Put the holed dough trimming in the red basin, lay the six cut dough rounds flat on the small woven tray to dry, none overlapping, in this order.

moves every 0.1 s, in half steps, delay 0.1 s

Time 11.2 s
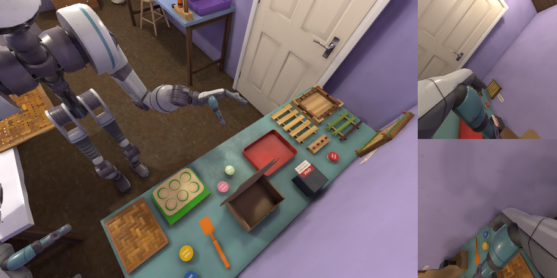C559 R415666242588527539527538412119t521486652i530630654m506630655e285717293 L542666380572523434431519431119t521513652i530370654m506370654e417736453

hold
B499502500
B496507500
B491513500
B487519500
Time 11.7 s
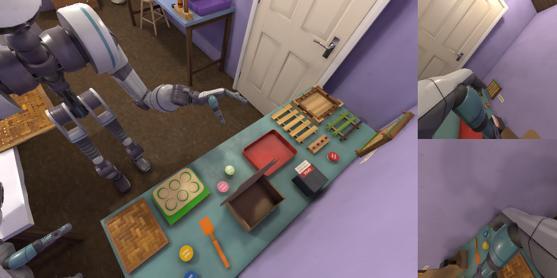C559 R415667244588527539528538412119t521486652i530630654m506630655e285717294 L542666381572523434431520431119t521513652i530370654m506370654e417736454

B483525500
B480530500
B478532500
B478534500
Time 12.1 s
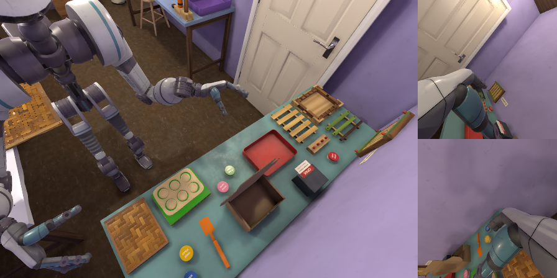C559 R418666258588527539528538412119t521486652i530630654m506630655e288717306 L545666395572523434431520431119t521513652i530370654m506370654e420736467

B478534500
B478533500
B479530500
B482527500
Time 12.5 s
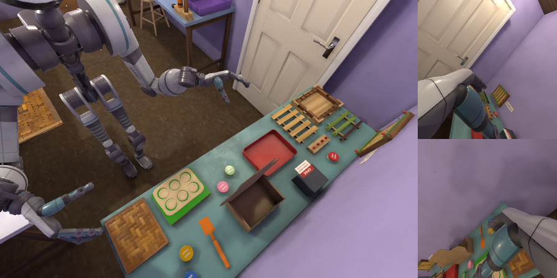C559 R422666275588527539527538412119t521486652i530630654m506630655e292717324 L549666413572523434431519431119t521513652i530370654m506370654e424736484

B485522500
B489517500
B493511500
hold
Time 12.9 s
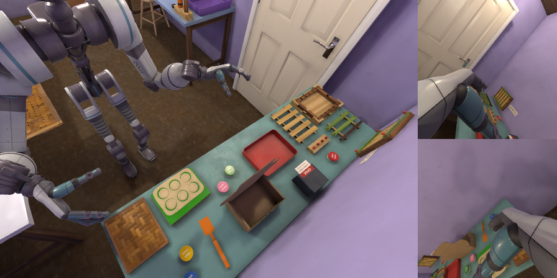C559 R424666286588527539527537411119t521486652i530630654m506630655e294717336 L551666424572523434431519431119t521513652i530370654m506370654e426736496

hold
hold
Lm500501500 B500501500
Li497500500m500518500
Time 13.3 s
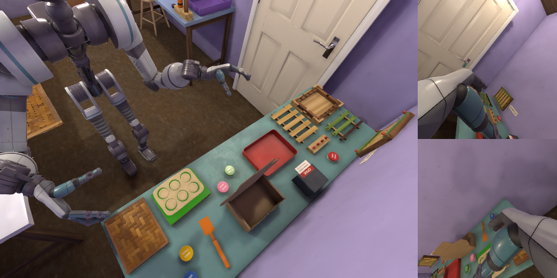C559 R424666286588527539527538412119t521486652i530630654m506630655e294717337 L551666423572523434431520431119t521513652i530370654m506370654e427736497

Li494500500m500549485
Li493500499m502566457
Li495500499m503553443
Lm503525456
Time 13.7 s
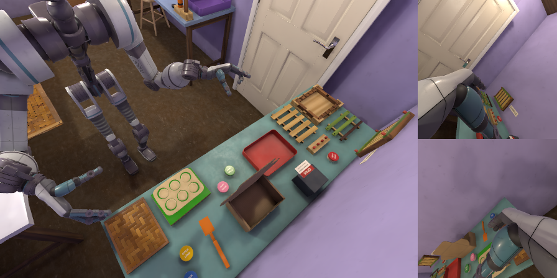C559 R425666287588527539527538411119t521486652i530630654m506630655e295717337 L552666424572523434431519431092t521514652i523371653m506432626e427736498

hold
Lm500501494
hold
Lm500500499
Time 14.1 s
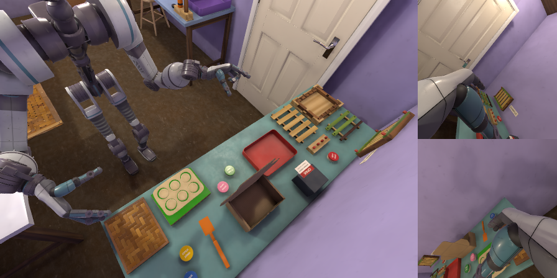C559 R424666287588527539527538412119t521486652i530630654m506630655e295717337 L552666424572523434431519431086t521514652i522371653m509445594e427736497

L500500496t500499501i500501501
L501500483503504499500
L502500464508506497500t500497501i499503501
L502500442511508494500
L501500425514512493500t500496501i500504501e535496488
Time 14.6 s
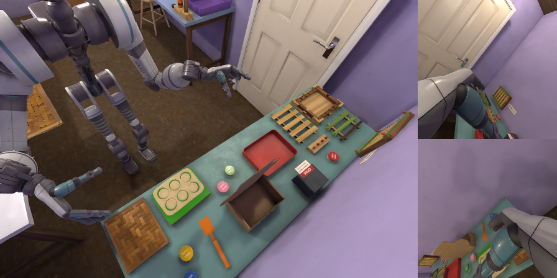C559 R424666287588527539527538412119t521486652i530630654m506630655e295717337 L552666420571524433429522433084t522512652i522372653m509445593e429736497

L500500416516514492500i500503501e544492492
L501498414516516492500t500498500i500504501e548492488
L501498414516516492500t500499500e550492484
L502498412515516491500t500493502i500508502m500500499e551490482
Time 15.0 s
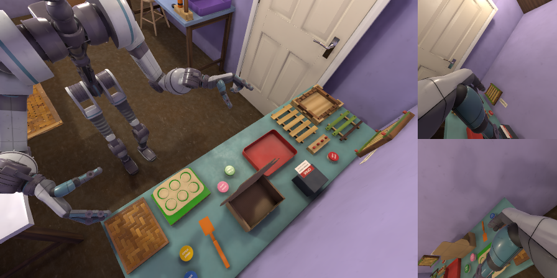C559 R424666287588527539527538412119t521486652i530630654m506630655e295717337 L552666402566528430425534443077t522508653i521376655m509445593e437735493

L502500412516514492500t500497500i500501500m500501500e553488481
L502500412516514492500t500496500i500503500m500501500e554486479
L501498414516516492500i500500499m500500501
L499498418516516492500t500498499i500502499
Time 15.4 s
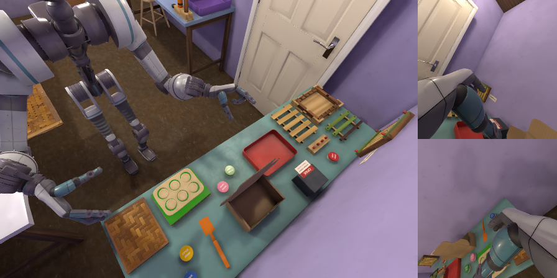C559 R424666287588527539527538411119t521486652i530630654m506630655e295717337 L552666383561532427423545456070t522504654i521381655m509446593e449732488

L497500423516516492500t500497499i500502499
L496498427516516492500t500496500i500504500e553478487
L495498433516516493500t500494500i500505500e555476492
L493500434514514493500t500494500i500506500e548478488
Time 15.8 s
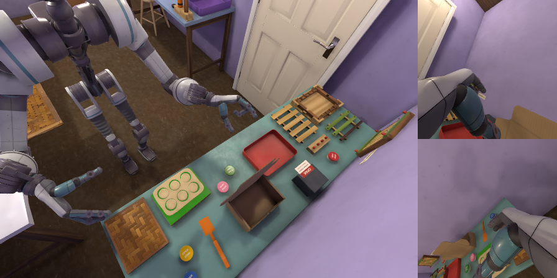C559 R424666287588527539527538412119t521486652i530630654m506630655e295717337 L551666365555538426422555471065t522500653i522385655m509446593e460728483

L487500432511512494500
L477498425511512494500t500495500i500505500
L460500423513512495500t499495500i500505500m500500499
L445504428513512495500t500488500i501512500m500500496e513494464
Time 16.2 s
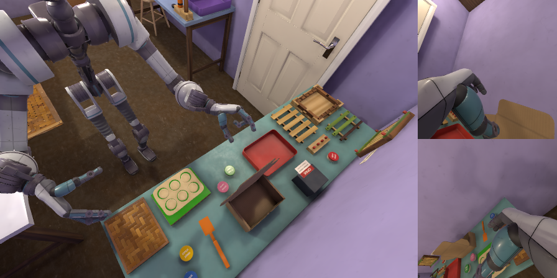C559 R425666287588527539527538411119t521486652i530630654m506630655e295717337 L548666350550543425423562484055t522494653i522391655m509446593e468725477

L432512444511510494500t500499500i500501500m500500499e500500478
L427520461510510496500t500498500i500502500m500500501e489508491
L433522474510510496500i499499500e488508504
L440520482510510496500t499498500i499503500e494502510
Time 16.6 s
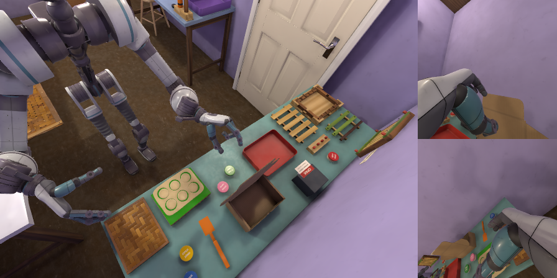C559 R424666287588527539527538412119t521486652i530630654m506630655e295717337 L534669337547548426425566495047t522488653i522397655m509446592e467725471

L443524485511510494500t500499500i500501500e494502515
L439528486511512494500t500492500i501507500m500500499e491504516
L432532487510512496500t500498500i500502500m499500500e489506515
L427532487511512494500t500496500i500504500m500500501e486508514
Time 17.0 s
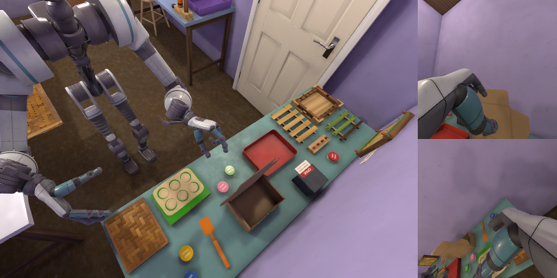C559 R424666287588527539527538412119t521486652i530630654m506630655e295717337 L521675333543552427428569507043t521485653i522400655m509446593e465726473

L423534488511510494500t500496500i500504500m500500501e482508512
L423536488513510495500t500496500i500505500
L423538488512512496500t500496500i500505500
L420538489510512496500t500496500i500505500
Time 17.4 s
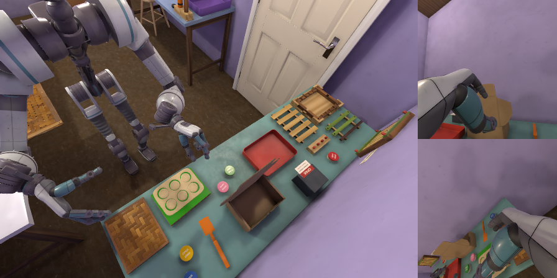C559 R424666287588527539527538412119t521486652i530630654m506630655e295717337 L504682330541557428432571518034t521480653i522405655m508446593e461728475

L420538489511510494500t500496500i500505500e478510506
L421538487513510495500t500496500i500505500e483508504
L423538488513510495500t500496500i500505500e482508501
L423536488511510494500t500496500i501505500e478508500
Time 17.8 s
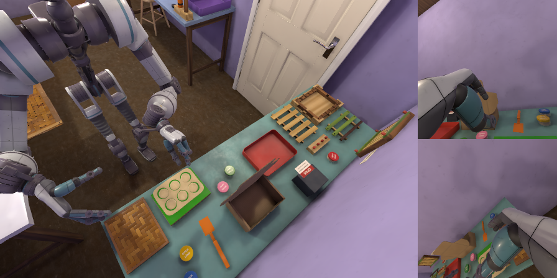C559 R424666287588527539527538412119t521486652i530630654m506630655e295717337 L487691328538561431437572529027t521476653i522411655m508446593e456731477

L423538488510512496500t500496500i501505500e478508500
L425538488510512496500t500494500i501505500e479508498
L434544488513510495500i500505500e485506500
L447550487510510496500t500496500i500503500e486504503
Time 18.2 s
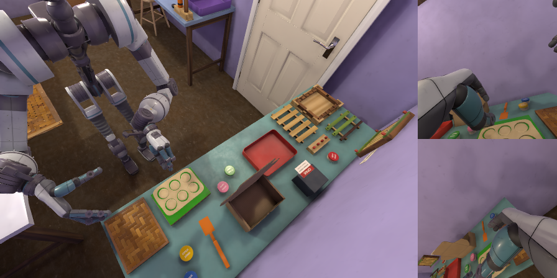C559 R424666287588527539527538412119t521486652i530630654m506630655e295717337 L469700325535565433443572540019t521471653i523417655m508446593e451733476

L464558487507506499500t500496500e481506509
L479562489t500496499i500504499m500500499e476508510
L490548492t499500500i500501500e483506510
L498536495t500501500
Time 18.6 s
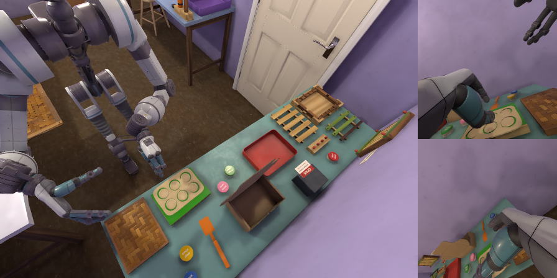C559 R424666287588527539527538412119t521486652i530630654m506630655e295717337 L461712322534568436446570546012t522465653i523420655m508446593e446734477

L500520496t501495499i501505499m500500499
Lt500498500i500499500m500500501
Lm500500501
hold
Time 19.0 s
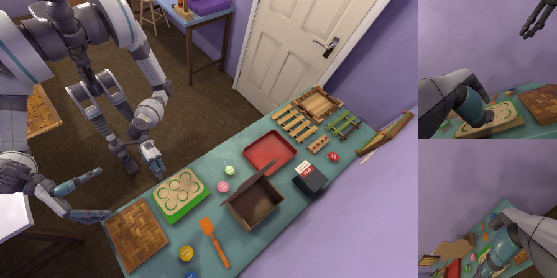C559 R424666287588527539527538412119t521486652i530630654m506630655e295717337 L460717321534569436446570546008t522463653i524424654m508446592e444735478

L502502501
L504512502
L506522500
L510532502
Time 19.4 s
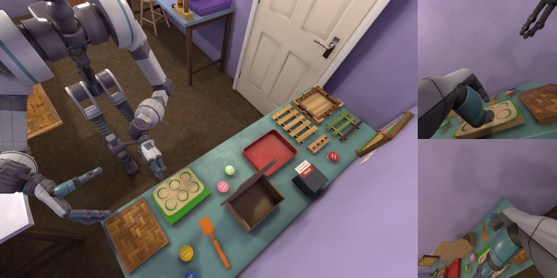C559 R424666287588527539527538412119t521486652i530630654m506630655e295717337 L461718321534569436446570547011t521464653i523421655m508446593e444735479

L511540500500502500500e500498515
L508550497e497500512
L508552490e493502506
L512538486e496502494
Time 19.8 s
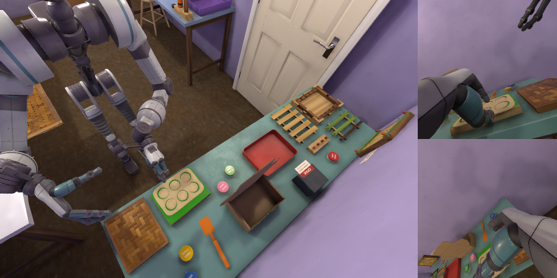C559 R424666287588527539527538412119t521486652i530630654m506630655e295717337 L463726321533569435447570547011t521464653i523421655m508446593e443735482

L514518482t500498500i500502500e503500486
L513508484m500500499e506500485
L509504489t500501500i500499500m500500499e505500489
L502504494t500498500i500502500m500500499e500500496
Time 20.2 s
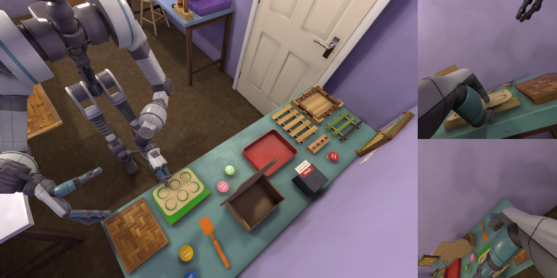C559 R424666287588527539527538412119t521486652i530630654m506630655e295717337 L466732318533569435447570547009t521463653i523422655m509446593e444735479

L497502501t500496500i500504500m500500501e497500501
L498502506e498500506
L499504508t500496500i501505500e498500510
L495504511t500499500i501503499e497500512
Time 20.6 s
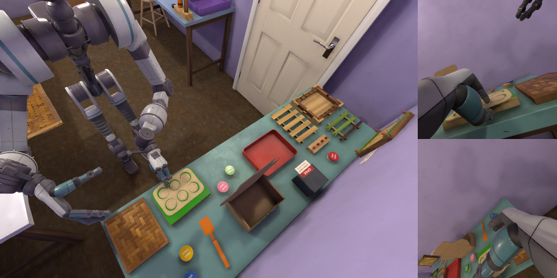C559 R424666287588527539527538412119t521486652i530630654m506630655e295717337 L466733318533568435447570547005t522460653i523422655m509446593e443735479

L493504512t500496499i501508498m500500498e495500511
Lt500499500i500504499m500500499e497500507
hold
Lt500497499i501507498m500500499
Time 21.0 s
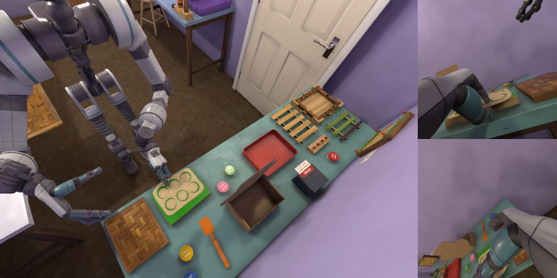C559 R424666287588527539527538412119t521486652i530630654m506630655e295717337 L465733319533568435447571547002t522457653i524423655m509446592e443735481

Lt501493498i502511497m500500496
Lt501492498i502512497
L499500502m500500496
L500492500t500497499m500500496
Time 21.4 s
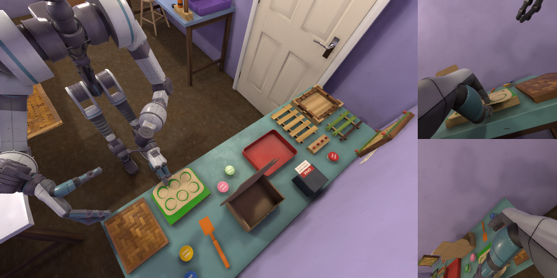C559 R424666287588527539527538412119t521486652i530630654m506630655e295717337 L465732319533568435447571547000t523451651i524425655m509445589e443735481

L502482496i501509497m500500496
L505470493t500497499m500500496
L508462490m500500496e518496482
L510458487m500500496e523494477
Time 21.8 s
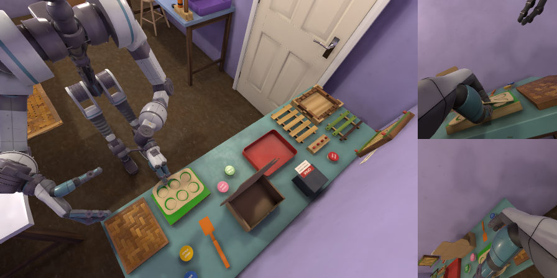C559 R424666287588527539527538412119t521486652i530630654m506630655e295717337 L466728319533568435447570547000t522452651i524430654m509445584e444735480

L510460487m500500496e521494476
L506478492m500499497e512496487
Le504500495
L500500500
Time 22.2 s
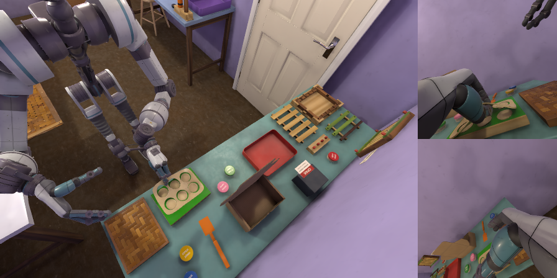C559 R424666287588527539527538412119t521486652i530630654m506630655e295717337 L467721316533569435447570547000t522452651i524430654m509445579e448734476

hold
hold
L510484496
L521466491
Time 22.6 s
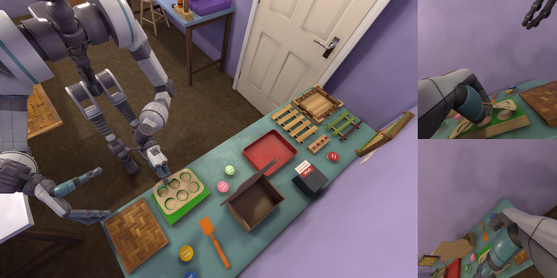C559 R424666287588527539527538412119t521486652i530630654m506630655e295717337 L467721316533569435447570547000t522452651i525430654m509444579e448734476

L531450487e534486475
L539442484500498500500e543484468
L542436483e547482465
L542436483e545480464
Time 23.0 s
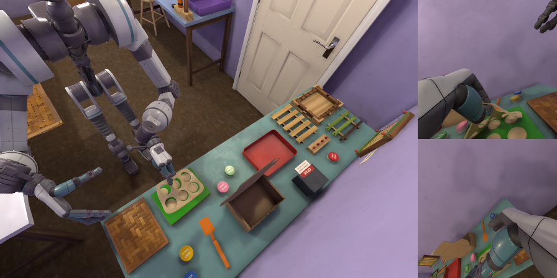C559 R424666287588527539527538412119t521486652i530630654m506630655e295717337 L475709313534568435446570546000t522452651i525430654m509444579e455731470

L543432481e546476463
L545434480e546474461
L548434479e545474458
L549432477e545470458
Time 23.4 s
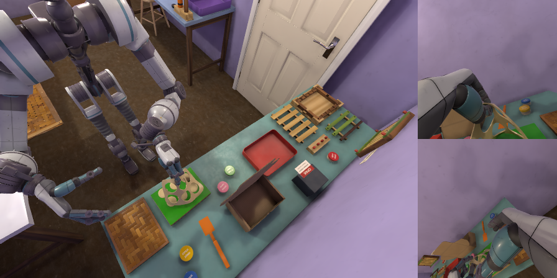C559 R424666287588527539527538412119t521486652i530630654m506630655e295717337 L485695309534568435446570546000t522451651i525430654m509444579e465726462

L553434483500498500500e549468466
L558438496e549466481
L560456523500498500500e544474514
L564472550498498499500e541478547
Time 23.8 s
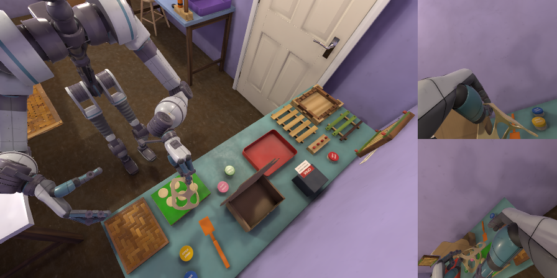C559 R424666287588527539527538412119t521486652i530630654m506630655e295717337 L496681307534569436446570546000t522452651i525430654m509444579e475719455

L566490571498498499500e536482575
L567494579500496500500e531480587
L565498583500496500500e527476591
L566500581e526474595
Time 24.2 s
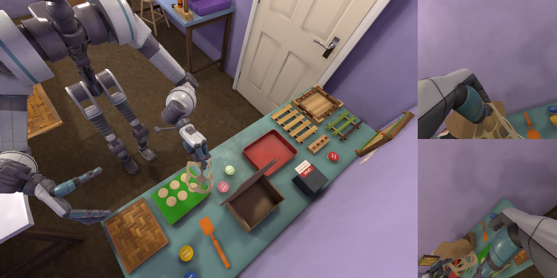C559 R424666287588527539528538412119t521486652i530630654m506630655e295717337 L511679322536568436445571544000t522452651i525430654m509444579e484715469

L567502579500498500500e525470592
L572500577500496500500e522466589
L577498571500496500500e522460583
L582500564500496500500e521458574
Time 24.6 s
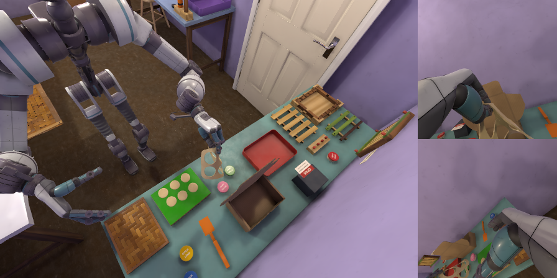C559 R424666287588527539528538412119t521486652i530630654m506630655e295717337 L526679340537568437444571543000t522452651i525430654m509444579e489708490

L587500557500496500500e521458565
L592500549500496500500e522458552
L597498538501496498500
L600500530501496498500
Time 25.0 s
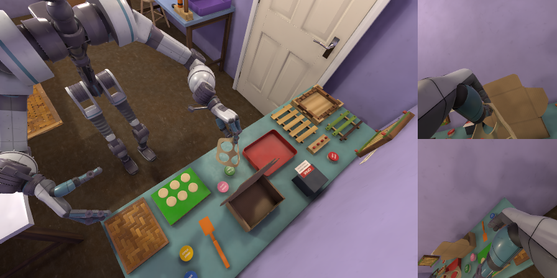C559 R424666287588527539527538412119t521486652i530630654m506630655e295717337 L546679352539568438443571542000t522452651i525430654m509444579e494699504

L604500521500496500500
L605500513500496500500
L603500508500496500500e529466493
L604500506500496500500
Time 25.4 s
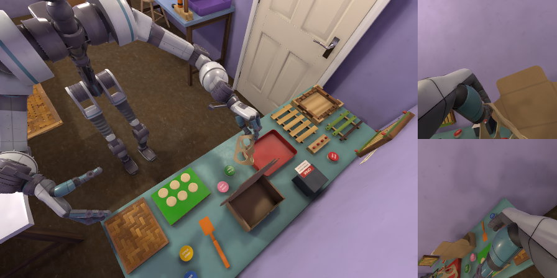C559 R424666287588527539527538411119t521486652i530630654m506630655e295717337 L568679356541568439442571540000t522452651i525430654m509444579e499692507

L604500504500496500500
L604502504
L604500504500496500500
L602500503
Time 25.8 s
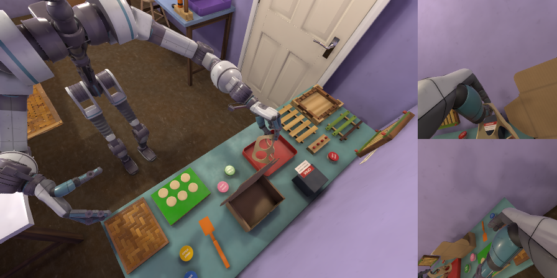C559 R424666287588527539527538411119t521486652i530630654m506630655e295717337 L592679357542568440441570539000t522452651i525430654m509444579e505684503

L590510502501496498500
L575520503
L549540501
L528554501
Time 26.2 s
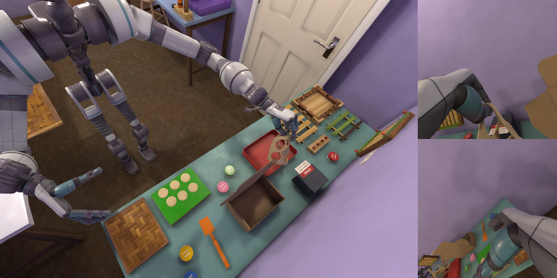C559 R424666287588527539527538411119t521486652i530630654m506630655e295717337 L610682358543568441440571538000t522452651i525430654m509444579e510679497

L506568502e483532489
L495572502e477540493
L490570504502498501500e478536495
L484568507505498504500e482528501
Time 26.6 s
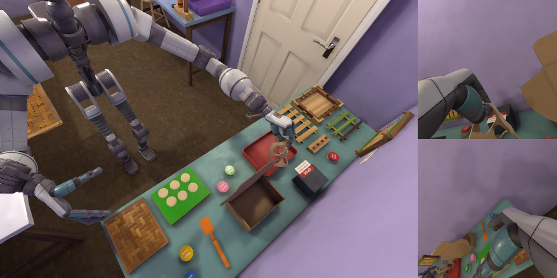C559 R424666287588527539527538412119t521486652i530630654m506630655e295717337 L612697359543569441440570538000t522452651i525430654m509444579e508685495

L480560507508500506500e486514507
L475562507510500508500e493506512
L475556509510500508500e494502515
L473560513511500509500
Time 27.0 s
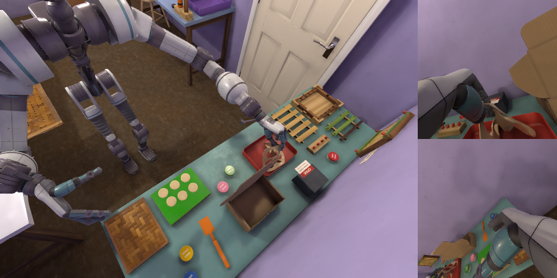C559 R424666287588527539527538412119t521486652i530630654m506630655e295717337 L607710360540574446437565542000t522452651i525430654m509444579e505689496

L474554511512500507500
L474556511512500507500
L477546508508500506500
L485530505507500505500
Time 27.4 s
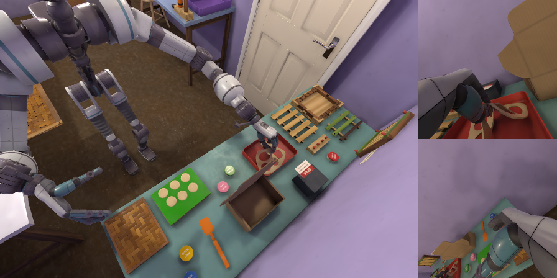C559 R424666287588527539527538412119t521486652i530630654m506630655e295717337 L601723363536580452433558547000t522452651i525430653m509444579e503690498

L493516501
L497502501i501505499
L497498501t500499500i501502500m500500502
L496494505t499504501i499498501m500500506
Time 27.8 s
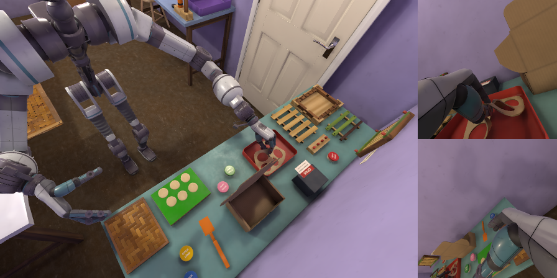C559 R424666287588527539527538412119t521486652i530630654m506630655e295717337 L600726364535582454433556548000t522452652i525430654m509444579e503690499

L494492510t499510502i498492501m500503510
L492490514t499506501i499495501m500501510
L489484515t499507501i499494501m500500507
L489478515t500506500i499494500m500500503
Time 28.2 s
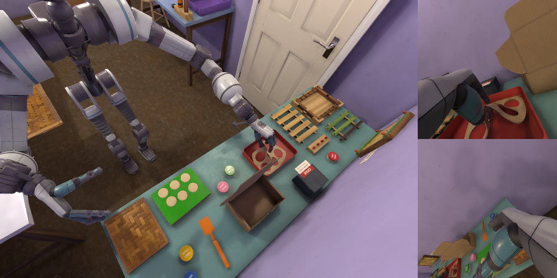C559 R424666287588527539527538412119t521486652i530630654m506630655e295717337 L598724366535582454433556548004t521459653i524424655m509446590e503689502

L492468514m500500502
L494466508
L496478505i500499500
L497494501m500500501
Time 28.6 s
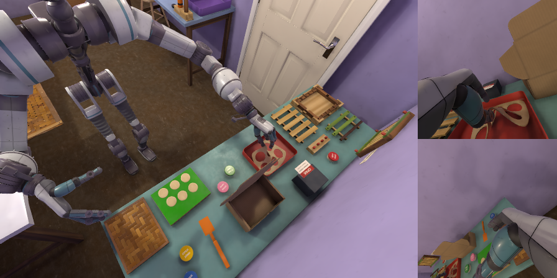C559 R424666287588527539528538412119t521486652i530630654m506630655e295717337 L596717368535582454433556548012t521465653i523419655m509446592e503686506

hold
hold
hold
L498480499500502500500
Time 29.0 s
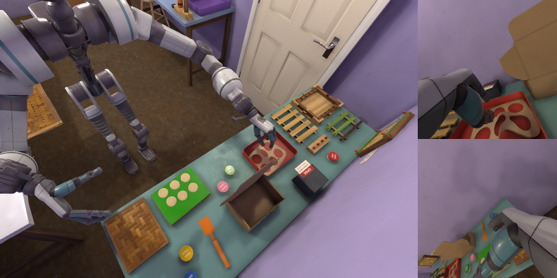C559 R424666287588527539527538412119t521486652i530630654m506630655e295717337 L596717368535582454433556548012t521465653i523419655m509446593e503686507

L493462497e513474512
L473454491496504498500
L453462483494508500500i500501500
L431478474492510499500t500499500
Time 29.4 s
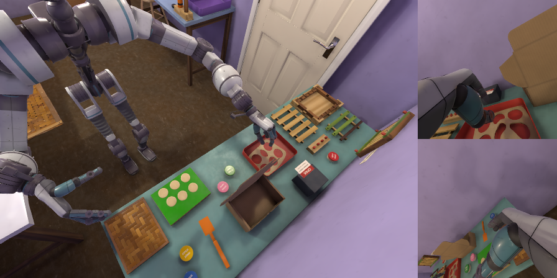C559 R424666287588527539527538412119t521486652i530630654m506630655e295717337 L592709367534581452434557549012t521465653i523419655m509446593e505682509

L415492469493512497500t501500500
L408506466493512497500t500499500
L407504464491512496500
L406508466491512496500e470540500
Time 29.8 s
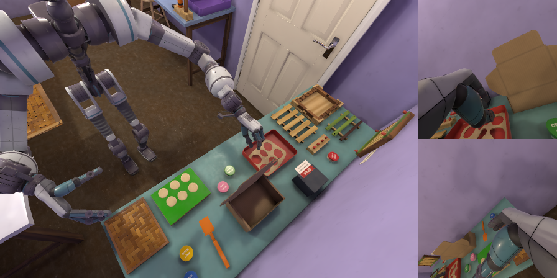C559 R424666287588527539527538412119t521486652i530630654m506630655e295717337 L573708360531577444440561551011t522464653i523420655m509446593e500688511

L406506466491512496500t500499500i500501500e470536499
L408506466493512497500e466540494
L407506464492512499500e463544491
L406506466490512498500
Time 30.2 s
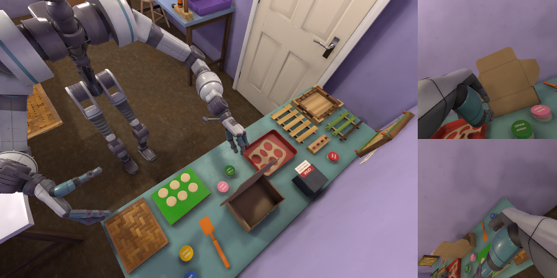C559 R424666287588527539527538412119t521486652i530630654m506630655e295717337 L553709352528573437446566552010t522463653i523421655m509446593e493697510

L406504466491514496500
L408504466493514497500
L409506464493512497500t500499500i500501500
L407506464491512496500t500498499i500503499m500500499
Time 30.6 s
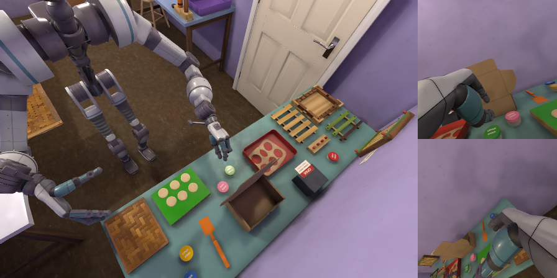C559 R424666287588527539527538412119t521486652i530630654m506630655e295717337 L532709344524568430453571553010t522463653i523421655m509446593e484706508

L406506466490512498500t500499500i500501500m499500500
L408504466492512499500t500498500i500502500m500500499e460534481
L408506466493512497500t500496499i501505499m500500497e463532480
L410506465491512496500t500501500i500501500m500499500
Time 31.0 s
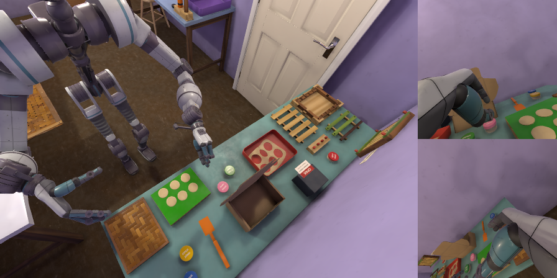C559 R424666287588527539527538412119t521486652i530630654m506630655e295717337 L511710336519563424459575552007t522461653i523423655m508446592e474716503

L414508467493512497500t500501500i500498500m500500501
L431512474493510497500
L449522481494508500500t500501501
L470530490
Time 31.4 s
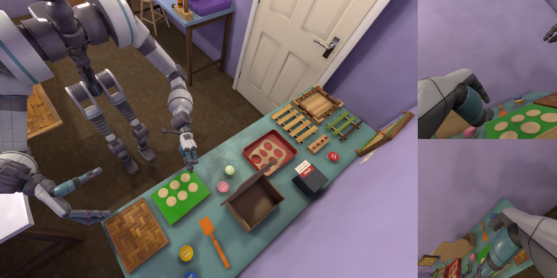C559 R424666287588527539527538412119t521486652i530630654m506630655e295717337 L494713329515558420465579551007t522461653i524423655m509446593e464723498

L487530495
L496522498
hold
hold
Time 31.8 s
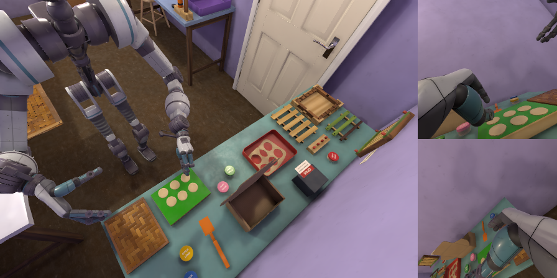C559 R424666287588527539527538412119t521486652i530630654m506630655e295717337 L491718328513557419465579550008t522462653i524422655m509446593e458727497

hold
L503526486
L505550472
L503546477
L501526492
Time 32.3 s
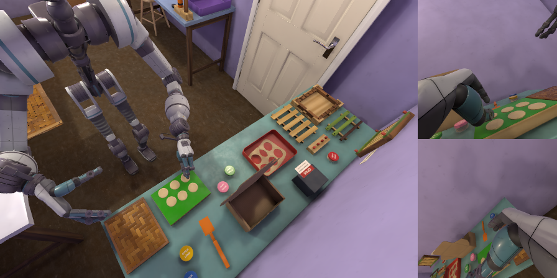C559 R424666287588527539527538412119t521486652i530630654m506630655e295717337 L492723325513557419465579550008t522462653i524422655m509446593e456728494

L498510504
L496506509t499502500
L487504516
L480502522t499504500
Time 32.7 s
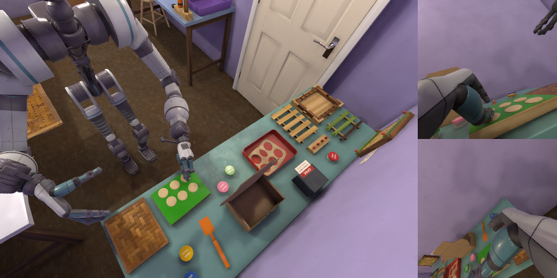C559 R424666287588527539527538412119t521486652i530630654m506630655e295717337 L492726325513557419465579550004t522459653i524422655m509446593e454729493

L483500521t499506501
L490498513
L495490507t499506501
L496482505t499506501
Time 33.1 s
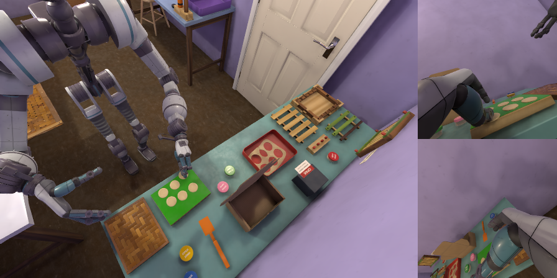C559 R424666287588527539527538412119t521486652i530630654m506630655e295717337 L488726329513557419465579550006t522460652i524422655m509446593e451730497

L487482525t500503501
L476492547t501499500
L476518547t501497500
L483538530
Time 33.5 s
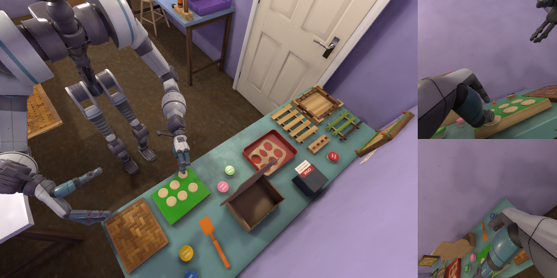C559 R425666287588527539527538412119t521486652i530630654m506630655e295717337 L486723334513558419465579550010t521465654i524422655m509446593e450728503

L496542505
L506536490
L509520484
L508506486t500498500
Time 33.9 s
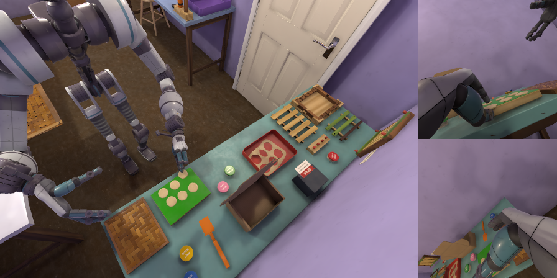C559 R424666287588527539527538412119t521486652i530630654m506630655e295717337 L484731337513557419465579550008t522462653i524422655m509446593e443730505

L504492491t500495500i500504501
L501488498t500495500i500504500
L500486500t500495500i501505500
L500486500t500495500i501506500
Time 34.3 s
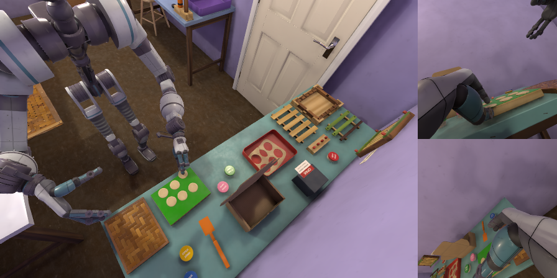C559 R424666287588527539527538412119t521486652i530630654m506630655e295717337 L485731335513557419465579550003t522458653i524425655m509446593e444730503

L500486500t500495500
L500486500t499495500i500506500
L500490500t500495500i501506500
L500492500t500495500i501507499
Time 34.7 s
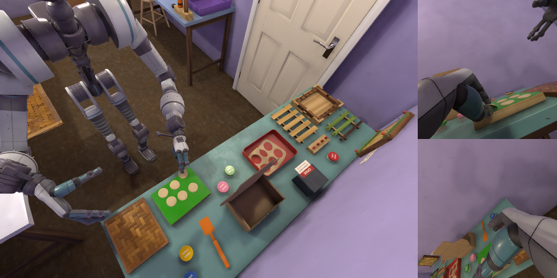C559 R424666287588527539527538412119t521486652i530630654m506630655e295717337 L485727335513557419465579550000t522453654i524430656m509446593e446730503

L500492500t500493499i501508498e516494502
L501488498t500495499i500505499e518492503
L500480500m500500499e514494502
L500470500e517492501
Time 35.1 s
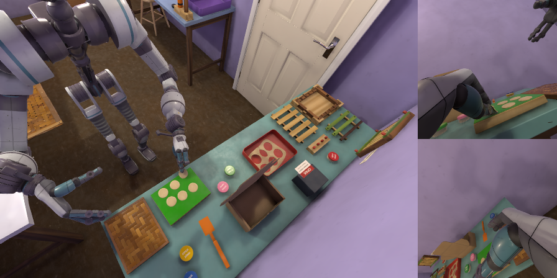C559 R424666287588527539527538412119t521486652i530630654m506630655e295717337 L485725335513557419465579550000t520452655i524432656m509446593e449729503

L500462500t501493498i501505498m500500498e525490502
L500456500e530488501
L500472500e519492501
L500490500e506498500
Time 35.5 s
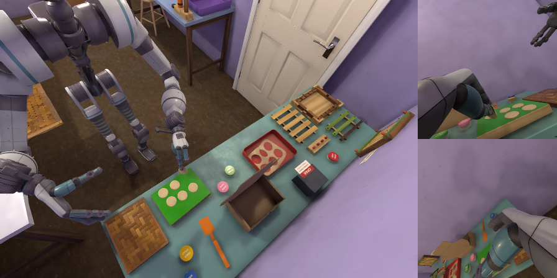C559 R424666287588527539527538412119t521486652i530630654m506630655e295717337 L485718335513557419465579550000t520453655i525434655m509446591e454727504

Li501504499
hold
hold
L495500487500502500500
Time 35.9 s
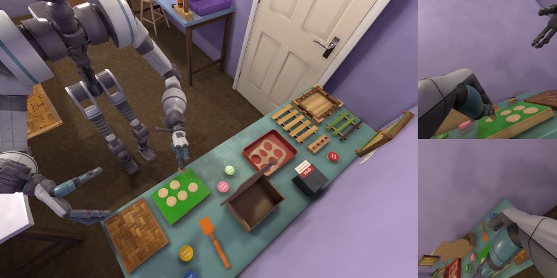C559 R424666287588527539527538412119t521486652i530630654m506630655e295717337 L485716335513557419465579550000t521453655i525434655m509446591e455726504

L487500473t501492498
L479498452503504499500
L471498434503506499500
L463498418504508500500
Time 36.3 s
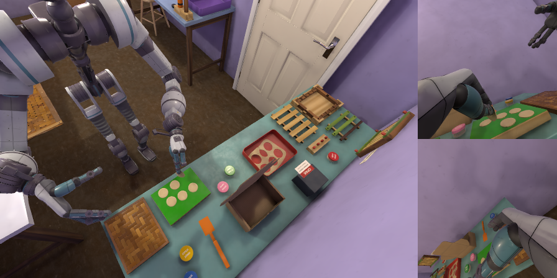C559 R424666287588527539527538411119t521486652i530630654m506630655e295717337 L482716327512558419467579552000t521453655i525434655m509446591e456727498

L458500409504510500500
L455498404504510502500
L455498404504510502500
L456496402504510500500
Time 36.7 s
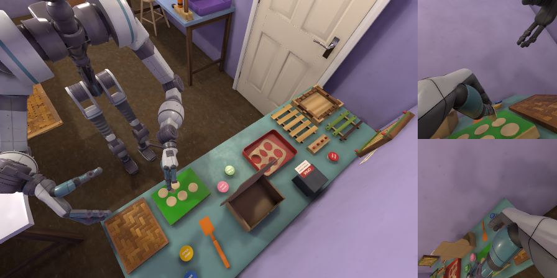C559 R425666287588527539527538411119t521486652i530630654m506630655e295717337 L472716307506560420470577556000t521453655i525434655m509446591e461728479

L456498402504510500500e521486403
L455498404504510500500e518484404
L455498404504510502500e512482403
L455498404504510502500e508480402
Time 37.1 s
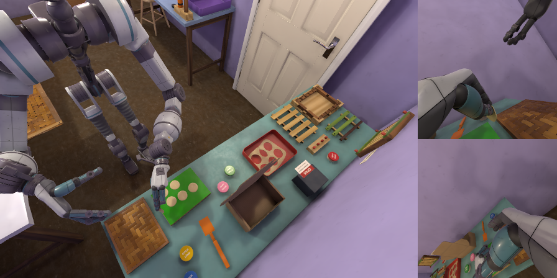C559 R424666287588527539527538412119t521486652i530630654m506630655e295717337 L463716285501563422475575561000t521453655i525434655m509446591e464726458

L456496402503510499500e504474400
L456498402504508500500e502472401
L456498402504508500500e499468402
L457500404504510502500
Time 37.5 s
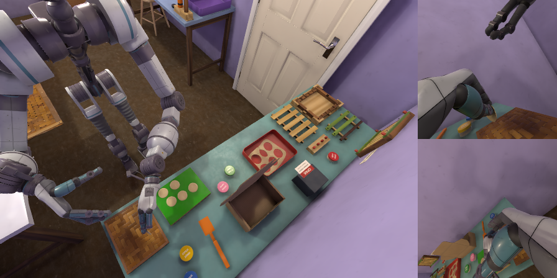C559 R424666287588527539527538411119t521486652i530630654m506630655e295717337 L453715263495565424479574564000t521453655i525434655m509446591e465721436

L459500410504510502500
L465508427503508499500
L475518446503506499500
L487536473
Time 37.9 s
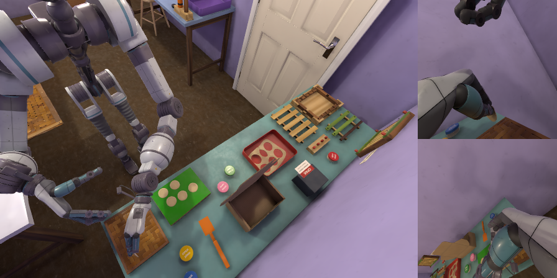C559 R424666287588527539527538412119t521486652i530630654m506630655e295717337 L444717245491567426483572567000t521453655i525434655m509446591e464714417

L496548494
L500550511
L502536516
L504528521
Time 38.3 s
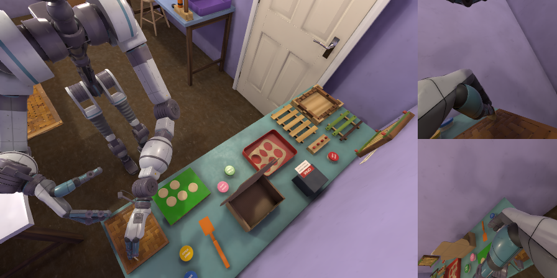C559 R424666287588527539527538412119t521486652i530630654m506630655e295717337 L443726245490567427484572568000t521453655i525434655m509446591e459715415

L503524523i500504499
L502512516t501496499i499500500
L501502507t501504499i498492500m500500501
L500494504t501510499i498485501m500500502
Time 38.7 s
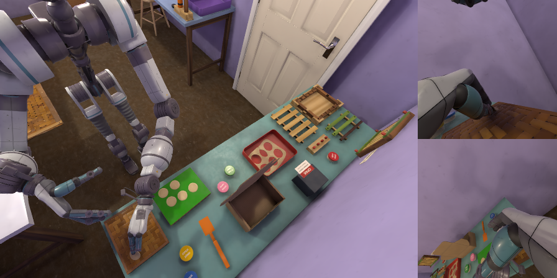C559 R424666287588527539527538412119t521486652i530630654m506630655e295717337 L444730248490567426484572568000t520453654i525433656m509446591e458718419

L500494506t501511499i499487499
L500494511i499493499
L503494514t500503500i500499499
L504486512
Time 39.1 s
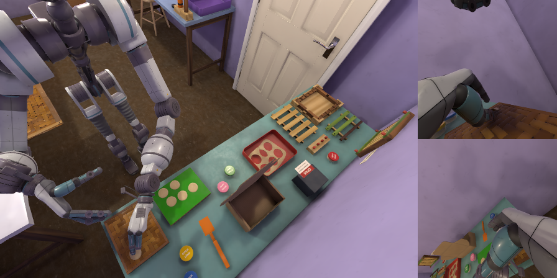C559 R424666287588527539527538412119t521486652i530630654m506630655e295717337 L444728250490567426484572568010t521463653i523420655m509446593e459718421

L501476509
L500462500
L499456491e522480488
L499470491e515484489
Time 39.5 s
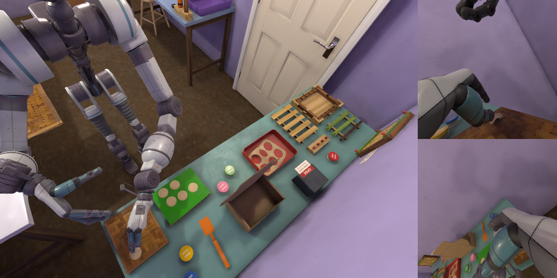C559 R424666287588527539527538412119t521486652i530630654m506630655e295717337 L444722251490567426484572568010t521464654i523421655m509446593e462717422

Le506494496
hold
hold
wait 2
L494524478
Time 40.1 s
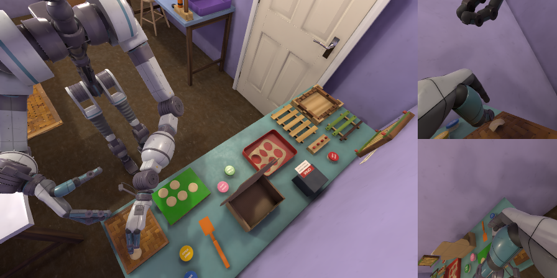C559 R424666287588527539527538412119t521486652i530630654m506630655e295717337 L444719251490567426484572568010t521464654i523421655m509446593e464715421

L491546459
L491550468
L498536488
L502520501
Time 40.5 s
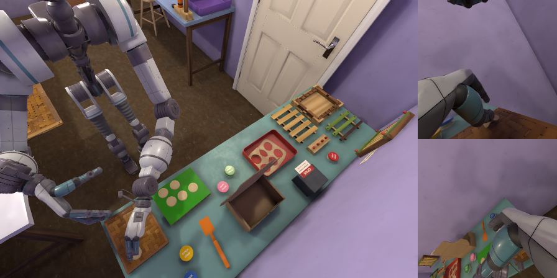C559 R424666287588527539527538412119t521486652i530630654m506630655e295717337 L442727245490567427484572568010t521464654i523421655m509446593e459716416

L501504503
L500492500
L500476500t500504500
L501454509t500503500
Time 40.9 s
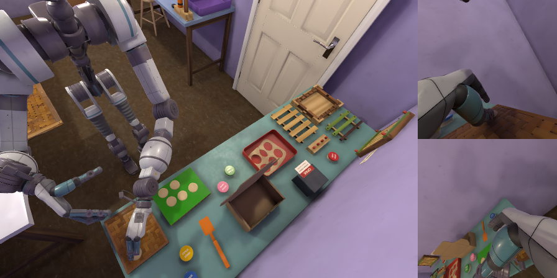C559 R424666287588527539527538411119t521486652i530630654m506630655e295717337 L443728245490567427484572568008t522462653i523421655m509446593e458716416

L502444520t500501500
L503462519
Lt500499500
hold
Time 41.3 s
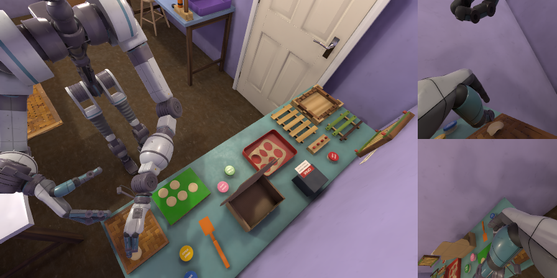C559 R424666287588527539528538412119t521486652i530630654m506630655e295717337 L443719248490567426484572568011t521464653i523421655m509446593e463715418

hold
hold
hold
L503482508499498502500e510498506
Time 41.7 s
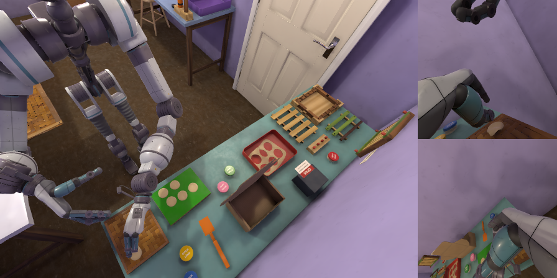C559 R424666287588527539527538412119t521486652i530630654m506630655e295717337 L443719248490567427484572568010t522463653i523421655m509446593e463715418

L507468520497496501500
L518470546496492498500
L527484572496490500500
L532492591496488500500
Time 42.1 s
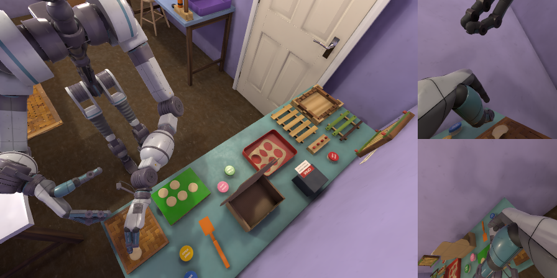C559 R424666286588527539527538412119t521486652i530630654m506630655e295717337 L445714253492566425481573566010t522463653i523421655m509446593e464716423

L536496597494486500500t500499500i500501500
L537498600494486500500
L537498600494486500500e473536597
L537498600494486500500e468532597
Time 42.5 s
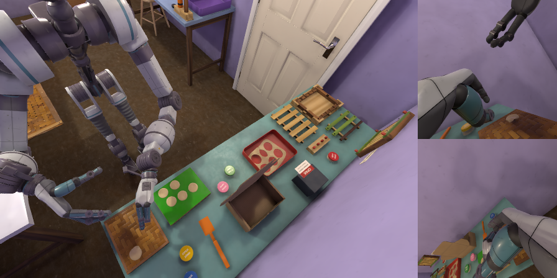C559 R424666287588527539528538412119t521486652i530630654m506630655e295717337 L453712274499563422475575561009t522463653i523421655m509446593e459726443

L537500600494484500500t500499500i500501500e463530595
L536500597494484500500e459526594
L535500592496486500500e457520588
L529508577496488500500e455516572
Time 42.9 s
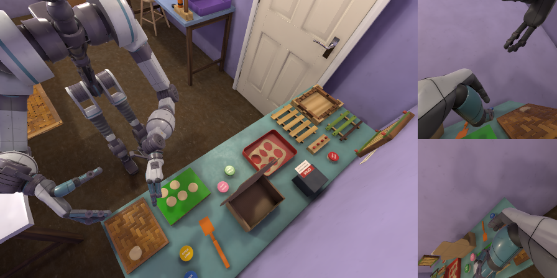C559 R424666287588527539528538412119t521486652i530630654m506630655e295717337 L461712295508559420469578554008t522462653i523422655m509446593e453732464

L520518556496492500500e454514554
L511530531498494499500e460512533
L505534515e471508518
L502524505e484504508
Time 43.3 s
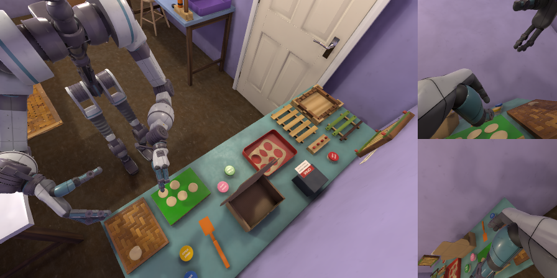C559 R424666287588527539528538412119t521486652i530630654m506630655e295717337 L466715308513557419465579550007t522462653i523422655m509446593e444735476

Le493502501
hold
hold
hold
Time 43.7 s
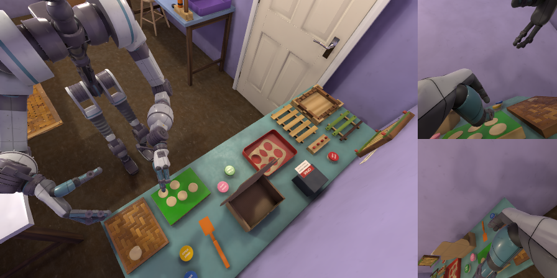C559 R424666287588527539527538412119t521486652i530630654m506630655e295717337 L466718309514557419465579550007t522462653i523422655m509446593e442735477

hold
L498500499
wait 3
L502526484
L506550470
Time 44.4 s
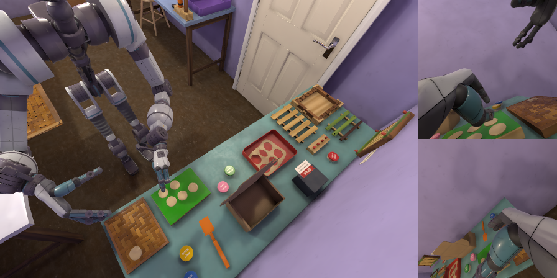C559 R424666287588527539527538412119t521486652i530630654m506630655e295717337 L466718309514557419465579550007t522462653i523422655m509446593e442736477

L504548476
L501526492
L498510504
L497506507
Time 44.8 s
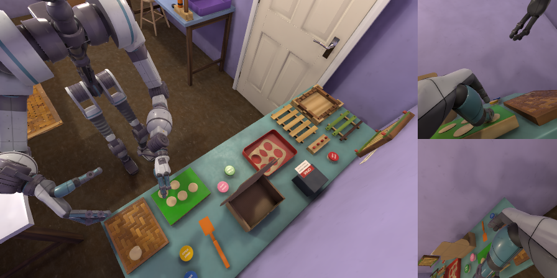C559 R424666286588527539527538412119t521486652i530630654m506630655e295717337 L467726304514557419465579550005t522460653i523422655m509446593e437737473

L490504513t499504501
L486502518t498505501
L487500516t498506502
L492498510t499507502
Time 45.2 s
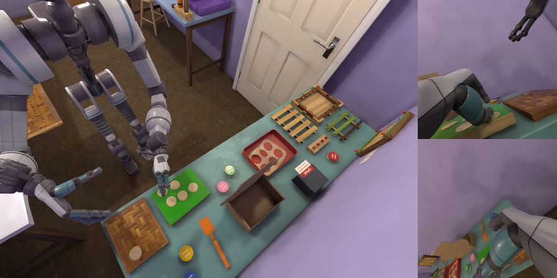C559 R424666287588527539527538412119t521486652i530630654m506630655e295717337 L465726307514557419465579550004t522458652i523422655m509446593e435737476

L496490505t499507502
L497482507t499507501
L487482525
L476492547t501500499
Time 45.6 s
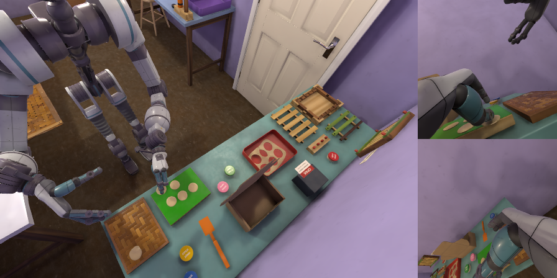C559 R424666287588527539527538412119t521486652i530630654m506630655e295717337 L463724309514557419465579550010t520464654i523422655m509446593e435737478

L476516547t501497499
L483538530
L496544505
L505536489t500499500
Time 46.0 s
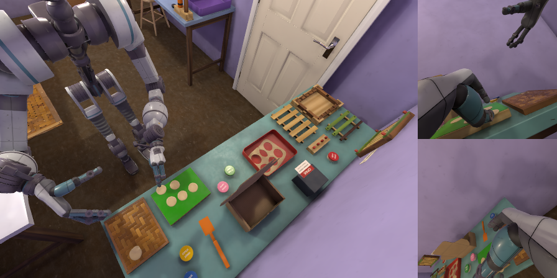C559 R424666287588527539528538411119t521486652i530630654m506630655e295717337 L459727317514557419465579550009t521463653i523422655m509446593e428738486

L509518484t500499500
L508504486t500498500i500502500
L506494492t500495500i500505500
L501490498t500495500i501505500
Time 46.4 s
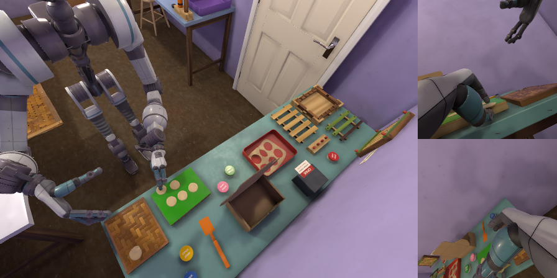C559 R424666287588527539527538412119t521486652i530630654m506630655e295717337 L460732314514557419465579550007t521462653i523423655m509446593e426738484

L500486500t500495500i501506500
L500484500t500495500i501506500
L500486500t500496500i500505500
L500488500t500495500i501506500
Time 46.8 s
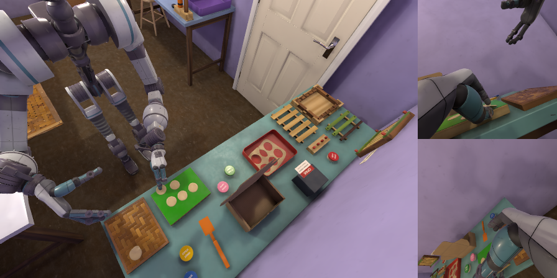C559 R424666287588527539527538412119t521486652i530630654m506630655e295717337 L460729314514557419465579550000t521456653i524429655m509446593e428738483

L500490500t500495500i501506499
L501492498t500495500i501507499
L501492498t500493499i501507498e513498501
L500488500t500496499i500504499
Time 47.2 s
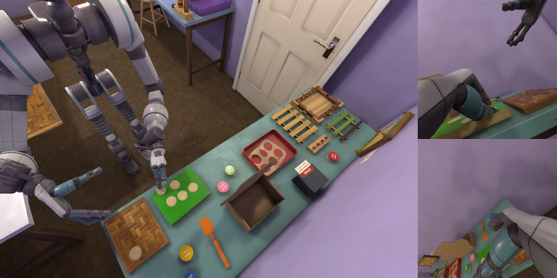C559 R424666287588527539527538412119t521486652i530630654m506630655e295717337 L461727314514557419465579550000t521454654i525433656m509446593e430738483

L499480502t501494499i501505499m500500499
L500470500t501493498
L500460500m500500498
L500458500
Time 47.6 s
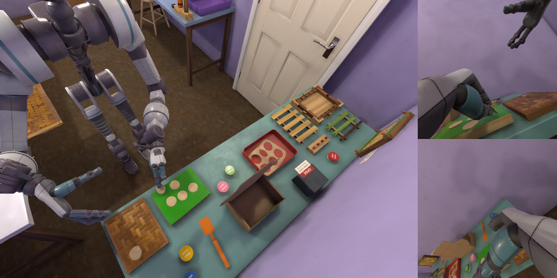C559 R424666287588527539527538412119t521486652i530630654m506630655e295717337 L461722314514557419465579550000t520453655i525434656m509446592e434737483

L500472500
L500490500
hold
hold
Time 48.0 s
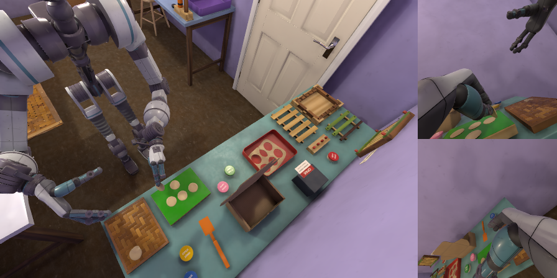C559 R424666287588527539527538412119t521486652i530630654m506630655e295717337 L461716314514558419465579550000t520453654i525433656m509446591e437736482

L493500486500502500500
L484500470500504500500
L476498449503508499500
L468500431504510500500e546490437
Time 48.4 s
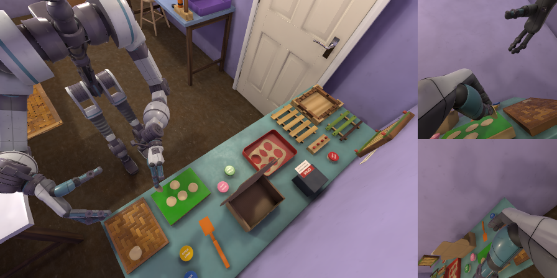C559 R424666287588527539527538411119t521486652i530630654m506630655e295717337 L459716311512557419466579551000t520453654i525433656m509446591e438736479

L461496417506512500500e550486421
L457498411506514500500
L453496409506516500500
L453498409506516500500
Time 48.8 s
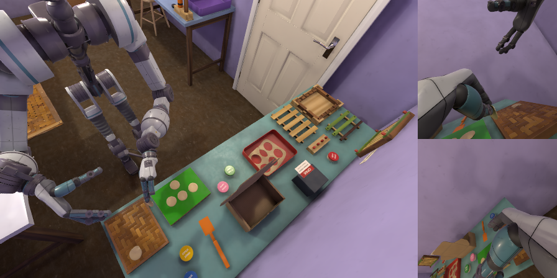C559 R425666287588527539527538411119t521486652i530630654m506630655e295717337 L450716294506560421471577556000t520453654i525433656m509446591e446734462

L454496407506514500500
L454498407506514500500e535466404
L455498410506516500500
L460500414506514500500
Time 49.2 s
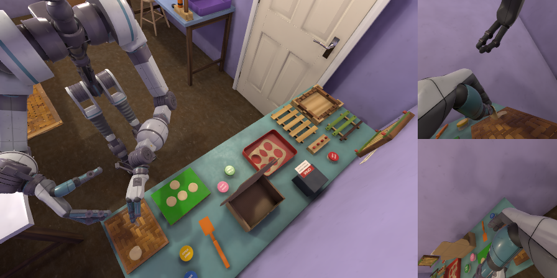C559 R424666287588527539527538411119t521486652i530630654m506630655e295717337 L440716273498564423477574563000t520453654i525433656m509446591e453728442

L468508431504512500500
L474520453504510502500
L486538477
L493548495
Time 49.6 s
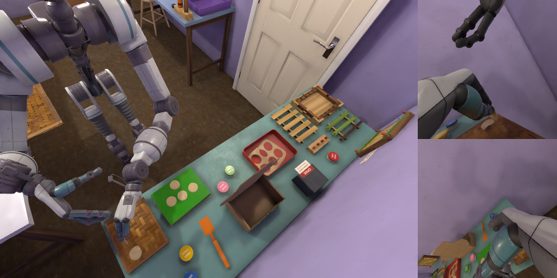C559 R424666287588527539527538412119t521486652i530630654m506630655e295717337 L432718258491567426483572567000t520453654i525433656m509446591e457722427

L500546511
L503534519
L504528521
L504522521t501495499
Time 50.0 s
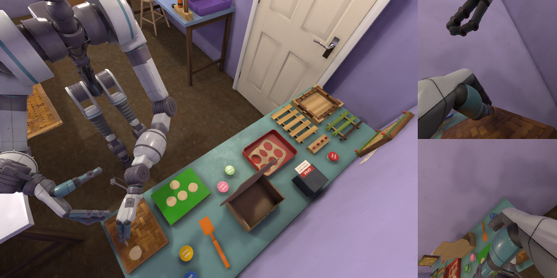C559 R424666287588527539527538412119t521486652i530630654m506630655e295717337 L432727259490567426483572568000t520453654i525434656m509446591e453724429

L503510514t501498499i499501499
L501502507t501505499i498492500m500500502
L500494504t501510499i497485501
L500494506t501510499i499488499m500500502
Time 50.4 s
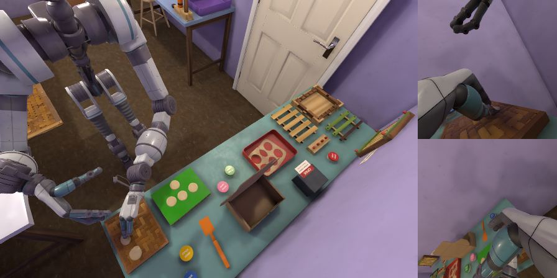C559 R424666287588527539527538412119t521486652i530630654m506630655e295717337 L432730262490567426483572567000t520454654i525432655m509446591e453726432

L500492511
L503492514i500499499
L503486514
L502478510
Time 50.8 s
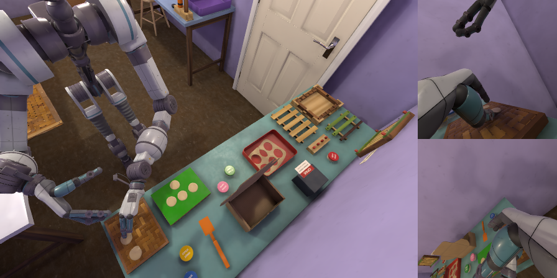C559 R424666287588527539527538412119t521486652i530630654m506630655e295717337 L432728265490567426483572567010t521463653i523421655m509446593e454726434

L501464498e525486491
L498454490e527482483
L499470493e514488486
hold
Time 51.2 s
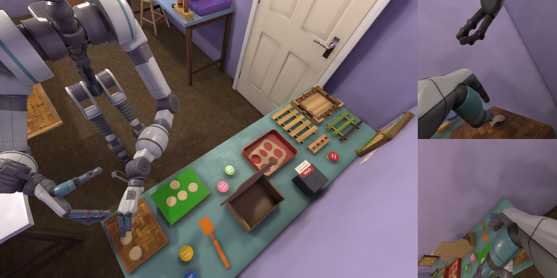C559 R424666287588527539527538412119t521486652i530630654m506630655e295717337 L433721265490567426483572567010t521463653i523421655m509446593e458724433

L500500500
hold
L500504496
L498524480
L497544466
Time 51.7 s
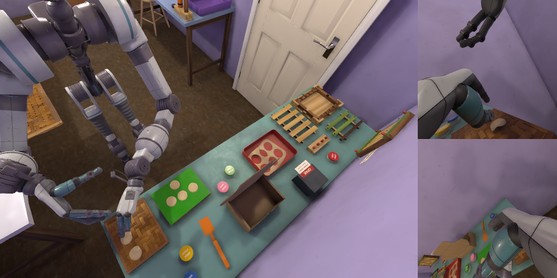C559 R424666287588527539527538412119t521486652i530630654m506630655e295717337 L433720264490567426483572568010t521463653i523420655m509446593e458723432

L498548473
L499538491
L500520500
L501504503t500501501
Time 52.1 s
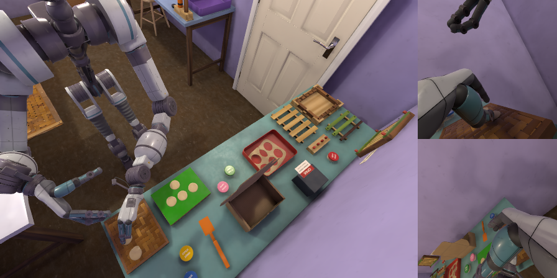C559 R424666286588527539527538412119t521486652i530630654m506630655e295717337 L432729259490567426483572568009t521462652i523421655m509446593e453724429

L502490501
L502476501t500503501
L502456510
L502444520
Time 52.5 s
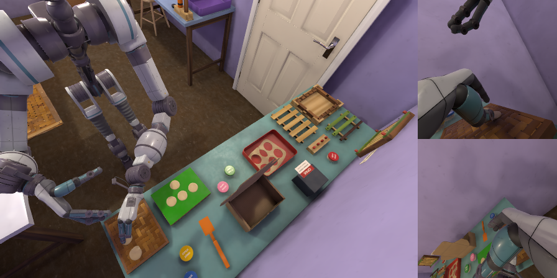C559 R424666287588527539527538412119t521486652i530630654m506630655e295717337 L432727260490567426483572568010t521463653i523421655m509446593e454724429

L501462518
L500488506
hold
hold
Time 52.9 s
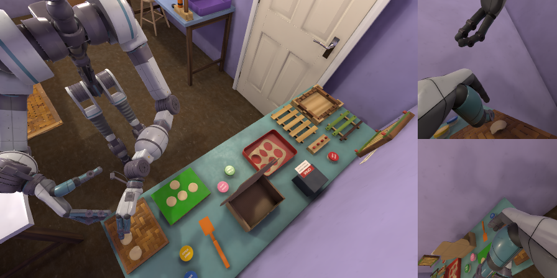C559 R424666287588527539527538412119t521486652i530630654m506630655e295717337 L433719263490567426483572567011t521464653i523421655m509446593e458723431

hold
hold
hold
L502500501
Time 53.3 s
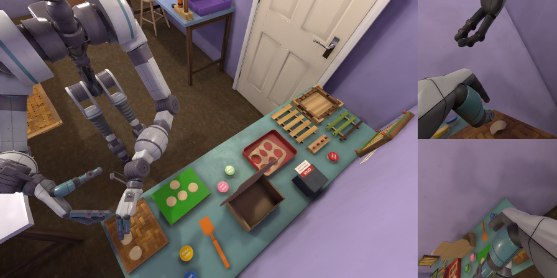C559 R424666287588527539527538412119t521486652i530630654m506630655e295717337 L433719262490567426483572567011t521464653i523421655m509446593e458723431

hold
hold
hold
L504484506
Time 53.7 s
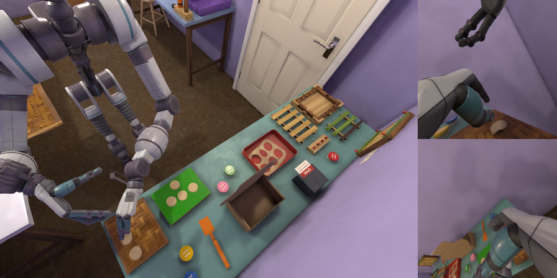C559 R424666287588527539527538412119t521486652i530630654m506630655e295717337 L433719263490567426483572568011t521464653i523421655m509446593e458723431

L513468516498498499500t500499500e522494509
L529470536496494498500
L544484555496490500500
L558492569496488500500
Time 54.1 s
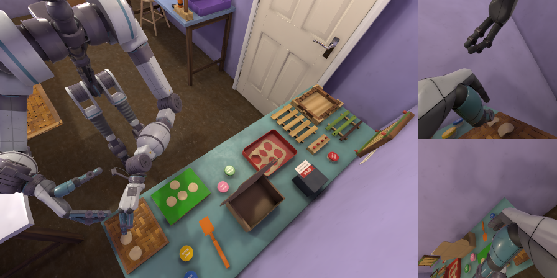C559 R424666287588527539527538412119t521486652i530630654m506630655e295717337 L437714268493566425481573566010t522463653i523421655m509446593e461723434

L562496575496488500500t500499500i500501500
L564498576496488500500
L566500577494488500500e499514582
L565498579494488500500
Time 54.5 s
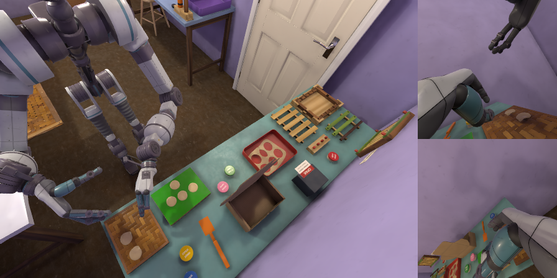C559 R424666287588527539528538412119t521486652i530630654m506630655e295717337 L451713285499563422475575561009t522462653i523421655m509446593e460727451

L563500578496488500500i500501500
L564500576496488500500
L564500576496486500500
L562500575496486498500
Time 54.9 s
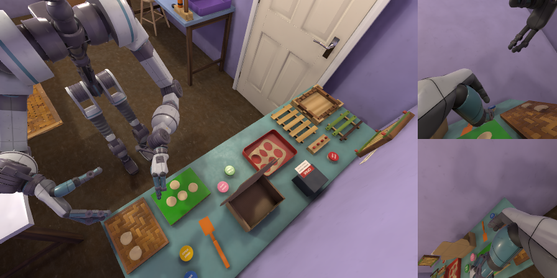C559 R424666287588527539528538412119t521486652i530630654m506630655e295717337 L466712302506560420470577556008t522462653i523422655m509446593e459729469

L558500569496488498500t500499500i500501500e484502569
L548508557496490500500e482502555
L535518540496492500500
L519528523
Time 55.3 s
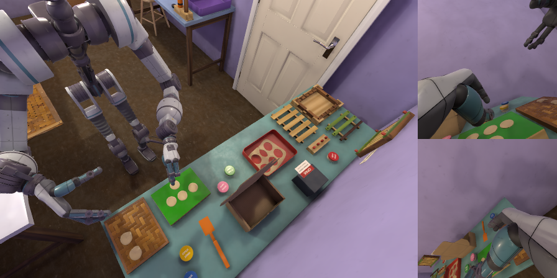C559 R424666287588527539527538412119t521486652i530630654m506630655e295717337 L477713316513558419466579551007t522462653i523423655m509446593e456730484

L509530510
L505520504i500499500
L502508501
hold
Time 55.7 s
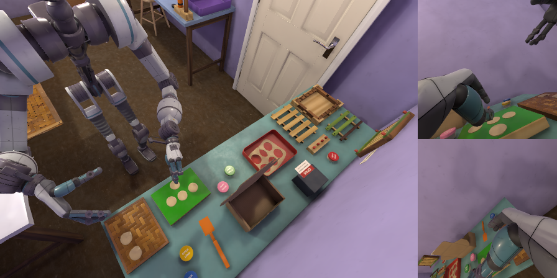C559 R424666287588527539527538412119t521486652i530630654m506630655e295717337 L479718318514557419465579550007t522461653i524423655m509446593e451731487

hold
L502526486
L502548475
L499544480
L499526493
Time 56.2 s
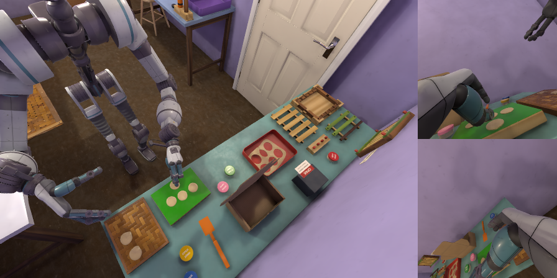C559 R424666287588527539527538412119t521486652i530630654m506630655e295717337 L480723316514557419465579550007t522461653i524422655m509446593e448733485

L497512501
L495506507
L490502513t499504501
L483502519t499505501
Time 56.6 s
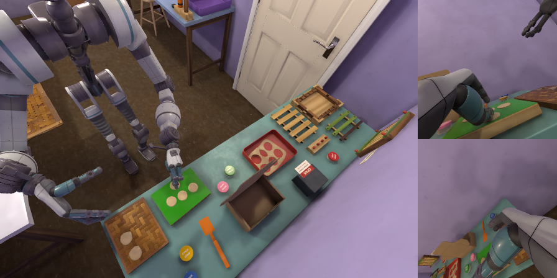C559 R424666287588527539527538412119t521486652i530630654m506630655e295717337 L479726315514557419465579550004t522458652i524422655m509446593e445734484

L486502518t499506501
L491498511t499507501
L496488505t499508501
L497482507
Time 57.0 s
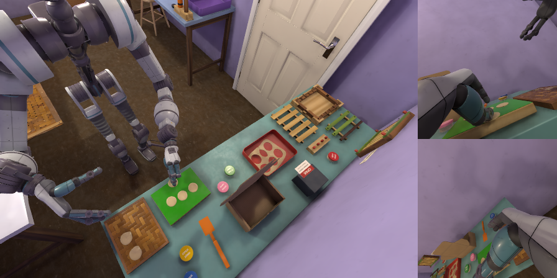C559 R424666287588527539527538412119t521486652i530630654m506630655e295717337 L476726318514557419465579550005t522459653i524422655m509446593e443734487

L487482527t499505501
L476492547t500499500
L477516545t501497500
L486538529t501496500
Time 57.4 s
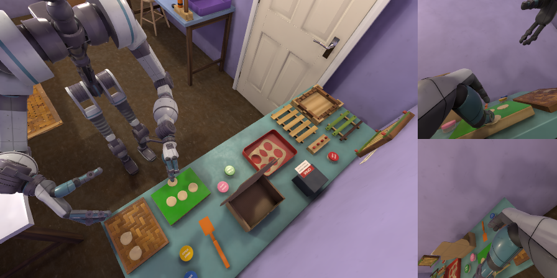C559 R425666287588527539528538412119t521486652i530630654m506630655e295717337 L474723324514557419465579550011t521466654i524422655m509446593e442733493

L495544507
L505536489
L509520484
L508504486t500497500i500502500
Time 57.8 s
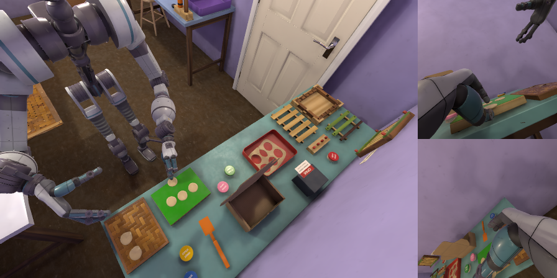C559 R424666287588527539527538412119t521486652i530630654m506630655e295717337 L472731327514557419465579550008t521462654i524422655m509446593e435735495

L503494493t500494500i500505500
L501488498
L500486500t500494500i501505500
L501486498t500494500i501505500e521496502
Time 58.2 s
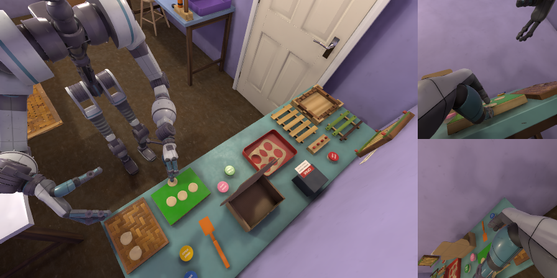C559 R424666287588527539527538412119t521486652i530630654m506630655e295717337 L473731325514557419465579550001t521457654i524426655m509446593e436735494

L501486498t500494500i501505500e521496502
L500486500t500494499i501505500e513496501
L500488500t500499499i501505500e506498500
L500492500i501506499e504498500
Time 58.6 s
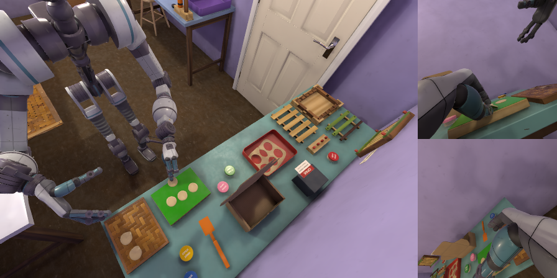C559 R424666287588527539527538412119t521486652i530630654m506630655e295717337 L473728325514557419465579550000t522452654i525430656m509446593e439734494

L500494500i501508498e506498500
L500488500t500497499i500503499e509498499
L500480500m500500499e513496499
L500470500m500500498e520494499
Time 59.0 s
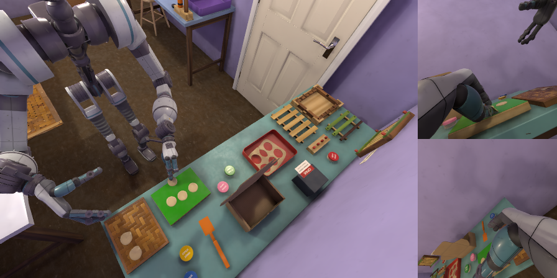C559 R424666287588527539527538412119t521486652i530630654m506630655e295717337 L473726325514557419465579550000t521455654i525434655m509446593e441733494

L500458500e527492498
L500458500e529492497
L500472500e520494498
Le507498499
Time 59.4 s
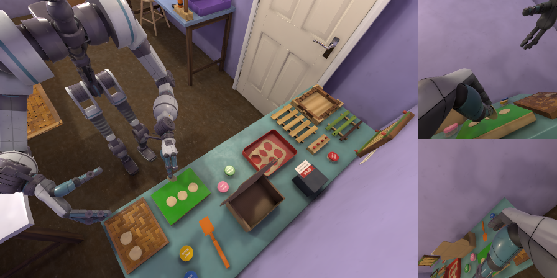C559 R424666287588527539527538412119t521486652i530630654m506630655e295717337 L473717325514557419465579550000t521454654i525433656m509446591e446732493

hold
hold
L497498486500502500500
L493498469503504499500
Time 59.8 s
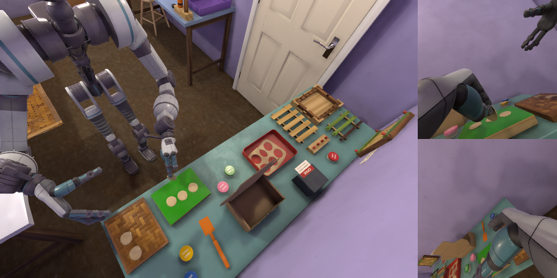C559 R424666287588527539527538412119t521486652i530630654m506630655e295717337 L473716324514557419465579550000t521454654i525433656m509446591e447732493

L491500449503506499500
L488500430504508500500
L484498413504512502500
L481496405504512500500
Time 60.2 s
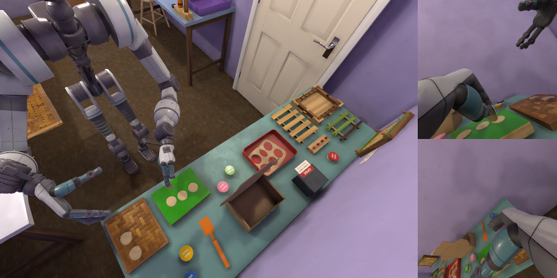C559 R424666287588527539527538411119t521486652i530630654m506630655e295717337 L470716311510559420468578554000t521454654i525433656m509446591e453731483

L480498403506512500500
L480496401506514500500
L482496402506514500500
L482498402504512500500e547462402
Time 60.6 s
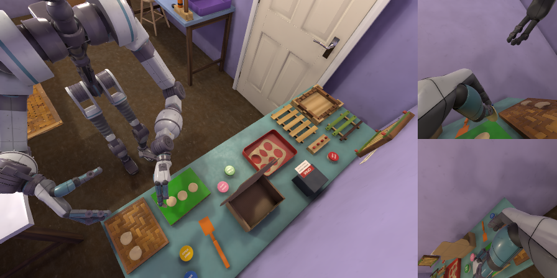C559 R424666287588527539527538411119t521486652i530630654m506630655e295717337 L466716290502562422474576560000t521454654i525433656m509446591e464727463

L480498401504512502500e540458402
L480496401506512502500e536454402
L481498405506512500500
L482502413504512500500
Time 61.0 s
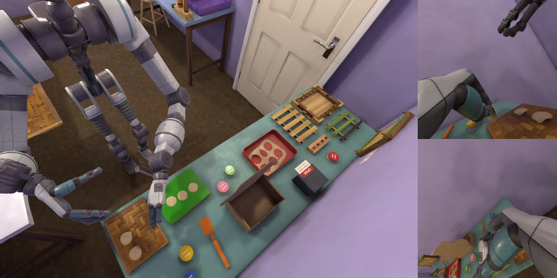C559 R424666287588527539527538411119t521486652i530630654m506630655e295717337 L461715268495565424479574564000t521454653i525433656m509446591e472718442

L487512432504510500500
L493522454502508501500
L496538479
L498548499
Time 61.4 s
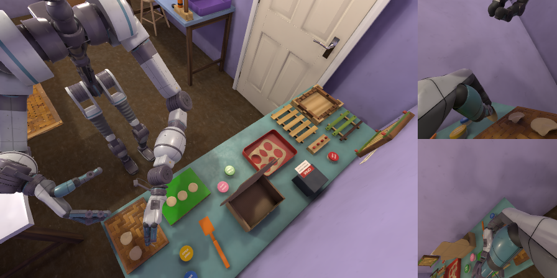C559 R424666287588527539527538412119t521486652i530630654m506630655e295717337 L459719255490567426483572567000t521453653i525433656m509446591e476710426

L502544512
L501534518500500500500
L502526520
L502520520
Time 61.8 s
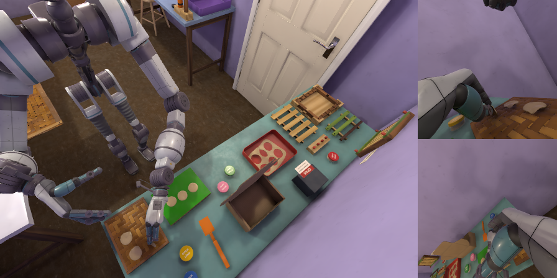C559 R424666287588527539527538412119t521486652i530630654m506630655e295717337 L459728258490567426483572567000t521453653i525433656m509446591e472714428

L503510514t501500500i500499500
L501500507t501506500i499492500m500500501
L502494505t501509500i498486500m500500502
L501494507t500509500i498489500
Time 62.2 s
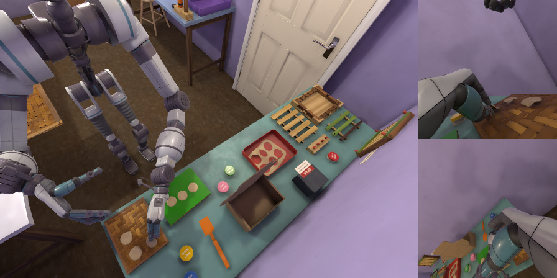C559 R424666287588527539527538412119t521486652i530630654m506630655e295717337 L459729260490567426483572567000t521456653i524429655m509446591e472715431

L502494512
L501492513
L502486512
L501476509
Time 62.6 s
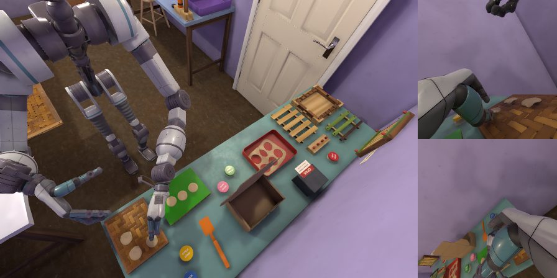C559 R424666287588527539527538412119t521486652i530630654m506630655e295717337 L460728263490567426483572567010t521463653i523421655m509446593e473715434

L500464500
L499456491
L499470493
L499492497
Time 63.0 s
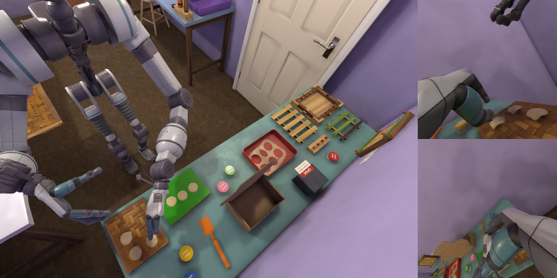C559 R424666287588527539527538412119t521486652i530630654m506630655e295717337 L460719262490566426483572567010t521463653i523420656m509446593e476713433

hold
hold
L498524478
L496546457
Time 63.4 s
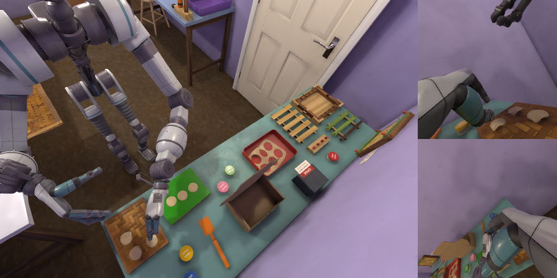C559 R424666287588527539527538412119t521486652i530630654m506630655e295717337 L460720262490567426483572567010t521463653i523420656m509446593e477712433

L497548466
L498536488
L499520502
L501506503i500500499
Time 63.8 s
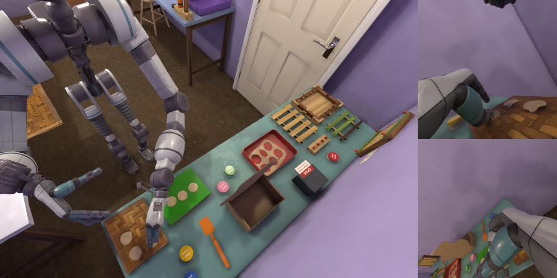C559 R424666286588527539527538412119t521486652i530630654m506630655e295717337 L459729256490567426483572567008t521461653i523420656m509446593e471714428

L502492501
L500476500t500504501
L502456510t500503500e529484508
L502446520t500501500e538480513
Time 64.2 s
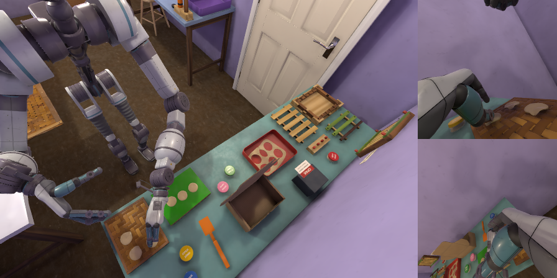C559 R424666287588527539527538412119t521486652i530630654m506630655e295717337 L459725256490567426483572567010t521463654i523421655m509446593e472714428

L504462517
L501488507t500499500
hold
hold
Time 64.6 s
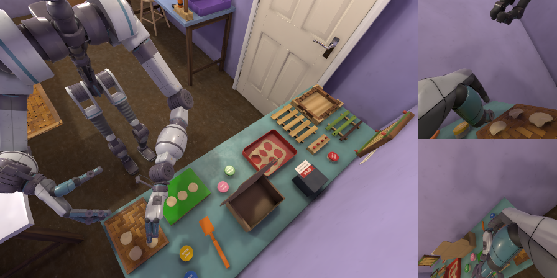C559 R424666287588527539527538412119t521486652i530630654m506630655e295717337 L460719259490567426483572567010t521464653i523421655m509446593e477711430

hold
hold
L503482508500498500500
L509466521498494499500
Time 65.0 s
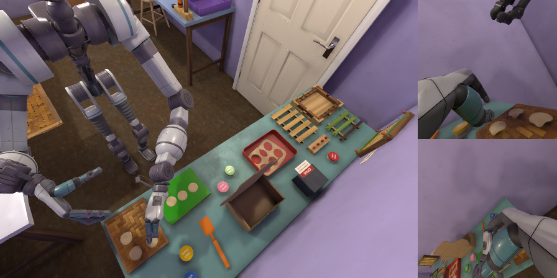C559 R424666287588527539527538412119t521486652i530630654m506630655e295717337 L460719259490567426483572567010t521463653i523421655m509446593e477711430

L520468547496488500500
L528484574494482500500t500499500
L536490591492480499500t500498500m500500499
L542494597491480501500
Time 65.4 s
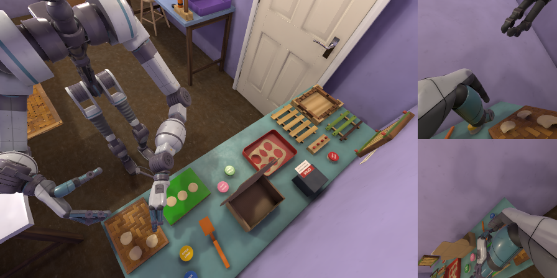C559 R424666287588527539528538412119t521486652i530630654m506630655e295717337 L465713271498564423477574563009t521463653i523421655m509446593e474717440

L542496597491478501500t500499500i500501500m499500500
L538498591492478499500t500499500i500501500m500500499e431548584
L531506576492482499500i500500501m500500501e433538568
L525516556494486500500i500499500e436532549
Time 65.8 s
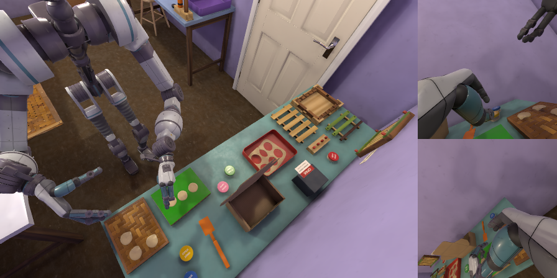C559 R424666287588527539528538412119t521486652i530630654m506630655e295717337 L474712292509559420468578554008t522461653i523421655m508446592e462728459

L515528532496490498500i500501500e448524531
L507532516t500501500e467514517
L502522505e482506508
Le491502501
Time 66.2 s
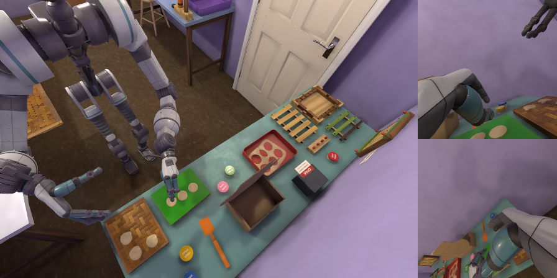C559 R424666287588527539527538412119t521486652i530630654m506630655e295717337 L477717298514558419465579550007t522461653i523422655m509446593e452733467

L500502500
hold
hold
hold
L502526486
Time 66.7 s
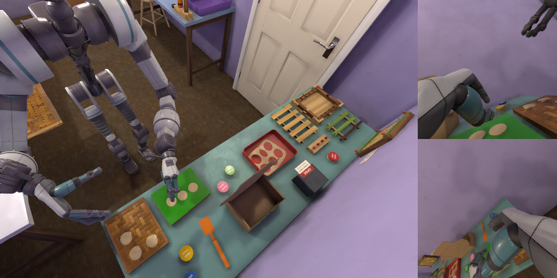C559 R424666287588527539527538412119t521486652i530630654m506630655e295717337 L477718298514557419465579550008t522462653i523422655m509446593e451733467

L503550473
L502546479
L500526494
L498510504
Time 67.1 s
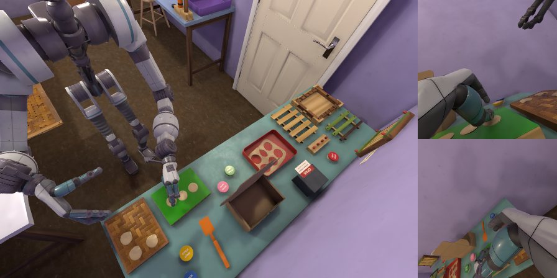C559 R424666287588527539527538412119t521486652i530630654m506630655e295717337 L477725295514558419465579550008t522462653i523422655m509446593e446734464

L494504508
L483502519t499504501
L471504533
L466502540t499505501
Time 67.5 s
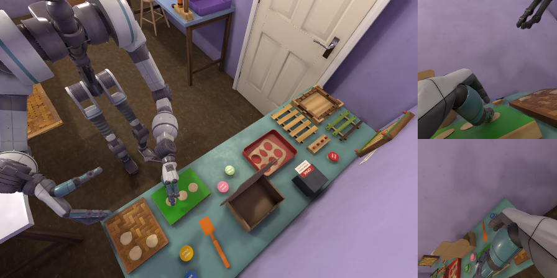C559 R424666287588527539527538412119t521486652i530630654m506630655e295717337 L476726297514557419465579550005t522459653i523422655m509446593e444735466

L465502542
L465502542t498507501
L467502538
L476502527t499507501
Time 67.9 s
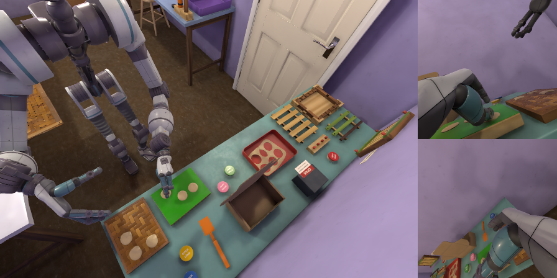C559 R424666287588527539528538412119t521486652i530630654m506630655e295717337 L469726306514557419465579550005t522459653i523422655m509446593e437737474

L488500514
L496492505t499507502
L498482506e517496507
L487482527t500505501e506496528
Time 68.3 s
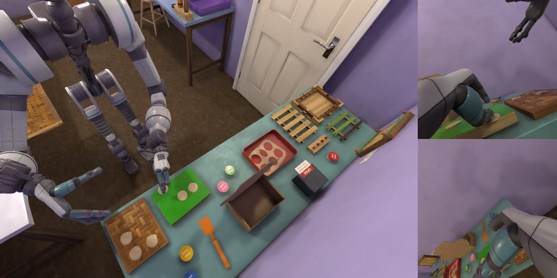C559 R424666287588527539527538412119t521486652i530630654m506630655e295717337 L465725309514557419465579550008t521462653i523422655m509446593e435737478

L476492548t501499500e485498548
L476518547t501496499e465502548
L483538530t501495499e457504532
L495544507e464506509
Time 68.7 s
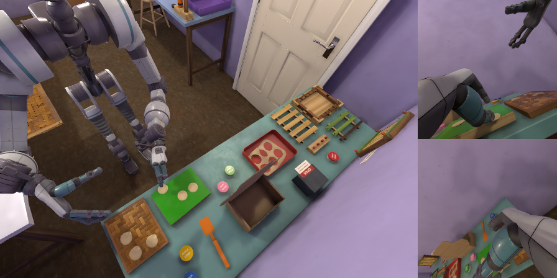C559 R424666287588527539528538412119t521486652i530630654m506630655e295717337 L461724317514558419465579550011t521465654i523422655m509446593e432737486

L505536489e480506492
L509518484499500502500e495504485
L508504486t500498500i500501500e505500487
L505494493t500495500i500505500e510498491
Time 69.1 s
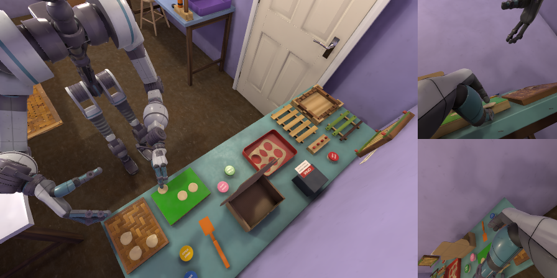C559 R424666287588527539527538412119t521486652i530630654m506630655e295717337 L461732316514557419465579550008t521462653i523422655m509446593e427738486

L501490498e510498498
L500488500t500495500i501505500e511498500
L501484498t500495500i501505500e512498498
L500484500t500495500i501505500e512498498
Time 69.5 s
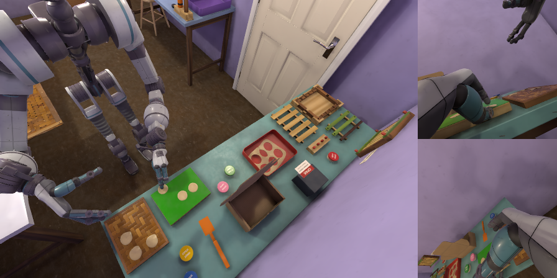C559 R424666287588527539527538412119t521486652i530630654m506630655e295717337 L462730315514557419465579550000t521457653i524427655m509446593e429737485

L500486500t500495500i501505500
L500490500t500495500i500505500
L500492500t500495500i500506500
L500492500t500494499i501507498
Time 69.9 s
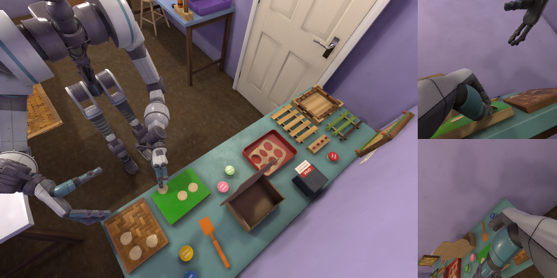C559 R424666287588527539527538412119t521486652i530630654m506630655e295717337 L462727315514557419465579550000t521452654i525431656m509446593e431737485

L500488500t500496499i501505499
L500480500t500493498i501505498m500500499
L500470500m500500498
L500462500
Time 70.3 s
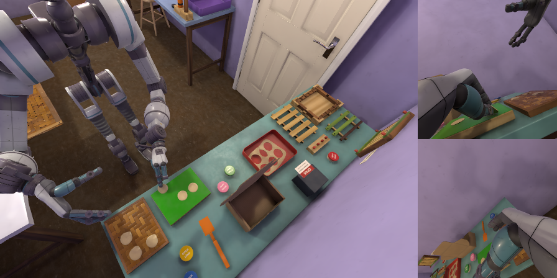C559 R424666287588527539527538412119t521486652i530630654m506630655e295717337 L462724315514557419465579550000t521453655i525433656m509446593e433737484

L500458500
L500470500m500500499
hold
hold
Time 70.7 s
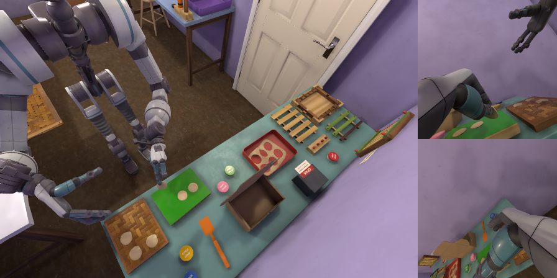C559 R424666287588527539527538412119t521486652i530630654m506630655e295717337 L462716315514557419465579550000t521454655i525434655m509446591e438736483

hold
hold
L490500487500502500500
L478498476503504499500
L465498460504508500500e526498463
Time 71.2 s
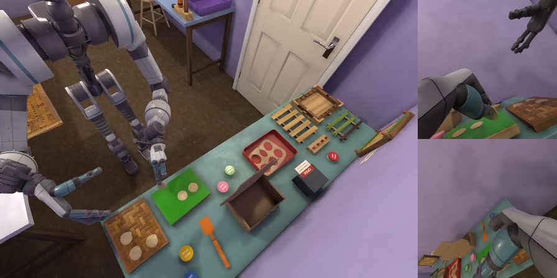C559 R424666287588527539527538412119t521486652i530630654m506630655e295717337 L461716315513557419465579550000t521454655i525434655m509446591e438736483

L453498446504510500500e533496451
L442498435504512500500e531494439
L436496430506516500500e529492430
L434498429506516500500e529488425
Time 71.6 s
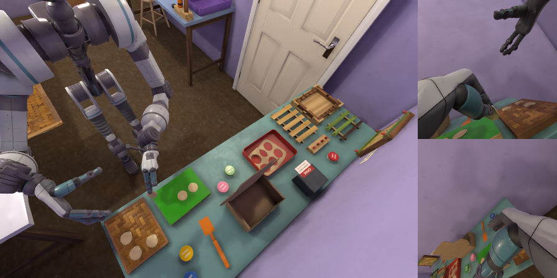C559 R425666287588527539527538412119t521486652i530630654m506630655e295717337 L451716303508560420469578555000t521454655i525434655m509446591e443735472

L432496429506516502500
L435496428506516500500
L435498428506516500500
L438500431506516500500
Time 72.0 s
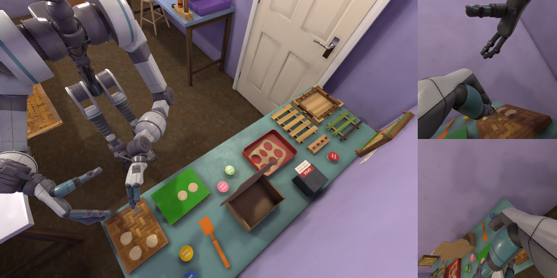C559 R424666287588527539527538411119t521486652i530630654m506630655e295717337 L436715287499563423476575562000t521454655i525434655m509446591e448733455

L442502437506514500500e520478426
L453512450504510502500e512482444
L468524467504508502500e500492468
L484538487e490502494
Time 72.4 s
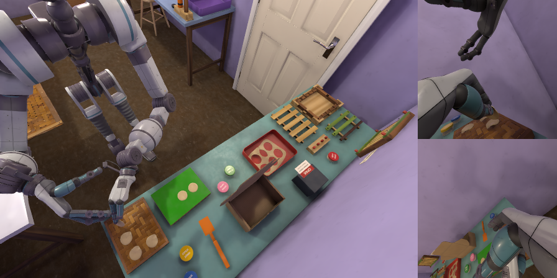C559 R424666287588527539527538412119t521486652i530630654m506630655e295717337 L423717274492566426482572567000t521454655i525434655m509446591e451729440

L493548501
L501544513
L503532519
L504526521
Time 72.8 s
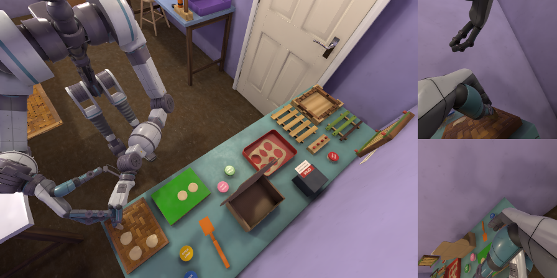C559 R424666287588527539527538412119t521486652i530630654m506630655e295717337 L421726273490567427483571568000t521454655i525434655m509446591e448730441

L502520520
L501510513t500496499i500501500
L501500507t500504499i498489502m500500501
L502494505t500509499i498489500m500500502
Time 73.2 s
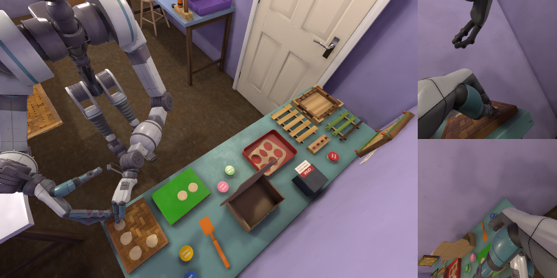C559 R424666287588527539527538412119t521486652i530630654m506630655e295717337 L422730277490567427483572568000t521454655i525434656m509446591e447732446

L502494505t500510499i498485500
L501494509
L501492513i500496499
L503486514i500501499
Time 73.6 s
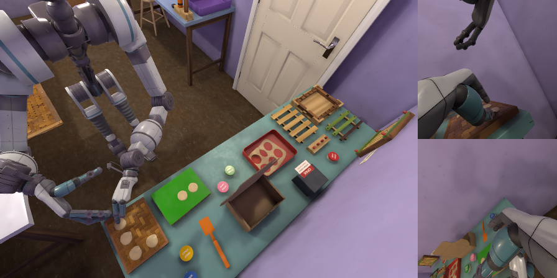C559 R424666287588527539527538412119t521486652i530630654m506630655e295717337 L422728278490567427483572568010t521463653i523420656m509446592e447732447

L502476510
L500462500
L499458491
L497470492
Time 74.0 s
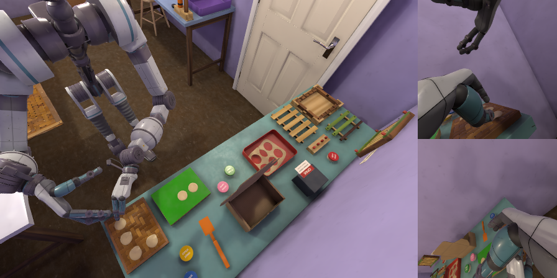C559 R424666287588527539527538412119t521486652i530630654m506630655e295717337 L422723280490567427483572568010t521463653i523421655m509446593e450731447

hold
hold
hold
L508482501e516494498
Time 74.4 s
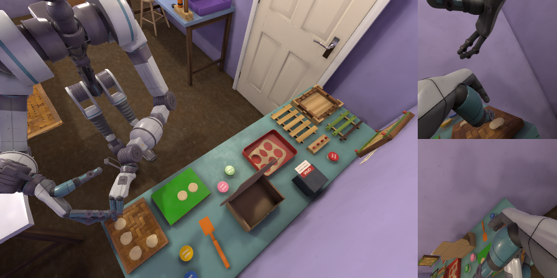C559 R424666287588527539527538412119t521486652i530630654m506630655e295717337 L422720279490567427483571568010t521463653i523421655m509446593e451730445

L519468506498498499500e523490501
L543470518496494500500e521494517
L565484527496490500500
L582492532496488500500
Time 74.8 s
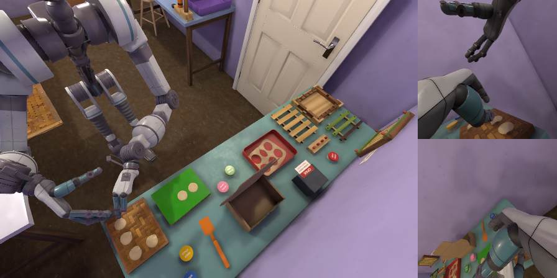C559 R424666287588527539527538412119t521486652i530630654m506630655e295717337 L429714282492566425481573566010t521464653i523421655m509446593e455729447

L591496536496488500500t500499500i500501500
L593498536496488500500
L593498536494488500500
L593498536494486498500e512500544
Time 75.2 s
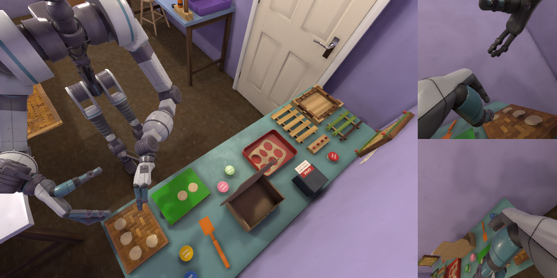C559 R424666287588527539527538412119t521486652i530630654m506630655e295717337 L449713290499563422475575561009t521463653i523421655m509446593e458729457

L594498534496486498500t500499500e514498540
L594498534496488500500e508498538
L591498536494488500500e504498538
L590498535494488500500
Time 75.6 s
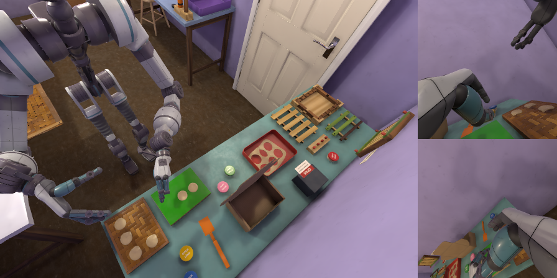C559 R424666287588527539527538412119t521486652i530630654m506630655e295717337 L470712298506560420470577556008t521462653i523422655m509446593e461729466

L584500532496488500500i500501500
L569510526498488499500
L549518518496492498500
L528526510498496499500
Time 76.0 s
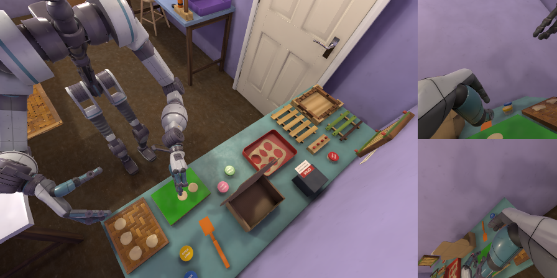C559 R424666287588527539527538412119t521486652i530630654m506630655e295717337 L487713304513558419466579551008t521462653i523422655m509446593e462728473

L513530505
L506518502500498500500
L500506500
hold
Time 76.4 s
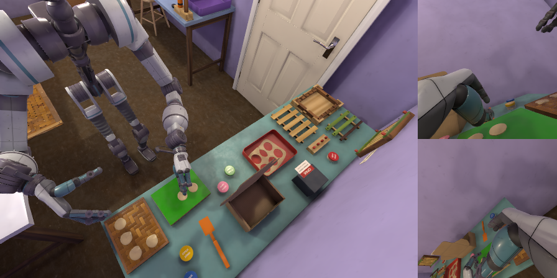C559 R424666287588527539527538412119t521486652i530630654m506630655e295717337 L490718305514557419465579550008t521462653i523422655m509446593e459730474

hold
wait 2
L501526487
L502548475
L499546480
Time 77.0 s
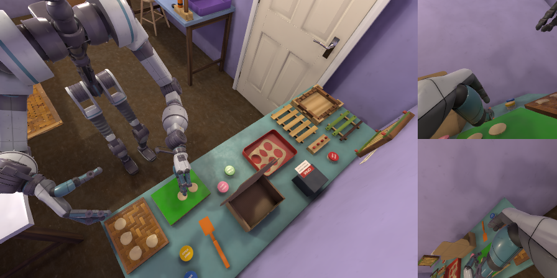C559 R424666287588527539527538411119t521486652i530630654m506630655e295717337 L490720304514557419465579550008t521462653i523422655m509446593e457730473

L500526494
L498510504
L494504508
L483502521t499504501
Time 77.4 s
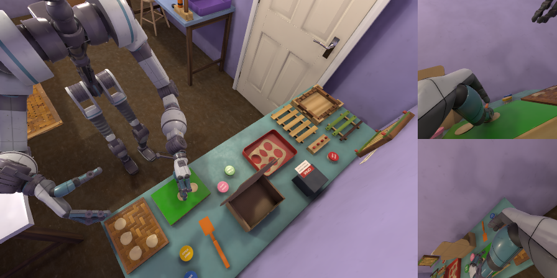C559 R424666287588527539527538412119t521486652i530630654m506630655e295717337 L489726302514557419465579550004t522458653i523422655m509446593e453732471

L470502537t499505501
L461502547
L460502549t499506501
L461502547t499507501
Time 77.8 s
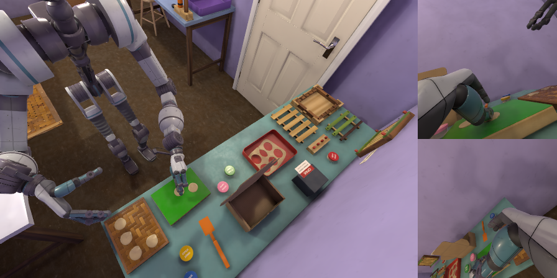C559 R424666287588527539528538412119t521486652i530630654m506630655e295717337 L484726309514557419465579550004t522458653i523422655m509446593e448733478

L465502544t499507501
L475500529t499508502e486500533
L488498514
L496490505t499508502
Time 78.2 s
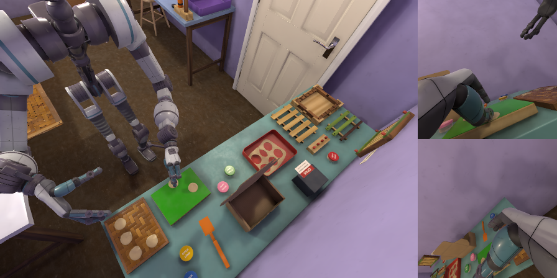C559 R424666287588527539528538412119t521486652i530630654m506630655e295717337 L477726318514557419465579550005t521460653i523422655m509446593e442734486

L497484507
L487484527
L476492548t501499499
L476516547t501496499
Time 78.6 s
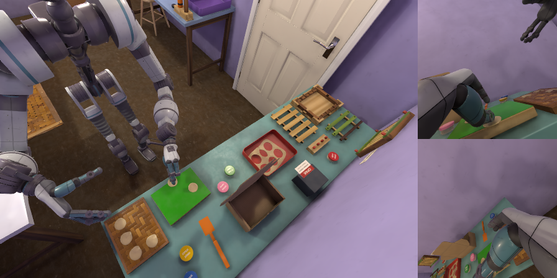C559 R425666287588527539527538412119t521486652i530630654m506630655e295717337 L475723320514557419465579550013t520467655i523422655m509446593e443734489

L483538530t501495499
L495544507
L505534489
L509520484
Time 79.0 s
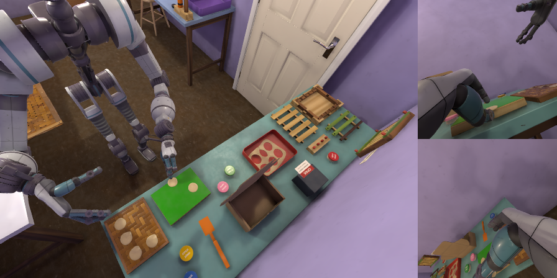C559 R424666287588527539527538412119t521486652i530630654m506630655e295717337 L471729327514557419465579550008t521462654i523422655m509446593e435734496

L508506486t500498500i500502500
L506494492t500495500i501505500
L502488496t500495500i501505500
L500486500t500495500i501505500
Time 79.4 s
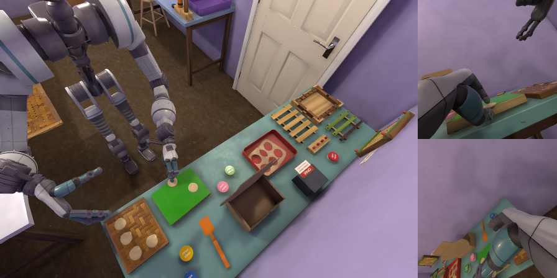C559 R424666287588527539527538412119t521486652i530630654m506630655e295717337 L473731324514557419465579550005t522460653i524424655m509446593e435735493

L500484500t500495500i501505500
L500484500t500495500i500505500
L500488500t500495500i500505500
L500490500t500495500i501505500
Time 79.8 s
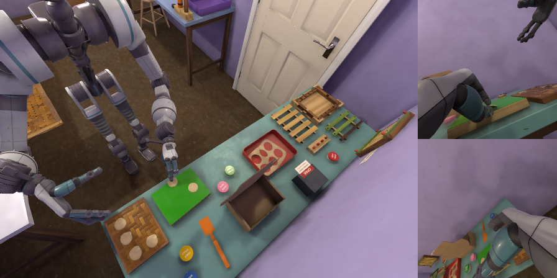C559 R424666287588527539527538412119t521486652i530630654m506630655e295717337 L473728324514557419465579550000t522454654i525431655m509446593e437734493

L500492500t500494499i501506499
L500492500t500493499i501507498
L500490500t500495499i500504499
L500480500m500500499
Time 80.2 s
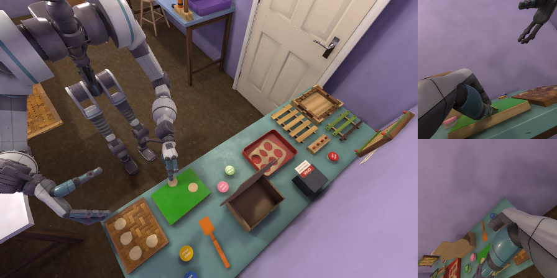C559 R424666287588527539527538412119t521486652i530630654m506630655e295717337 L473726324514557419465579550000t521452654i525432656m509446593e439734493

L498470499
L498460499i501505499m500500498
L500458500i501505499
L502470501e530492501
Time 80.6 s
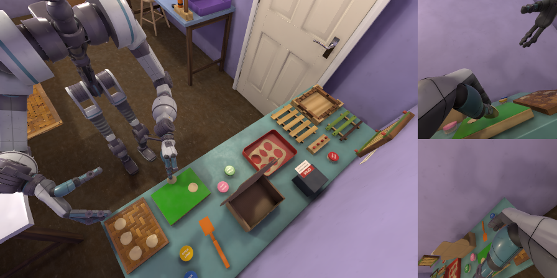C559 R424666287588527539527538412119t521486652i530630654m506630655e295717337 L473720324514557419465579550000t521452654i524432656m509446591e442733493

Le519494501
Lt500494499i500505499
hold
hold
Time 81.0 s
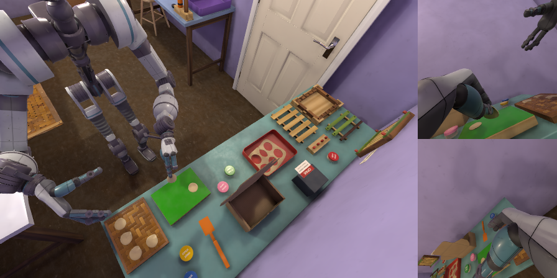C559 R425666287588527539527538412119t521486652i530630654m506630655e295717337 L473716324514557419465579550000t521452655i525433656m509446591e446732493

L499500497500502500500
L493500486
L488500471502504501500
L479500452504508500500
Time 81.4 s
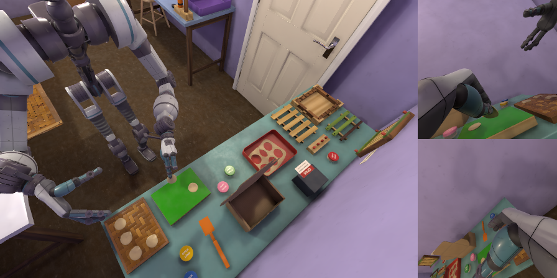C559 R424666287588527539527538412119t521486652i530630654m506630655e295717337 L472716323513557419465579550000t521451655i524431656m509446591e447732492

L471498434504512500500
L464496420504514500500
L460496412506514500500
L459496410506514500500
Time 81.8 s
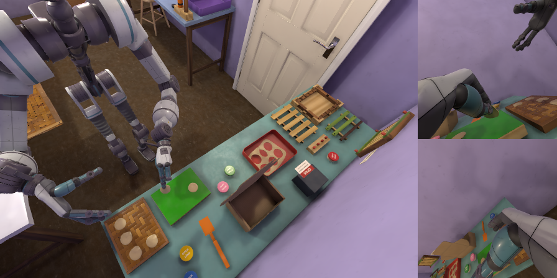C559 R424666287588527539527538411119t521486652i530630654m506630655e295717337 L466716309507560420470578555000t521451655i524431656m509446591e455731479

L458496409506514500500
L458496409506516500500e547472407
L459498410506516500500e549466408
L462498413506516500500e542464409
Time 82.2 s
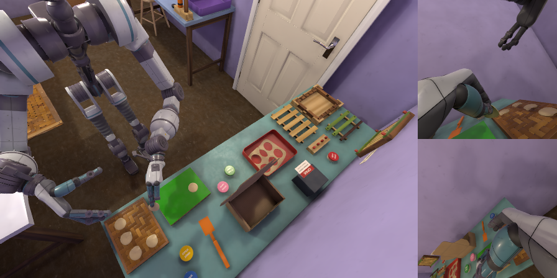C559 R424666287588527539527538411119t521486652i530630654m506630655e295717337 L457715289499563423476575562000t521451655i524431656m509446591e463727459

L464500420506514500500e532464416
L470510436504510502500e520472435
L479524457502508501500e506484459
L490540483
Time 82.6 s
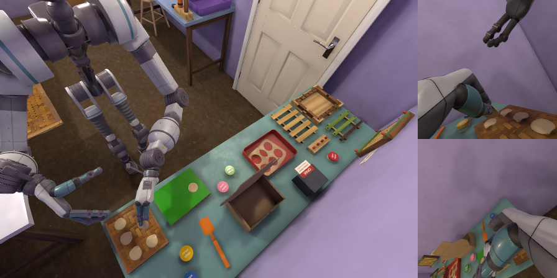C559 R424666287588527539527538411119t521486652i530630654m506630655e295717337 L449716272492566426482572567000t521451655i524431656m509446591e470720441

L497548501
L501546513
L502532516
L503526519
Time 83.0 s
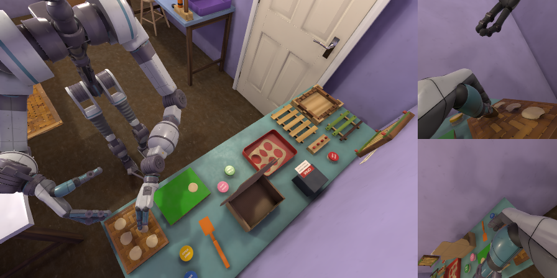C559 R424666287588527539527538412119t521486652i530630654m506630655e295717337 L447726271490567426483572567000t521451655i524431656m509446591e467722441

L502522520
L503508514t500500499i500502499
L501500507t500507499i499494500m500500502
L500494504t501511499i499488500
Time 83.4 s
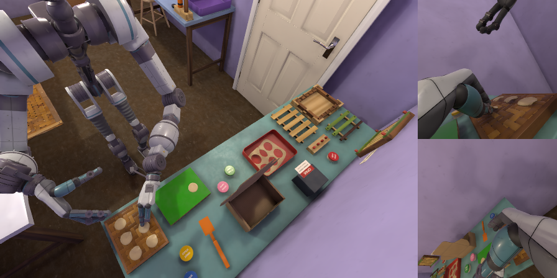C559 R424666287588527539527538412119t521486652i530630654m506630655e295717337 L448730275490567426483572567000t521451655i524431656m509446591e465724446

L500494506t501512499i499488499m500500502
L502494512t500507500i499494499
L503492514t500503500
L503486514
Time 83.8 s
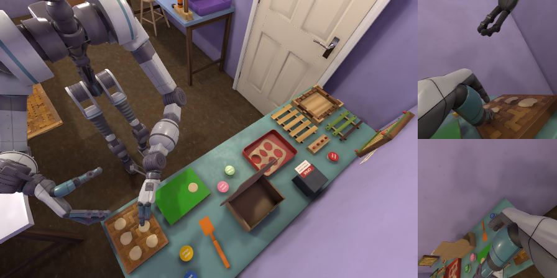C559 R424666287588527539527538412119t521486652i530630654m506630655e295717337 L448729276490567426483572567010t521463653i523420655m509446593e466723447

L501476509
L500464500
L499456491
L499470491
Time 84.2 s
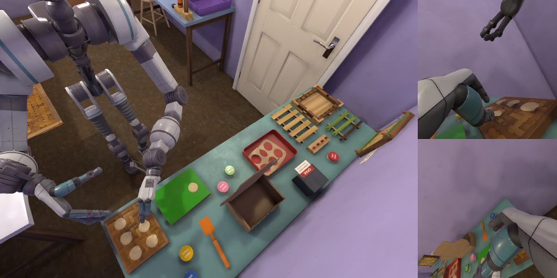C559 R424666287588527539527538412119t521486652i530630654m506630655e295717337 L448723278490567426483572567010t522463654i523421655m509446593e469722448

hold
hold
hold
L499524476
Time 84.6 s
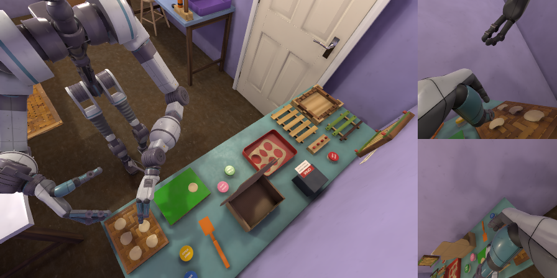C559 R424666287588527539527538412119t521486652i530630654m506630655e295717337 L448720277490567426483572567010t522463654i523421655m509446593e470721446

L499546454
L497550464
L498536488
L501520503
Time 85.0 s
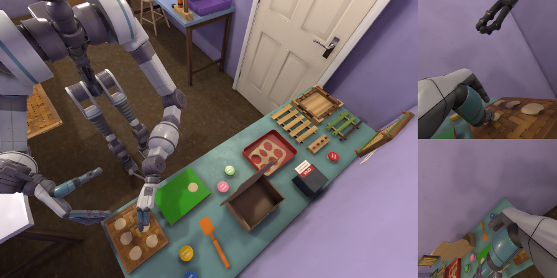C559 R424666286588527539527538412119t521486652i530630654m506630655e295717337 L448728270490567426483572567010t522463653i523421655m509446593e466722441

L501504503
L501490498t499504500e514492497
L502476501e522488498
L504456510t499503500e526486504
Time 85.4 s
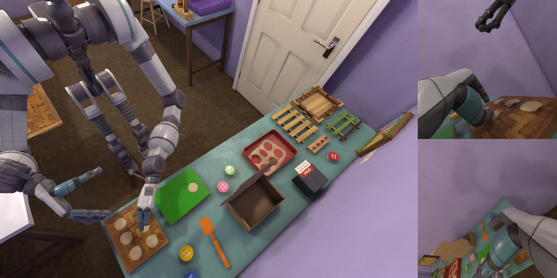C559 R424666287588527539527538412119t521486652i530630654m506630655e295717337 L448727271490567426483572567010t522463653i523421655m509446593e466722441

L502446520t500501500e530486512
L501460518t500499500e520490508
hold
hold
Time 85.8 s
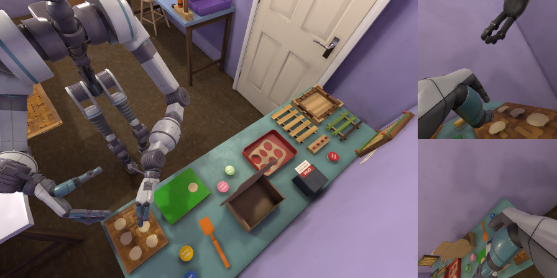C559 R424666287588527539527538411119t521486652i530630654m506630655e295717337 L449719274490567426483572567011t521464653i523421655m509446593e471720443

hold
hold
hold
L507482505
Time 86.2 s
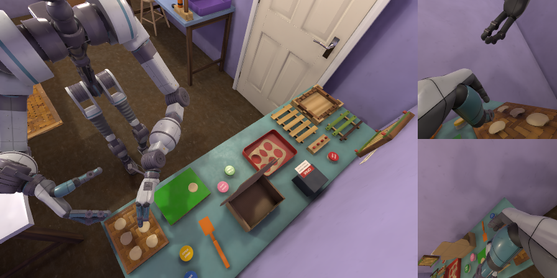C559 R424666287588527539527538412119t521486652i530630654m506630655e295717337 L449719274490567426483572567010t521463653i523421655m509446593e471720443

L518466514500496500500t500501500
L541470532498492499500t500500501
L561486551496490500500t500499500i500501500
L578492562494486500500t500499500i500502500m500500499
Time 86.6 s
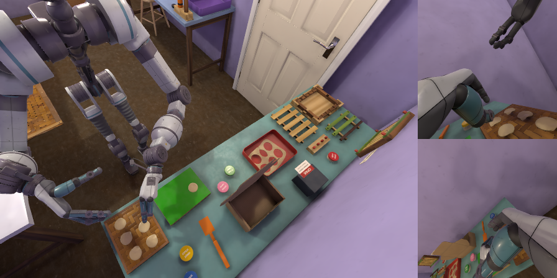C559 R424666287588527539527538412119t521486652i530630654m506630655e295717337 L455714279493566425481573566010t521464653i523421655m509446593e473719446

L581494566494486500500t500498500i500501500m499500500
L583498567494486500500t500499500m500500501
L585498566494486500500m500500501e499506571
L584498565494486500500e498504568
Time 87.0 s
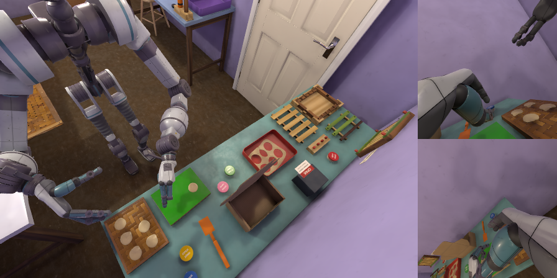C559 R424666287588527539528538412119t521486652i530630654m506630655e295717337 L473712293501562422474576560008t522462653i523422655m508446593e473722462

L583496567494486500500
L583500567496486500500
L580500563496486500500
L566506551496488500500
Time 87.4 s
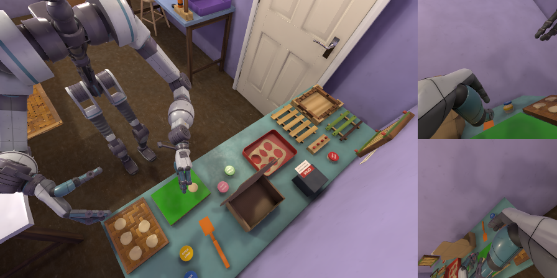C559 R424666287588527539528538412119t521486652i530630654m506630655e295717337 L492712308509559420468578554008t522462653i523422655m508446593e473722477

L548516537496490498500
L528528522
L513534510498496499500
L506520502
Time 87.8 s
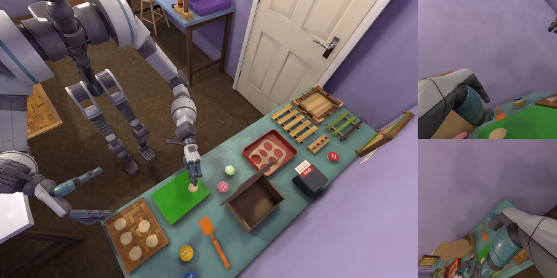C559 R424666287588527539527538412119t521486652i530630654m506630655e295717337 L501716316513557419466579551008t522462653i523422655m508446593e468724484

L500508500
hold
hold
L502526486
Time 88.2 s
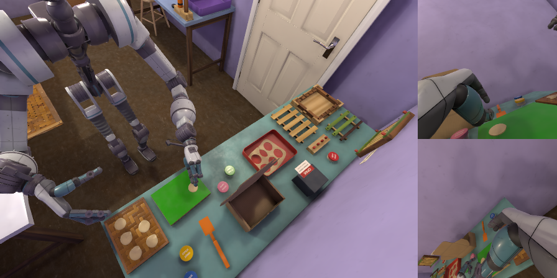C559 R424666287588527539527538412119t521486652i530630654m506630655e295717337 L501718316514557419465579550008t522462653i523422655m508446593e465725484

L505550472502502501500
L505548478
L503526493500500500500
L497512503
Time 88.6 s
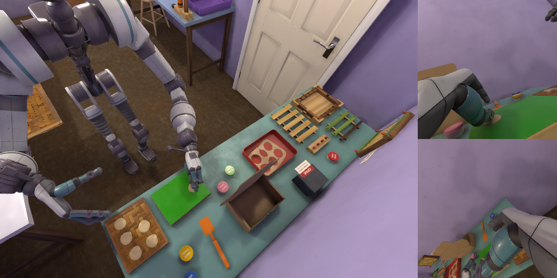C559 R424666287588527539527538412119t521486652i530630654m506630655e295717337 L502726312513558419466579551007t522460653i523422655m508446593e464727480

L494504510
L482504523t499504501
L470504537t499505501
L461502547t499506501
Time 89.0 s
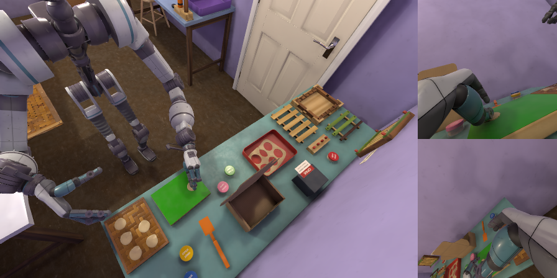C559 R424666287588527539527538412119t521486652i530630654m506630655e295717337 L499726315513557419466579551004t522458652i523422655m508446593e461728482

L460500549
L460502549t499507502
L462502545t499507502
L474502531t499507502
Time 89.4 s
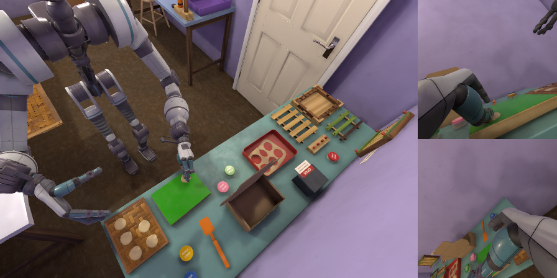C559 R424666287588527539528538412119t521486652i530630654m506630655e295717337 L491726325514557419466579550005t522459653i523422655m508446593e454729492

L488500514t499508501
L496492505e508496508
L496482505e513492510
L487484527e499492530
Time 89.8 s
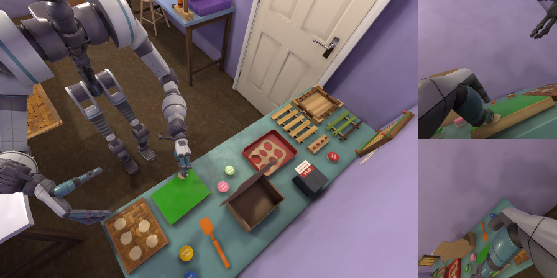C559 R424666287588527539527538412119t521486652i530630654m506630655e295717337 L488725328514558419466579551011t521464654i523422655m508446593e451730497

L475492550t500498500e479494550
L476518548t501496499e464500546
L484536528t501495499e459506526
L496544505e468510504
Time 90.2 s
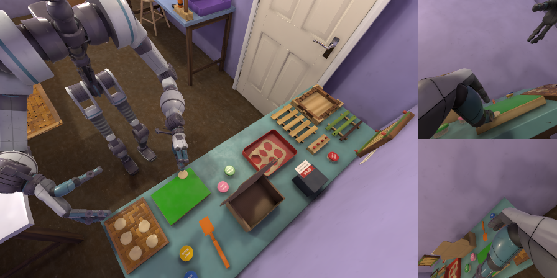C559 R424666287588527539528538411119t521486652i530630654m506630655e295717337 L484726337513558419466579551010t521464653i523422655m508446593e448728505

L506538490e483510489
L509518484e498506484
L508504486i500502500e506502485
L503494493t500496500i501505500e509498493
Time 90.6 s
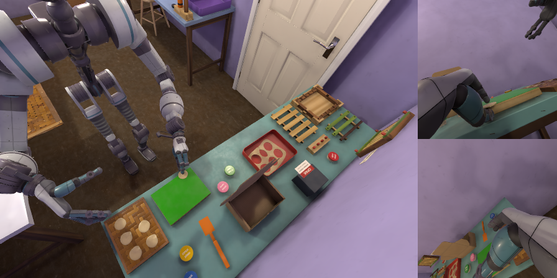C559 R424666287588527539527538412119t521486652i530630654m506630655e295717337 L485732335513557419466579551008t521462653i523422655m508446593e443730504

L501490498i501505500e509498499
L500486500t500496500i501505500e510498502
L500484500t500496500i500505500e511496500
L501484498t500496500i500505500e509496499
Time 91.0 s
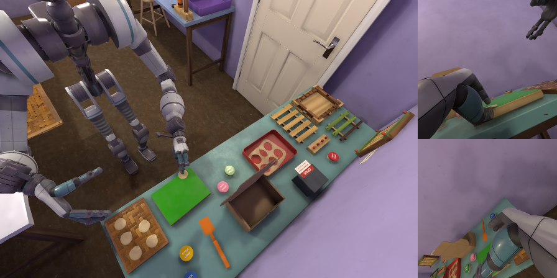C559 R424666287588527539527538412119t521486652i530630654m506630655e295717337 L485729335513558419466579551001t521458653i524427655m508446593e445730503

L500488500t500496500i501505500e508496501
L500492500t500496500i501506500
L500492500t500496500i501505499
L500490500t500495500i501506499
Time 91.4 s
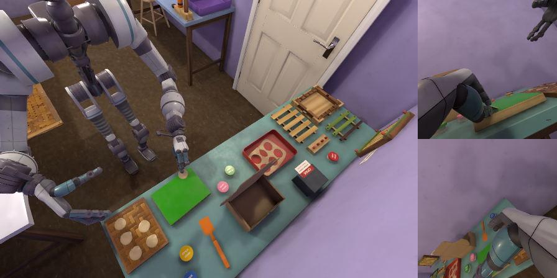C559 R424666287588527539527538412119t521486652i530630654m506630655e295717337 L485727334513558419466579551000t521454653i525433656m508446593e447729503

L500488500t500494500i501506499
L500480500t500493500
L500472500t501495499i500504499m500500499
L500460500t501494498i500505499m500500498
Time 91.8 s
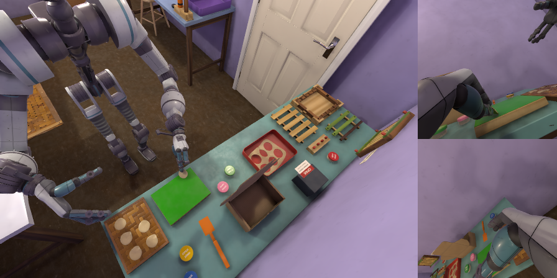C559 R424666287588527539527538412119t521486652i530630654m506630655e295717337 L485723334513558419466579551000t520454655i525434655m508446593e449728503

L500456500t501493498
L500470500
Lm500500499
hold
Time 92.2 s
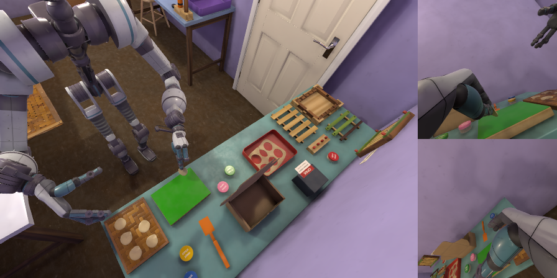C559 R424666287588527539527538412119t521486652i530630654m506630655e295717337 L485716335513558419466579551000t520453654i525433656m508446591e454727503

hold
L491500490500502500500
L479500478500504500500
L464498461502506501500
L452498450504508502500
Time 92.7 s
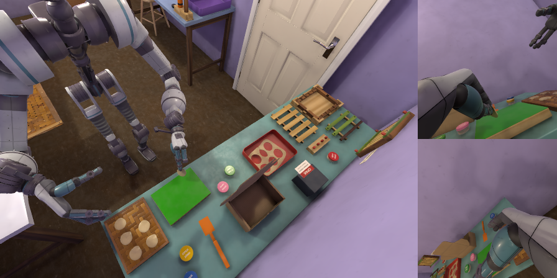C559 R424666287588527539527538412119t521486652i530630654m506630655e295717337 L483716332512558419466579551000t520453654i525433656m508446591e454727501

L443496440504510500500e527502446
L435498432504512500500
L431498431506512500500
L431498431506512500500
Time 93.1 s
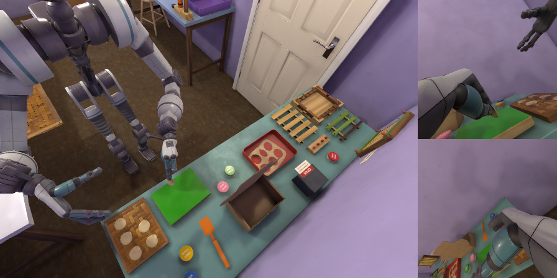C559 R424666287588527539527538411119t521486652i530630654m506630655e295717337 L471716319507560420470577556000t520453654i525433656m508446591e458728489

L431496431504514500500
L432496429504514500500e523494423
L432496429506512502500e521492422
L433498431506512502500e515490422
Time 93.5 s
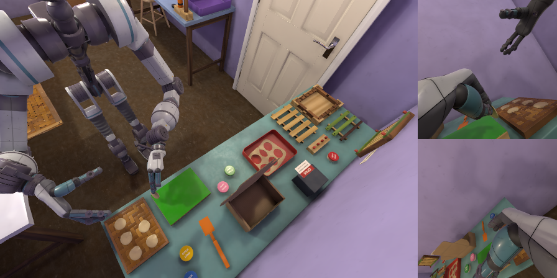C559 R424666287588527539527538411119t521486652i530630654m506630655e295717337 L455715304499563422476575561000t520453654i525433656m508446591e461729473

L434498434504514500500e512490425
L439500438504514500500e508490428
L453510452504510500500e503492445
L465522468502506501500e494496467
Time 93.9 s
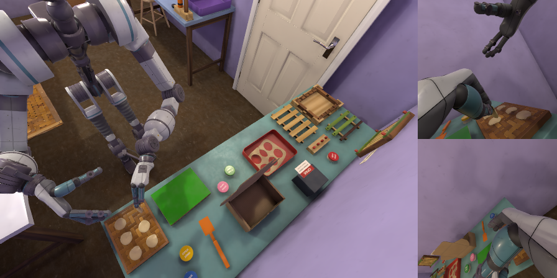C559 R424666287588527539527538412119t521486652i530630654m506630655e295717337 L441715289492566425481573566000t520452654i525433656m508446591e463727456

L482536486e486506492
L493546501e481512509
L501544513e485512522
L503530519e490508524
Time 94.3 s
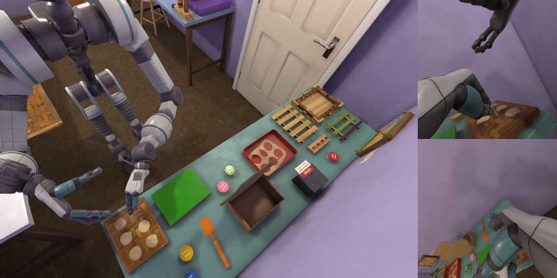C559 R424666287588527539527538412119t521486652i530630654m506630655e295717337 L435723285490567426483572567000t520452654i525433656m508446591e460728453

L504526521e492506525
L504520521e495504524
L501510513t501498499i500502500e498502514
L500500506t501505499i499494500m500500501e500500506
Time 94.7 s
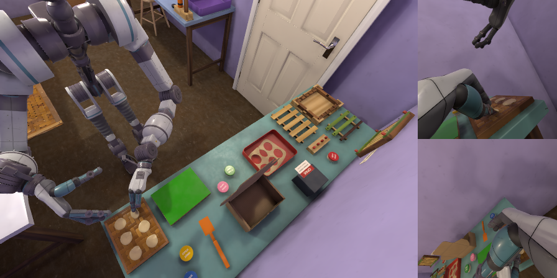C559 R424666287588527539527538412119t521486652i530630654m506630655e295717337 L436729289490567426483572567000t520453654i525433656m508446591e459729458

L500494504t502510499i499488500m500500502e503498503
L501494507t501510499i498485500e505498504
L502494510i498487499e505500509
L503492514i500496499e506498511
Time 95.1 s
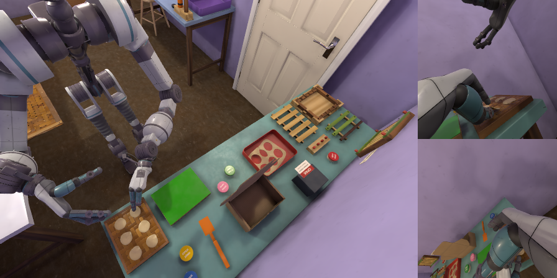C559 R424666287588527539527538412119t521486652i530630654m506630655e295717337 L436728291490567426483572567005t521461653i524424656m508446592e459729460

L503486514e511496511
L501476509e514494503
L498462499i500501500e517492490
L499456491e518490482
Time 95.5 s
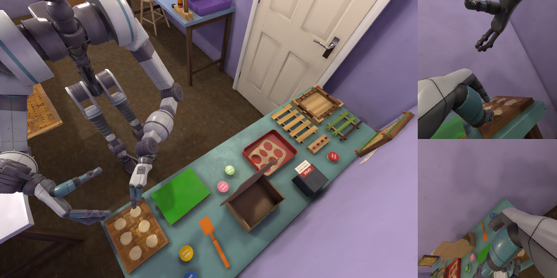C559 R424666287588527539527538412119t521486652i530630654m506630655e295717337 L437725293490567426483572567010t521463653i524420655m508446593e461728462

L499472493e512492486
L499490497e505496493
Le501500498
hold
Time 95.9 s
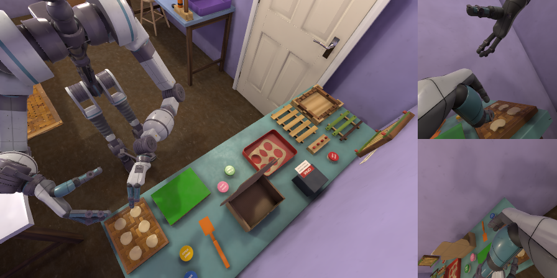C559 R424666287588527539527538412119t521486652i530630654m506630655e295717337 L436719292490567426483572567010t521464653i524421655m508446593e464727459

L500506496
L497526481
L495546470
L496546479
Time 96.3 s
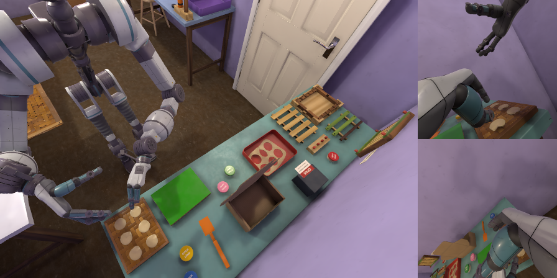C559 R424666287588527539527538411119t521486652i530630654m506630655e295717337 L436721290490567426483572567010t521464653i524421655m508446593e462728458

L499536493
L500520500
L499506502
L500488500
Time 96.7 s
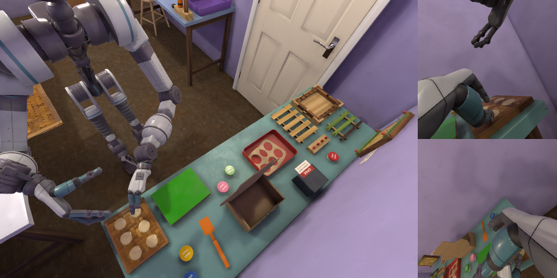C559 R424666287588527539527538412119t521486652i530630654m506630655e295717337 L436729287490566426483572567009t521463653i524421655m508446593e458729457

L500474500
L502454510
L502446520
L502462516
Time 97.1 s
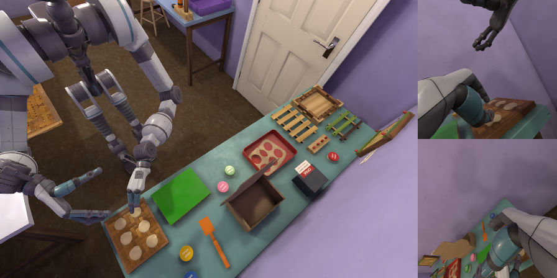C559 R424666287588527539527538412119t521486652i530630654m506630655e295717337 L436723288490567426483572567010t521463653i524421655m508446593e460728457

L501488507
hold
hold
hold
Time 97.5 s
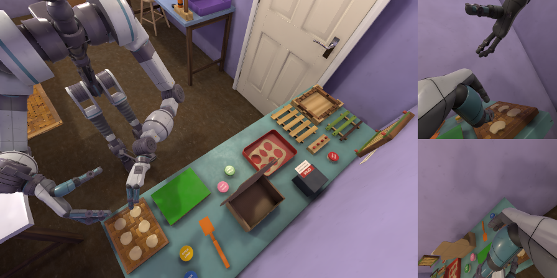C559 R424666287588527539527538412119t521486652i530630654m506630655e295717337 L436718291490567426483572567010t521463653i524421655m508446593e463727458

hold
L501480507t500501500i499499500
L503458514i499498500
L503442523t500503500i499497500
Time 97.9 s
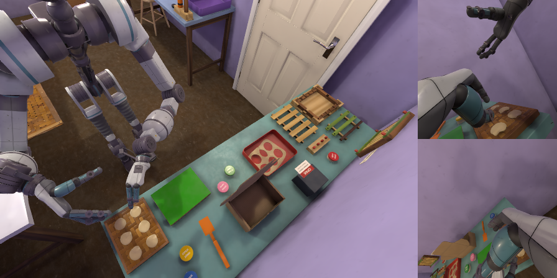C559 R424666287588527539527538412119t521486652i530630654m506630655e295717337 L436715292490566426483572567011t521464653i523420655m508446593e463727458

L503438534497500501500t500501500i500499500
L507440542493500501500t500504500i499496499
L509446547491500501500t500501500i500499500e519490538
L508448549491500501500t500504500i499496500e519490543
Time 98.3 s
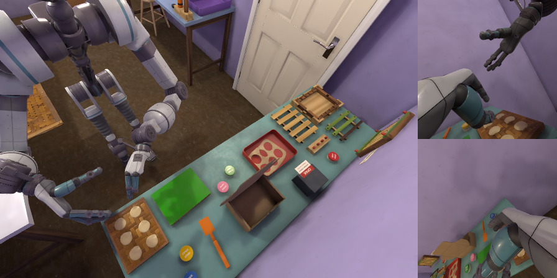C559 R424666287588527539528538412119t521486652i530630654m506630655e295717337 L437702299490564424482574565015t521467653i523417655m508446593e468725462

L507450551490500502500t501502500i500498500e513494542
L507452551490500502500t500505500i499495500e508498544
L506452548491502501500t500501500i500499500e507496540
L506462539494502500500t500503500i500497500e506496533
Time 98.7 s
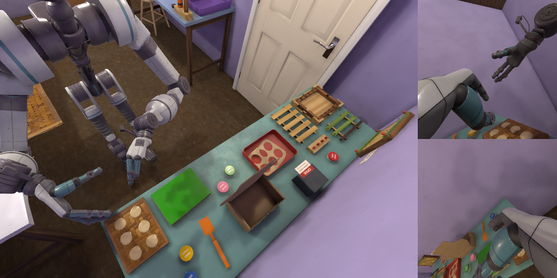C559 R424666287588527539528538412119t521486652i530630654m506630655e295717337 L439691310489558420482578559021t521470653i522414655m508446593e471724471

L505474526496500500500t500506500i499495500e503498523
L502488512e502498512
Li499496500e500500504
L500502500
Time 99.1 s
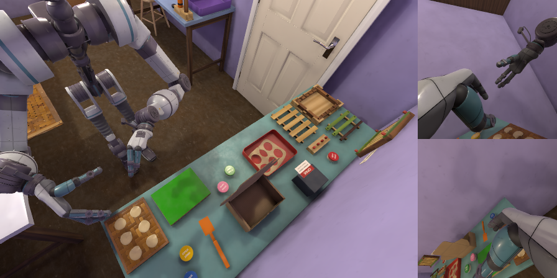C559 R424666287588527539527538412119t521486652i530630654m506630655e295717337 L440686315489556418482580557028t521476653i522409655m508446593e472723476

L500500500
hold
hold
hold
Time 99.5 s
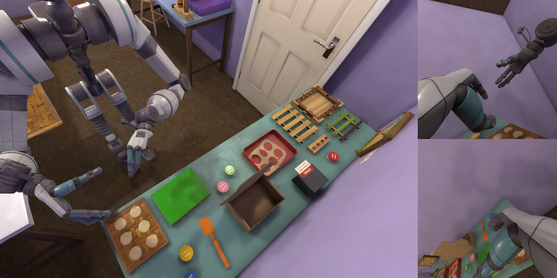C559 R424666287588527539527538412119t521486652i530630654m506630655e295717337 L440686315489556418482580557029t521476653i522408655m508446593e472723476

hold
hold
hold
hold
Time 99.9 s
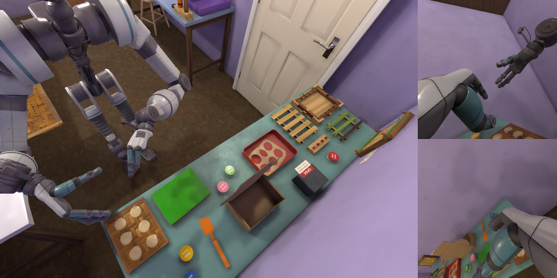C559 R424666287588527539527538412119t521486652i530630654m506630655e295717337 L440686315489556418482580557029t521476653i522408655m508446593e472723476

done
